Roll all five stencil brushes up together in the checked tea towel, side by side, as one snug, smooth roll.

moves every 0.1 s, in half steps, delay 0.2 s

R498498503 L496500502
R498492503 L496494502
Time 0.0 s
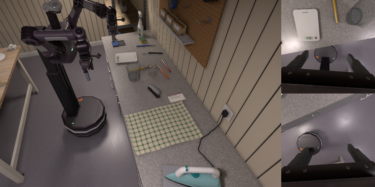C545 R411693486500600500501500400110e335623494 L442685594500600500501500400110e374624635

R496478502e506482502 L498480503e501486493
R496462502e506464499 L498462503e502468494
R498454503e507456501 L496454505e502460494
R498456503e507458501 L495458503e503462493
R499466502e507464498 L496466502e508466499
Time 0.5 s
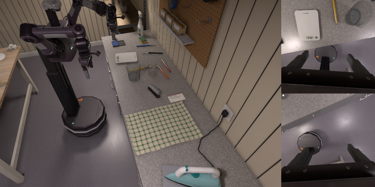C545 R411687486500600500500500400110e335619494 L442679594500600500501500400110e374620634

R499482502e505480497 L499482502e508482499
hold
hold
hold
L495498503
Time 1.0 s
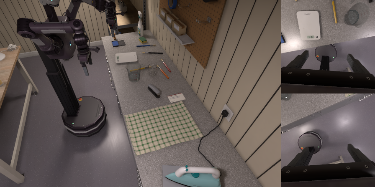C545 R411682486500600500501500400110e335612494 L442673594500600500501500400110e375612635

hold
R493506505498494499500 L501508506
R490520510500486497500 L510522510500502497500
R483542515501472496500 L523548516499504494500e528514532
R478560521501458493500 L534568522499504492500
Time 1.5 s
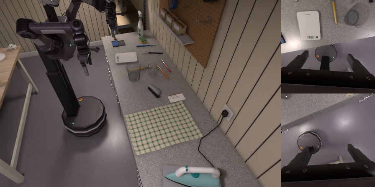C545 R411683486501600500504500400110e335612493 L443675595500600500500500400110e375613635

R473572527500450490500 L541580525499506492500
R471576530500446490500 L544586525497506490500
R471578530500446490500 L544588525497506490500
R472578529500446490500 L547588527499506489500e549556532
R472578529500446490500e476534478 L547588527500506490500e548562526
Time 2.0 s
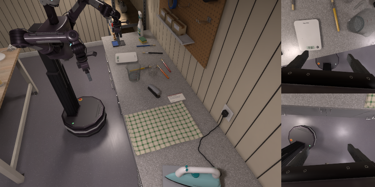C545 R405702492508600502546498411110e325622483 L454695600507600499495499400110e385619646

R471578530500446490500 L547588527499506492500e544564522
R469578532500446490500 L546588526499506489500e541568522
R469578529500446490500 L546586526499506489500e536568519
R469578529500446490500 L546586526499506489500e532568515
R469576529500446490500 L546586526499506489500e528568510
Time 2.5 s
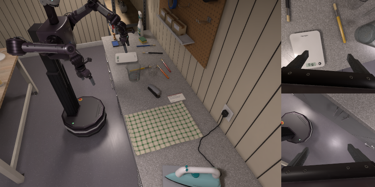C545 R398724500515599508584492446110e318632477 L468720606516599498489499401110e397635654

R472574532500448490500 L544586525499506492500e522564502
R478568531500454490500 L541580525499506492500e518554494
R501544534502476491500 L532560518499506492500e512546497
R530512537505504491500 L518536512e510540497
R556480539506528492500 L508516509
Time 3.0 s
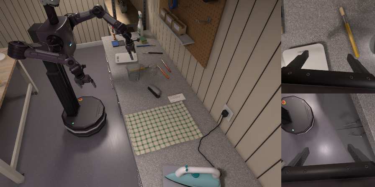C545 R392745508518597517598484489110e319636474 L480743613524597496483500401110e404652657

R573460540508544493500 L502504504500500497500
R569460535509544495500
R557468531509538495500
R551472526507532495500 L496498502
R542474521505528497500
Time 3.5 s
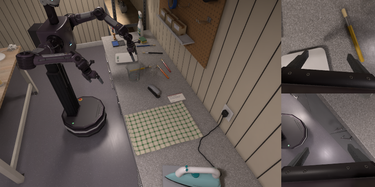C545 R409739518529594516589480459110e328650467 L483747614526597495483500402110e405657657

R532478515505524497500
R524482512504520498500e549614509
R522484515501516498500e547556509
R523484516501516498500e545510508
R524484514502516497500e536494506
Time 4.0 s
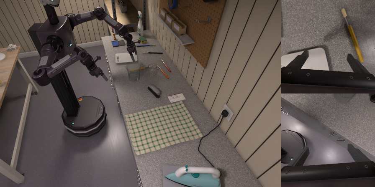C545 R420733523535593514576481438110e341679465 L482747613526597495483500402110e405657658

R524482514504516498500e532492505
R529480515504520498500e542484508
R535478517505524497500e547480512
R541474520505526497500e551476513
R539474521505526497500e550476514
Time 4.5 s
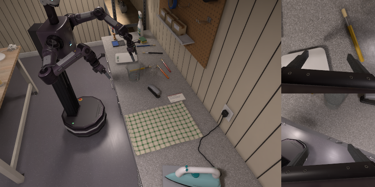C545 R427729526539592511564482426110e350677467 L482747614526597495483500402110e405657658

R548470526507532495500e562470524
R567460535509544495500e580452538 Le501500493
R578454540511552493500e588438553
R581450539511554493500e584436562
R583450541511554493500e578430572
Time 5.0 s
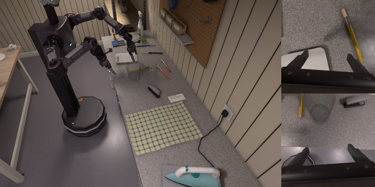C545 R443720533545589503534486407110e366668472 L482747614526597495483500402110e405656658

R581452539511554493500e572436580
R577452538511552493500e564442587
R572454537511550493500e554444592
R559462532508542493500e539454582
R537476522507528495500e524466560
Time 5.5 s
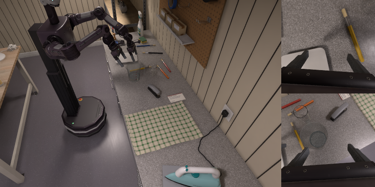C545 R466707543547587488484495401110e387650492 L482747614526597495483500402110e405656658

R517486511504514498500e511480534
hold
R497500500
hold
hold
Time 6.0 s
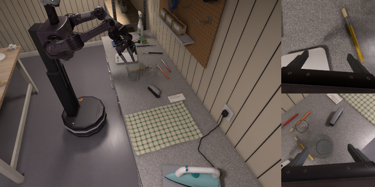C545 R474703547547587483466500406110e392642505 L482747614526597495483500402110e405656658

hold
hold
R495496503 L493498502
hold
R495498503
L498498503
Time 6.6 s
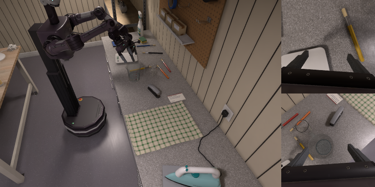C545 R474703547547587483466500406110e392642505 L482747614526597495483500402110e405656658

hold
B501501501
R497498500 B505505507
B513512517
B522520528
B530527537
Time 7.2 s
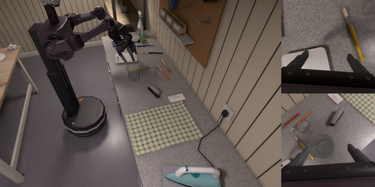C545 R475703548547587484467500406110e393642507 L482747616526596496483500401110e405656660

B534532544
B536535547
B536535547
B534533545
B530528539
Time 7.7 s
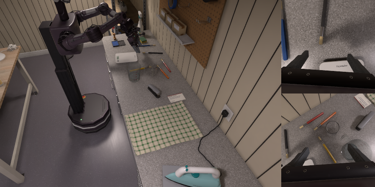C545 R496704589548587490481500402110e421642535 L494748656526597499498500400110e410657688

B524522531
B516515521
B507507510
hold
hold
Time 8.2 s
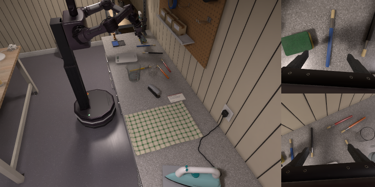C545 R509703629550587496494499400110e442642564 L498747695526597502511499401110e411656715

hold
hold
hold
hold
hold
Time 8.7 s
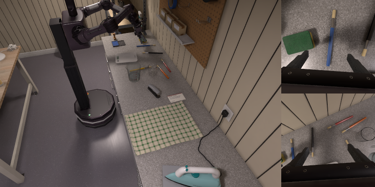C545 R509703627550587497494500400110e443642564 L498747694526596503512500401110e411656715

hold
hold
R504510501500500500460e501498511 L501498496500500500460
R515528504500500500460e503498518 L505500494500502500460
R529550508500500500460e510514523 L506500492500502500460
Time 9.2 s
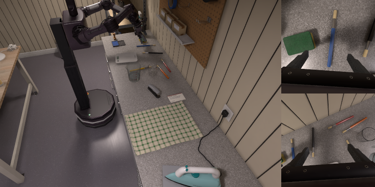C545 R509703628550587497494500400110e443642565 L498747695526596503512500401110e411656715

R539568508e518530529 L506498492
R547580509501500498460e524546534
R549584509501500498460e524556534 L497498498500500500460
R547584509500500497460 L494498501500500500460
R542574508500500497471 L494498501500500500463
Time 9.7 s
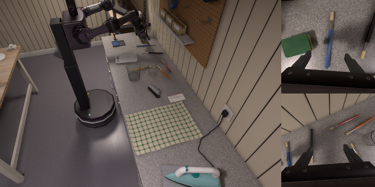C545 R519718630549587497494500400079e446647570 L500747693526597503511500401088e412657712

R531554507
R517532504
R506514502
hold
hold
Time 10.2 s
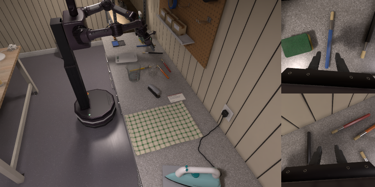C545 R529736632550587497494500400036e449658577 L500747693526597503511500401036e412657712

R496498499
L497502500
L503516500500502500500
L508534499
L510552497500502500500
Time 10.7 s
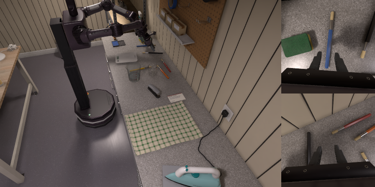C545 R530736632550586497494500400036e449658577 L500747693526597503511500401036e412657712

L508562499
L504554498500502500500
L497538500
L494522501
L494514501
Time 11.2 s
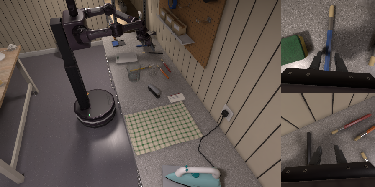C545 R530736632550586497494500400036e449658577 L503761692525597502509500400036e415667707

hold
L494516501
hold
hold
R494504513 L494512501500500500473
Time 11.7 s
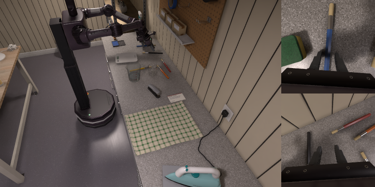C545 R529736632550586497494500400036e449658578 L503762692526596502508500400036e415669706

R490510528 L494510501
R483518553 L494504501
R478522572e501532562 L494498501
R472526583e498538573 L494496501
R472526577e493530576
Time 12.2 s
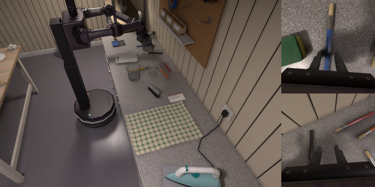C545 R528739638550586497494500400036e450660583 L503762692526596502508500400036e415669707

R476518555e491518559
R484510533 L494494501
R492504514 L496488499
L496478499500500500504
L496454499
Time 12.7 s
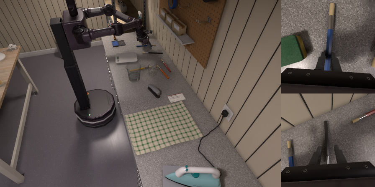C545 R523745655550586497494500400036e449666597 L503762692526597502508500400015e415668707

R496498499 L492436501
L477432507502508501500
L455440515506518502500
L430458523507530503500
L409474530509538505500
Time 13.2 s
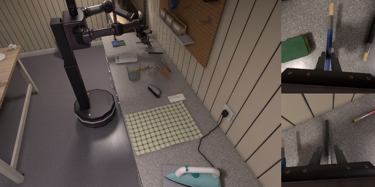C545 R523745656550586497494500400036e448666598 L501749693526597502506501400016e413660712

L399482534509544505500
L396484534511546506500
L396486534511546506500e439466557
L396486534511546506500
L396484534511546506500
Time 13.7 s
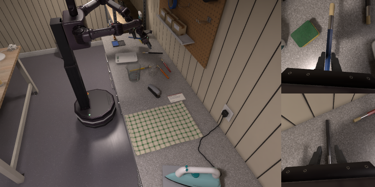C545 R522745656550586497494500400036e448666598 L478742701524597502470509405016e398648732

L397484533511544506500
L396486534512544507500e430504549
L396486534512546507500e425520553
L397486536511546506500e417524549
L397484536511546506500
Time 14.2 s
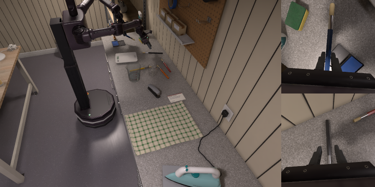C545 R522745656550586497494500400036e448666598 L450737711520598502433516428016e378642748

L400484533511544506500
R498498496 L408486529511540506500
L431490522509530505500
L458494515505518504500
L479498507503508502500
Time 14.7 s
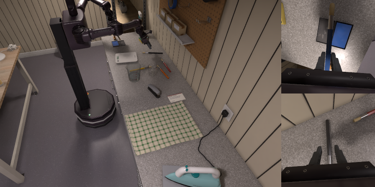C545 R522745656550586497494500400036e448666598 L423733721518598504409518463016e352649759

hold
hold
hold
hold
hold
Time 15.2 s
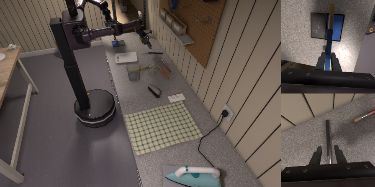C545 R523745656550586497494500400036e448666598 L418733723517598505406517472016e347652760

R497498495 L498496496
R498498493 L499496494
R499496494
hold
hold
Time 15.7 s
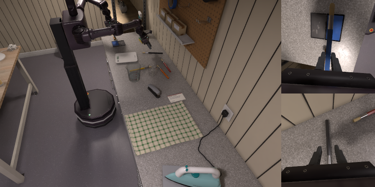C545 R522745656550586497494500400036e448666597 L418733723517598505406517471016e347652760

hold
R497522495500502500500
R497548495500504500500
R497564495500504500500
R498566496
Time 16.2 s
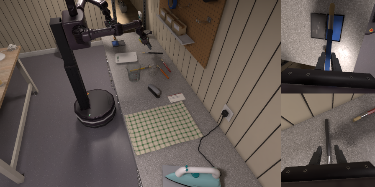C545 R522748656550587496493500400036e448667598 L417733722517598505406518471016e347652760

R498548496
R497524498
R497508498
hold
hold
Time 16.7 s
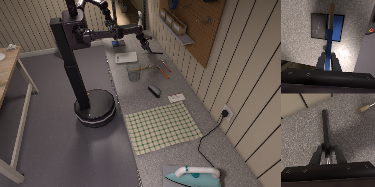C545 R522761655550586495492499400036e448676600 L418733722517598505406517471016e347652760

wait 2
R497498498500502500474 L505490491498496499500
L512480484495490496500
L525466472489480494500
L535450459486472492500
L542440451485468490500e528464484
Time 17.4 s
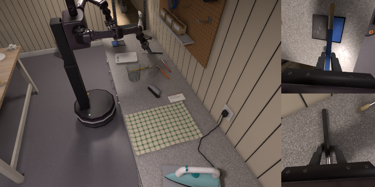C545 R522761656550586495491500400029e448676601 L419731721518598504407518468016e348651760

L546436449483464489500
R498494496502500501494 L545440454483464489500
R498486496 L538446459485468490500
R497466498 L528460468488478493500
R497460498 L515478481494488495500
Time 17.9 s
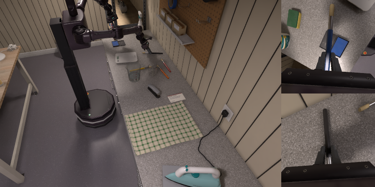C545 R522761655550587495491500400015e448676601 L431716709526596497424519438009e354643756

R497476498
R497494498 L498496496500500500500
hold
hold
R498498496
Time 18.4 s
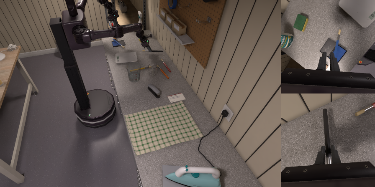C545 R522755656549587495491500400015e448673599 L435710705530595494432517429009e356641755

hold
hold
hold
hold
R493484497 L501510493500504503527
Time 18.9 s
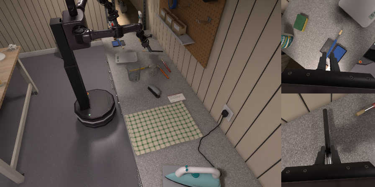C545 R523755655549587495491500400015e448673599 L435710705530595494432517429009e356641755

R487466494 L504528485502510507500
R479444488500498500500 L509552476506518512500
R471428479497492500500 L515572468509524517500
R458432466493478502500 L517586465509528520500e592494461
R449444454488466506500 L517590463509530520500
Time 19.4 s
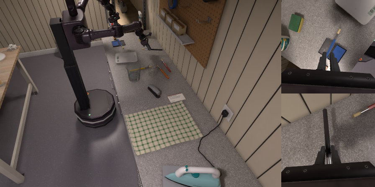C545 R520748655550587496492500400015e449669595 L436717703524597494426515435013e362640753

R443456444487456507500e500460420 L516586464508530519500
R439462438484450508500e492462411 L515578468508528519500
R438466437482446506500e488472416 L509558476507520513500
R438468440481446508500e482476419 L504534485504512508500
R435468440483446509500e479482424 L499514494500506503500
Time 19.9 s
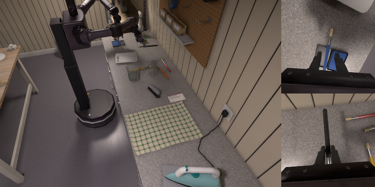C545 R507734643547588503525490404015e449657573 L441741694504600499409503459036e387642741

R435466440484446508500e471472428
R436466439482448506500e464464433 L497500500
R436468439481448508500e461462440
R438470437481446508500e457464442
R438468437483446509500e454468443
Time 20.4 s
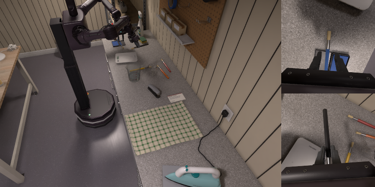C545 R490725626538592509569478431015e441649551 L442745692500600500407500464036e392644737

R438468437483446509500e453476447
R438468437482446506500e451478453 L497498500
R436466439482446506500e451482456
R435466438481446508500e454492458
R439468438483448509500e455492464
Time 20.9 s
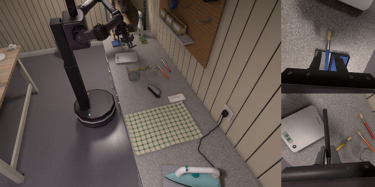C545 R473716609527596510594476477015e427641534 L442746692500600500407500464036e392644737

R445472443484454508500e458492469
R457478458488464506500
R472486475492476504500e483496489
R486492489e492490501
hold
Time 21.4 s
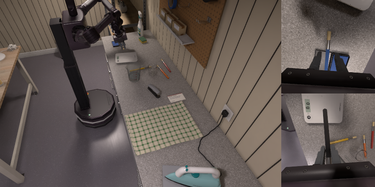C545 R458709594518598506595482523015e415641524 L442745692500600500407500464036e392644737

hold
hold
hold
hold
R496498502
L498500503
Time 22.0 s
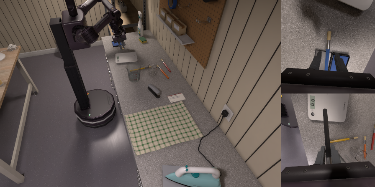C545 R457708593516599505595483528015e413640523 L442745692500600500407500464036e392644737

hold
hold
hold
L496520499
L497544498
L498560499
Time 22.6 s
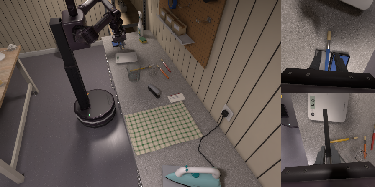C545 R457708593516599505595483528015e413640523 L442746692500600500407500464036e392644737

L498562499500498500500
L496546499
L497524500
L496508502
R496498502
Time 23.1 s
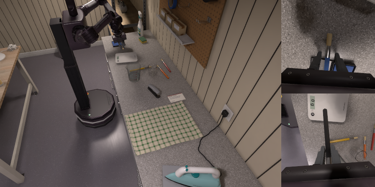C545 R457708593516599505595483528015e413640523 L442760691499600500407500463036e397652736

hold
hold
R509496502 L499500502500500500472
R522492502
R542484502
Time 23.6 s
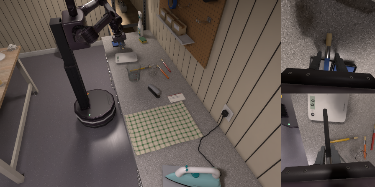C545 R457708593516599505595483528015e413640523 L442761692500600500407500463036e397652736

R560476505
R575472506 L497498500
R582472507e527468547
R577472506
R567474505 L497494500
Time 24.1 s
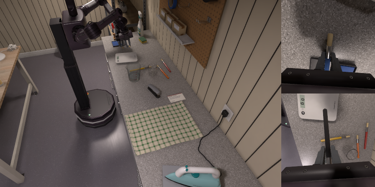C545 R473703594516599505595483528015e418635529 L442761692500600500407500463015e397652736

R547480505 L497476500
R526488503 L497456500e490474500
R510492500 L498434499501498498500e486464499
L500418500501494498500e480458499
L507408501504486495500
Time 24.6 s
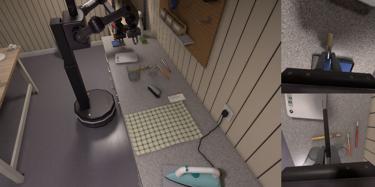C545 R488698595516599505595483528015e423630539 L442754692500600500407500463015e395649737

L514404498505478494500
L518402499507470491500
L521400499509464489500e487444472
L521404499509464489500e487436462
L520410498507468488500e485440458
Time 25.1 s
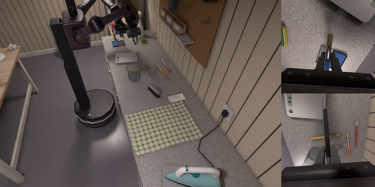C545 R488698595516599505595483528015e423630539 L446728691506600505417508445015e389638736

L514434498505476491500e486452463
L506460502504484495500e494472475
L502480501e502490488
Le504498495
L498500503
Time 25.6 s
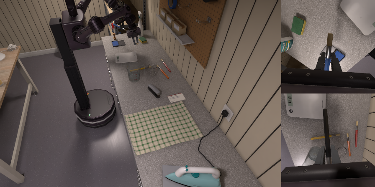C545 R488698594516598505595483528015e423630539 L450710691512598513433518428015e385624727

hold
hold
hold
B500498499
B500493498
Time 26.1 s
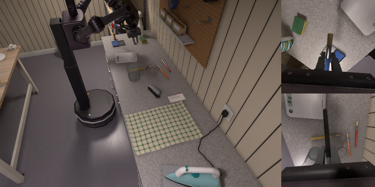C545 R488698594516599505595483528015e423630539 L450710691512598513432518428015e385623727

B500486495
B500479492
B500472490
B500465488
B500459485
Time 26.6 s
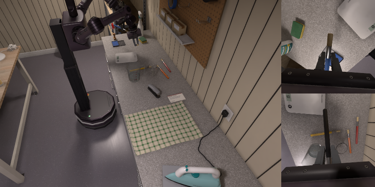C545 R489698586517599504595483526015e423630533 L453710683512599512431517430015e388623721

B500454483
R498500499500498500500 B500449482
B500446481
R497498498 B500443479
B500441479
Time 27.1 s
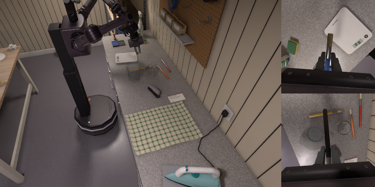C545 R493698553517599504596483521015e424630506 L463710652513598512427517434015e400623696

B500440478
B499440478
B499441479
L496498502 B500443480
B500445480
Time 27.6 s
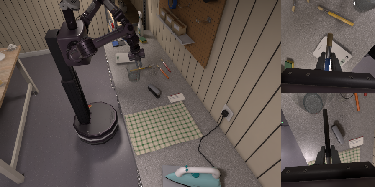C545 R495698508517599503598483513015e422630468 L474710609514598511422517440015e414623659

B500449481
B500453483
B500458485
B500464487
B500470489
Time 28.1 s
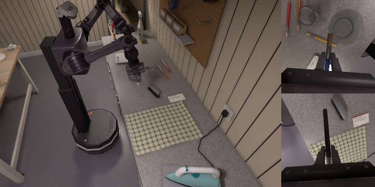C545 R494698470517599501598483506015e418630434 L480710572514598510418518446015e424623626

B500477492
B500484494
B500491497
B501496498
B504494497
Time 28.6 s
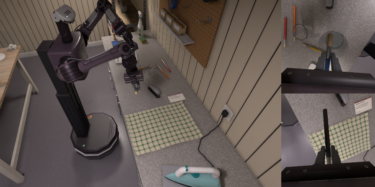C545 R492698452517599501598483503015e415630417 L482710555515598510416518449015e428623608

B508486494
B513477491
B518469487
B521462484
B524456482
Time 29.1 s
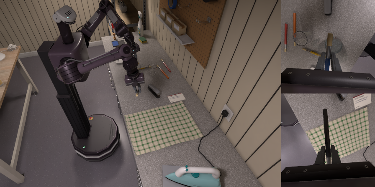C545 R494697444517598500598483501015e417630410 L486710547515598508415517451015e433623600

B527451480
B529447479
B531444477
B532442476
B532442475
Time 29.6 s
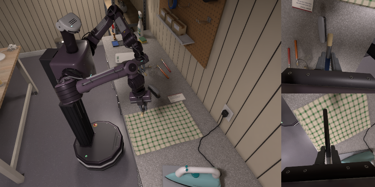C545 R503698407517599499598483493015e422630381 L502710510516598508411517457015e452623570

B532441475
B531442476
B530446478
B528450479
B525454481
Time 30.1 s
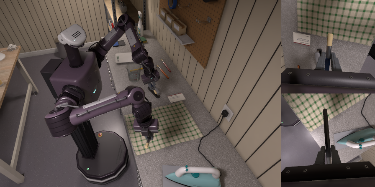C545 R509698361517599498597483484015e426630344 L518710464516598507408517466015e474623530

B522460484
B519467486
B515474489
B510481492
B506489496
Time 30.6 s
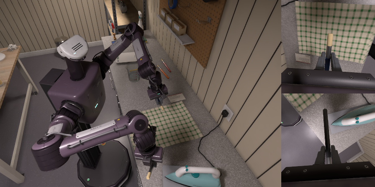C545 R511698330517599497596483477015e427630316 L527710432517598506406518472015e487623498

hold
hold
hold
hold
hold
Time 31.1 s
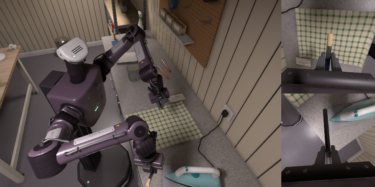C545 R511698325517599496596483477015e427630310 L528710427517598505405518473015e490623491

hold
hold
hold
hold
hold
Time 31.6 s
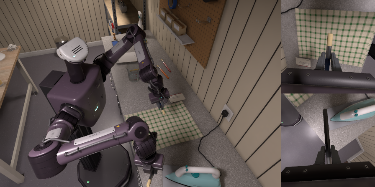C545 R511698324517599496596483477015e427630310 L528710426517598505405517473015e490623491

L504512501
L515530497
L528556494
L539578493
L545590492e536546465
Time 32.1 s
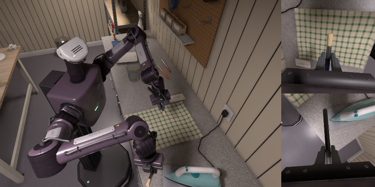C545 R511698325517599496596483477015e427630310 L530715426517598505405517473015e492625490

L546592491e533548462
L543590491498500499500e533554462
L540582491e532562469
L531562494e527558483
L520538498
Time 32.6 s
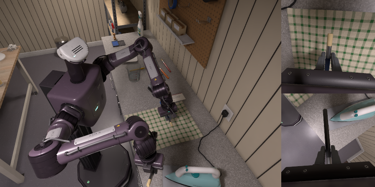C545 R511698325517599496596483477015e427630310 L543740423516599505405517473015e501637481

L507516501
hold
hold
hold
L512510507
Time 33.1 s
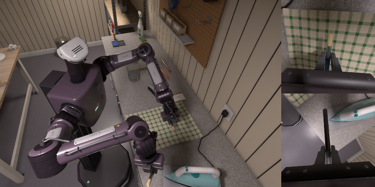C545 R511698325517599496596483477015e427630310 L547747422517599505405517473015e504645478

L528522510
L541534512e513544493
L549542516e515554491
L542542515e512552492
L527536511e509546492
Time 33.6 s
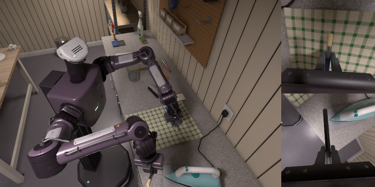C545 R511698325517599496596483477015e427630310 L554753423516599505405517473015e506650477

L512524507
L505514504
L500506503
hold
hold
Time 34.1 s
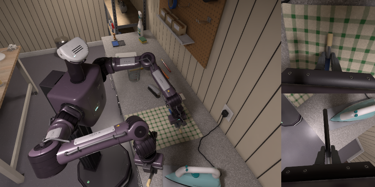C545 R511698325517599496596483477015e427630310 L560761425517598505405517473015e508659476

L498498503500500500510
L498498503500500500506
hold
hold
hold
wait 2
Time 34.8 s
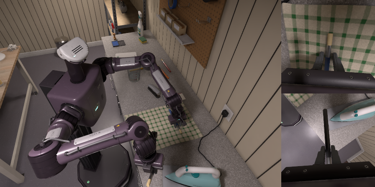C545 R511698325517599496596483477015e427630310 L560761425517598505405517473025e508660476

hold
L496494502
L496480502
L496464502
L493442505
L492430514
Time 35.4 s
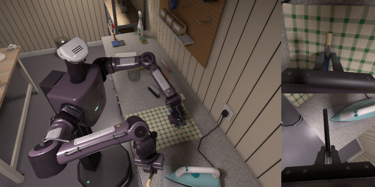C545 R511698325517599496596483477015e427630310 L560759425516598505405517473021e508659476

L494438536500498500500
R498498503 L493458563503498502500
L492478591506496502500e489480552
L493494605506496502500e487484558
L493500612506496502500
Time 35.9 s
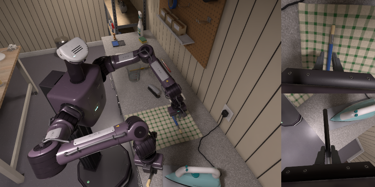C545 R511698324517599496596483477015e427630310 L558745432516598506406517472021e506650485

L491500611506496502500
L491500611509496502500
L492500609507496503500
L492500609506496502500e477498551
L491500608507496501500
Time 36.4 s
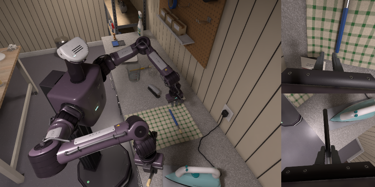C545 R511698325517599496596483477015e427630310 L557744462514598513406517469021e501648504

L491498608507494501500
L491500611507494503500
L492500609507496503500
L492500606506496502500
L492498609507496501500
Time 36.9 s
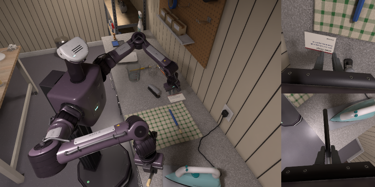C545 R511698325517599496596483477015e427630310 L555744491511597519407517466021e493649519

L491498611507496501500
L491498608507496501500
L489500607509496502500e479528529
L491498608509494502500e484536526
L492500606506494502500e484526520
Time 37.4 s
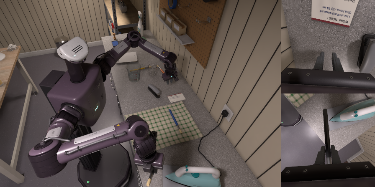C545 R511698325517599496596483477015e427630310 L554745521509596525408518464021e484652531

L492500606506496502500e489520514
L492498606509496502500e491522511
L490496602507496501500
L490498592507496501500
L493498569e503514500
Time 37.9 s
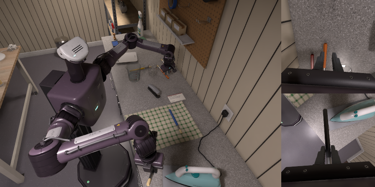C545 R511698325517599496596483477015e427630310 L553745551505595532410518461021e478660538

L495496542504498501500
L495496519
hold
hold
hold
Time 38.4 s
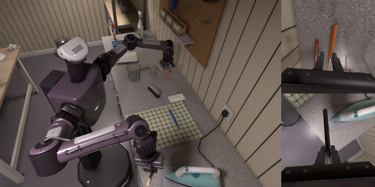C545 R511698325517599496596483477015e427630310 L552745568504594535410519460021e478663539

hold
hold
L497498498
L497498495
hold
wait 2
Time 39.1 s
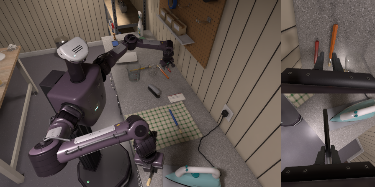C545 R511698325517599496596483477015e427630310 L552745568504593535410519460021e478663539

L494520498500500500515
L493544497500498500500
L494562498
L495564496500498497500
L495546496e511524496
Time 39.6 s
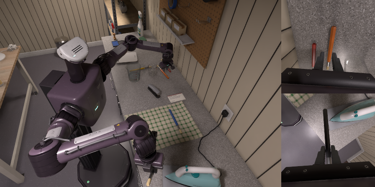C545 R511698325517599496596483477015e427630310 L551752567503593535411519459022e478664539

L497524498500500500500e509522495
Le507512495
hold
hold
hold
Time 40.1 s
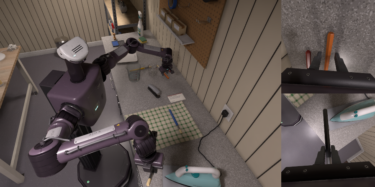C545 R511698325517599496596483477015e427630310 L551761567503593535411519458036e480669538

L497500500500500500473
hold
hold
hold
hold
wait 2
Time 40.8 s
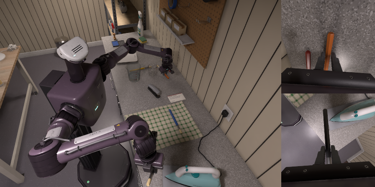C545 R511698325517599496596483477015e427630310 L551761567503594535411519458016e480669538

hold
hold
hold
L497498498
L500492497500500497500
L507482495499500494500
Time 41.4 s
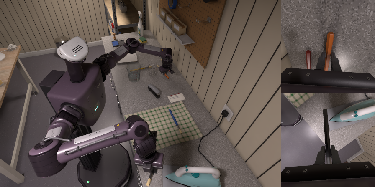C545 R511698325517599496596483477015e427630310 L551761567503593535411519458015e480669538

L521462493497500490500
L533442488495500483500
L536430480497500482500
L532424472497500482500
L523424455498502486500
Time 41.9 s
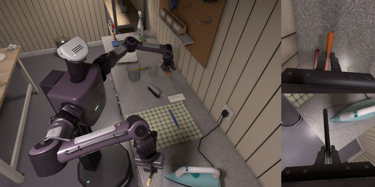C545 R511698325517599496596483477015e427630310 L557752566512594533413526458014e477668540

L507426439502502491500
L499424428502502494500e500476497
L497426423501502496500e510470490
L496428422501502496500e512454484
L493432425e513436477
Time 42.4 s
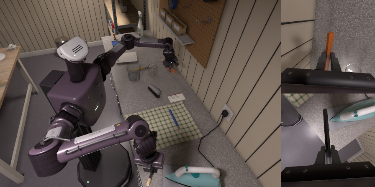C545 R511698325517599496596483477015e427630310 L561732551523592532416535459014e473663542

L495430427502502497500e511422470
L493432425502502497500e512420463
L491444418502502497500e513434462
L491460408502502497500e520448459
L492478401e528460456
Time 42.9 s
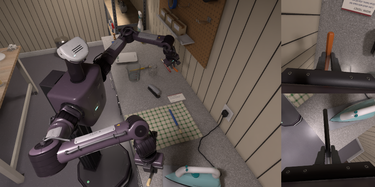C545 R511698325517599496596483477015e427630310 L560713530527590534416539461014e475647537

L494492395500502497500e533468452
L492500394501504496500e533474449
L492498394501504496500e535474443
L492498394501502496500e533464429
L492498394501502496500e532462421
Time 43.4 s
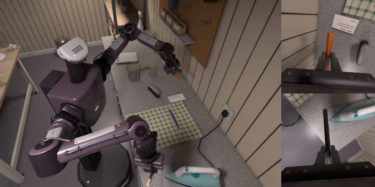C545 R511698325517599496596483477015e427630310 L558710502530589535417542464014e481636525

L491498396501502496500e526462413
L491498396501504496500e524468412
L492496394e522476408
L493498397501502496500e517478401
L492508401501502496500e518490407
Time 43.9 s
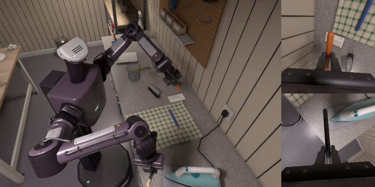C545 R511698325517599496596483477015e427630310 L556709473535587536418546466014e487626504

L494518405501502496500e523508413
L493536413501504496500e527522419
L494554421502504497500
L496566425501502496500
L495570427501502496500
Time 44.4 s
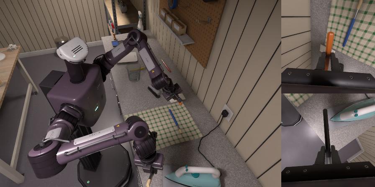C545 R511698324517599496596483477015e427630310 L555715446538585536419550469014e492625481

L495570427501504496500
L495570427501504496500
L494568431501502496500e505558417
L493564435501502496500e497556421
L494548449
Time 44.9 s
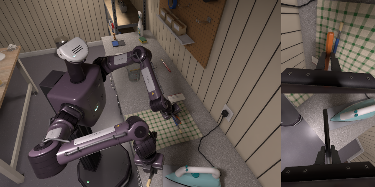C545 R511698325517599496596483477015e427630310 L554735425542583537420553472014e498638459

L497530469500502497500
L499514489e504528485
L498504499
hold
L498498503
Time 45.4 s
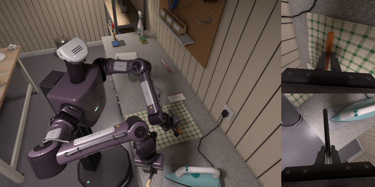C545 R511698324517599496596483477015e427630310 L553745415544582537421555473014e498648446

hold
hold
L498498506
L499500507
hold
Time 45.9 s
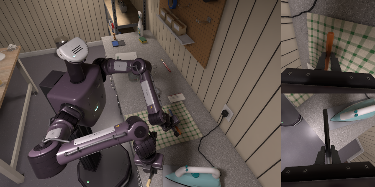C545 R511698324517599496596483477015e427630310 L553745415544582537421555473014e498649447

L499498504
hold
hold
L498510509501500506500
L501524518503500512500
L503540528505500519500
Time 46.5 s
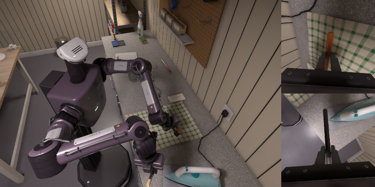C545 R511698325517599496596483477015e427630310 L553745415544582537421555473014e498649447

L505548532505500522500
L506544525503500515500
L504534514502500507500
L501522508
L499512504
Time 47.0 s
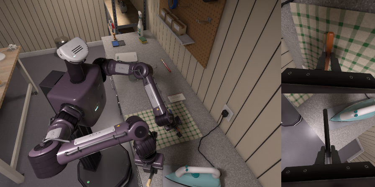C545 R511698325517599496596483477015e427630310 L555756421531586540413543475014e500657447

hold
hold
hold
L500498503499500502510
L498498503499500502508
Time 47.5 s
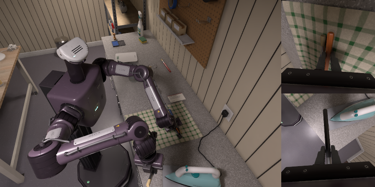C545 R511698325517599496596483477015e427630310 L556759422530586541413543475014e501660446

L498498503
hold
hold
L498500503
hold
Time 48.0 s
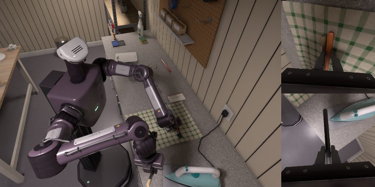C545 R511698325517599496596483477015e427630310 L556759422530586541413542475022e501660447

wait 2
L496496502
L494488498
L491474495
L489456494
L488438498e490460503
L492434517498500499500
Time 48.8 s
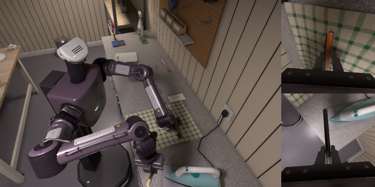C545 R511698325517599496596483477015e427630310 L555757421530586540413542475022e500658447

L495450547497500500500
L499472578497500500500
L501490598494502501500
L501500608494502501500e509474597
L499502610494502501500e502476594
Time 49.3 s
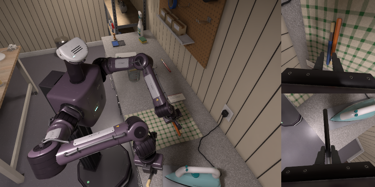C545 R511698324517599496596483477015e427630310 L554743429530587539413542474022e501645458

L499500607494502501500e497486597
L500500605494500501500e495504609
L502502607494500501500e492520616
L501502608494502501500e483526617
L499502610494502501500e473534617
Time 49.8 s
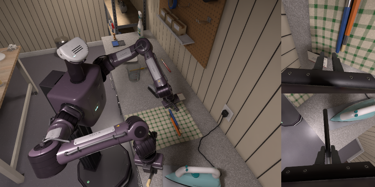C545 R511698325517599496596483477015e427630310 L555744458531589533412540474022e501640487

L501502608494500501500e464540612
L501502608496500499500e457542602
L500500605496502499500e449542592
L500500605494502501500e444542583
L500500605494502501500e441544573
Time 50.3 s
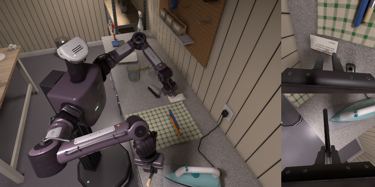C545 R511698325517599496596483477015e427630310 L556744487531591528412538473022e493649520

L500500605496500499500e444542560
L500502605496500499500e444540550
L500500605494502501500
L500500605494502501500
L500500605496502499500
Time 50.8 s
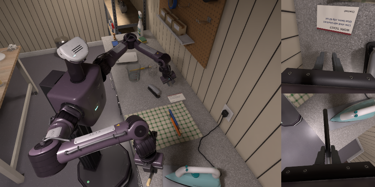C545 R511698325517599496596483477015e427630310 L557745516531592523411536472022e476661540

L499500604496502499500
L500500602494500498500
L500500602496500499500
L499500604494502501500
L500498602494502501500
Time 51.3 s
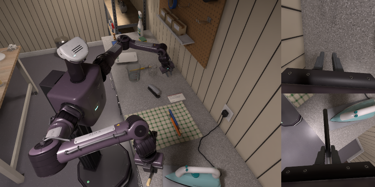C545 R511698325517599496596483477015e427630310 L558746546531594517411535471022e464668547

L501498601496502499500
L499498597496502499500
L499498581
L499496553498500499500
L499496527
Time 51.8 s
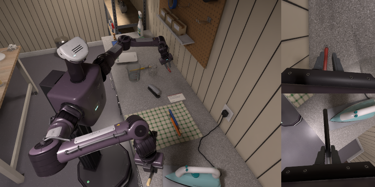C545 R511698325517599496596483477015e427630310 L559746574531595511410532471022e467668546

L497496510
hold
hold
hold
hold
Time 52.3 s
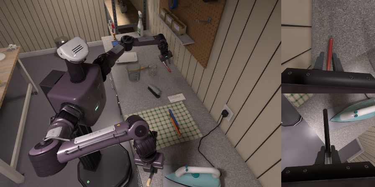C545 R511698325517599496596483477015e427630310 L559746583531595510410533471022e471668544

L497498498
L497498495
L495498493
hold
L497496498
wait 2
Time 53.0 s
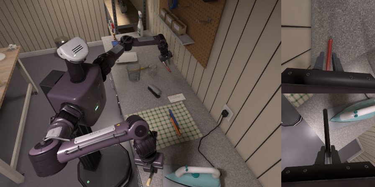C545 R511698325517599496596483477015e427630310 L559746582531595510410533471022e470668544

B496506500
B488518500
B481529500
B480531500
B484525501
B492513501
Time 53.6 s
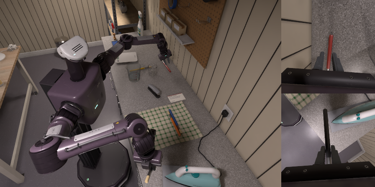C545 R509699331516599497596483476015e424630317 L557746588531595511410533471022e467668552

hold
hold
hold
hold
hold
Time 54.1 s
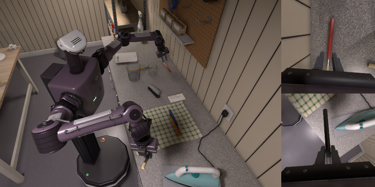C545 R507698340516599496596483477015e422631325 L554746597531595510410533471022e465667560

hold
hold
hold
hold
L497496495500500500514
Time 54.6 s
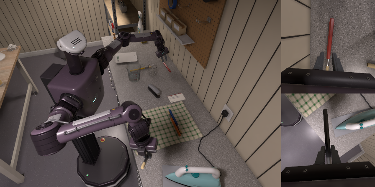C545 R506697341517598496596483477015e422630325 L553747598531595510410533470022e465668560

hold
R495496503 L494500501
L497500498
hold
hold
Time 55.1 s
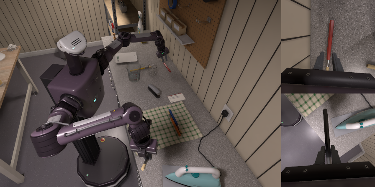C545 R506698340517599496596483477015e422630325 L553747597531595510410532471028e465668560

hold
hold
hold
hold
hold
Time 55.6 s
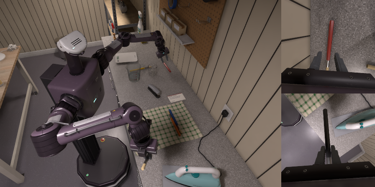C545 R506698340517599496596483477015e422630325 L553747597531595510410532471036e465668560

hold
L496496499
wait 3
L502508497499500507500
L510520497497500513500
L512536494496498515500
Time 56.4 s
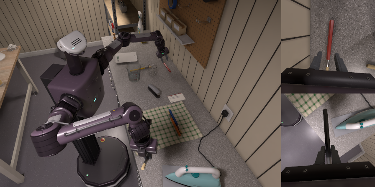C545 R506698341517599496596483477015e422630325 L553747597530595510410532470036e465668560

L511548496495498516500
L507544495497500510500
L506532492
L494522501500500500500
L493512499
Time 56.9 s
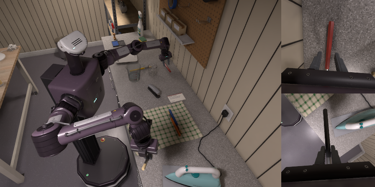C545 R507698340516599496596483477015e422630325 L557758596518598506407519469036e486676543

L495506496
hold
hold
hold
hold
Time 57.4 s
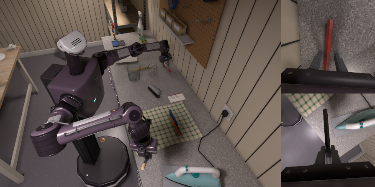C545 R506698341517599496596483477015e422630325 L557762597518598506407519469036e487679541

L494496498
R497500500 L494496498500498500473
R500508510501498498500
R503518525504498495500
R505534545509498492500
R508546563514496488500
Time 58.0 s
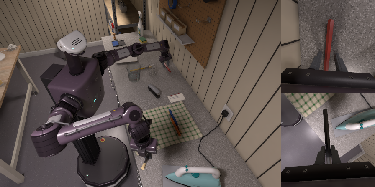C545 R506698342517598496596483477015e422630325 L557762597518598506407519469036e487680541

R511552576516494487500
R513556580516494487500e516524492 L494496495
R515558581516494487500 L495490496
R513558582517494485500 L495476496
R512556581517494485500 L495452496
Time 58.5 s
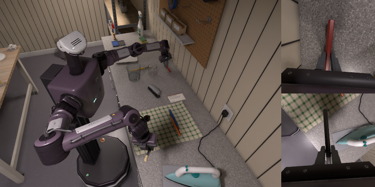C545 R510711359526596508595476479015e424637322 L557761597518598506407519469014e487679541

R512556578517494485500 L493432492
R512556578517494485500e536524506 L487434474500502497500
R512556578516494487500 L483448453500506497500
R510548574514496488500 L483462435500510497500
R508544567514496488500 L484478423500510497500
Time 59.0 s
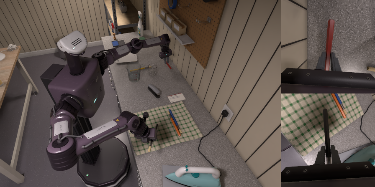C545 R515728382537590524592467479015e431645321 L557749595519598506407520469014e484671545

R511544563514494488500 L484486411499512494500
R513548564513494487500e545532518 L482490398499514494500
R511542557512496489500 L481490393499514494500
R506528541509498492500 L481492393499514494500
R501514521 L479490391499514494500
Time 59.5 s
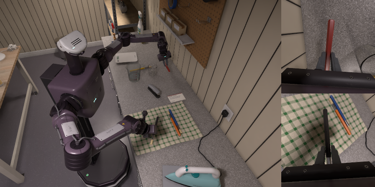C545 R518741401545582536589460479015e442653323 L553743573524597505405524479014e463668560

R498504506 L477490392499514494500
R498500499 L478490393499514494500
L481492393499514494500
L481492393499514494500
L481490393499514494500
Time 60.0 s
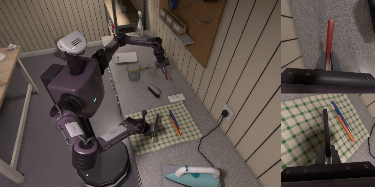C545 R519745407547579540588458478015e445657325 L548741544530595502405530492014e456670564

L480490394499514494500e523488487
L480490394499514494500e530484485
L481488393499514494500e534482483
L478490393499514494500
L479490391499514494500
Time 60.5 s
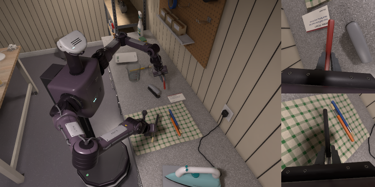C545 R519745407547579540588458478015e446657325 L543739515535594497406535504014e460668562

L478492393499514494500
L481490395499514494500
L480490400499514494500e557478454
L483490415499510494500e549480457
L488492442501508496500e536484465
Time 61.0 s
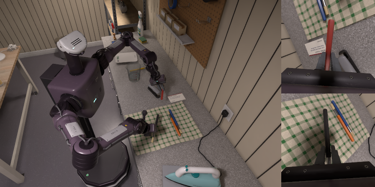C545 R519745407547579540588458478015e446657325 L537737486539592492410540516014e473664554

L491496470
hold
hold
L497498500
hold
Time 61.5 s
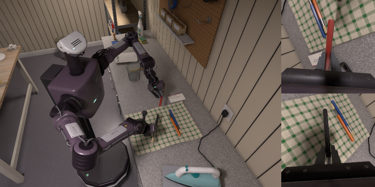C545 R519745407547579540588458478015e445657325 L535735472541591490412542522014e480660547

hold
hold
R497500498 L499500502
hold
R498498499
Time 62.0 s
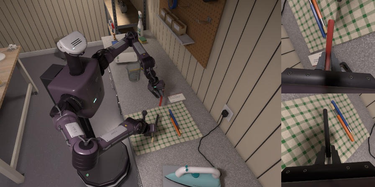C545 R519745407547579540588458478015e445657325 L535735472541591490412542521014e480660547

L498498499
hold
B500500501
L497498500 B501495508
B504486521
B508476535
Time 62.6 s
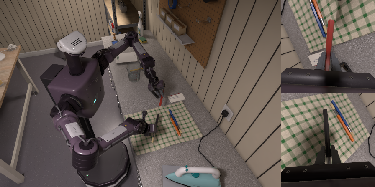C545 R520745407547579540588458479015e445657325 L535736473541591490412542521014e480660547

B511467548
B514460558
B516455565
B517453570
B518452571
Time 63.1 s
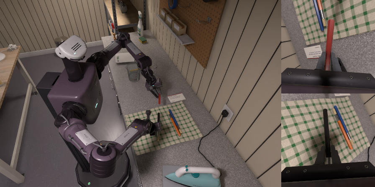C545 R526745411540579547591458494015e464657318 L530736478542591498410542506014e466660543

B517453570
B516457564
B514463556
B511470545
B507478532
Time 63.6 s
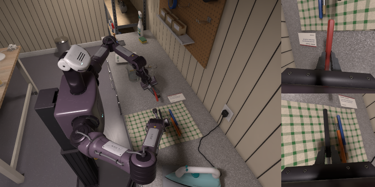C545 R535745418526579556589458517015e499657313 L522736484541591509411542483014e442660531

B503488518
hold
hold
hold
hold
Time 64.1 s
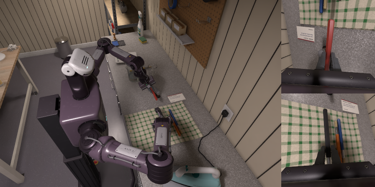C545 R537745421521579558587458525015e513657314 L518736486541591512413542475014e434660524

hold
hold
hold
hold
hold
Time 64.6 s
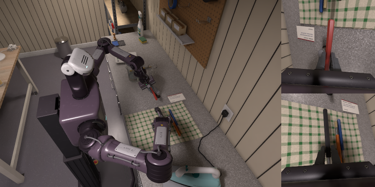C545 R537745422521579558587458525015e513657314 L519736487540591512413542475014e434660524

hold
R498498499
R496498499 L497500498
R496496499 L495500496
R496496499 L495500496
hold
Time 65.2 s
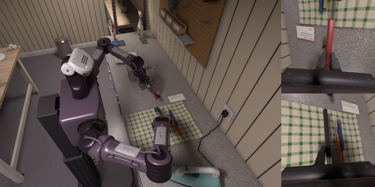C545 R537745422521579558587458525015e513657314 L518736486541591512413542475014e434660524

hold
hold
R510510503
R525522507
R542534511
R550542514
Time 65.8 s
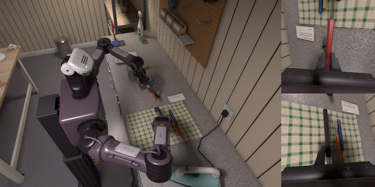C545 R538746422521579558587458525015e514657315 L518736486541591512413542475014e434661524

R544542512
R528534507501500498500
R514524501e506508518
R506514499e504502514
R501506498e504506511
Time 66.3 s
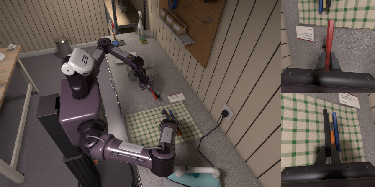C545 R549756426521579558587458525015e517664321 L518736486540591512413542475014e434661524

Re502506504
hold
hold
hold
hold
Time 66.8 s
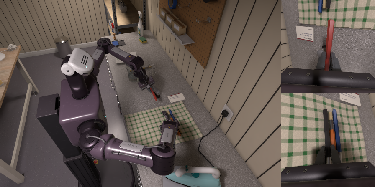C545 R550759426522578558587458525015e518664323 L518736486541591512413542475014e434661524

R498498499500500500510
R498498499500500500506
hold
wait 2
L499498494
L505500481498498503500
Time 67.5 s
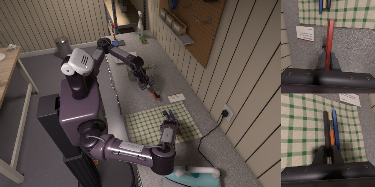C545 R550758426522578558587458525025e518664323 L518736486541591512413542475014e434661524

R497498498 L513504462497500507500
R498492493 L524508438497500513500
R497482488 L535510418498500516500
R494464482 L538510405496500517500e607472437
R490444477 L536510403493500518500e598464425
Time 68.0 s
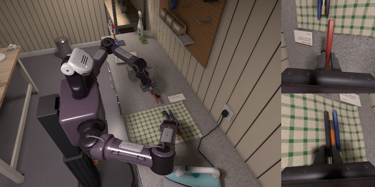C545 R550758425521579558587458525021e517664322 L521737479535593510411537474014e444659521

R488434467497500500500 L535508405493500518500e589468417
R482440452490502503500 L535508405493500518500e582476410
R477452433483504502500 L537510406495500516500e577478400
R472470413479506504500e471478453 L538510408495500516500e568492398
R471482402475506506500e469496449 L537510409493500518500e561510401
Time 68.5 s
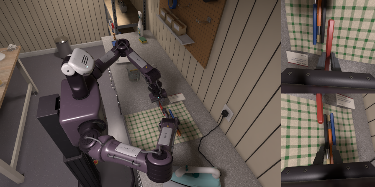C545 R547744417521580556588459525021e513656313 L532741453518598506406519473014e470651499

R470486397473506504500e468494454 L534510412493500518500
R468484395473508504500e465486457 L526506429496500512500
R466486396472508506500e467488464 L515504453497500507500
R465484400472508506500e466490465 L506502477e514502460
R465484400473508504500e465492467 L501500496499500502500
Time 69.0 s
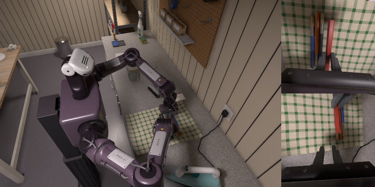C545 R540738391521591536591468528021e502652299 L542744429502600501404502472014e485652473

R467484400473506504500
R469484404475506506500
R475488419478506505500
R481492444485504503500
R488496470490502503500
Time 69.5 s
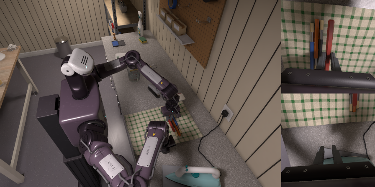C545 R531734364519597513594479528021e492652288 L543744426500600500404500472014e486652469

R493498489
L496498502
hold
hold
hold
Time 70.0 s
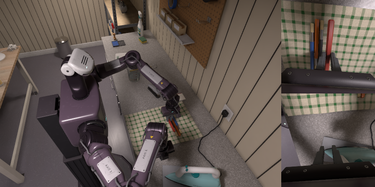C545 R529733356517598505595482527021e489653286 L543744425500600500404500472014e486652469

hold
R498496503 L498498503
R496496505
hold
L496500502
hold
L498500503
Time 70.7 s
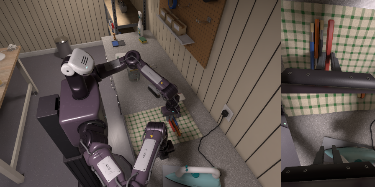C545 R529733356517598505595483528021e489652286 L543744426500600500404500472014e486652469

L509508505502500494500
L524520509503500490500
L540534514504500483500
L550542517506500477500
L542540515505500481500
L528534510503502490500
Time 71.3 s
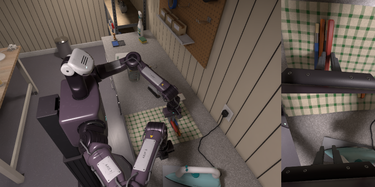C545 R528733356517598505595483527021e489652286 L549749427507600502404508472014e487655468

L513524506
L503514502500500497500
L499506502
hold
hold
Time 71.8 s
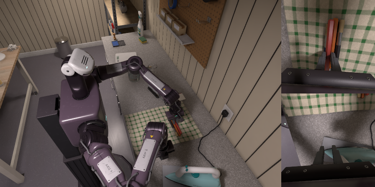C545 R529733356517598505595483527021e489652286 L556757429516599505405517473014e488660466

hold
L496502502500500500510
L496500502500500500508
hold
hold
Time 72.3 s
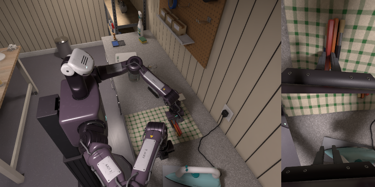C545 R529733356517598505595483527021e489652286 L556757429517598505405518473014e488660467

hold
hold
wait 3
L496496502
L494486501
L493472499
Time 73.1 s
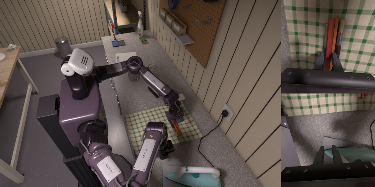C545 R528733356517598505595483527021e489652286 L556757429517598505405517473022e488660467

L492452501
L491430508500498500500
L487426526498492499500e483458525
L481438549494486498500e474460548
L475454572491478495500
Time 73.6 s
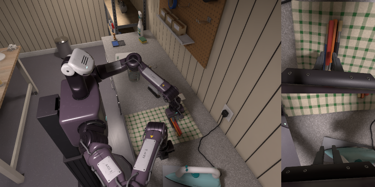C545 R529733356517598505595483527021e489652286 L555747430517598505406518472022e486655469

L470466592489472494500
L468472600487470494500
L470476602487470494500
L471476600488470493500
L470474599489470494500e434498570
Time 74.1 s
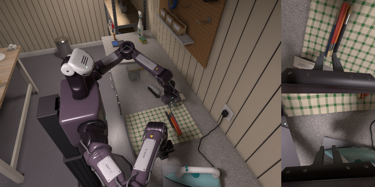C545 R529733356517598505595483528021e489652286 L549735450521598500415518451022e475648491

L468474600488470496500
L468476600487470494500
L468478600488470493500
L466480601488470493500
L464480599488468493500e432512538
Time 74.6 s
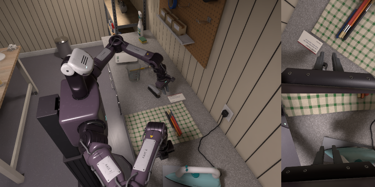C545 R528733356517598505595483527021e489653286 L542728478527596496434515427022e456649511

L466480601488468493500e435512530
L464480599488468493500e439516525
L464482599487468494500
L464480599487470494500
L465480598489470494500
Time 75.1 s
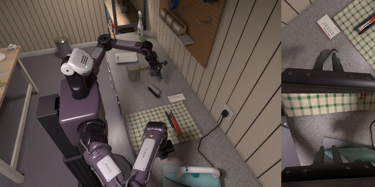C545 R528733356517598505595483527021e489652286 L533723505536593494460509409022e435654523

L467480599489468494500
L466484601489468494500
L466488601488470493500
L467494599489472494500e480508502
L468500600491474495500e490498500
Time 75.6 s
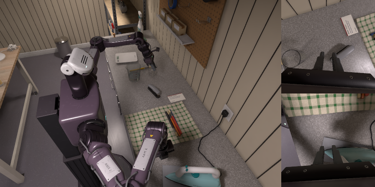C545 R528733356517598505595483527021e489652286 L524718534543590494488499401022e421659526

L470502602492474494500
L468502600491474495500
L468502600489476494500
L468506597492476494500
L468516592494478495500
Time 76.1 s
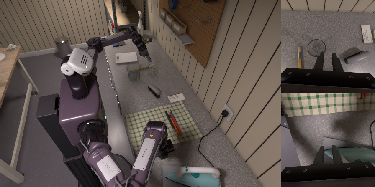C545 R528733356517598505595483528021e489653286 L516718562548587497514489402022e418661527

L468534575495482496500
L469560555497490498500
L467578538498496499500
L469584526500498500500
L472574519
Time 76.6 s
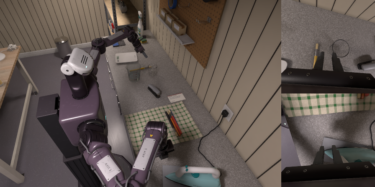C545 R528733356517598505595483528021e489653286 L508727585552585499529481406022e424664527

L481550511
L488526506
hold
hold
hold
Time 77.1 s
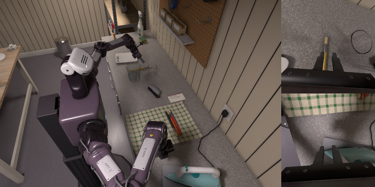C545 R528733357517598505595483528021e489653286 L502744591552585499530481407022e425670527

hold
hold
hold
L501496493
hold
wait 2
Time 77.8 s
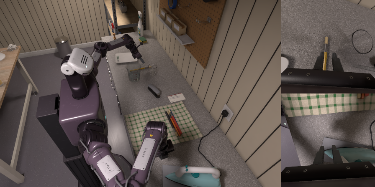C545 R528733357517598505595483528021e489653286 L502744591552585499530481407022e424670527

L498498496500500500514
hold
L498500496
hold
hold
hold
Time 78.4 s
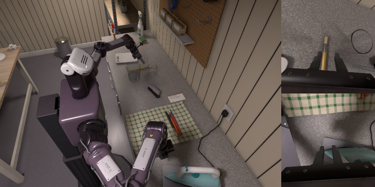C545 R528733356517598505595483528021e489653286 L502745590552585499530481407036e424670527

L498508496
L500536497e511510499
L501556498501502498500e514518498
L501562498
L498552499
L498532496
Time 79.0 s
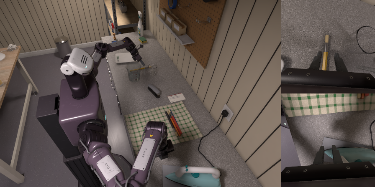C545 R528733356517598505595483528021e489652286 L503752590552585499530481406036e425672527

L498512496
L498502496
hold
hold
L497498498499500502473
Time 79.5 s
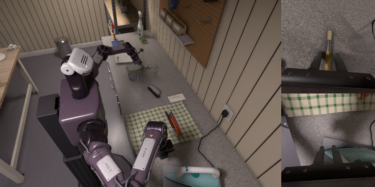C545 R528733356517598505595483528021e489653286 L503761591553585499529481406036e427676527

hold
hold
hold
hold
L500496497
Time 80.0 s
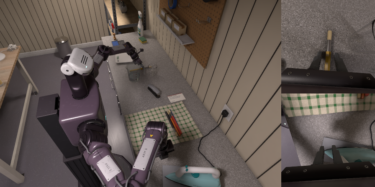C545 R528733356517598505595483528021e489652286 L503761591552585499529481406035e428676526

hold
hold
hold
L498496496501500498504
hold
L497490498
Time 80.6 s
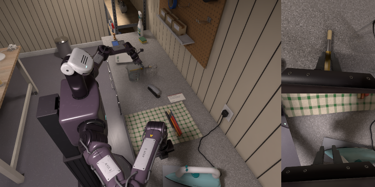C545 R528733356517598505595483528021e489653286 L503761591552585499529481406015e428676526

L500480497
L500456497
L498432496
L497414495
L498406493
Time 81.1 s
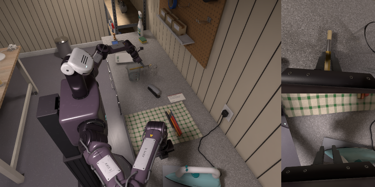C545 R528733357517598505595483528021e489653286 L503754591553585499529481406015e426674527

L501398493
L501394493
L502394488
L504398485e516458492
L509416466503506500500e494464495
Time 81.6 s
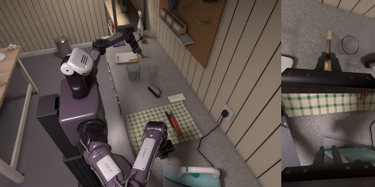C545 R528733356517598505595483527021e489652286 L503728590553585499529481406015e424665527

L514438444504512498500
L520464421507516498500
L526484403508518496500
L531490397509520495500
R500500497 L532492395509522495500
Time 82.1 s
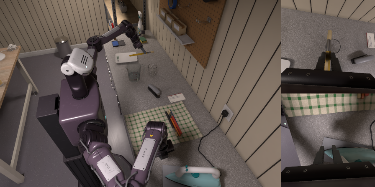C545 R528733356517598505595483528021e489653286 L507711576554584498520485403015e417659526

L531492394509522495500
L529494393508522493500
L531494394508522493500
L530498396509524495500
L530504398511526493500
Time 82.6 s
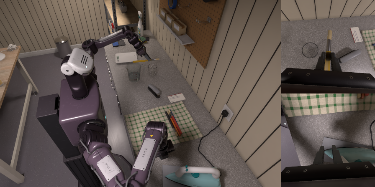C545 R529733356517598505595483527021e489652286 L516710547557582494500493400015e407665527

L532514400512526492500e506494499
L534522399513528493500e514488501
L533524398513530493500e524490502
L532528400513530493500e530490501
L532526403513530493500e538484500
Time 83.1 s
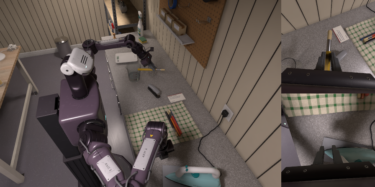C545 R528733356517598505595483528021e489652286 L525714520560579489475506403015e408665527

L532526403512530492500e541482500
L532526400512530492500
L529528400513530493500
L529528400515530491500
L524528399513530493500
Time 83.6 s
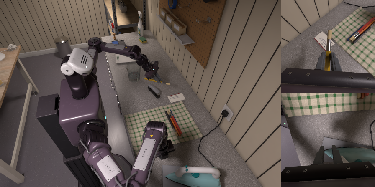C545 R528733356517598505595483528021e489652286 L534721493561577481450520416015e418661527

L517526398513530493500e565484486
L507526398513528493500e562484483
L501526396512528492500e561490482
L498528396512530492500e568496475
L498528396513528493500e572494471
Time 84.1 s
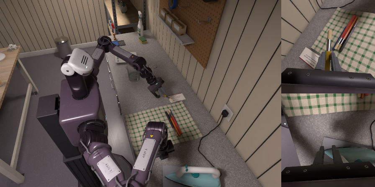C545 R529733356517598505595483527021e489653286 L539730465560575474431534436015e435657523

L498526396513528493500e574496465
L498526396513530493500e578500457
L499526402512528494500e576504453
L500524408511526493500e569504452
L497518431508520493500e550500460
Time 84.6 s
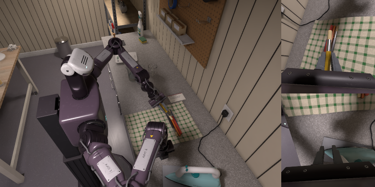C545 R529733356517598505595483527021e489653286 L539738436557575467419545463015e454656515

L497512456505512497500e532502472
L497504482
L497500495501502498500
hold
L498498503
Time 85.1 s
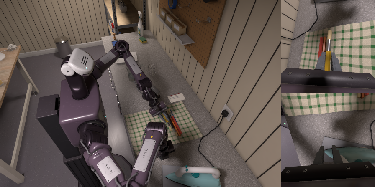C545 R529733356517598505595483527021e489653286 L539742422555575464417550476015e466656506

hold
hold
L498498503
L498498506
hold
hold
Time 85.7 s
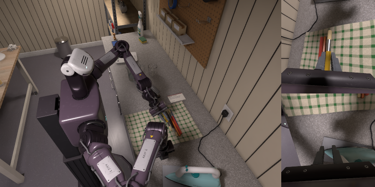C545 R529733356517598505595483527021e489653286 L539742422556575464417550476015e466656506

L499500502
L509510505
L522520510
L540534514
L549542516
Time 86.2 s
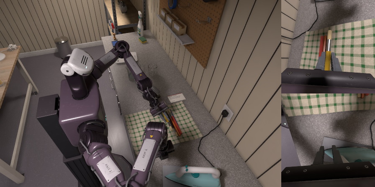C545 R528733356517598505595483527021e489653286 L541743423555575464417550476015e466657506

L541542512e522522482
L527534511
L512524507
L503514502
L499508502
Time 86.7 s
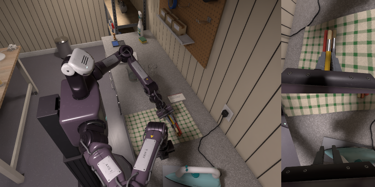C545 R529733356517598505595483527021e489653286 L552754426555575464417550476015e471663502

hold
hold
hold
R508500512502500501521 L498498503500500500527
R520504526504500501500
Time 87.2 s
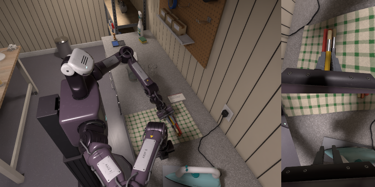C545 R529733356517598505595483527021e489653286 L552756426556575464417550476015e472665502

R541510548506500502500 L499498502
R557514566507498503500e554474561
R568516575510498503500e555476569 L496498502
R571516577512498504500 L493494505
R571516577512498504500 L487488507
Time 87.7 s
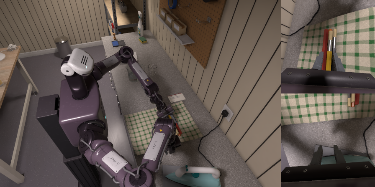C545 R540736367514598510595484527038e497649294 L553755426556575464417550476033e472665502

R572516580513498503500 L484472510
R572516580513498503500 L484450513499500502500
R570516579512498504500 L489436520
R570514579512498502500e538518587 L509448533501498508500e489464501
R571514577512498502500e533522590 L533472549502498517500
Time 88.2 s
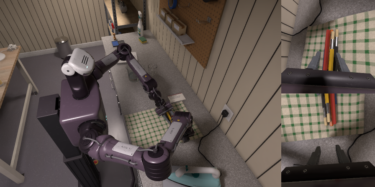C545 R560741389509597521595485527042e511649313 L550747429555575464417550476042e468661505

R574516577512498504500e529534598 L551494564503498522500
R574518577512500504500e523540603 L562512573504496527500
R571516575512500502500e515544607 L564518577504496527500
R564514567512498502500e504548613 L563516576504496527500
R545508549509498502500e498546598 L558514572503496525500
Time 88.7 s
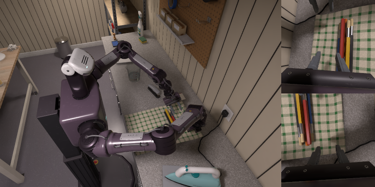C545 R581746410505595531595486527042e519657338 L562744445541585468409534475042e470656502

R528500530 L553512565503496522500
R511498512 L540506550503498515500
L525502530503498510500
L509500515
L500498503
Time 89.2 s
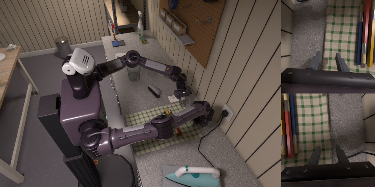C545 R591748421503593536595486528042e520665359 L577748462523593470405515473042e483661484

L496498502
hold
hold
hold
R494500495 L494500498
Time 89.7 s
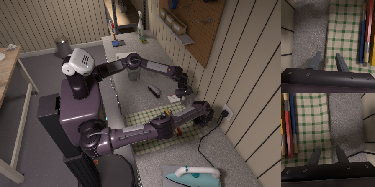C545 R591748420503593536595486528042e520665358 L578748464522593471405514473042e485663480

R492500494 L493500497
hold
hold
hold
R498510499500500503500 L497510500500500503500
R501524498 L500524500499500504500
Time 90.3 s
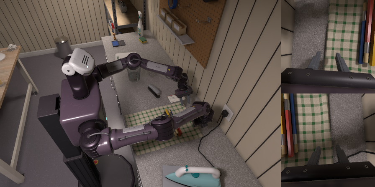C545 R590748420503593536595486528042e520665358 L578748463523593471405514473042e484663480

R506540499499500504500 L503540500498500506500
R507548501498502506500 L503548502498500506500
R500542503499500504500 L500542500499500504500
R494530501500500503500 L496530499
R493518497 L493518497500500500500
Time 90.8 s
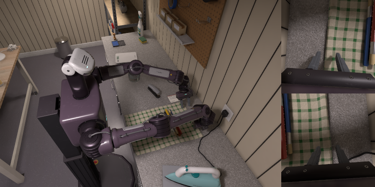C545 R593756420500594535596490527042e518675367 L580756464518594470404510473042e488672472

R490510497 L491510498
R491510495e501510498 L491506498
R491510495e501508498
Re497512500
hold
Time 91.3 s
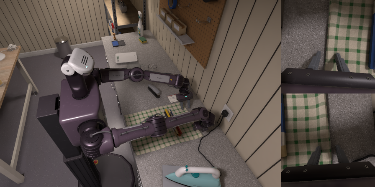C545 R593760421498593536596491527042e516681371 L580761464517594470404509473042e489679467

hold
hold
hold
hold
hold
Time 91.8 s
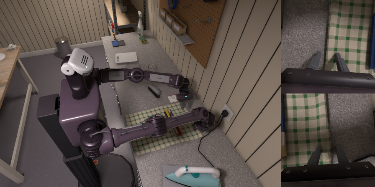C545 R593760421498593536596491527042e516681371 L581761464517594469404509473042e489680467

hold
R491510495498500499460 L491506498500500500460
R491510495498500499460 L491506498500500500460
R491510495500500500460 L491506498500500500460
hold
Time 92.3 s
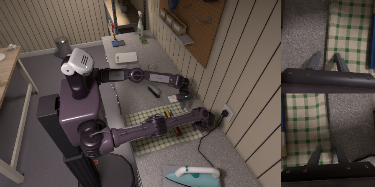C545 R593760421498594535596491527042e516681371 L581761464517594469404509473042e489680467

R493508497498500499463 L494504501501498498472
hold
L492504501
hold
hold
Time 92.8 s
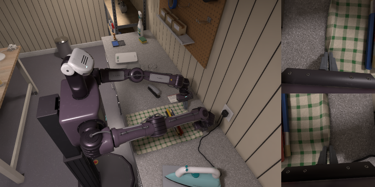C545 R593761421499594535596491528005e516681371 L581761463518594469404509472002e489679467

hold
hold
hold
R492506494 L492502501
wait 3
R489504494
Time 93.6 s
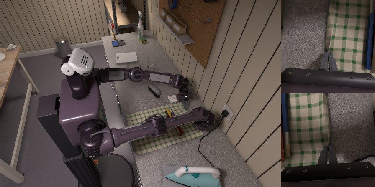C545 R593761421499594535596491528005e516681371 L581761463518594469404509472002e489679467

R486498492501502498500 L486494502501500498500
R482486491502502494500 L480482499502500494500
R474470487503500490500 L476466498503500490500
R467452487503500487500 L470452496504500488500
R469452488503500487500 L471452495504500488500
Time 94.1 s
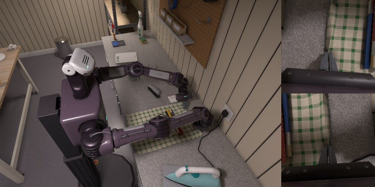C545 R592759421502593536596488527002e518676366 L579759463521593470405512473002e488674473

R479466491502500491500 L478466495505500491500
R489482494501500496500 L488484498
hold
hold
hold
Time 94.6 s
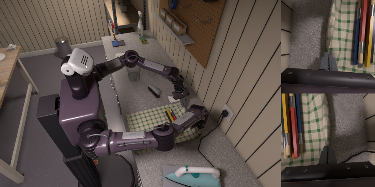C545 R587750419509592539594479527002e521666347 L575750462528592473406520473002e481663488

hold
hold
hold
L496498502
hold
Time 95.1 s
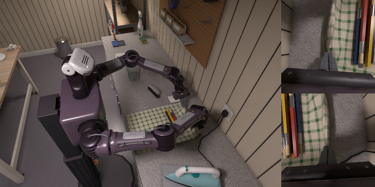C545 R587750419509592539594479527002e521666346 L575750462528592473406520473002e481663488

hold
hold
hold
hold
hold
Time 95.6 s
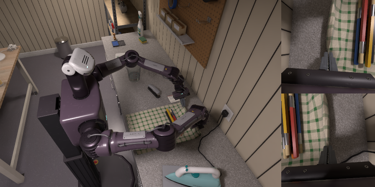C545 R587751419509592539594479527002e521666347 L575751462528592473406520473002e481663488

hold
hold
hold
hold
L494498501501498498500
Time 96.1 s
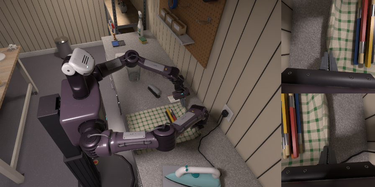C545 R587751419509592539594479527002e521666347 L575751462528592473406520473002e481663488

R489492494498500496500 L487492500502498497500
R479486491497500490500 L478486498505498494500
R463474486497502485500 L462474493510498488500
R448466482496504479500e492468437 L447466486517498483500
R438466478497504475500 L437468483516496480500e457466545
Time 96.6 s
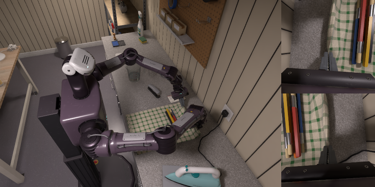C545 R584749418514592538593475527002e521664343 L572749461531592475407524473002e479662491

R433476478500502474500 L433478482515498478500
R433492478503502474500 L430492482512498479500
R433504478504502475500 L431502483510498478500
R433512478506500477500e484508449 L434510483509500476500
R435514479506500477500e485512455 L434514483507500475500
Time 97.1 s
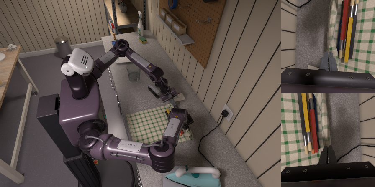C545 R568743413536586537585454524002e517658323 L555743456550586487415546475002e466654505

R439516480507500475500e487518462 L438518484507500475500
R445520482507500475500e489522468 L446522485509500476500
R454524484507500478500e493524477 L454524487506500479500e485530516
R462526487505500481500e494528482 L459526490505500481500e484548520
R469528491504500485500e495538483 L469528493505498484500e483554517
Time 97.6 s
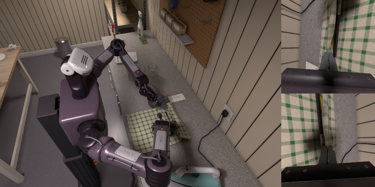C545 R552748409553573543573435521002e513662311 L540748452568573492427565479002e457658513

R478526493503502487500e494542485 L477528497504498488500e488550511
R486520492502502491500e496532492 L484522498503500493500e490538510
R489512494501500496500 L490512500502500494500e489528507
R495506496500500497500
hold
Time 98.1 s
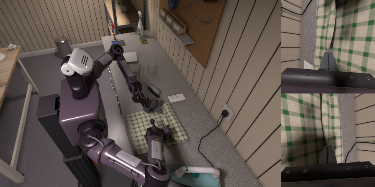C545 R546754407561565545565426519002e511670306 L534754450575565495435574481002e453670517

hold
R498500496
L496500502
hold
hold
R498500496500500500522 L498500503500498500522
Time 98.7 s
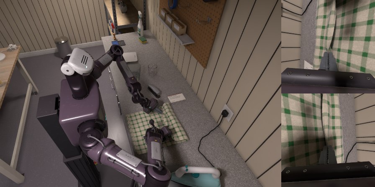C545 R546755407562565545564426519002e511671306 L534755450576565495436574481002e452671518

hold
hold
R500498497
hold
R497498500
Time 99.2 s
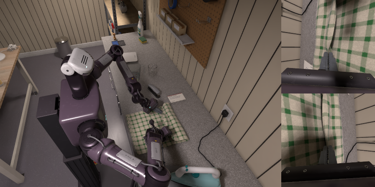C545 R546755407561565545565426519006e511671306 L534755450576565495436574481003e452671518

hold
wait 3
R496498499 L497498498
R494494498 L494494498
R491488498499500502500 L493488497500502503500
R487480497498500506500 L488480496498500506500
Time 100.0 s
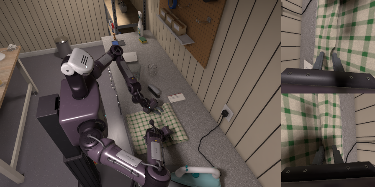C545 R546755407561565545565426519024e511671306 L533755450576565495436574481024e452671518

R487472500496500512500 L488474493497500513500
R496470505493502522500 L498470496496500525500
R508472506487504533500 L510470500494498533500
R519474508483504537500 L520474503493494541500
R521476509483504535500 L522476502494496539500e545464467
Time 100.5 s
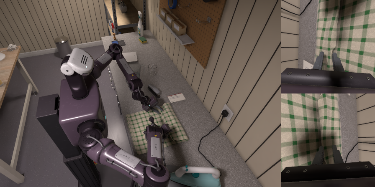C545 R544749407555572543571433521024e511667306 L532749449569572493428566480024e452668518

R512482507487502526500 L514482501496498527500
R503488502493502515500 L504488501498498516500
hold
L497494498
R497498500
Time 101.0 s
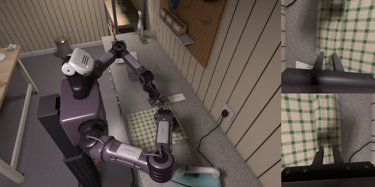C545 R548744409534588532587457525024e515661316 L536745450546589491413542475024e460661512

hold
hold
hold
R500498503 L500500500
R500498503
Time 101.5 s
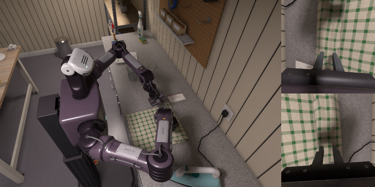C545 R548744409534589531587458525024e515661316 L536744450545589491413542475024e460661512

hold
hold
R503500502499500504540 L503500500499500504540
R511500506497500510540 L512500502498500509540
R522504510492500517540 L525504504496500517540
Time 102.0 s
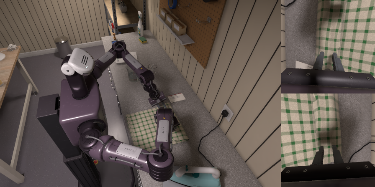C545 R548744409534589531587458525024e515661317 L537744450545589491413542475024e460661511

R533506513490500522540e516492557 L535506505494500526540
R537506517489500530540e516490569 L541506507493498531540
R539504518488500531540 L543506507494498533540
R537504517489502530540 L540504504493500531538
R532504515489502527535 L534502502494500526500
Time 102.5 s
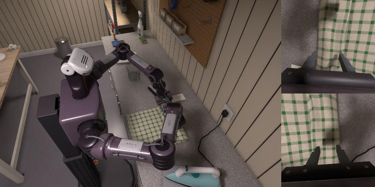C545 R556746412517595525593476527052e518659328 L545746451528595488407524473064e469661504

R521500509492500519500 L523500503497500520500
R511498506497500510500 L513498503497500513500
R503498502498500503500
hold
R496498499500500500500
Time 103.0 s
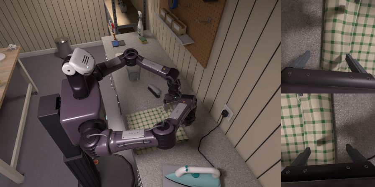C545 R564747416496598517596499528102e520660347 L554747452505598483404500473102e481661488

hold
R498500499500500500508 L498500499500500500508
R491502498498500499500 L491502495503500500500
R480504497494500498500 L481504492507500501500
R465508493490500497500 L467508487510500503500
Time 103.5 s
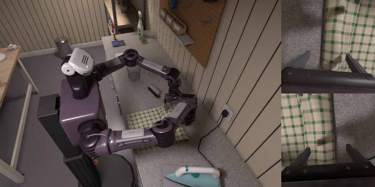C545 R564747416495598517596500528102e520660348 L554747452505598483404500473102e481661487

R456514491488500496500 L460514483512500504500
R461522492488500496500 L464522484512500504500
R473524496490500497500 L475524490509500502500
R486522499 L487522494506500502500
R496514499 L493514499
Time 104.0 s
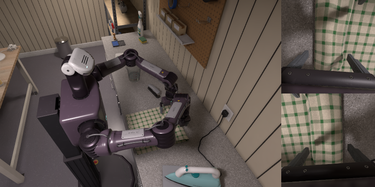C545 R556750415498600508596500528110e520660348 L546750449502600492404500472110e481662487

R497506498 L496506499
hold
hold
R497498500498500499500
hold
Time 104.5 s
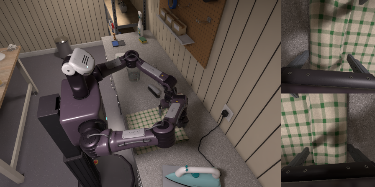C545 R554754415499600506596500528110e520662349 L545754448501600495404500472110e481663487

hold
R498502499 L500502500
R500506500 L503506500
R503510500 L504510501
R504514501 L504514501
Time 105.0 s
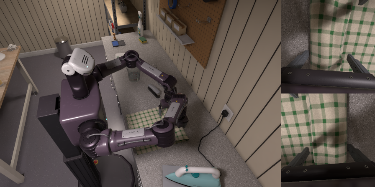C545 R554754415499600505596500528110e520662349 L545754448501600495404500472110e482663487

R506516502 L506516502
R506514502 L507516503
R507512501 L507514503
R509512502 L509512505
R512510504 L512508504
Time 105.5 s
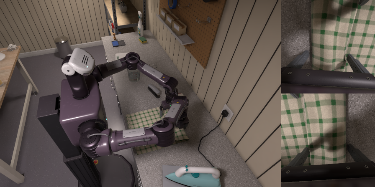C545 R556758416499600505596500528110e521664351 L547758449501600495404500472110e483666484

R513508503 L512506504
R510504503 L509504502
R506502502 L506502502
hold
hold
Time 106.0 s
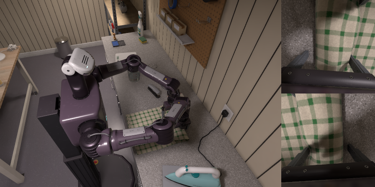C545 R560761416499600505596500528110e520666355 L551761450501600495404500473110e485668481

R498498499
hold
hold
hold
L496498499
R496498499
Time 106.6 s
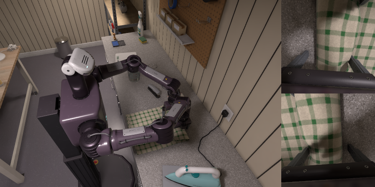C545 R561761417499600505596500528110e520667356 L551761450501600495404500473110e485668481

hold
R497498498
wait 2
R497500500500500500496 L496498499500500500496
R498500499 L497498500
R498500499
R500498500500500503500 L500498500
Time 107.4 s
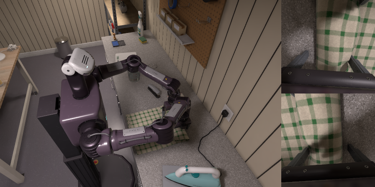C545 R561761417499600505596500528110e520667355 L551761450501600495404500473110e485668481

R500498500500500503496 L500500500500500503496
R500500500 L500500500
R501500498499500502496 L500500500499500502496
R501498498 L500498500499500502500
R500500500499500502496 L500498503500500503496
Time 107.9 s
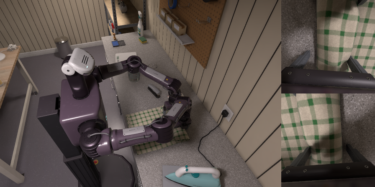C545 R561761417497600505596501528102e520667357 L552761450500600495404498473102e485668479

R500500500 L500500500
R500498500499500502496 L500500500499500502496
R503498500
R502500501502500501496 L499498502499500502496
R500498500 L500500500
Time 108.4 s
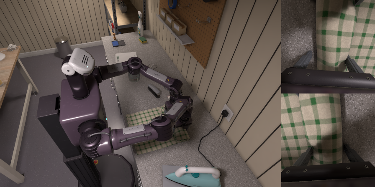C545 R562761417495600504596504528090e519668360 L553761451498600494404496473090e486669476

R500498500499500502496 L498500499500498500496
hold
R498500499500500500496 L496498502500500500496
hold
R497498498500500500496 L496498499500500500496
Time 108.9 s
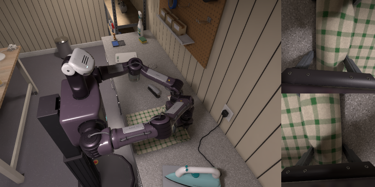C545 R563761417494600504596505528082e519668362 L554762451497600494404495472082e487669475

hold
R497498498500500500496 L497498500500500500496
hold
R497498498500500500496 L496500499500500500496
hold
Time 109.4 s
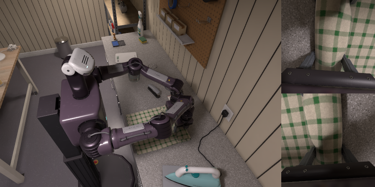C545 R563761417493600504596505528070e519668362 L554761451497600493404495472071e487669475

R496500499500500500496 L496498499500500500496
hold
R496500499500502500496 L497498500500500500496
hold
R497498498500500500496 L496500499500500500496
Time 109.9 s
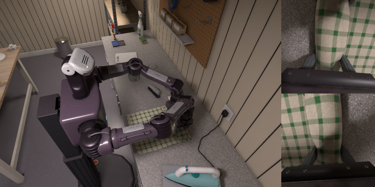C545 R563761417493600504596505528063e519668362 L554761451496600493404495472063e487669475

hold
R497498498498500499496 L496498499500500500496
hold
R496498499500500500496 L494498501501500498496
hold
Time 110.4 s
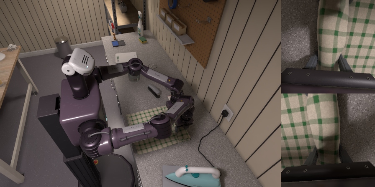C545 R563761417493600503596505527054e519668363 L554761451496600493404494472052e487669474

L496500499500500500496
hold
R497500498500500500496 L497500500501500498496
R497500498500500500504 L497500500501500498504
hold
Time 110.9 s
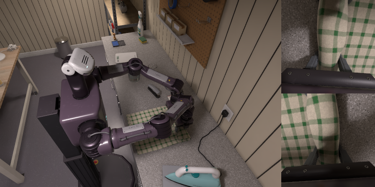C545 R563761418494600504596505527052e519668363 L554761451496600493404494473050e487669474

R497500498500500500504 L500500500501500498504
R500502497 L502500501
R503500500500500500504 L502500501501500498504
L500500500500498500500
R498500499500500500504 L499500502500498500504
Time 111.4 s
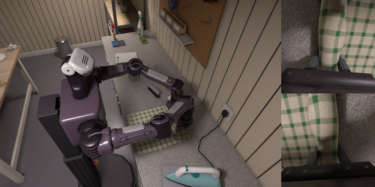C545 R564761418494600504596505527047e519668362 L554761451496600494404495473045e487669474

hold
hold
L497500500500498500504
R494500498500500500504
hold
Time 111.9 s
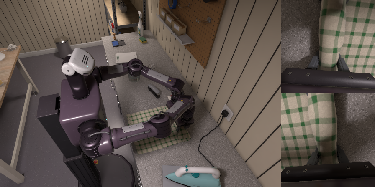C545 R565761418494600504596505527043e519669364 L555761451496600494404494473044e487669473

hold
hold
R496502499 L497502500
hold
hold
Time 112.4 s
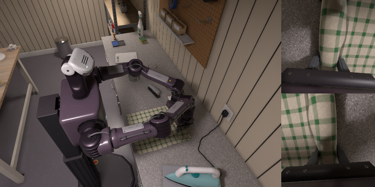C545 R565761418494600504596505527043e519669364 L555761451496600493404494473042e488670472

hold
hold
hold
hold
hold
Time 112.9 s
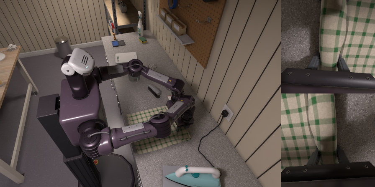C545 R565761418494600504596505527042e519669364 L555761451496600493404494473043e488670472

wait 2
R498502499503500493506 L499502502502498488506e491490524
R501500498507500482500 L502500501505498478500
R503498500511500470500 L503498502506500467500
R506496499516498461500 L506496505508500458500
R507492501518498458500 L509492505508500455500
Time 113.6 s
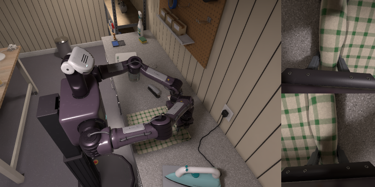C545 R565761418500600506596498528042e520667359 L555761451503600495404502473042e486667478

R509490502518498455500 L509490505511500455500
R509492502516498454500e497496446 L509490505512500453500
R506492499517498457500e497498459 L507490503512500453500e475502534
R504492501517498457500 L506490502511500455500e480500525
R506494499515498456500 L507492503510500452500
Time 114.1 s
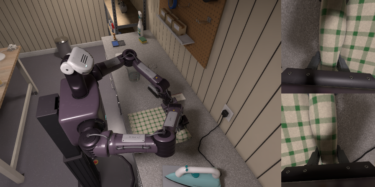C545 R567758419538590520587458525042e521665339 L557759452542591503412541475043e477666495

R504494501515498456500 L506492502510502452500
R502496501517498457500 L504494501512502453500
R499496502517498457500e499520489 L503494500512502453500
R496494502515498456500e500524497 L500492497512502453500e504512495
R492492501514498457500e504510527 L496490492509502453500e517508483
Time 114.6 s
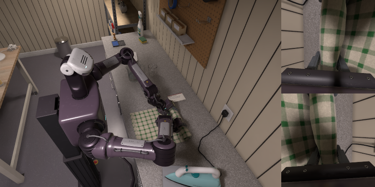C545 R568756419570564532562424518042e520667331 L558756452575565510437576483043e472667501

R488490503514496460500e507490565 L492488491508502455500e536496455
R489488504512496466500e505512555 L492488491507502462500e536512452
R491488505507496475500e501550518 L496488492504502473500e515542481
R493492502504498485500e500548500 L496490492502502484500e504542495
L498492493e504520495
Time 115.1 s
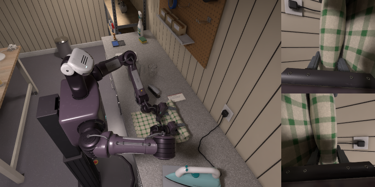C545 R567753419587530538529405508042e521670339 L557754452594531514470595492043e477669496

Le505508497
hold
hold
hold
hold
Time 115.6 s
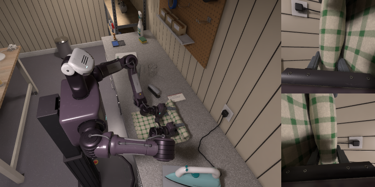C545 R566753419589524539523403507042e521675339 L557753452596525514476597494043e477674495

hold
hold
hold
hold
hold
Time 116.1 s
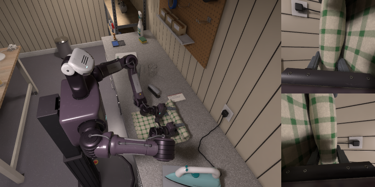C545 R566753419589524539523403507042e521675339 L557753452596525514476597494043e477674495

hold
hold
hold
hold
hold
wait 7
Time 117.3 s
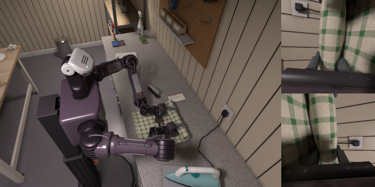C545 R566753419589524539523403507042e521675339 L557753452596525514476597493043e477674495

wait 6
L499494494498502499512
hold
hold
hold
hold
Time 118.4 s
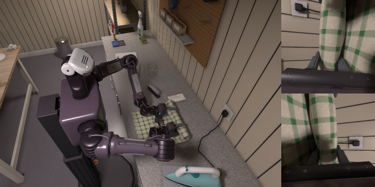C545 R566753419589524539523403507042e521675339 L557753452596525514476597494043e477674495

hold
L496498499e497512507
L488498496e494516508
L477498494e498514506
L465496490e499516504
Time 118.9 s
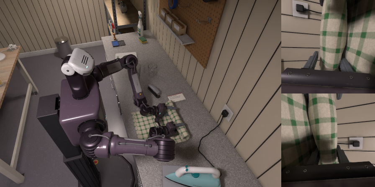C545 R566753419589524539523403507042e521675339 L557753451596524513476597493055e477675495

L457494486e495528506
L450494483e489542507
L444492483e492554501
L447492486e495550493
L458494489e496540492
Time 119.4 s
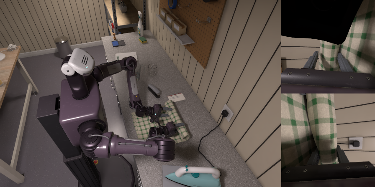C545 R566753419589524540523403507042e521675339 L548752448596525513476597493055e476680496

L475496493e498526493
hold
hold
hold
hold
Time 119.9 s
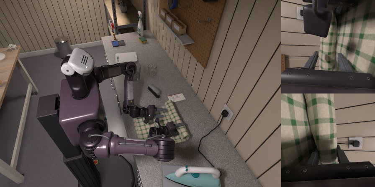C545 R566753419589524540523403507042e521675339 L539751446596525513476597493055e475688495

hold
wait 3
L498490503498500509540e473486540
L499482504495500519540e440478578
L499480504494500521540e417488585
L498480506492500519540e413508574
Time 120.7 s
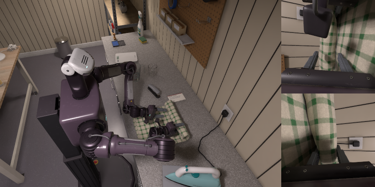C545 R566753419589524540523403507042e521675339 L539750446595527513474596493055e473687498

L498482506492502519536e409528563
L499480504492502519500e411542547
L498480506494502521500
L498482509497502520500
L500486510497500520500
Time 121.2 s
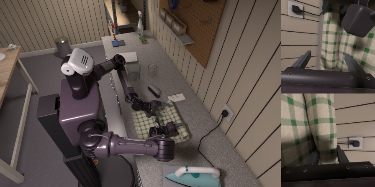C545 R566753419589524540523403507042e521675339 L540745447589545511457589486097e452690515

L504486508495500519500
L505486507495500519500
L505484507495500519500
L505486507494500523500
L509488505492500529500e571502457
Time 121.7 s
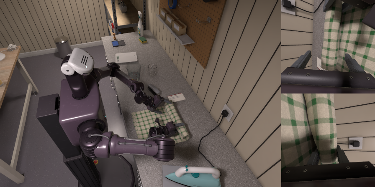C545 R566753419589524540523403507042e521675339 L541741450579561508441579483097e444706513

L513492500490500535500e587452472
L518490499490500541500e589402492
L518490499489500545500e581376495
L517492504488500547500e567378487
L516500502487500548500e561394469
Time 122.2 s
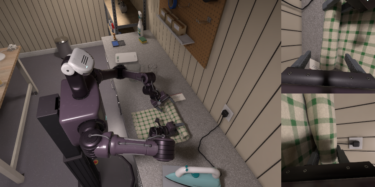C545 R566753419589524539523403507042e521675339 L545739451558582502421556477097e460700505

L517508501486500550500e558410449
L517514501484500549500e559424432
Re500506497 L514516501485500544500e559436414
L509514502490500535500e550454412
L506506499493500522500e536472426
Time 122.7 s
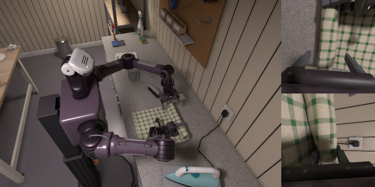C545 R566753419589524539523403507042e521675339 L550741451515598490405512473097e477673495

L500508500495500516500
L499506502496500515500
L495516503496498517500
L499512502496498515500e526514390
L505508494495500509500e519520405
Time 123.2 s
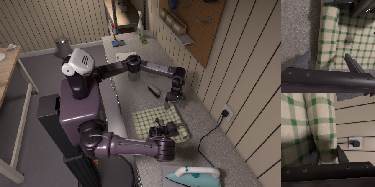C545 R566753419589524540523403507042e521675339 L552744452491598483405486473097e486665476

L500520490496500505500e511526445
L486540492499500504500e501526483
L481550492e501520508
L482544493e498512516
L487530494e500508513
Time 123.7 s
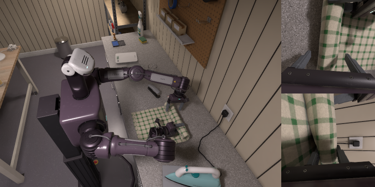C545 R566753419589524540523403507042e521675339 L554751450481596480407476473097e490669458

L488516496500500500500e500506503
hold
hold
hold
hold
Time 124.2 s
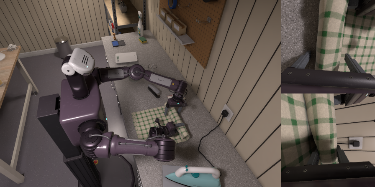C545 R566753419589524540523403507042e521675339 L552758449481596481407476473097e490670461

hold
hold
L489500501
L488498503
L490498503
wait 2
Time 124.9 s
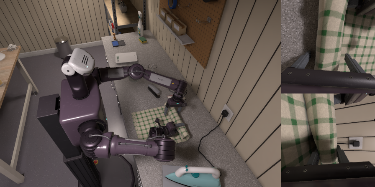C545 R566753419589524540523403507042e521675339 L552758449481596481407476473097e490670463

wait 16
L492498501500500500497
hold
hold
hold
hold
L493498499500500500497
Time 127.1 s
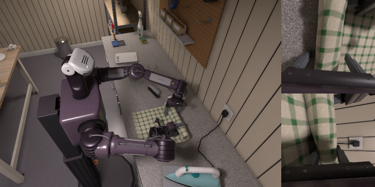C545 R566753419589524540523403507042e521675339 L551758450481596481407476473093e490670463

hold
L493500499500500500497
L492500501
L492498501500500500497
hold
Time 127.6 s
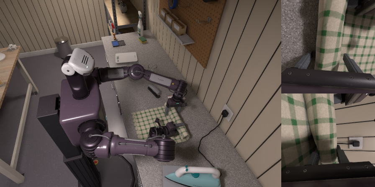C545 R566753419589524540523403507042e521675339 L552758449480596481407476473088e490670462

L492498501498500499497
hold
L492498501500500500497
L493498499
L493498499501500498497
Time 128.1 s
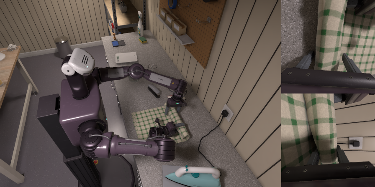C545 R566753419589524540523403507042e521675339 L551758450481596480407476473078e490670463

L493500499
L493498499500498500497
hold
L492500501500500500497
hold
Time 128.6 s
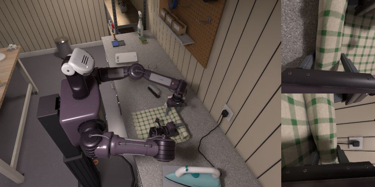C545 R566753419589524540523403507042e521675339 L552758449481596481407476473073e490670463

L493498499500500500497
hold
L493498499498500499497
hold
L492498501500500500497
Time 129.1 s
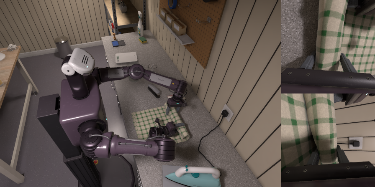C545 R566753419589524540523403507042e521675339 L552758449481596481407476473063e490670462

hold
L493498499500500500497
hold
L492500501500500500497
hold
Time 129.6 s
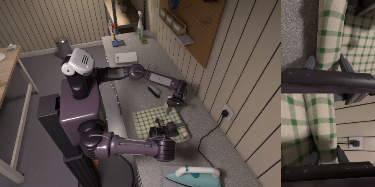C545 R566753419589524540523403507042e521675339 L552758449481596480407476473058e490670462

L492498501500500500497
hold
L493498499500500500497
hold
L492498501500500500497
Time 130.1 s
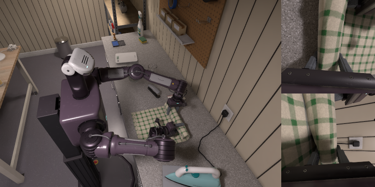C545 R566753419589524540523403507042e521675339 L552758449480596480407475473050e490670462

hold
L492498501498500499497
hold
L490498500501498498497
L491498498
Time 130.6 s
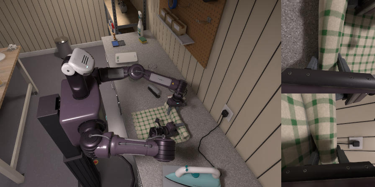C545 R566753419588524540523403507042e521675339 L552758450481596480407476474046e490670462

L493498499500500500497
hold
L493500499500500500497
hold
L490498500500500500497
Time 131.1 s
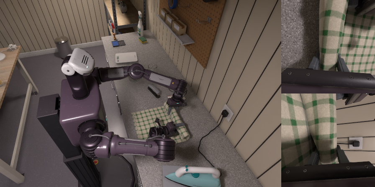C545 R566753419588524540523403507042e521675339 L552758450481596480407476473039e490670463

hold
hold
hold
hold
hold
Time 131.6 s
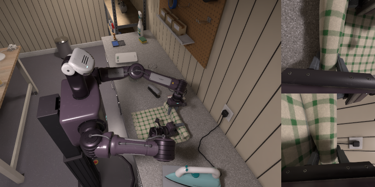C545 R566753419588524540523403507042e521675339 L551758450481596480407476473038e490670463

hold
hold
L493500499
hold
hold
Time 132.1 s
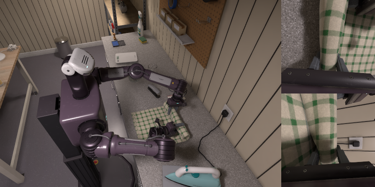C545 R566753419588524540523403507042e521675339 L551758450481596480407476472038e490670463

hold
hold
hold
hold
hold
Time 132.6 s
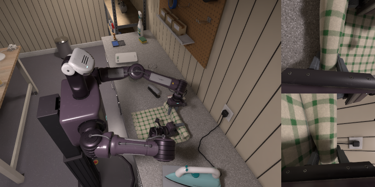C545 R566753419589524540523403507042e521675339 L552758450481596480407476473038e490670463

hold
hold
hold
R497498500503500500512
L491498498500502500497
hold
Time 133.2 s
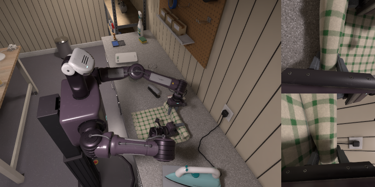C545 R566753419589524540523403507042e521675339 L552758450481596480407476473037e490670463

hold
R497498500500500500500
L492498501498500499497
hold
L493498502500500500500
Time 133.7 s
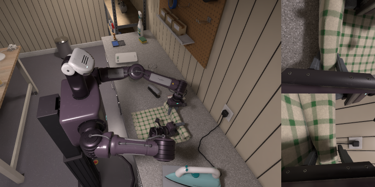C545 R566752419589524540523403506054e521675339 L551758449481596481407476473036e490670462

R491500498e499516489
R481498495e498520486
R469496491e499518489
R460496489e498520493
R452494487e496530492 L492498501
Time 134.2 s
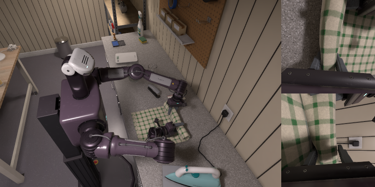C545 R564752418588524540523403507054e521677338 L552758449481596481407476473035e490670462

R443492485e495542493
R443492485e493548497
R454492487e493542497
R469494491e494530498
R483496496e495520496
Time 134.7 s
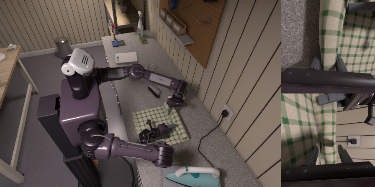C545 R551751415588525540524403507054e520685337 L551758449481596481407476473035e490670462

Re498506499
hold
hold
hold
hold
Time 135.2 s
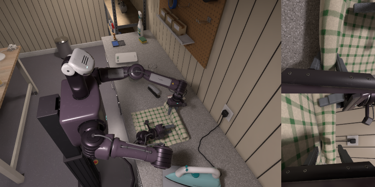C545 R548751414588524540524403507054e519689337 L551758449481596481407476473035e490670462

R493498502
hold
R493498502
hold
hold
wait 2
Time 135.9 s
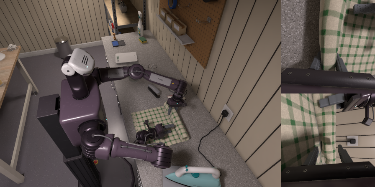C545 R548751414588524540523403507054e519689337 L551758449481596481407476473035e490670462

R498490499498500509540e497484452
R502482497493500518540
R501478496494500521540
R498480496497498520540
R500480497495498519528
R501480498494498521500e455532418
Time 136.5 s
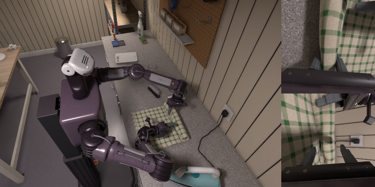C545 R549748414585536539535407510075e517685324 L551758449481596481407476473035e490670462

R504480495494498521500
R505482491492500519500
R503486493492500519500
R507486495492500519500
R507486498492500519500
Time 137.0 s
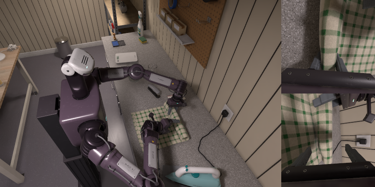C545 R551742412576553537552416514096e506693305 L551758449481596481407476473035e490670462

R506484499494500521500
R507486501493500525500e527502550
R513490506488498537500e550460568
R520490511484500546500e563430576
R518490512482500552500e557416576
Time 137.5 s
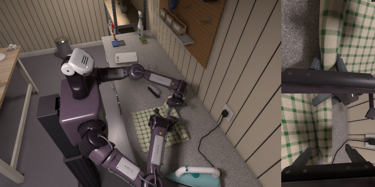C545 R553740412562571533569430519096e506703311 L551758449481596481407476473035e490670462

R517492511482500552500e544414573
R515502510483500553500e533414575
R515510510484500552500e525412584
R514514508484500549500e516420595
R512516507487500546500e505436606
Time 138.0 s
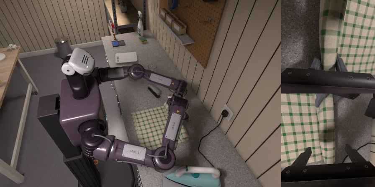C545 R559740414520596520593475527096e519682330 L552758449481596481407476473035e490670462

R508512506491500534500e495456599
R505506504494500521500e491472582
R500508500495500516500
R500512497495502516500
R498518496495502519500
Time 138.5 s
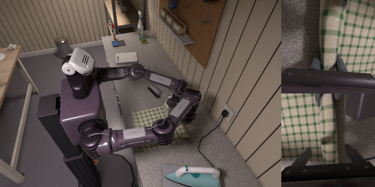C545 R562743416487599510596509528096e520666354 L552758450481596480407476473035e490670462

R502510504496500515500e460512614
R498514512498500509500
R488530506498500506500
R478546498e500522503
R478546495e509512482
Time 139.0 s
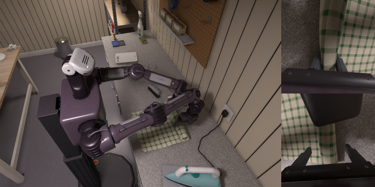C545 R564748418474596507593523527096e513667377 L552758450481596480407476473035e490670462

R484536495e507508482
R485522496
R490508497
hold
hold
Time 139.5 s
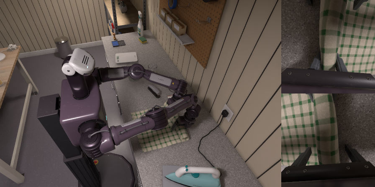C545 R561758418473596507593524527096e515670374 L552758449481596481407476473035e490670462

hold
L491498498500500500497
hold
R492500494
R491500493
hold
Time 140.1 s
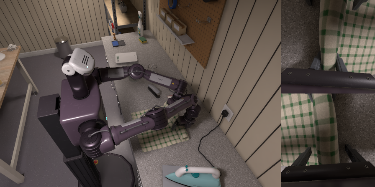C545 R561758418473596507593524527096e515670374 L551758450481596481407476473035e490670462

hold
hold
hold
hold
hold
hold
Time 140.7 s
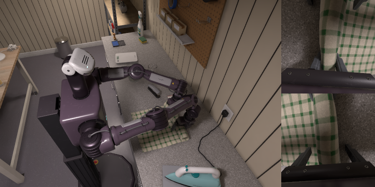C545 R561758418473596507593524527096e515670373 L552758450481596481407476473034e490670462

hold
hold
hold
hold
hold
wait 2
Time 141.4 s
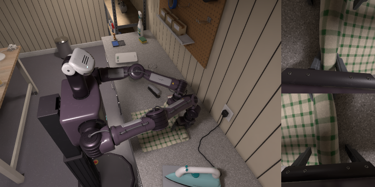C545 R561758418473596507593524527096e515670373 L552758449481596481407476473034e490670462

hold
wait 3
R493498497500500500497
hold
hold
hold
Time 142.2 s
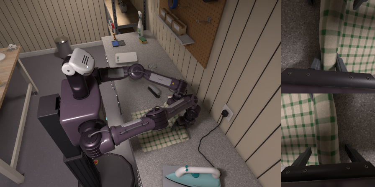C545 R561758418473596507593524527096e515670373 L552758449481596481407476473034e490670462

R494498495500500500497
hold
R493498497500500500497
hold
R491500495500500500497
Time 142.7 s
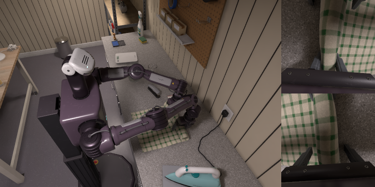C545 R561758417473596507593524527087e515670374 L552758449481596481407476473034e490670462

hold
R493498497500500500497
hold
R493498497501500498497
hold
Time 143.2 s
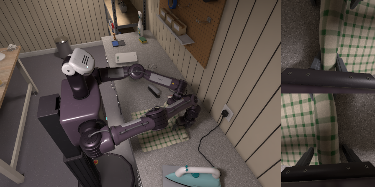C545 R561758417473596506593525527081e515670374 L552758449481596481407476473034e490670462

R494498495500500500497
hold
R491500498500500500497
hold
R493498497500500500497
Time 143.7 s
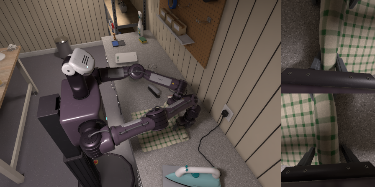C545 R561758417473596507593524527072e515670373 L552758449481596481407476473034e490670462

hold
R493498497500500500497
hold
R493500497500502500497
hold
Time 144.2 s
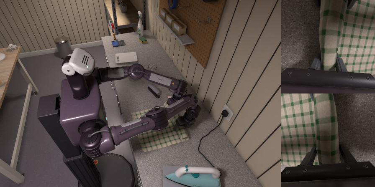C545 R561758418473596507593524527066e515670374 L552758449481596481407476473034e490670462

R494498495500500500497
hold
R493498497501500498497
hold
R493498497500500500497
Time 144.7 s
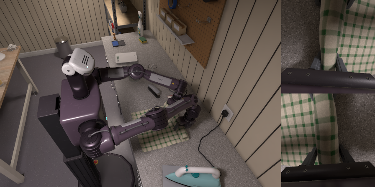C545 R561758417473596507593524527057e515670374 L552758450481596481407476473034e490670462

R493498497
R493498497500500500497
hold
R493498497500500500497
hold
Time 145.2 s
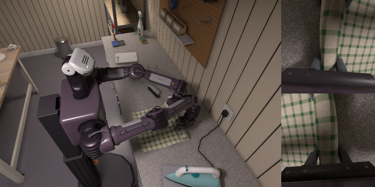C545 R561758417473596507593524527051e515670373 L552758450481596481407476473034e490670462

R493500497500500500497
R493500497
R493498497500500500497
R493498497
R493498497498500499497
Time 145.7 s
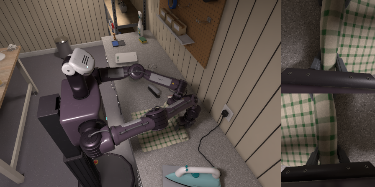C545 R561758417473596507593524527043e515670374 L551758449481596481407476473034e490670462

hold
R493498497500500500497
hold
R491500495500500500497
hold
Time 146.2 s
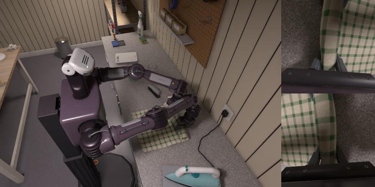C545 R561758418473596506593524527038e515670374 L551758449481596481407476473034e490670462

hold
hold
hold
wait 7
R492502494501500498500 L492502501
R492504494503500493500 L490504503503498493500e494494533
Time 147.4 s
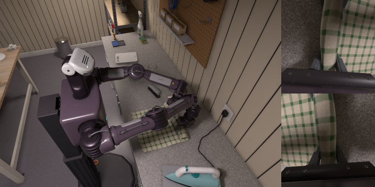C545 R561758417473596506593524527037e515670374 L551758449480596481407476473034e490670462

R494502495505500484500 L493502502505500484500e487488574
R497498498507500472500 L498498503508500471500
R503496500510500462500 L502496504511500460500
R506494502514500457500 L506494505512500456500
R507496501515500456500 L507496503513500454500
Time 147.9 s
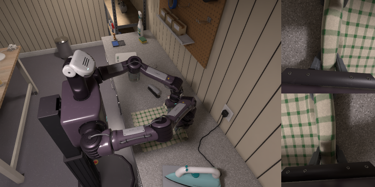C545 R561759417489599511596508528037e520669359 L551759450496599485404492473034e486668477

R507496501513500454497e501494434 L509496505515498453500
R507494501513500454500 L509496505515498453500e470506547
R506494502513500454500 L507498503513500454500e469516542
R504496501513500454500 L505496504513500454500e475512531
R506492502516500454500 L505492504513500454500
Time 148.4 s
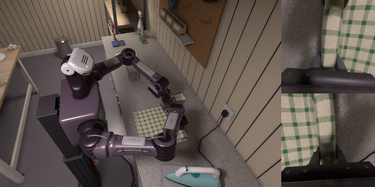C545 R563758418530593523590464526036e521666337 L554758450538593497410536474034e476665497

R504492501515500456500 L506492502513500454500
R504490501513500454500e495508483 L507492501512500453500
R504490501513498454500e500506490 L504492501512500453500
R502490501513498454500e502504501 L502488501513500454500
R499490502513500454500e503504518 L501488498513500454500e514502486
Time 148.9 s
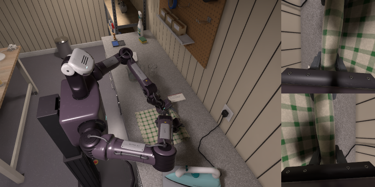C545 R565756419565568533566427519035e519669328 L556756451573568506434573481034e470668504

R500488500515500456500e509496543 L501486498513500454500e529494467
R499488502514500457500e510492574 L501488498512500456500e550488440
R502488501512500466500e507518559 L501488498509500463500e536516452
R500490500509500476500e502554517 L501490498506500474500e511556486
R497492500506500487497e498548499 L497492500503500487497e496548505
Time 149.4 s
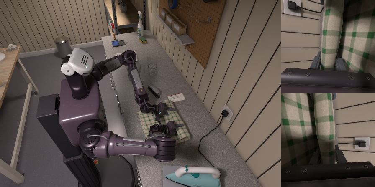C545 R565754419586532539531405510035e521668336 L556754451594532513468595492033e476668497

Re498522499 Le496518505
hold
hold
hold
R498498499
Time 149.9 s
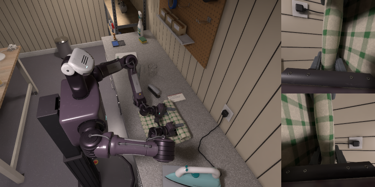C545 R565753419588524540524403507034e521676338 L556753451596525514476597493033e477675495

hold
L497498500
hold
hold
hold
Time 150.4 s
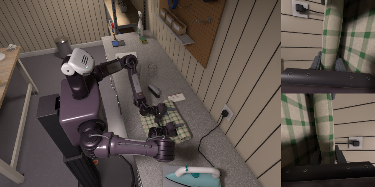C545 R566753419588524540524403506034e521676338 L556753451596525514476597493033e477675495

R500498500
R502498501
hold
hold
R498498499
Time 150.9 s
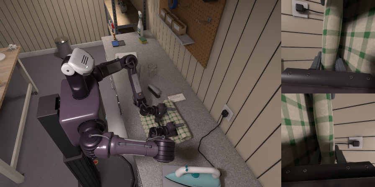C545 R566753419589524540524403506034e521676338 L556753451596525514476597493033e477675495

hold
hold
hold
hold
hold
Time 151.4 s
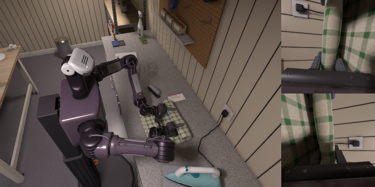C545 R566753419588524540524403506034e521676338 L556753451596525514476597493033e477675495

hold
hold
hold
hold
hold
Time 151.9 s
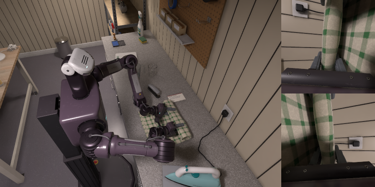C545 R566753419588524540524403506034e521676338 L556753451596525514476597493033e477675495

hold
hold
hold
hold
hold
hold
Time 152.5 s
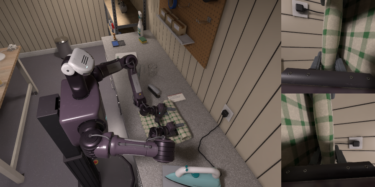C545 R566753419588524540524403506034e521676338 L556753451596525514476597493033e477675495

hold
hold
hold
hold
hold
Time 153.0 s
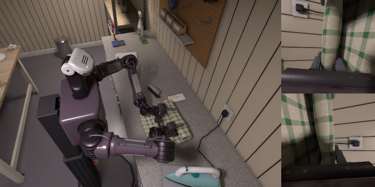C545 R566753419588524540524403506034e521676338 L556753451596525514476597493032e477675495

hold
hold
hold
L497498500501500498500
hold
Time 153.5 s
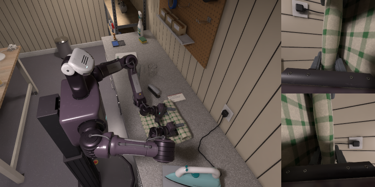C545 R566753419588524540524403506034e521676338 L556753451596525514476597493032e477675496

hold
hold
hold
hold
hold
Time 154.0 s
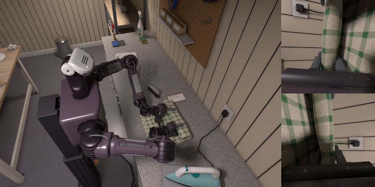C545 R566753419588524540524403506034e521676338 L556753451596524514477597493032e477674495

hold
hold
hold
L498498499500500500512
hold
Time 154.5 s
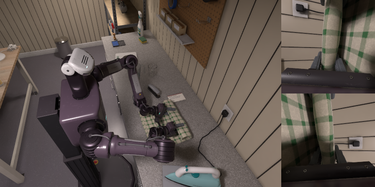C545 R566753419588524540524403506034e521676338 L556753451596524514477597493032e477674495

hold
hold
hold
L496498499
hold
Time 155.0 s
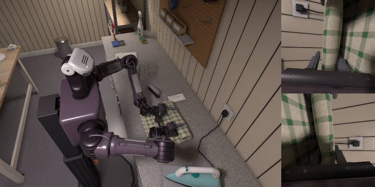C545 R566753419588524540524403507034e521676338 L557753451596524514476597493044e477675495

Le497512507
L494498498
L484498498e494514508
L473496492e496514505
L463496488e493522505
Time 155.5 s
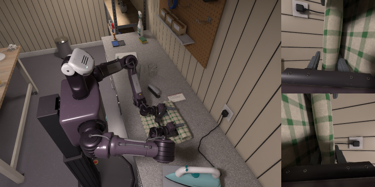C545 R566753419588524540524403507034e521676338 L556753451596524514476597493044e477675496

L456494485e493534505
L447492483e493544502
L441492484e495548496
L450494486e493548497
L463496488e478556508
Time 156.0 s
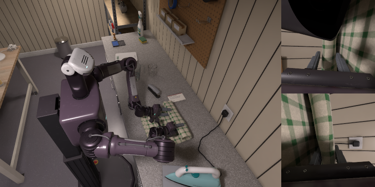C545 R566753419588524540524403507034e521676338 L546752448596525514476597493044e475682497

L479496494500500497500e478542511
hold
hold
hold
hold
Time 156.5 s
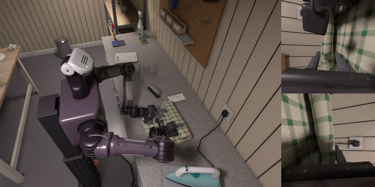C545 R566753419588524540524403507034e521676338 L538751446596524513477597493044e472692497

hold
L497498498
L498498496
hold
hold
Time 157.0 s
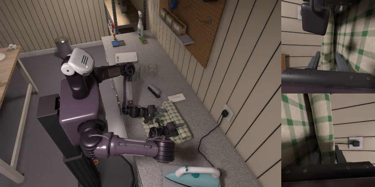C545 R566753419588524540524403507034e521676338 L539751446596524513477597493044e472692497

hold
hold
L499490502498500509540e474486536
L502482504495500519540
L502480507494500521540
L499480507492500519540
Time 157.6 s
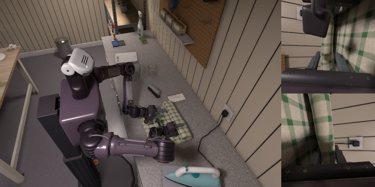C545 R566753419588524540524403507034e521676338 L539750446595527513474596493044e471691500

L499480504492502519540
L499480504494502521500
L499482507494502521500e429546525
L501484511495500519500
L503486510497500520500
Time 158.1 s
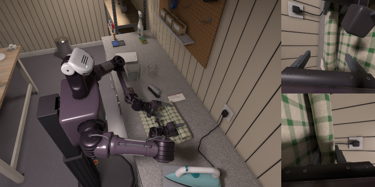C545 R566753419588524540524403507034e521676338 L541745447589545511456589487104e451692515

L504486508497502520500
L504486508495500519500
L505484507495500519500
L506486505494500521500
L507490503492500527500e562510455
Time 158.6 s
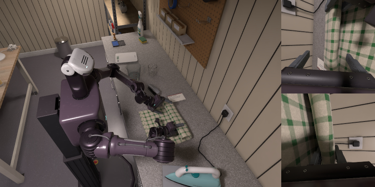C545 R566753419588524540524403507034e521676338 L542741450579561508441579483104e443708512

L512492502492500532500e577476464
L514490498492500532500e578430488
L515492497491500537500e577384506
L516492502489500542500e571366501
L517494504487500548500e563380482
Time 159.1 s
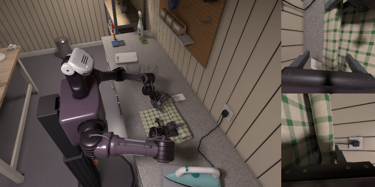C545 R566753419588524540524403507034e521676338 L545739451561579502423560477104e458706504

L517504501484500552500e560398461
L517512501486500550500e559412442
L517516501485500547500e561426423
L513514500488500541500e556438407
L507508501490500528500e542458418
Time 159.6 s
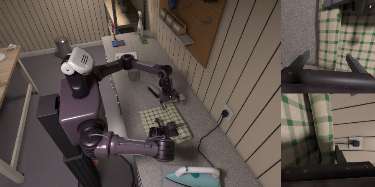C545 R566753419588524540524403507034e521676338 L550741452520598492405517473104e476675497

L503504502495500516500e530484434
L497508500496500515500
L497508500494500513500
L496514502496498515500
L495516503496498515500e522510405
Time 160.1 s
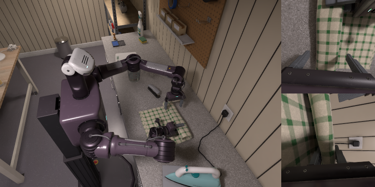C545 R566752419588524540524403507034e521676338 L553744452494599484404489472104e486665478

L502504497498500509500
L502508491498502506500
L492530488498500506500e501522473
L482546493e502520504
L481548495499500502500e499516514
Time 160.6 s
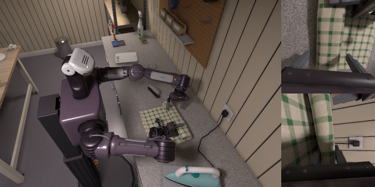C545 R566753419588524540524403507034e521676338 L555747451483597481406478473104e490668457

L484538495e500512513
L487524494e499508507
hold
hold
hold
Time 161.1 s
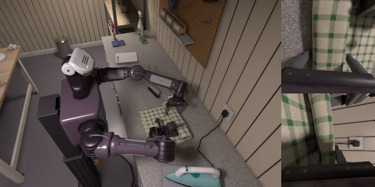C545 R566753419588524540524403507034e521676338 L553758449481596480407476473104e490670460

hold
hold
hold
L490500503
hold
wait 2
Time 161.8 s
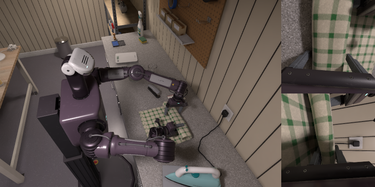C545 R566753419588524540524403507034e521676338 L553758449481596480407476473104e490670461

L492498501500500500497
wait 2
L493498499
L493498499500500500497
hold
L492498501498500499497
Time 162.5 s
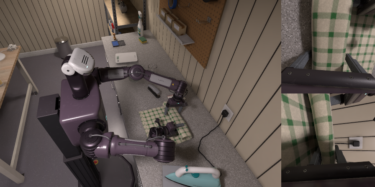C545 R566753419588524540524403507034e521676338 L552758450480596481407476473101e490670461

hold
L493498502500498500497
hold
L493498499500500500497
hold
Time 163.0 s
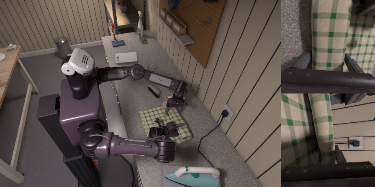C545 R566753419588524540524403507034e521676338 L552758450481596480407476473092e490670461

L493498499501500498497
hold
L492498501500500500497
hold
L493500499500500500497
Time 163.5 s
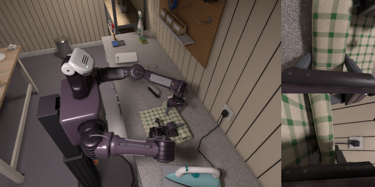C545 R566753419588524540524403507034e521676338 L553758450481596481407476473086e490670461

hold
L493498499498500499497
hold
L492498501500500500497
hold
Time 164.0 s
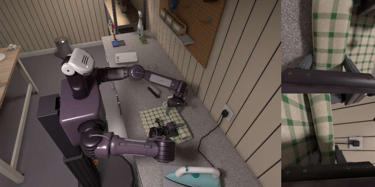C545 R566753419588524540524403507034e521676338 L553758450481596480407476473077e490670461

L493498499500500500497
hold
L492498501500500500497
hold
L492498501500500500497
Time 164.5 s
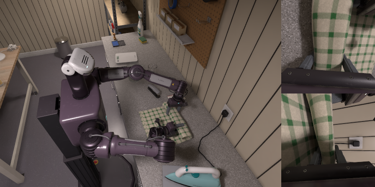C545 R566753419588524540524403507034e521676338 L553758450481596480407476473071e490670461

hold
L493500499500500500497
hold
L493498499500498500497
hold
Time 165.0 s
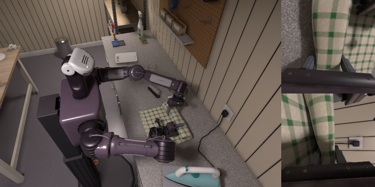C545 R566753419588524540524403507034e521676338 L553758450480596480407475473062e490670461

L490498500498500499497
hold
L492498501501500498497
hold
L493500499500500500497
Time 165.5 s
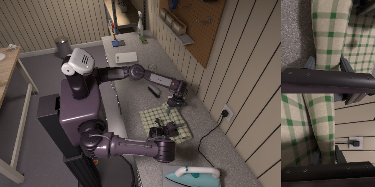C545 R566753419588524540524403507034e521676338 L552758450481596480407476473057e490670462

L493500499
L492500501500500500497
L492498501
hold
hold
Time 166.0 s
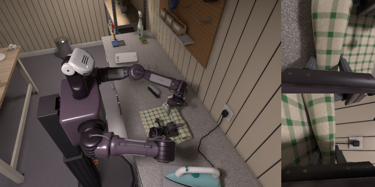C545 R566753419588524540524403507034e521676338 L552758450481596480407476473052e490670462

hold
hold
hold
hold
hold
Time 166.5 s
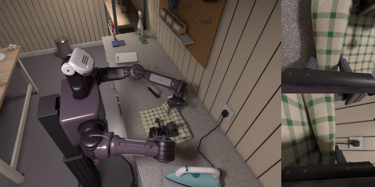C545 R566753419588524540524403507034e521676338 L552758450481596480407476473051e490670462

hold
hold
hold
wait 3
R497498500501500498512
hold
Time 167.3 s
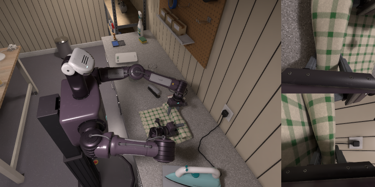C545 R566753419588524540524403507034e521676338 L552758450481596480407476473051e490670462

hold
R497498500500500500500 L493500499500500500497
hold
R496498499
R493498499e500516490
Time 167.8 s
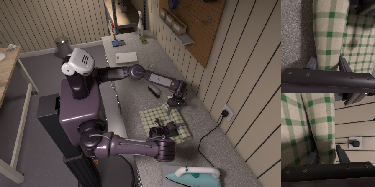C545 R566753419589524540523403506046e521676339 L553758450481596480407476473050e490670461

R487496497e498518486
R475496493e499518489
R463494491e498514496 L492496501500500500497
R456494488e498518499
R447494486e497534498
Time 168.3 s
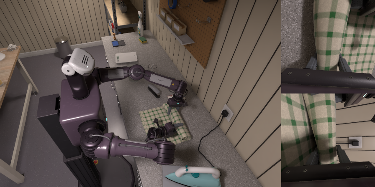C545 R563752418588524540524403506046e521678337 L552758450481596480407476473049e490670461

R440492485e494544498
R448492484e493544499
R462494490e493536499 L493498499500498500497
R477496494e494526498
R488498498e497512500 L494500501500500500497
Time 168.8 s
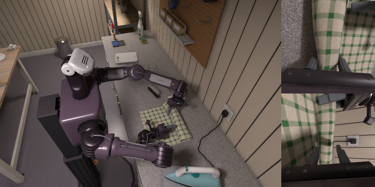C545 R550751414588525540524403507046e520685337 L552758450481596480407476473046e490670461

hold
hold
hold
L492498501
hold
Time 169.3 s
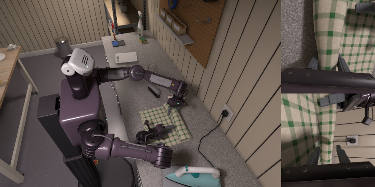C545 R548751414588524540523403506046e519689337 L553758450480596481407476473044e490671460

R497498500500500500540
R500492500498500506540e499486463
R501484498496500515540e493474423
R501480498494500521540
R501480496494498521540
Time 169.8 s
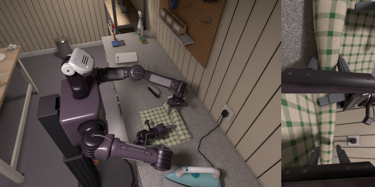C545 R549750414588528539527404508046e519687335 L552758450480596480407475473044e490670461

R501480498495498519540
R502480497495498519528e458530418
R502480497494498521500e456538434
R504482495494498521500
R506486492492500519500
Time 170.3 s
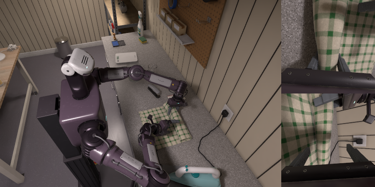C545 R551744413581545538544411512104e511687310 L552758450480596481407476473044e490670461

R507486495492500519500
R508486499492500519500
R508484499494500521500
R508484499491500524500e525506546
R513488503487500536500e547474566
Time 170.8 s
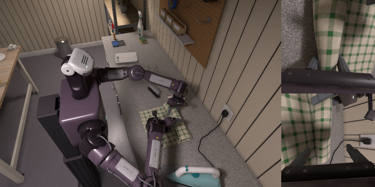C545 R553741412571562535560422517104e505699306 L552758450480596481407476473044e490670461

R518490509485500547500e556446578
R520492513483500553500e553424578 L493500502498500499497
R518494512480500553500e546412577
R517500511482500552500e535416582 L493498499
R514508511483500553500e523424587
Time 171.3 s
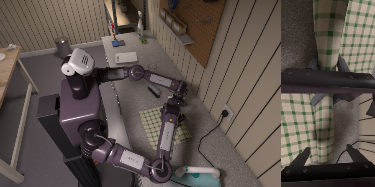C545 R558739413540588527585454524104e515690322 L553758450481596480407476473044e490670461

R512514510486500550500e515428597 L492498501500500500497e502506491
R512516507487500546500e504432611 Le499504494
R509512505491500534500e494450600
R505504504495500519500e490472579
R500506500496500515500
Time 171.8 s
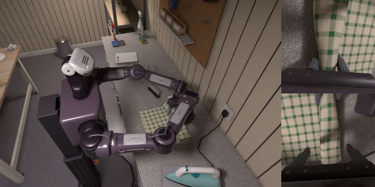C545 R563742416495599513596501528104e521669346 L553758450481596480407476474041e490670461

R498508499496500515500
R498512499494500513500 L491500498500498500497
R498516496494502513500e472504590 L493498499
R498508499496502512500e465516592 L492498501500500500500
R498504506499500507500e468526572 L493498499
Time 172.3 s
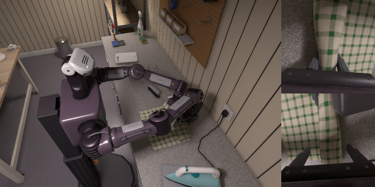C545 R564745416480598509595517527104e518665365 L553758450481596480407476473041e490670462

R491520508499500507500e482524539
R483544499498500506500e497520507
R478552495e503518490
R480542497e509518489
R484528498e506512492
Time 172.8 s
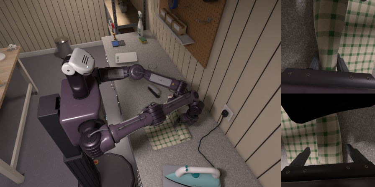C545 R564752418473596506593524527104e513669379 L553758450481596480407476473040e490670461

R488514498e502506497
hold
hold
hold
hold
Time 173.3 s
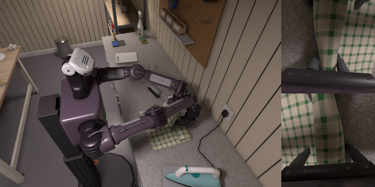C545 R562758418473596507593524527104e514670376 L553758450481596480407476473040e490670461

hold
R491500495
R489500494
hold
hold
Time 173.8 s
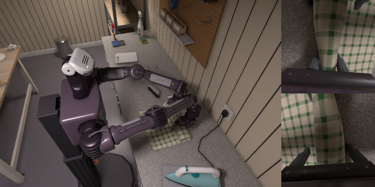C545 R562758418473596507593524527104e514670375 L553758450481596480407476473040e490670461

hold
R493498497500500500497
hold
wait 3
R493498497500500500497
hold
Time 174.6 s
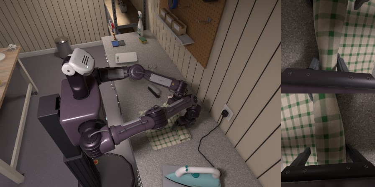C545 R562758418473596507593524527101e515670375 L553758450481596480407476473040e490670461

R493498497500500500497
hold
R493498497501500498497
hold
R494498495500500500497
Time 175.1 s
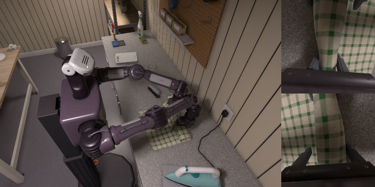C545 R562758418473596506593525527095e515670375 L553758450481596480407476473040e490670461

hold
R494498498500500500497
hold
R493500497500500500497
hold
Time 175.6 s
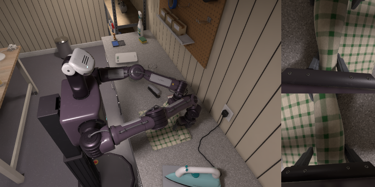C545 R562758418473596507593524527086e515670375 L553758450481596480407476473040e490670461

R493498497500500500497
hold
R493498497500502500497
hold
R493500497500500500497
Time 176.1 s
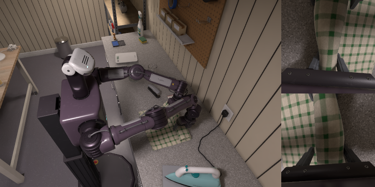C545 R562758418473596507593524527080e515670375 L553758450481596480407476473040e490670461

hold
R493498497500500500497
hold
R493498497501500498497
hold
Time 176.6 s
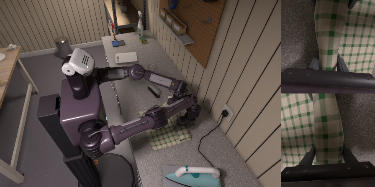C545 R562758418473596507593525527071e515670375 L553758450481596480407476473040e490670461

R494498495500500500497
hold
R493498497500500500497
hold
R493498497500500500497 L491498498500500500497
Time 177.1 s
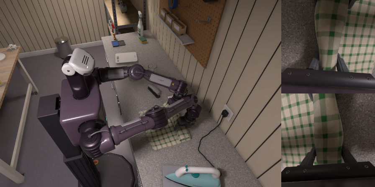C545 R562758418473596507593524527066e515670375 L553758450480596480407476473040e490670461

hold
R493500497500500500497
L493500499
R493500497500500500497
hold
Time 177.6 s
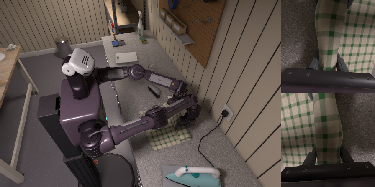C545 R562758418473596507593524527058e515670375 L552758450480596480407475474039e490670461

hold
R493498497
hold
hold
hold
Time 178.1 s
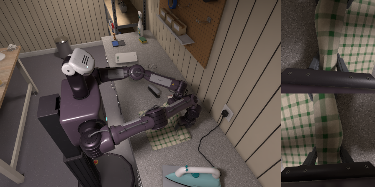C545 R562758418473596507593524527057e515670375 L553758450480596480407475474038e490670461

hold
hold
hold
hold
hold
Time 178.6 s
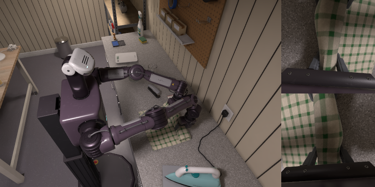C545 R562758418473596507593524527057e515670375 L553758450480596480407475474038e490670461

hold
R493500497500500497500 L492500501501498498500
R493500497501500496497 L493500499501498496500
R492502494502500491500 L492502501503500490500
R495502496505500481500 L493502502506500479497
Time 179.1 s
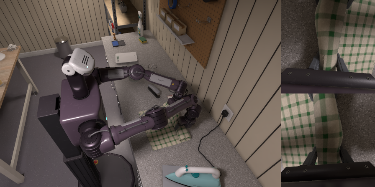C545 R562758418474596507593524527057e515670374 L553758450481596481407476473039e490670462

R500500497509500469500 L498498503509500469500
R501496498512500459500e520482395 L502496504511500460500e462478595
R503494500513500454500 L503496502513500454500
R506496502515500453500 L505496504515498453500
R506498502515500453497 L507498503515498453500
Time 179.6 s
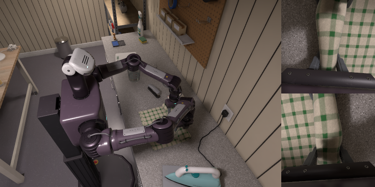C545 R562758418496599513596500528056e520665352 L553758450503599487404499473038e483665484

R509498502515500453500 L510498503513500452500
R507498501515500453500 L507496503513500452500
R504496501515500453500e498508468 L506496502513500452500
R504494501515500453500 L506496502515500453500
R504492501515498453500 L504492501515500453500e493508509
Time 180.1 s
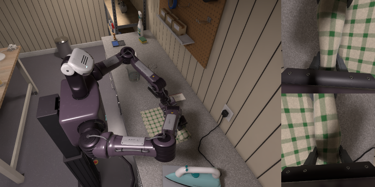C545 R564757418539588525586455525054e520665334 L555757451547588499414545476037e474664499

R502494501513498452497e501512493 L504492501513500452500
R502496501513500452500 L504490501513500452500e499518504
R502494501515500453500e504520508 L503488500513500452500e505522497
R502496501515500453500e506516531 L500488500513500452500e525510472
R500494500512500456500e508502570 L500488497512500456500e545492441
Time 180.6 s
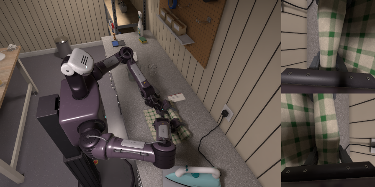C545 R565754419573559535557419516053e520666330 L556755451580559509443580484037e471667503

R500494500510498465500e506524556 L502488497509500463500e537520458
R503494500508498473500e502560520 L501488498506500474500e507556491
R500496500502498484500e500550503 L496492502504498485500e496550502
L496494502501500493500
hold
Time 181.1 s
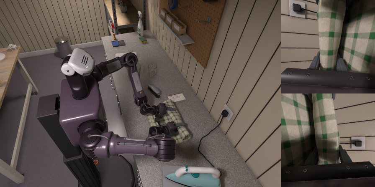C545 R565753419588527540526404506052e521673338 L557753451595527513474596493037e477672495

R500500500500500497500
R501500498 L500496500
hold
hold
hold
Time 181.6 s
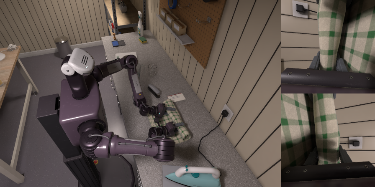C545 R565753419589524540524403506052e521676339 L556753451596524513477597494037e477674495

hold
L497498500500500500511
hold
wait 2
R497498500500500500497
hold
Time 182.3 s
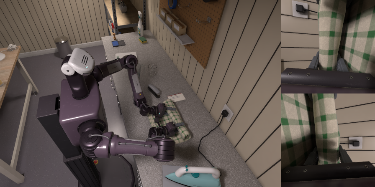C545 R566753419589524540523403507051e521676339 L557753451596524513476597494047e477674495

hold
Le497512507
L490498497
L478496493e496512505
L468494489e497520507
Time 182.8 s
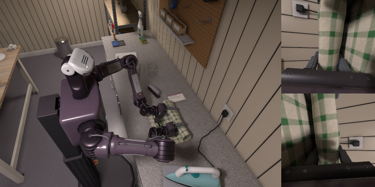C545 R566753419588524540524403506051e521676338 L557753451596524513476597494048e477675496

L459496488e491532508
L448496484e495544503
L441492481e494552498
L443494482e495550493
L453498483498500499500e475568508
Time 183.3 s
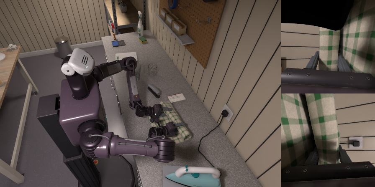C545 R566753419588524540524403507050e521676338 L548752448596524513476597493048e475681497

R497496498501500498497 L468496489e448584527
L484496500501498498500e456556526
hold
hold
R498500499500500500497
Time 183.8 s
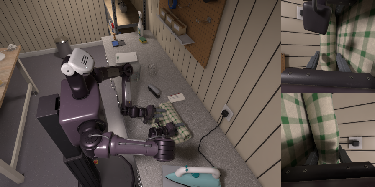C545 R566753419589524540523403507049e521675339 L538751446596525514476597493048e468697500

L497498498
hold
hold
hold
hold
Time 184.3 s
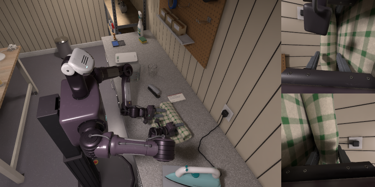C545 R566753419589524540523403507047e521676339 L538751446596524514476597493048e468697500

hold
L498498499
L501498496
hold
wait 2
L500490503497500507540e479486529
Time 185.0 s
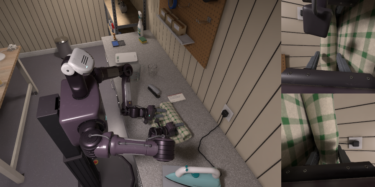C545 R566753419589524540523403507047e521676339 L538751445596524514476597493048e468697500

L502482507493500518540e455472556
L504480508494500521540e444470560
L501480506494502521540e438484555
L501480506494502521540
L500480503493502518500
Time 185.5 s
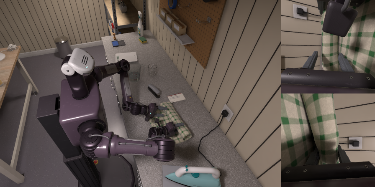C545 R566753419589524540523403507047e521675339 L540748446593534513467594490066e461693508

L501482506493500518500
L502484507495500519500
L503486510497502520500
L503486510497502520500e483566473
L504486508494500521500e506566461
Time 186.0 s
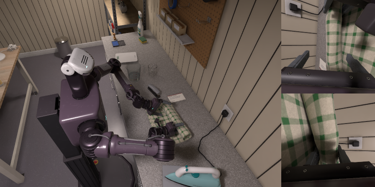C545 R566753419589524540523403507047e521675339 L541743448585551510451586485106e444699516

L507484508494500521500e523562449
L505486507495500522500e538550443
L507490503494500523500e559524445
L511492499492500527500e577478467
L512490497493500528500e581420501
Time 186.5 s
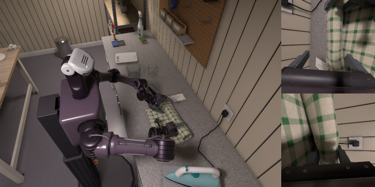C545 R566753419589524540523403507047e521676339 L543740451574567507435574481106e445716506

R498496499 L514490498493500531500e576382517
L513492503490500538500e568374511
L515494504488500544500e563378494
L517500501487500548500e560392473
L518508499484500552500e564402449
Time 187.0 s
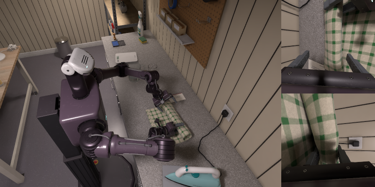C545 R566753419589524540523403507047e521675339 L546739451552586500417550476106e464695505

Re501506496 L516512500484500549500e560418435
Re501506496 L514514501485500544500e558434418
L510512500488500537500e552450409
L506508502494500523500e537466425
L502506501496500515500e526480439
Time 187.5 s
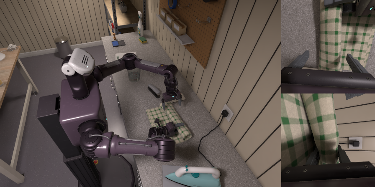C545 R566753419589524540523403507047e521675339 L552742452508599488404505472106e480670491

L497508500494500513500
L500506500496500512500
L496516502496498515500e524504412
L496514502496498515500e523512401
L502502497498500509500e513522410
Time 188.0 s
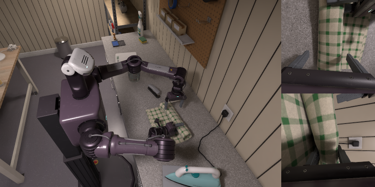C545 R566753419589524540523403507047e521675339 L554744452491598483405486473106e487665473

L500512490498502506500
L488536490498500506500e502522484
L481548492e501518508
L482546493e502514517
L485534496e500510516
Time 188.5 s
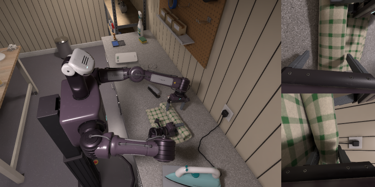C545 R566753418589524540523403507047e521675339 L555750451481596481407476473106e490669457

L488520496e498508506
L491508498
hold
hold
hold
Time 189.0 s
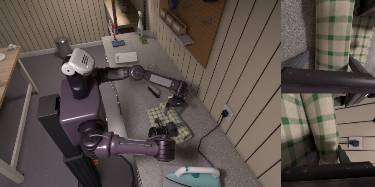C545 R566753419589524540523403507047e521675339 L553758449481596480407476473106e490670460

hold
L492498501
L489498501
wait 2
L492498501
hold
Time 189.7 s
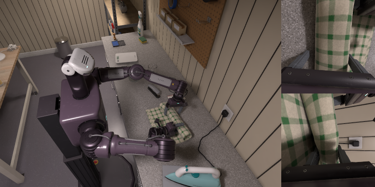C545 R566753419589524540523403507047e521675339 L553758450481596480407476473106e490670461

L492498501500500500497
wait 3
L493498499500500500497
hold
L493500499500500500497
hold
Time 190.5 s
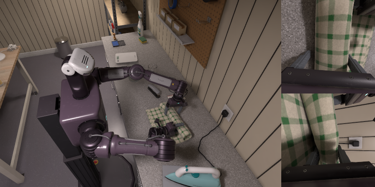C545 R566753419589524540523403507047e521675339 L552758450481596481407476473100e490670461

L492498501498500499497
hold
L492498501500500500497
hold
L493498499500500500497
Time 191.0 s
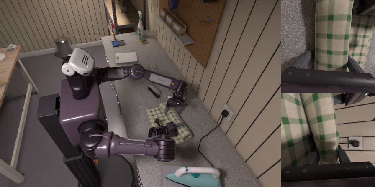C545 R566753419589524540523403507047e521675339 L552758450481596480407476473091e490670462

hold
L493498499500500500497
hold
L492500501501500498497
hold
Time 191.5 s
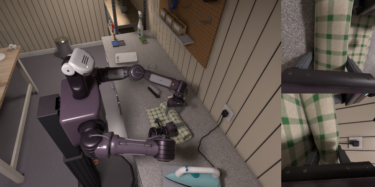C545 R566753419589524540523403507047e521675339 L552758450480596480407475473085e490670461

L493498499500500500497
hold
L493498499498500499497
hold
L493498502500498500497
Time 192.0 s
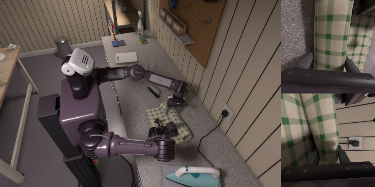C545 R566753419589524540523403507047e521675339 L552758449481596481407476473076e490670461

hold
L493498499500500500497
hold
L493498499500500500497
hold
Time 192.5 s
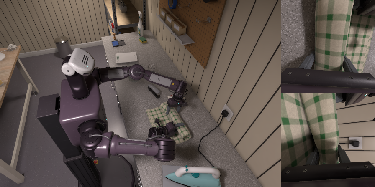C545 R566753419589524540523403507047e521675339 L553758450481596480407476473070e490670461

L492500501500500500497
hold
L492498501500500500497
hold
L493498499500500500497
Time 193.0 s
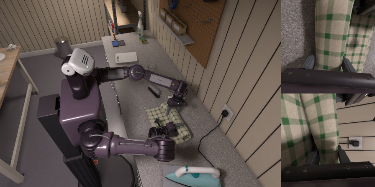C545 R566753419589524540523403507047e521675339 L552758450480596480407476473062e490670461

L493500499
L493500499500500500497
hold
L492500501498500499497
hold
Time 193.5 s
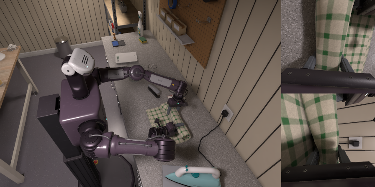C545 R566753419589524540523403507047e521675339 L553758450480596480407475473057e490670460

L492500501501500498497
hold
hold
hold
hold
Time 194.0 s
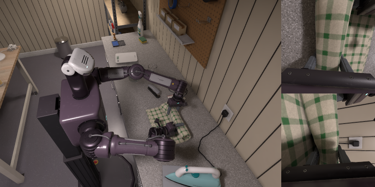C545 R566753419589524540523403507047e521675339 L552758450481596481407476473055e490670462

hold
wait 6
R497494500502500501511e500508487
R497492500e499512482
R496492499e498512483
R493494499e497512488
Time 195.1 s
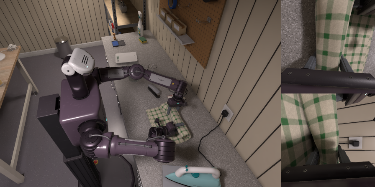C545 R566752419588524540524403507047e521676338 L553758450481596480407476473055e490670462

R484494498e499518489
R472496493e499520492
R460496489e502516501 L493500499500498500497
R452494487e501518506
R444492486e498532503 L492498501500500500500
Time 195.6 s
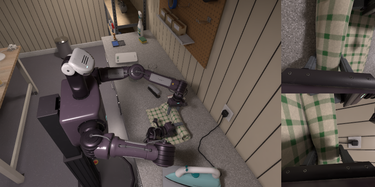C545 R562751417588524540524403507058e520678335 L552758450481596480407476473053e490670462

R438492484e493548505
R447494486e491550498 L493498499500500500497
R462496490e484560475
R479496494e484548469 L493498499500500500497
hold
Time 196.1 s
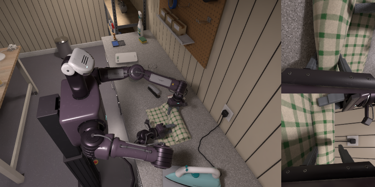C545 R548750414588525540524403507058e519687336 L552758450481596481407476473049e490670461

L494498501500500500497
hold
L493500502498500499497
hold
L493498499500498500497
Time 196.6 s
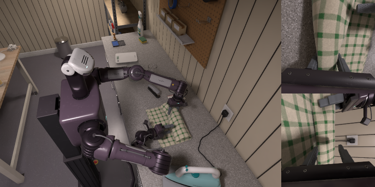C545 R547750413588524540524403507058e517693332 L552758450480596480407476474043e490670460

L493498499
hold
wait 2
R496498502
R498498503
R498500503
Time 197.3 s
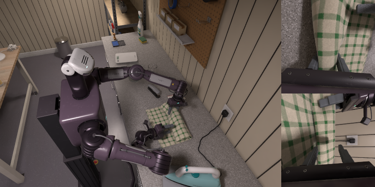C545 R547750413588524540524403507058e517693333 L552758450480596480407475473042e490670461

hold
R496498502
hold
hold
hold
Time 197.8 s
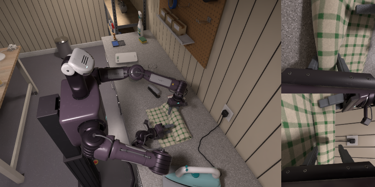C545 R548750414588524540524403506058e517693333 L552758450480596480407475473042e490670461

R500492500497500507540e497486462
R504484498493500518540
R505480497494500521540
R502480497495498519540
R501482498497498520540
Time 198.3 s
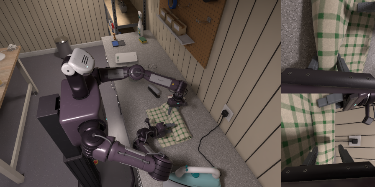C545 R549748414586533539532406509058e517689325 L552758450480596480407475473042e490670461

R503484500495498519535e458524428
R505484497493500518500e460534445
R507484495492500519500e465546464
R507488495492498519500
R508488493492500519500
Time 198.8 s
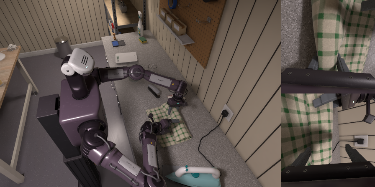C545 R551743413579549537548413513098e508692306 L552758450480596480407476473042e490670461

R508486496494500521500
R508486499494500521500
R509488502491500524500e526512554
R513490506488500534500e549474570
R518490509485500544500e561440574
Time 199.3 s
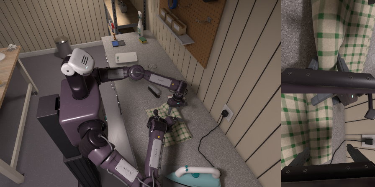C545 R553740412567565535564425518107e504704308 L552758450480596480407476473042e490670461

R518490512483500550500e558420575
R517492511482500552500e549406573
R515500510483500553500e538402571
R515508510483500553500e528404584
R514514508484500549500e518416593
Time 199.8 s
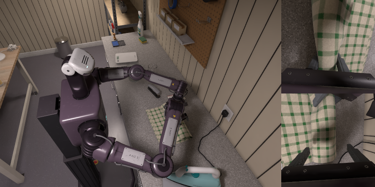C545 R559739414532592524589462526107e517689326 L552758450480596480407475473042e490670461

R512516507487500546500e505428606 Le501508493
R511514506490500535500e496446602
R507506503495500522500e491470582
R500506500496500515500e488484570
R498508499494500513500
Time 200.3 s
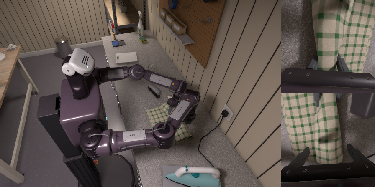C545 R563743416492599512596505528107e521667350 L552758450480596480407475473042e490670461

R500508500496502512500
R495518496495502516500e473506591
R498510499496500515500e462514602
R499502507499500507500e465528579
R490520510499500504500e485528542
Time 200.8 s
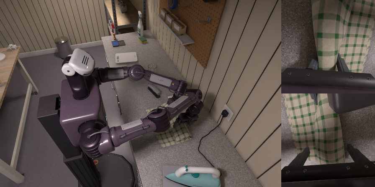C545 R564747416477597507594520527107e517665369 L552758450480596480407475473042e490670461

R482544501498500506500e495518506
R478550495e504514488
R484542495e507514488
R487530497e506512492
R488514498
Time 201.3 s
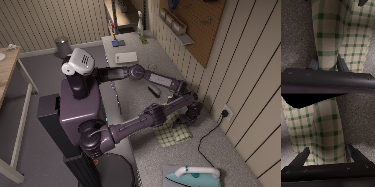C545 R562755418473596506593525527107e513670378 L552758450480596480407475473042e490670461

hold
hold
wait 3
R492500494
R491498493
hold
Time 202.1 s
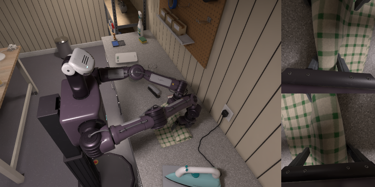C545 R562758418473596507593524527107e514670376 L552758450480596480407475473042e490670461

hold
hold
hold
hold
hold
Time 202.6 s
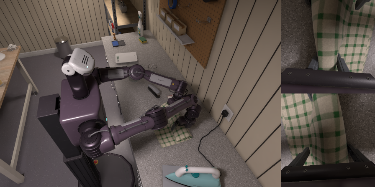C545 R562758418473596507593524527107e515670375 L552758450480596480407475473042e490670461

hold
hold
R493500497500500500497
hold
hold
hold
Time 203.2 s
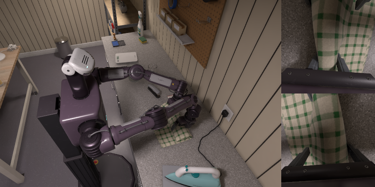C545 R562758418473596507593524527107e515670375 L552758450480596480407475473042e490670461

hold
R494498498500500500497
hold
R493498497500500500497
hold
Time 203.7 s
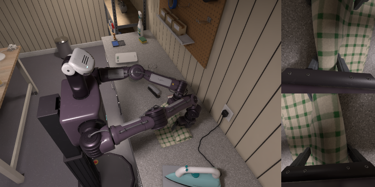C545 R562758418473596507593524527101e515670375 L552758450480596480407475473042e490670461

R494498495500500500497
hold
R493500497501500498497
hold
R494498495500500500497
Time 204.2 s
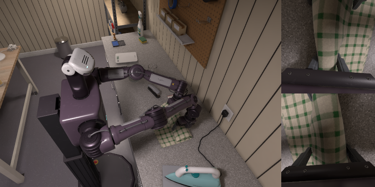C545 R562758418473596506593525527095e514670375 L552758450480596480407475473042e490670461

hold
R493498499500500500497
hold
R493500497500502500497
hold
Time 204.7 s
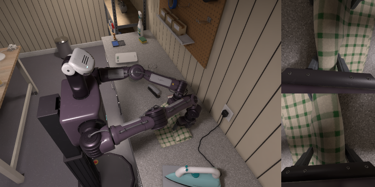C545 R562758418473596507593524527086e515670375 L552758450480596480407475473042e490670461

R494498495500500500497
R493498497
R493498497500500500497
hold
R493498497501500498497
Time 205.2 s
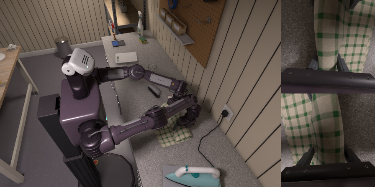C545 R562758418473596507593524527080e515670375 L552758450480596480407475473042e490670461

hold
R495498496500500500497
hold
R491498498500500500497
hold
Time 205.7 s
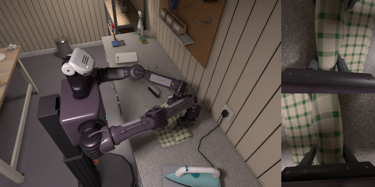C545 R562758417473596507593524527071e515670375 L552758450480596480407475473042e490670461

R493500497500500500497
hold
R493498497500500500497
hold
R493498497500500500497
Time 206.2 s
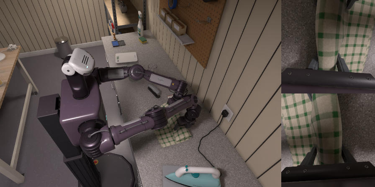C545 R562758418473596507593524527065e515670375 L552758450480596480407475473042e490670461

hold
R493500497500500500497
hold
R493498497500500500497
hold
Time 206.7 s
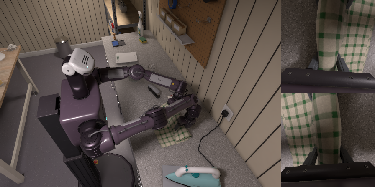C545 R562758418473596507593525527057e515670375 L552758450480596480407475473042e490670461

R494498498501502498497
hold
R494500495500500500497
hold
R493500497498500499497
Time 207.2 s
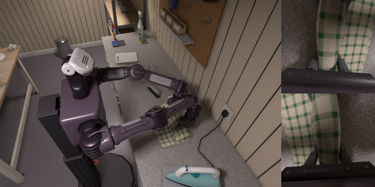C545 R562758418473596507593524527051e515670374 L552758450480596480407475473042e490670461

hold
R493500497500500500497
hold
R493500497500500500497
hold
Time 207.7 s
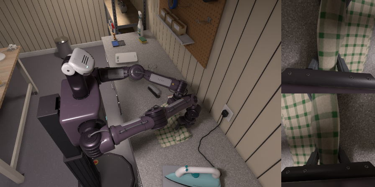C545 R562758418473596507593524527046e515670375 L552758450480596480407475473042e490670461

hold
hold
hold
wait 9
R493502497501500498497 L493500499501500498500
R494502495501500496500 L493502499501500496500
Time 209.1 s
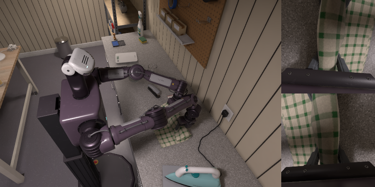C545 R562758418473596507593524527044e515670375 L552758450480596480407475473042e490670461

R495504493503500487500 L493504502506500487500e490484554
R498504496506500477500e529480416 L495502503509500476500
R500502497509500466500 L500500503509500466500
R506502499514500457500 L505500504514500457500
R510502500516502451500 L509498505515500453500
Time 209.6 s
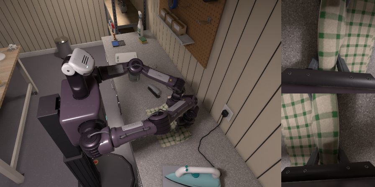C545 R561758418482598509595515528043e518667364 L552758450490598483405486473042e487666473

R512502502516502451497 L510500503513500452497
R509498502516500451500 L507500503513500452500e466492552
R509498502516500451497 L507498503514500450500e474498538
R507498501516500451500 L507498503516500451500e479506529
R506500502516500451500 L505500504515500453497e483514525
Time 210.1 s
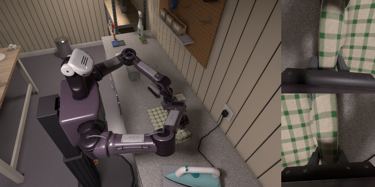C545 R563757418524595521592471527040e520663339 L554757450532595495408529474041e476663495

R506498502516500451500 L506496502513500452500
R504496501516500451497 L506496502513500452500
R504494501516500451500 L503494502516500451500e499508502
R502494501515500453497 L502494501516500451500e505514497
R500492500513500452500e504518514 L503492500513500452500e512518489
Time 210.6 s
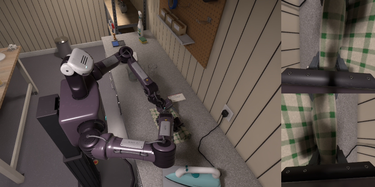C545 R565755419562571533569430520037e519666329 L556755451570571505431570480039e471666502

R499490502513500452500e507508546 L500492500513500454500e533502462
R497490500514500457500e509502572 L500488500514500457500e545496444
R500488500512500466500e505532545 L501488498509502466500e529532467
R500492497507500478497e501560508 L500494500506500477500e502564494
Re501540496 L498494503
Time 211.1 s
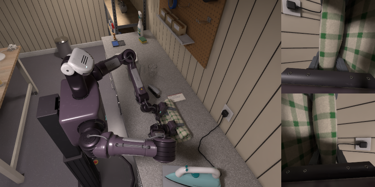C545 R565753419585534539533406510035e521668337 L556753451593534513467594491039e476667496

R498496496502500494500 L496494502499500494497
R498496496
hold
hold
hold
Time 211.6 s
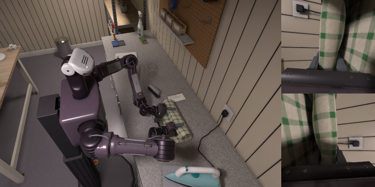C545 R565753419588524540524403506034e521675339 L556753451596524513476597493038e477674495

hold
hold
hold
hold
L499498502500500500511
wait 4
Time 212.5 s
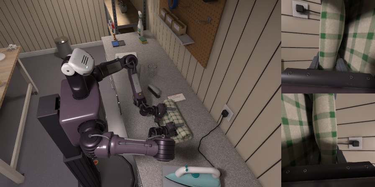C545 R565752419588524540523403506034e521675339 L556753451596524513476597494040e477674495

hold
R498496499500500500500 Le495512506
L488498496e495514506
L473498492e498518506
L462498487e495528506
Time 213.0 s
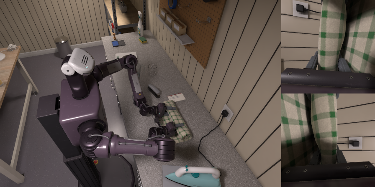C545 R566752419588524540524403507034e521675339 L556752451596524513476597493048e477675496

Re499508494 L454496487e494538508
L447494483e497546500
L438492481e495556493
L446492485e493552492
R497498500 L461498482e478560508
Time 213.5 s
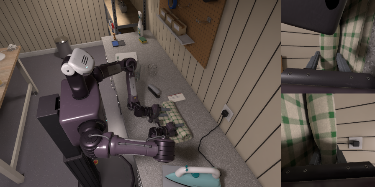C545 R566753419588524540523403507034e521675338 L545752448596525513476597493048e475681497

L473498486e437590537
L484494500e437570537
Le472526516
hold
hold
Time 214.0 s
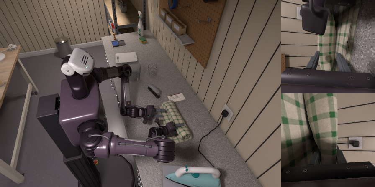C545 R566752419588524540523403507034e521675338 L537751446596525514476597493048e466699501

hold
hold
L498498499
L500500497
hold
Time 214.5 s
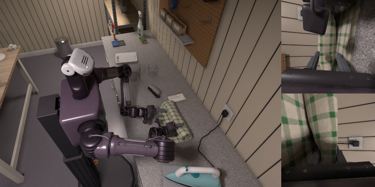C545 R566752419588524540524403507034e521675338 L537751445596524513476597493048e465700501

hold
hold
hold
L500488503498500509540e479486527
L504480508493502518540e459466552
L503478510492502519540
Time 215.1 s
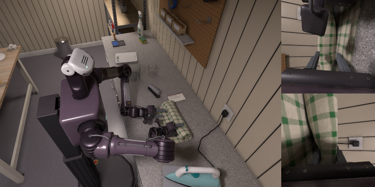C545 R566752419588524540524403507034e521675338 L538751445596525513475597493048e465700501

L499480507492502519540
L499480504492502519540
L501480506493502518540
L501482506495502519528
L499482507495504519500
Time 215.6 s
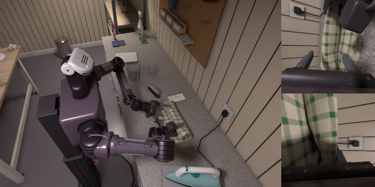C545 R566752419588524540523403507034e521675338 L540745447590543510459590487089e452693514

L498486509495502519500
L502486507494502521500
L505486507494502521500
L504486508494502521500
L505486507494502521500e541514474
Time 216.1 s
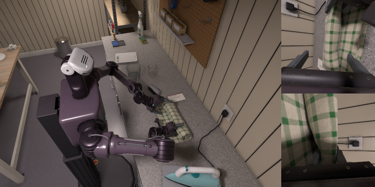C545 R566752419588524540523403507034e521675338 L541741450581559506443580483110e440703516

L509488505490502528500e570480474
L517490504486502543500e591448476
L520492503484502552500e594424475
L522494502483502553500e584412475
L519500502482500555500e579400468
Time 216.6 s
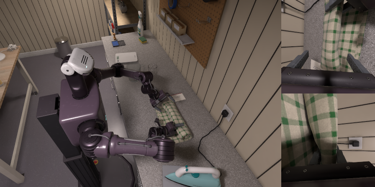C545 R566752419588524540523403507034e521675338 L544738451560580497422558477110e454703509

L517506501483500556500e572398458
L514510501484500552500e568406444
L513514500485500547500e566420427
L513514500488500541500e563432412
L508508499492500527500e545452421
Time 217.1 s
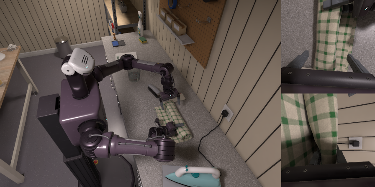C545 R566753419588524540524403507034e521675338 L550741452514598483404509472110e474677499

L504502501495500516500e532474438
L498508503496500515500
L497508500497500513500
L498508499496500512500
L497514500494498513500e525502415
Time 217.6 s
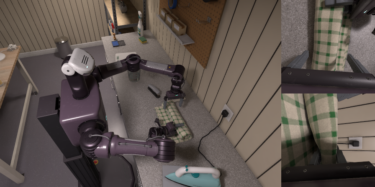C545 R566752419588524540523403507034e521675338 L552744452491597476405485473110e485666481

L500506500496498512500
L502502494498500509500
L496518486497502507500
L483540489498500509500e503518493
L480550489e501514511
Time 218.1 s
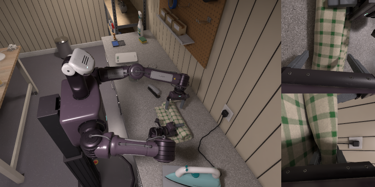C545 R566752418588524540524403507034e521675338 L554746451481594473407473473110e490667460

L482544491
L486530492
L491514495
L491506498
L493500499
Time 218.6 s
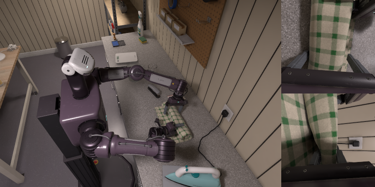C545 R566753419588524540524403507034e521675338 L552757449478593472408470473110e490671461

hold
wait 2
L492498501
L489498501
hold
L492498501
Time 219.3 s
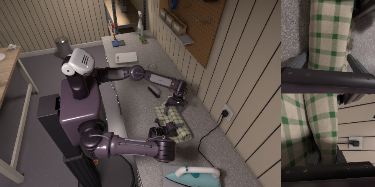C545 R566752419588524540524403507034e521675338 L551757449478594473408470473110e490671461

L492498501
hold
hold
hold
L493498499498500499497
hold
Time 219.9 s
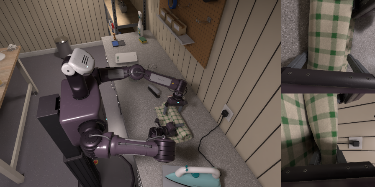C545 R566752419588524540524403507034e521675338 L551757449478594473408470473110e490671462

hold
hold
L493498499500500500497
hold
L493498499501500498497
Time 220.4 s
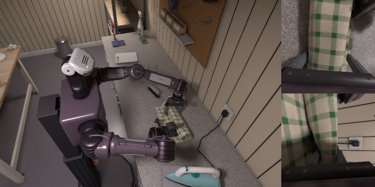C545 R566752419588524540524403507034e521675338 L551757449478593472408471474104e490671463

hold
L492498501500500500497
hold
L493500499500500500497
hold
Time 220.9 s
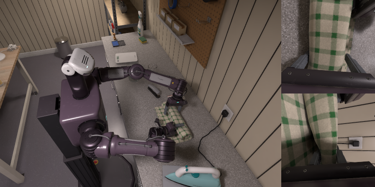C545 R566752419588524540524403507034e521675338 L551757449478594472408471474098e490670463

L493498499500500500497
hold
L493498499500500500497
hold
L492498501500500500497
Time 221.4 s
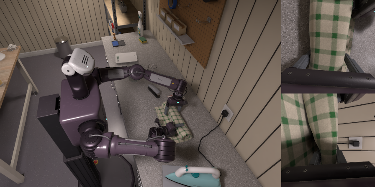C545 R566752419588524540524403507034e521675338 L551757449478594473408471474089e490671462

hold
L492498501498500499497
hold
L493498499500500500497
hold
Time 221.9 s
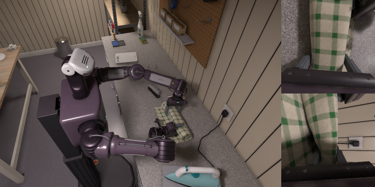C545 R566752419588524540524403507034e521675338 L551757449478593472408471474083e490671463

L493500499500500500497
hold
L492498501501498498497
hold
L493498499500500500497
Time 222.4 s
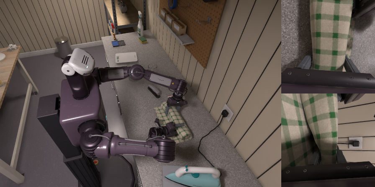C545 R566752419588524540524403507034e521675338 L551757449478594472408471474074e490671462

hold
L493498499500500500497
hold
L492498501500500500497
hold
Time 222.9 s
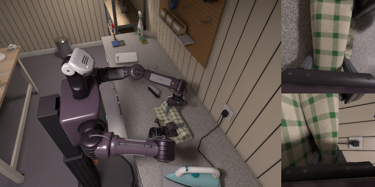C545 R566752419588524540524403507034e521675338 L551757449478594473408471473069e490671462

L493498499498500499497
hold
L493498499500500500497
hold
L491498498500500500497
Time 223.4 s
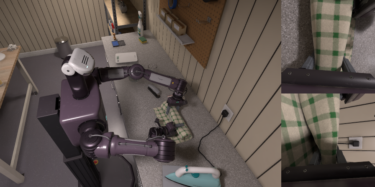C545 R566752419588524540524403507034e521675338 L551757449478594472408471473060e490671463

hold
L492500501500500500497
hold
L493498499500500500497
hold
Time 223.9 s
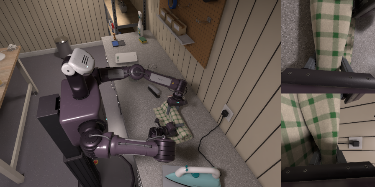C545 R566752419588524540524403507034e521675338 L551757449478594472408471474055e490671463

L493498499500500500497
hold
L492500501500500500497
hold
L492498501498500499497
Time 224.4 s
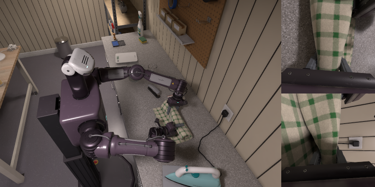C545 R566752419588524540524403507034e521675338 L551757449478594473408470474048e490671462

hold
hold
hold
hold
hold
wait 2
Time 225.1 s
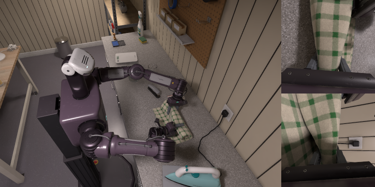C545 R566752419588524540524403507034e521675338 L551757449478593472408471474047e490671463

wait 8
R497498500500500500511
hold
hold
hold
hold
L493500499500500500497
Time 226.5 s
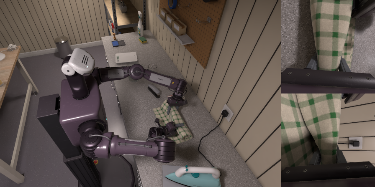C545 R566752419588524540524403507040e521675338 L551757449478593472408471474046e490671463

R496498499 L493498499500500500508
Re501510493
R488498498
R478498495e500510497 L493498499500500500508
R465496493e499520494
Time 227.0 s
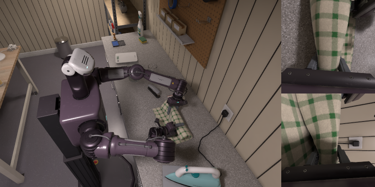C545 R566752418588524540524403507046e521676338 L551757449478594472408471474044e490671463

R456496488e499534492
R448496484e496544492
R440492483e494550498 L492500501501500498508
R441492484e492550501
R449494490e485564480
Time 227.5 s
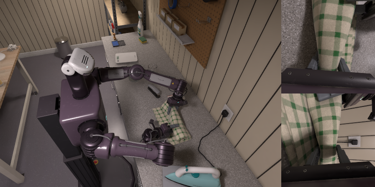C545 R555752415588525540524403507046e520681337 L551757449478594472408471474042e490671462

R467494494e475572454
Re480546461
hold
R497498500
R496498502501500498500 L494498501
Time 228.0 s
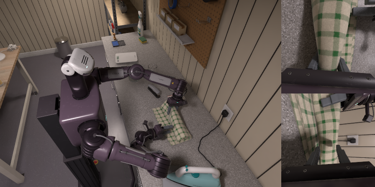C545 R546751413588525540524403507045e516695330 L551757449478594473408471474042e490671463

hold
hold
R501490498497500510540e500476462
R505482497495498519540e495456427
R507476495494498521540
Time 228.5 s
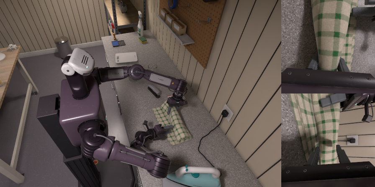C545 R547751413588525540525403507045e516696331 L551757449478594473408471474042e490671462

R504478495495498519540
R502480497495498519540
R502480497495498519540
R504482495495496519539
R504484495495496519500
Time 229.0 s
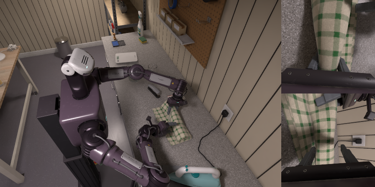C545 R549745412581543539542410512078e511689311 L551757449478594473408471474042e490671462

R505486494494498521500
R507486498494498521500
R508486496494498521500
R507486498494498521500
R508486499493498522500e527494537
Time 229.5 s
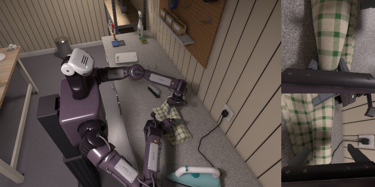C545 R552741411571558539557420516110e503696302 L551757449478594473408471474042e490671462

R513488503491498534500e539480554
R519490508487498548500e549466570
R520494511485498554500e551442574
R517494511483498556500e547426573
R515502510483500556500e539424580
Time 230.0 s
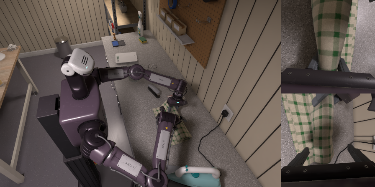C545 R556738411547581535580444523110e511694313 L551757449478594473408471474042e490671462

R514510511485500554500e531424589
R512514510486500550500e524434598
R512516507487500546500e513448608
R508514506488500537500e502458609
R505508504493500525500e497466587
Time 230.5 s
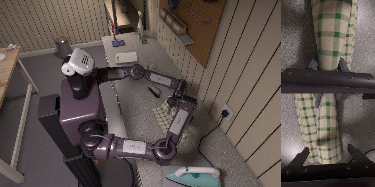C545 R561741414500598522596494528110e521674335 L551757449478594473408471474042e490671463

R502504501496500515500e491480572
R498506499496500512500
R497508500496500512500
R497512500496502515500e477496589
R498514499496502515500e468506597
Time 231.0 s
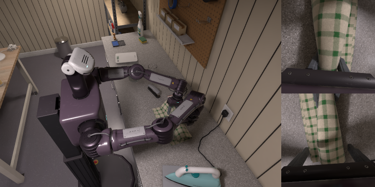C545 R563744415479597516595516527110e520666356 L551757449478594473408471474042e490670463

R502500504497500510500
R495506509497500507500
R485528506497500507500e490520525
R478546498498500506500e501518498
R477548497e506518489
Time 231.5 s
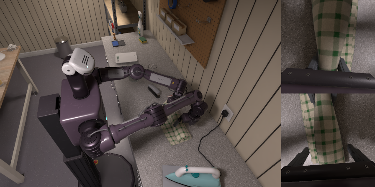C545 R564747417469594512593527526110e514667377 L551757449478594473408471474042e490671463

R479538501e506518492
R484526500e503518500
R488512498e499514504
R491502498e498508506
Re498506506
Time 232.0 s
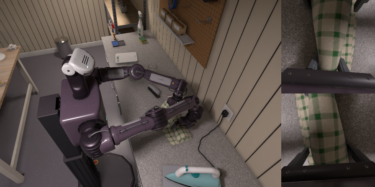C545 R560757418467594512592529526110e515671375 L551757449478594473408471474042e490671463

hold
hold
hold
R493498497500500500497
R493498497500500500496
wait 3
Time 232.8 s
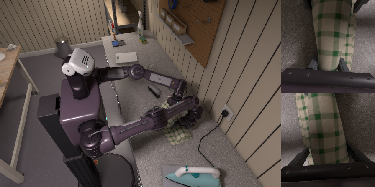C545 R560757418467594512592529526110e515671375 L551757449478594473408471474042e490671463

R494500498500500500497
hold
R493498497500500500497
hold
R493498497501500498497
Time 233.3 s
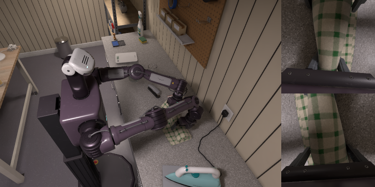C545 R561757418467594512592529526103e515671375 L551757449478594473408471474042e490671463

hold
R493498497500500500497
hold
R494498498500502500497
hold
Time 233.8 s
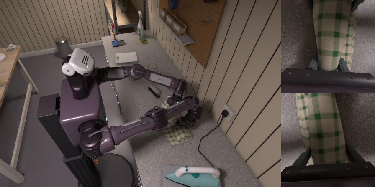C545 R560757418467594512592529527094e515671374 L551757449478594473408471474042e490671463

R493500497500500500497
hold
R493498497500500500497
hold
R493498497500500500497
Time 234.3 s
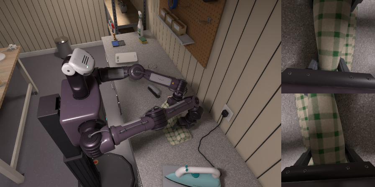C545 R560757418467594512592529526088e515671375 L551757449478594473408471474042e490671463

hold
R493498497501500498497
hold
R493498497500500500497
hold
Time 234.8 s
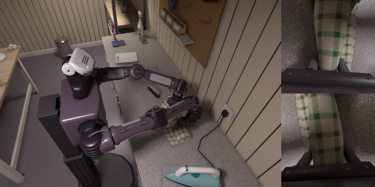C545 R560757418467594512592529527079e515671374 L551757449478594473408471474042e490671463

R493498497500500500497
hold
R493500497500500500497
hold
R493498497500500500497
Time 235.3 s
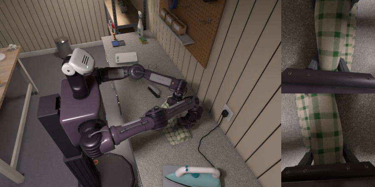C545 R560757418467594512592529527073e515671374 L551757449478594473408471474042e490671463

hold
R493498497500500500497
hold
R493500497500502500497
hold
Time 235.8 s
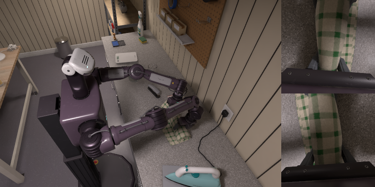C545 R560757418467593512592529527065e515671375 L551757449478594473408471474042e490671463

R493498497500500500497
hold
R494498498501500498497
hold
R493500497500500500497
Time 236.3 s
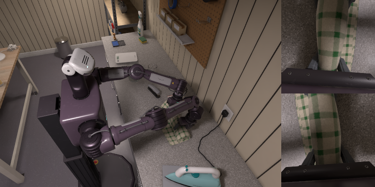C545 R560757418467593512592530526060e515671375 L551757449478594473408471474042e490671463

hold
R491498498500500500497
hold
R493498497500500500497
hold
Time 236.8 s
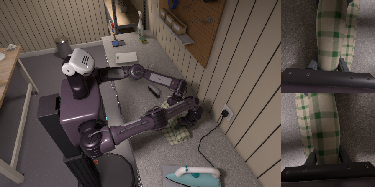C545 R561757418467594512592529527052e515671375 L551757449478594473408471474042e490671463

R493498497500500500497
hold
hold
hold
R493500497
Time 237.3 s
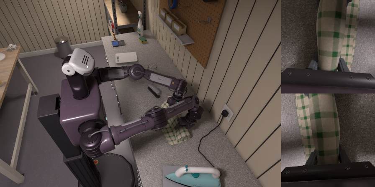C545 R561757418467594512592529527048e515671375 L551757449478594473408471474042e490671463

hold
hold
hold
hold
hold
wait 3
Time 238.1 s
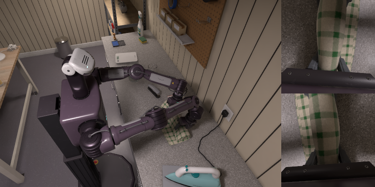C545 R561757418467593512592529527048e515671375 L551757449478594473408471474042e490671463

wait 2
R491502495501500496500e504496485 L492502501501498496500
R494504495503500487500e521484448 L493502502503498487500e490484554
R497502495507500475500e531482407 L493502502507500475500
R500498497510500465500 L499498502510500465500
R503496500512500459500 L503496502512500459500
R506496499513500454500 L506496502513500454500
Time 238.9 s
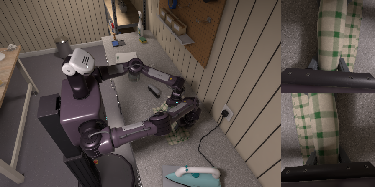C545 R561758418476596514594519527048e519667362 L551758449488596475406481473042e486667476

R507496501515500453500 L509496505515500453500
R509498502515500453497 L509496505515500453500
R507498503515500453496 L507496503513500452500
R506498502515500453508 L507496503513500452500
R504498501515500453500 L507496503515500453500
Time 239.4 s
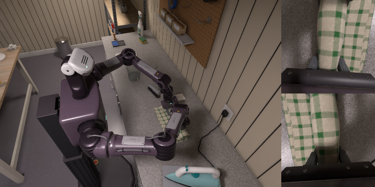C545 R562757418517595526593475527047e521666336 L553757450528595487407524474042e475666498

R506498499515500453500 L506496502515500453500
R506498499515500453508e494516475 L507496501515500453500e483514517
R504496501512498453508 L507494501513500452500
R504494501512498453500 L504492501513500452500
R503494502513498454500 L502490501513500454500
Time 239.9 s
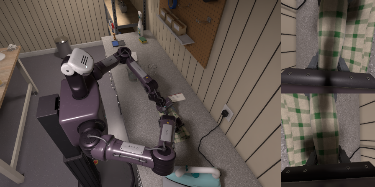C545 R564755419556574538573435520047e518669324 L555756450567574498427565479042e467669506

R502494501513500454500 L503490500512500456500
R500492500512500459500 L501490498512500459500
R501492498510500462500 L501488498511500460508e548502446
R503492500509498463500e510522564 L501488498509500466500e537528458
R502492501508498471500e503552535 L500490500507500472500e517556478
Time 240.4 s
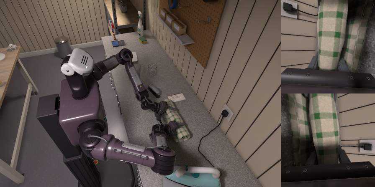C545 R565753419580541544541409511047e519672327 L556754450591541505460591489042e470670504

R498494499505500481500e499550514 L499490502503500480500e507552491
L497492500e504528495
L498496499501500496500
hold
L497496500
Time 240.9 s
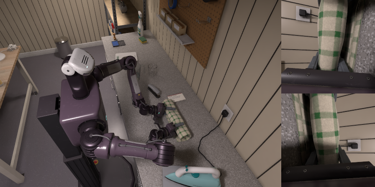C545 R565752419586521546521402506047e520679336 L556752450598521507480598494041e475679498

L497496500
hold
hold
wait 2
R500498500 L500496500
L501496498
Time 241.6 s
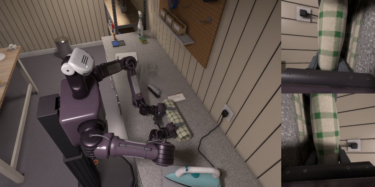C545 R565752419586521546520402506047e520679336 L556752450598520507480598494041e475679497

hold
R497500500 L498498499
hold
hold
L496498499500500500511
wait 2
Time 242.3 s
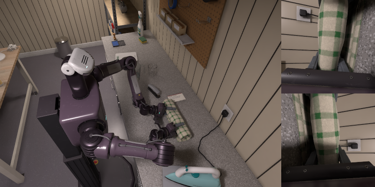C545 R566752419586521546520402506047e520679336 L557752450598520507480598494041e475679497

hold
L498498499
R498496499501500498500
hold
hold
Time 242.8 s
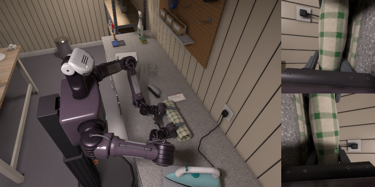C545 R566752419586521546520402506047e520679336 L557752450598520507480598494052e475679497

L494498498e495512506
L485498496e488520511
L472498493e490522510
L462496490e488520508
L454496487e491526505
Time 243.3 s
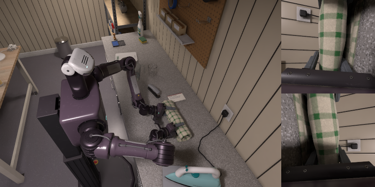C545 R566752419586520547520402506047e520679336 L555752450598521507480598494052e474681499

L445494482e490532503
L437494480e488540503
L446492485e482542506
L459494490e479542507
R497498500 L477496494e486526504
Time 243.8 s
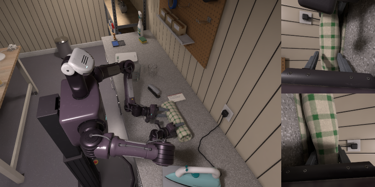C545 R566752419586520546520402506046e520679336 L541751446598521507479598494052e471688500

hold
hold
hold
hold
hold
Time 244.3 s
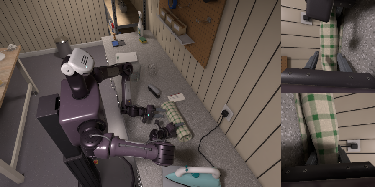C545 R566752419586520546520402506046e520679336 L538750445598520507480598494052e468694501

L495498496
hold
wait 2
L500492503497500510540e480480528
L504484508495500519540e455466556
L503478512494498521540e439468564
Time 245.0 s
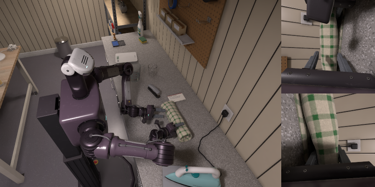C545 R566752419586520546520402506046e520679336 L538750445598520507480598494052e469694501

L501480508494498521540
L502480507494500521540
L502480507494500521540
L499482507495500522531
L499484507495500522500
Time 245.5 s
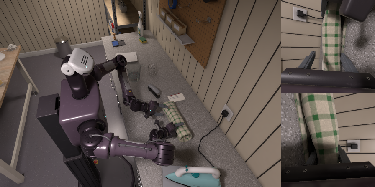C545 R566752419586520546520402506046e520679336 L540746447592538507462592489079e455688514

L501488508495500522500
L504488508495500522500
L505486509497500520500
L504486508494500521500e525508484
L505486507493500525500e541496481
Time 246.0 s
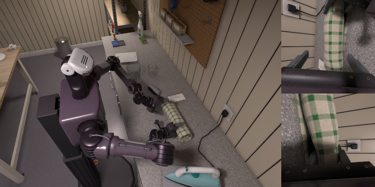C545 R566752419586520546520402506046e520679336 L541741449583556505445582484110e444695518

L513488506488500537500e562482473
L519492505484500549500e576462466
L522492505483502556500e579436466
L522494502483502556500e574424462
L518502499482502555500e572422452
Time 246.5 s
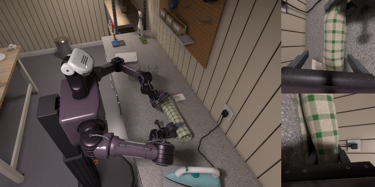C545 R566752419586520546520402506046e520679336 L544738452562578498424560477110e456692512

L516510500483502553500e567432441
Re500502500 L514512501485500547500e565444429
Re500502500 L513514500486500543500e565452416
L509514502490500535500e556466414
L506508499494500523500e542478428
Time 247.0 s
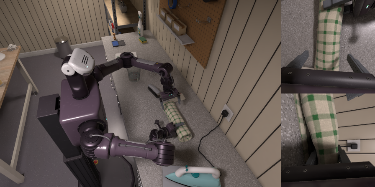C545 R566752419586520546520402506046e520679336 L550740452516597483404511473110e474673499

L503504500496500515500e530484440
L499506502496500515500
L497508500497500513500
L498508499497498510500e523498426
Re502504497 L496514502496496512500e522504418
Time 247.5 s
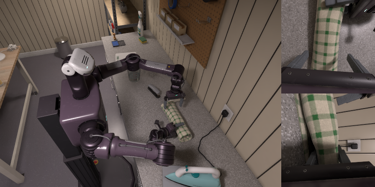C545 R566752419586520546520402506046e520679336 L553743452493597477405486473110e485666480

L499508502496498512500e521512409
L504500495498502509500
L500512490498502509500e505500471
L484538488497500510500e501498508
L476550491
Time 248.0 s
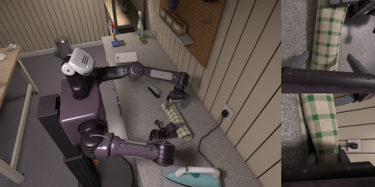C545 R566752419586520546520402506046e520679336 L555745452483595474407475473110e490667460

L482546491
L486534492
L489518494
hold
L493500499
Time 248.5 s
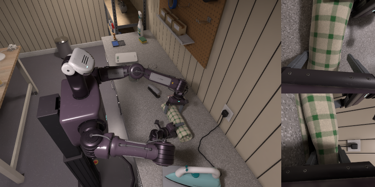C545 R566752419586521546520402506046e520679336 L553756449478594472408471473110e490668463

hold
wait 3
L490498503
hold
hold
hold
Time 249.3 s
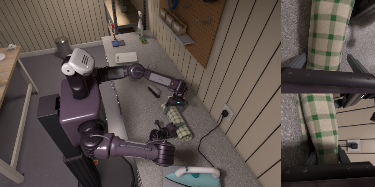C545 R566752419586520546520402506046e520679336 L552757449478594473408471473110e489669463

L493498499500500500497
hold
hold
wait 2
L494500501500500500497
hold
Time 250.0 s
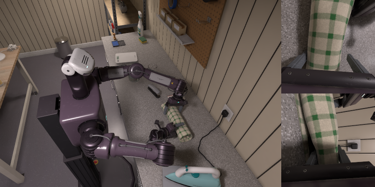C545 R566752419586520546520402506046e520679336 L552757449478594473408471473107e489669464

L493498499500500500497
hold
L493498502500500500497
hold
L493500499498500499497
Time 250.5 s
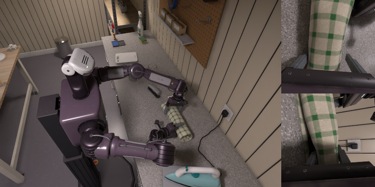C545 R566752419586520546520402506046e520679336 L552757449478594473408471474101e490669463

hold
L492498501500500500497
hold
L493498499500500500497
hold
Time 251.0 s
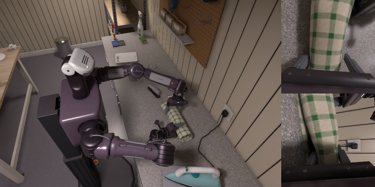C545 R566752419586520546520402506046e520679336 L552757449478594472408471474092e489669464

L494498501500498500497
hold
L493498499500500500497
hold
L493498499501500498497
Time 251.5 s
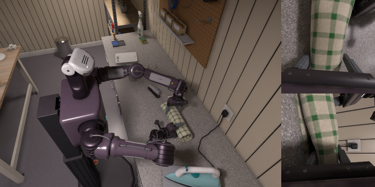C545 R566752419586520547520402506046e520679336 L552757449478593472408470473086e489669463

hold
L494498501500500500497
hold
L493500499498500499497
hold
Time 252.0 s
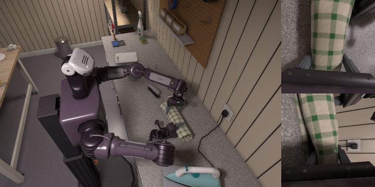C545 R566752419586520547520402506046e520679336 L552757449478594473408471473078e489669463

L492498501500500500497
hold
L494498501500500500497
hold
L493498499500500500497
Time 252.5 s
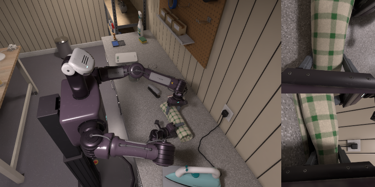C545 R566752419586520547520402506046e520679336 L552757449478594473408471473072e489669464

hold
L493498499500500500497
hold
L493500499500500500497
hold
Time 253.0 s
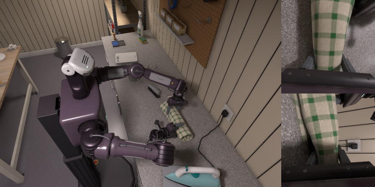C545 R566752419586520547520402506046e520679336 L552757449478594473408471473064e489669464

L493498499500500500497
hold
L493498499498500499497
hold
hold
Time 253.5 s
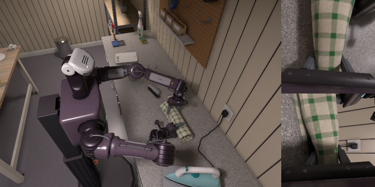C545 R566752419586520547520402506046e520679336 L552757449478594473408471473059e489669463

hold
hold
hold
hold
hold
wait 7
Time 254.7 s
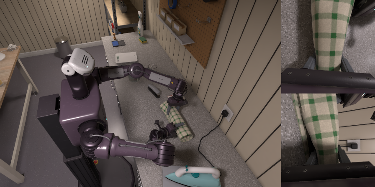C545 R566752419586520547520402506046e520679336 L552757449478594472408471474057e489669464

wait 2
R497496500500500500511
R497494500e498512486
Re497518482
R493496499
R483496496e496518486
R471498492e494526482 L494500501500500500497
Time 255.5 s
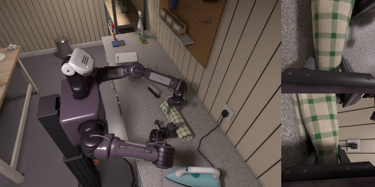C545 R566752419586521547520402506046e520681334 L552757449478594472408471474057e489669464

R459498488e494528488 L494500501500500500496
R452496487e493528489 L493498499500500500508
R443494485e490536484
R437490483e485546480 L494500501500498500497
R446492485e485542480 L494500501
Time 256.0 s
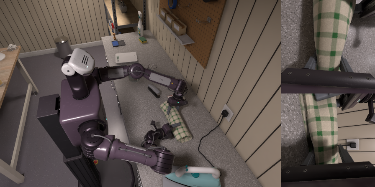C545 R558751417586521547520402506057e519686330 L552757449478594472408471474054e489669463

R462494490e485536483
R480496497e490520490
hold
L494500501500500500497
hold
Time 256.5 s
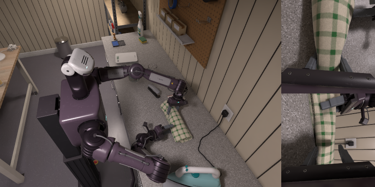C545 R546750414586521547520402506057e515695326 L552757449478594472408470473052e489669463

hold
hold
hold
hold
R495498503
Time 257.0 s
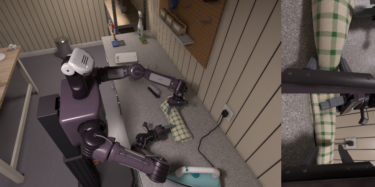C545 R547750414586520547520402506057e515696326 L552757449478594472408470473050e490669463

L494498501501500498497
R496498502 L494498501501500498496
L493498499498500499508
hold
hold
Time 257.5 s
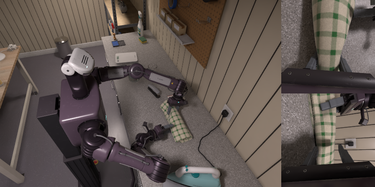C545 R546750414586521547520402506057e515696326 L552757449478594473408471473050e489669463

L494500501500500500508
hold
L494498501
hold
hold
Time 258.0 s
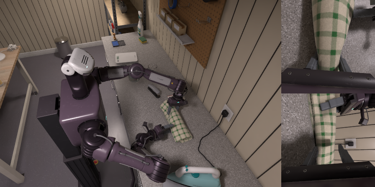C545 R546750414586520547520402506057e515696326 L552757449478594472408471473048e489669463

hold
hold
hold
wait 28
R501492498497502510540e498484470
R504484498494502521540e490472438
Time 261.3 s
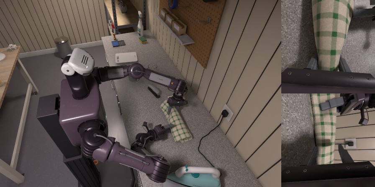C545 R546750414586520547520402506057e515696326 L552757449478594472408471473047e489669463

R505480497493500522540e483470428
R502482497494500521540e478476431
R501486498494500521540e476486440
R501486498492500519540e472494445
R501486498492500519530e472506455
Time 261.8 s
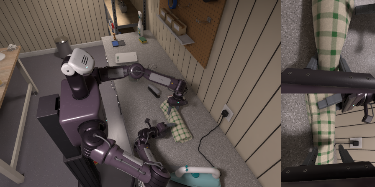C545 R548746413582536544535407510065e512690313 L552757449478594472408471473047e489669463

R502486497494500521500e473518466
R504488495493500522500
R504492495491500521500
R504492498491500521500
R506490499493500522500
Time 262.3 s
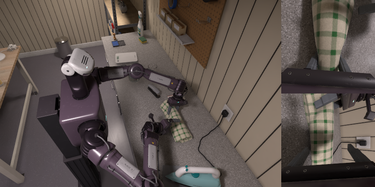C545 R550742413574553541552416514110e505692303 L552757449478594472408471473047e489669463

R506490499491500524500e524500537
R512490504488500537500e539482557
R519492508486498550500e546464570
R520494511485498557500e547442573
R518498512484498559500e543428575
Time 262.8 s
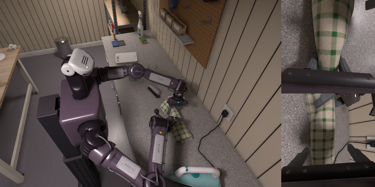C545 R553740412559572537571432520110e510694311 L552757449478594472408471473047e489669463

R518506512482498557500e537424588
R517514511483500556500e528432597
R514518511487500548500e518446599
R512518510488500541500e509454607
R509522507490500535500e500472612
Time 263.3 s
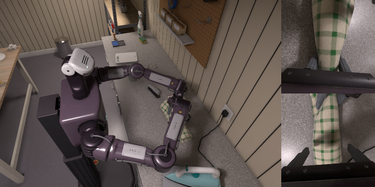C545 R559742415511596524595483527110e520676332 L552757449478594472408471473047e489669463

R503530510493500525500e491488601
R495542509495500516500e491504582
R491548508e494514549
R489546507e495510522
R488538503e497510513
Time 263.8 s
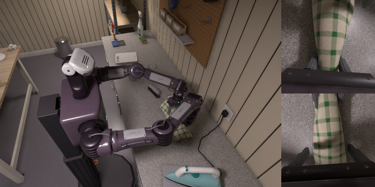C545 R561750418481597516595514528110e520670356 L552757449478594472408471473047e489669464

R489526501e498512512
R492512501
hold
hold
hold
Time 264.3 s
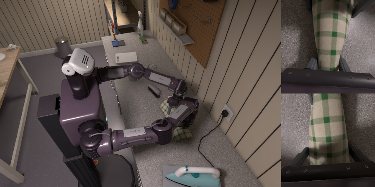C545 R560759419481597516595514528110e520672358 L552757449478594472408471473047e489669464

hold
R497498498
R497498495
hold
hold
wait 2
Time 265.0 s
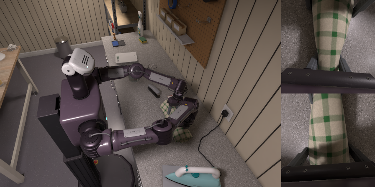C545 R560759419481597516595514528110e520672357 L552757449478594472408471473047e489669464

R496498499500500500497 L493498499500500500508
R496498499500500500496
hold
R496500499500502500508
R496500499500502500497
R494498498500500500500 L493500499
hold
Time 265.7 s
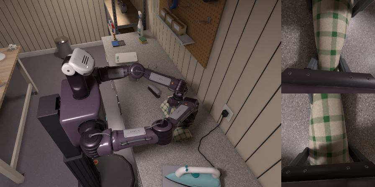C545 R560759419481597516595514527106e520672357 L552757449478594472408471473047e489669463

R496498499
R496500499500500500497
hold
R496498499500500500497
hold
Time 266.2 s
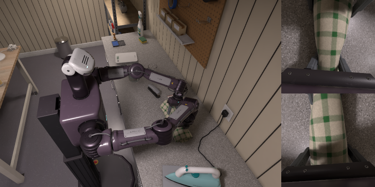C545 R560759419481597516595514527100e520672357 L552757449478594472408471473047e489669463

R497498498500500500497
hold
R496498499500500500497
hold
R494498498498500499497
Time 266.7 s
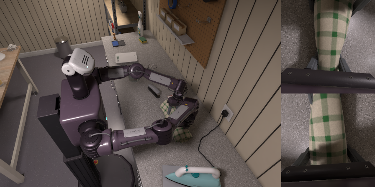C545 R560759419481597516595514527094e520672357 L552757449478594472408471473047e489669463

hold
R496498499500500500497
hold
R496500499500500500497
hold
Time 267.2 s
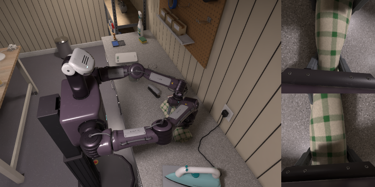C545 R560759419481597516595514527085e520672358 L552757449478594472408471473047e489669463

R494498498500500500497
R494498498
R496498499500500500497
hold
R496500499500500500497
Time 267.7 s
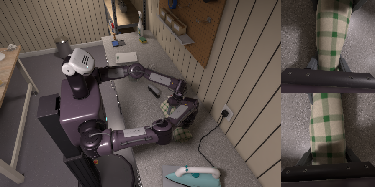C545 R560759419481597516595514527079e520672358 L552757449478594472408471473047e489669463

hold
R494498498500500500497
hold
R496498499501500498497
hold
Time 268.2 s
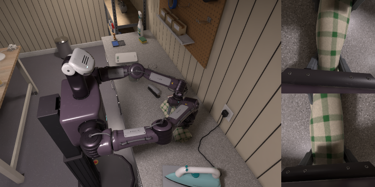C545 R560759419481597516595514527070e520672358 L552757449478594472408471473047e489669463

R497500498500500500497
hold
R496498499500500500497 L493498499500500500508
hold
R494498498500500500497
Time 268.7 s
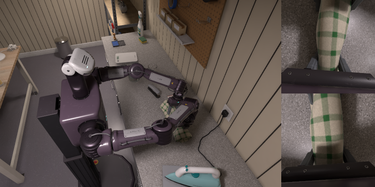C545 R560759419481597516595514528065e520672357 L552757449478594472408471473047e489669463

L493500499
R496500499500500500497 L493500499500500500508
hold
R496500499500500500497
hold
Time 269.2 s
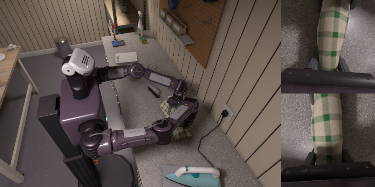C545 R560759419481597516595514528058e520672357 L552757449478594473408470473045e489669463

R495498496500500500497
hold
R496500499
hold
hold
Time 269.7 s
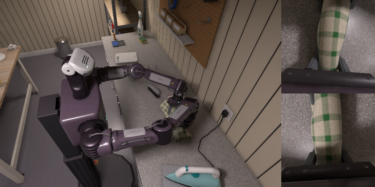C545 R560759419481597517595514528054e520672357 L552757449478594472408470474045e489669463

hold
R497498498
R498498499e498492516
R498496499498500499497
R498496499498500499496
R498498499500502500508
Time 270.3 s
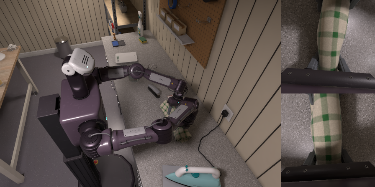C545 R560759419481597516595514528054e520671358 L552757449478594473408470473045e489669463

R500498500501502498497
R498498499502500494500 L492502501501500496500
R498498499505500484500 L490504503505500484500e485482557
R501496498508500471508 L493502502508500471500
R501494498511500460497 L496498502511500460500
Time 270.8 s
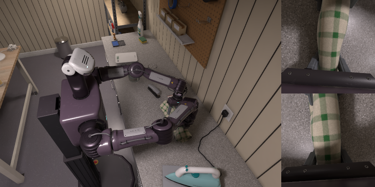C545 R561758419484597517595511528050e520670357 L552758449481594473407474473045e489668465

R502494501513500454500 L499496502515500453500
R503496500516502451500 L502496501516500451500
R504496498516502451500 L503498502513500452500
R504494498516500451500 L504498501513500452500
R503494500513500454500 L502500501513500454500
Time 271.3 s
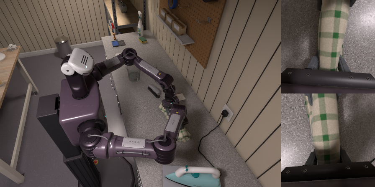C545 R561757420523593528592470526049e521670335 L552757449519597485405515473045e478662492

R500496500510500465500 L500502503510500465500
R500498500507500478500 L500502503506500477500
R500500500503500490497 L500502503504500488500
R500502500501500496496 L499504502
R498500499501500498508
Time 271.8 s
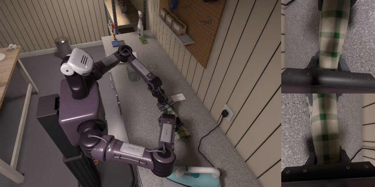C545 R562755420550579536577441522048e519672324 L552755449549587492415546475045e470663503

R498500499500500500500
hold
R500500500500500500497
hold
hold
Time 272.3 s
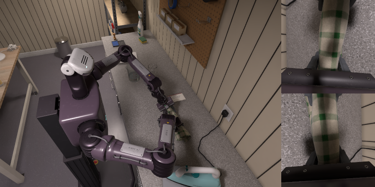C545 R562756420551578536577440522047e518673324 L552755449550586493415547475045e470663503

hold
hold
hold
hold
hold
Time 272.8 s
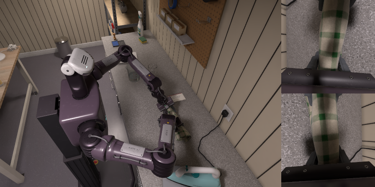C545 R562756420551578536577440522045e518673324 L552755449550586493415547475045e470663503

hold
hold
hold
hold
hold
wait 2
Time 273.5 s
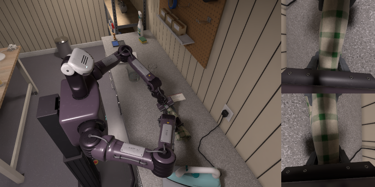C545 R562756420551578536577440522045e518673324 L552755449550586493415547475045e470663503

hold
hold
hold
hold
hold
hold
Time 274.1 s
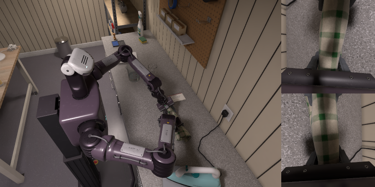C545 R562756420551578536577440522045e518673324 L552756449550586493415547475045e470663503

hold
hold
hold
hold
hold
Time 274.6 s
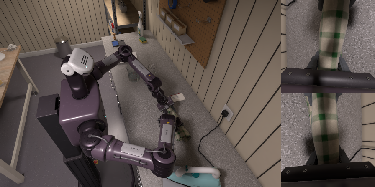C545 R562756420551578536577440522045e518673324 L552756449550586493415547475045e470663503

hold
hold
hold
hold
hold
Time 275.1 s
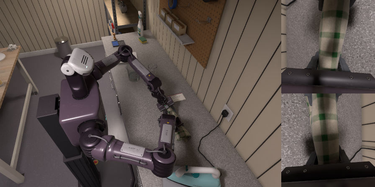C545 R562756420551578536577440522045e518673324 L552756449550586493415547475045e470663503

hold
hold
hold
hold
hold
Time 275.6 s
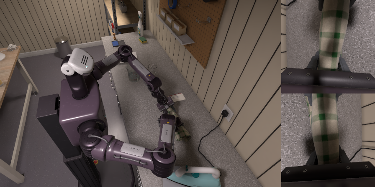C545 R562756420551578536577440522045e518673324 L552756449550586493415547475045e470663503

hold
hold
hold
R497498500500500500519 L499504502500500500520
L499502502
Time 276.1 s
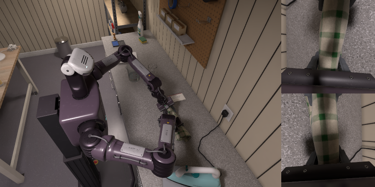C545 R562756420551578536577440522045e518673324 L552756449550586493415547475045e470663503

R499496502 L498500503
R498492499 L498496503502500501500
R495488496 L494492501
R491488495 L491488498500500500497
R491490495 L492488501
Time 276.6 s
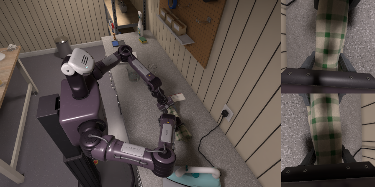C545 R562755420551578536577440522064e518672324 L553755450550586493415547475065e470663503

R493492497 L494490501
L497494500500500500496
L497498500500500500509
hold
R497498500
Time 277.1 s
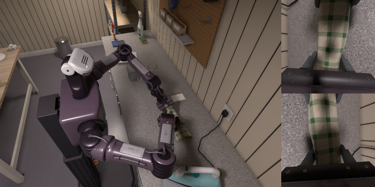C545 R561753419551578536577440522064e518671322 L551753450550586493415547475061e469662504

hold
hold
hold
hold
hold
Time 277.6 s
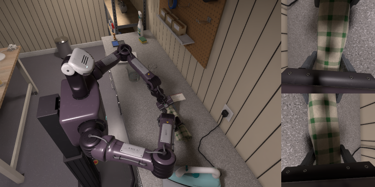C545 R561753419551578536577440522064e518671322 L551753450550586493415547475064e469662504

L498498499
L501498498
L501498498
R500500500
hold
R497498500
hold
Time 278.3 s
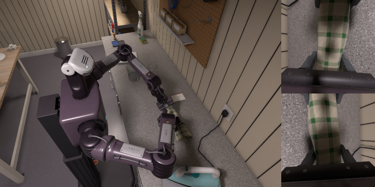C545 R561753419551578536577440522064e518671323 L552753450550586493415547475064e469662504

hold
R495492496500500500536 L494492501500500500536
R489486494 L492484501
R483476489 L484474500
R478466483 L478464503
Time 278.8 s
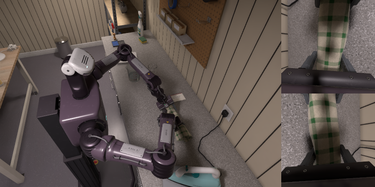C545 R561752419551578536577440522065e518671322 L551752450550586493415547475064e469662504

R471452479 L471450505e480472512
R466442473 L465440505
R470434461496500505500e485464470 L460434514500500503500
R480430451494500513500e481460467 L459430526499500507500
R492426440491500521500e476460463 L458426543498498512500
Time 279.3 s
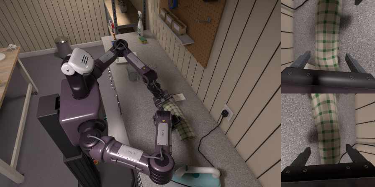C545 R554740413550579536577440522100e515667316 L544740451550586493415547475100e463656508

R499424430490502525500e475462467 L458424556499498514500
R505422427489502527500 L457424560499500517500
R505426430489500527500 L458428559499500517500
R501442444490500522500e487466494 L467444545499498514500
R499460463493502515500e489464501 L478462528498498509500
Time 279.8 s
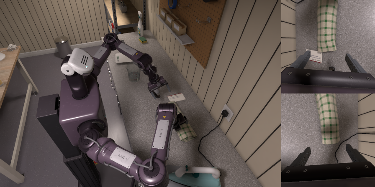C545 R552720395533590529588459525100e508656305 L533720464539592492410536475100e449648515

R501480483497502507500e495478503 L489482514499500504500
R499492494 L496494505
hold
hold
hold
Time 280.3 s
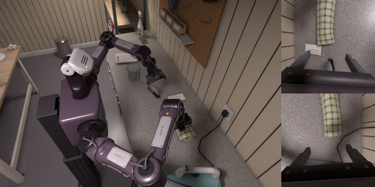C545 R553713388525594525591469526100e505650304 L529713470534594492409531474100e444645516

R506510512499500502494e509492517 L509508495500500500494
R517520527499500504500e517484537 L525520492500500503500
R529534544498500506500e529490557 L544534487498500506500
R538544556498500506500e538504571 L558544482497500507500
R539550560498500506494e537510578 L562548480498500509500
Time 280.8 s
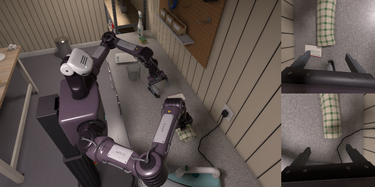C545 R555716392522594525592471526100e507648307 L533716468533594492408529474100e447645515

R539548560499500507500 L562548477499500507494
R537544560499500507494 L558546475498500506500
R535544559498500506500 L557544477498500506494
R537546560498500506494 L557546479498500506500
R537548560498500509500 L557546479498500506494
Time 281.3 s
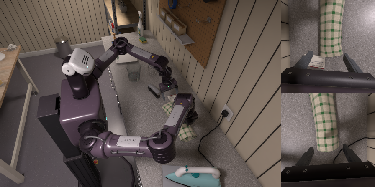C545 R567729409515596522594479527082e516650328 L551730463524596489406521473082e465649503

R534546553498500506494 L555546480498500506500
R528544545499500504500 L545544482498500506494
R514540527500500503494 L524540489e533524449
R503536510 L505536494500498500494e516522477
R494534498500500497494 L495534496e509528492
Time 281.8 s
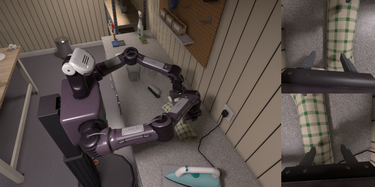C545 R577743424508598521595486527064e519659354 L566743457518598487405514473070e481657486

R493532497 L493532497500500500494e507526495
R490526497500500500494 L488526498e503518500
R485518496 L483516496500500500494e499508504
R482514493500500500494 L478512495
R478512493 L475508496501500498494
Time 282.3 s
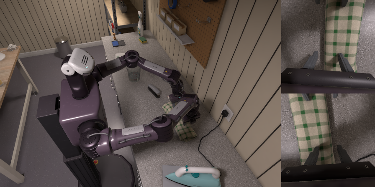C545 R576750424509597521595486527052e520664356 L565751456518598487405514472052e482662485

R478512493500500500494 L474506494
R478510493 L472504493500500500494
R476510491500500500494 L471504492
R475510490 L472502493500500500494
R476508491500500500494 L472504493
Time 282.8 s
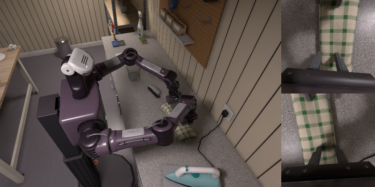C545 R572751423509597521595486527033e520663352 L559751455518597487405514472038e480661490

R476508491 L472502493500500500494
R476508491499500502494 L471502492
R476508491 L472502493502500501494
R479506491500500500496 L477502494
R483506492 L483502496500500500496
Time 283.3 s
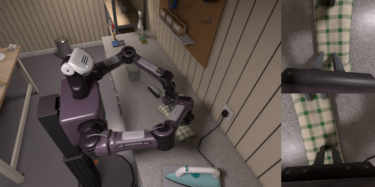C545 R567751421509597521595486527019e521663346 L552752453519597487405515472020e476660495

R489506494499500502500
hold
hold
hold
hold
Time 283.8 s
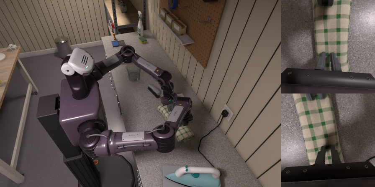C545 R565751421509597521595486527015e521663344 L550752452519597487405515472015e475660496

hold
R495502496 L494498501
R495496496 L494492501
R495488496 L496484499
R494478498 L496478499
R494466498 L496470499
R493458497 L496464499
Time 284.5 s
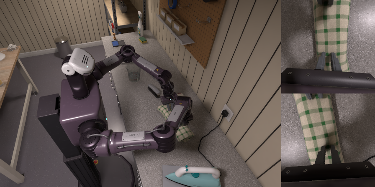C545 R565749420508598521595486527015e521662344 L550749452518597487405514472015e475659497

R492442491500500497500 L493450499e497472495
R487430482 L486436504
R481430457502500494500 L472430516501500496500
R476436434503500490500 L459432529503500493500
R473438422503500490500 L450434540504500488500
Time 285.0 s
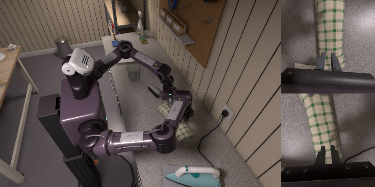C545 R562735417510597521595484528015e519656340 L548736453519597487405515472015e472653498

R471440418503500490500 L445434546503500487500
R472444419504500488500e463484412 L443438549504500488500
R474444423502500488500e457478419 L447440547504500488500
R479456440502500491500e459474442 L458454536503500490500
R484472459502500494500 L473470524502500494500
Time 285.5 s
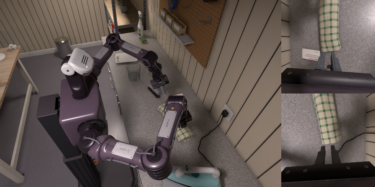C545 R555718396521595524592472526015e511650314 L534718465530595491408527473015e454647512

R493486479 L487486513
R501496493
L500500500
hold
hold
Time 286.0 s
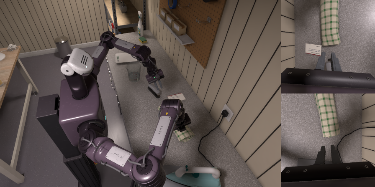C545 R553713388525594525591469526015e504647304 L530713470534594492409531473015e444646517

hold
R496498499 L496498499
R496498499 L496498499
hold
hold
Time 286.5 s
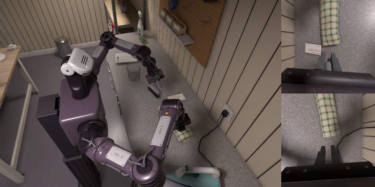C545 R553713388525594525591469526015e504647304 L529713470534594492409531473015e444646517

R497498500500500500540 L497498498500500500540
R497498500500500500540 L497498498500500500540
R498498499500500500540 L498498499500500500540
R498498499500500500540 L497500500500500500540
R497500498500500500540 L497500500500500500540
R496500499500500500540 L497498500500500500540
R497498500500500500540 L498498499500500500540
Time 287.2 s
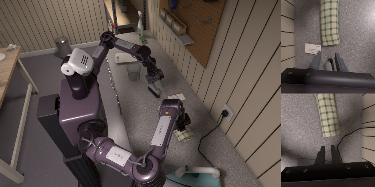C545 R553713388524594525591469526023e504647304 L529713470534594492409531473045e444646517

R497498500500500500540 L498498499501500498529
R498498499500500500540
R498500499500500500540
R497500500500500500530
hold
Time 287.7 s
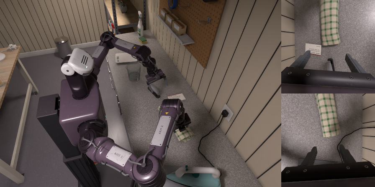C545 R553713388524594525591469526071e504647304 L529713470534594492409531473100e444646517

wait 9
R498498499
L500500500
R498500499
hold
hold
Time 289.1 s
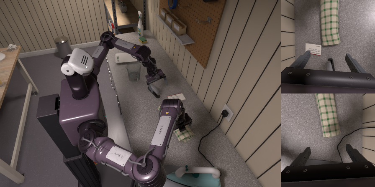C545 R553713388524594525592469526101e504647304 L529713470534594493409531473100e444646517

hold
hold
hold
hold
hold
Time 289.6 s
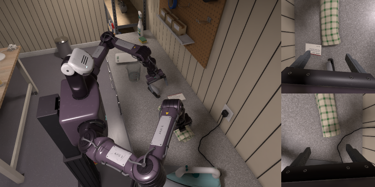C545 R553713388524594525592469526101e504647304 L530713470534594493409531473100e444646517

hold
hold
hold
hold
hold
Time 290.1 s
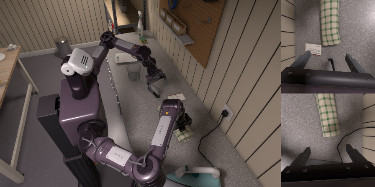C545 R553713388524594525592469526101e504647304 L530713470534594493409531473100e444646517

done
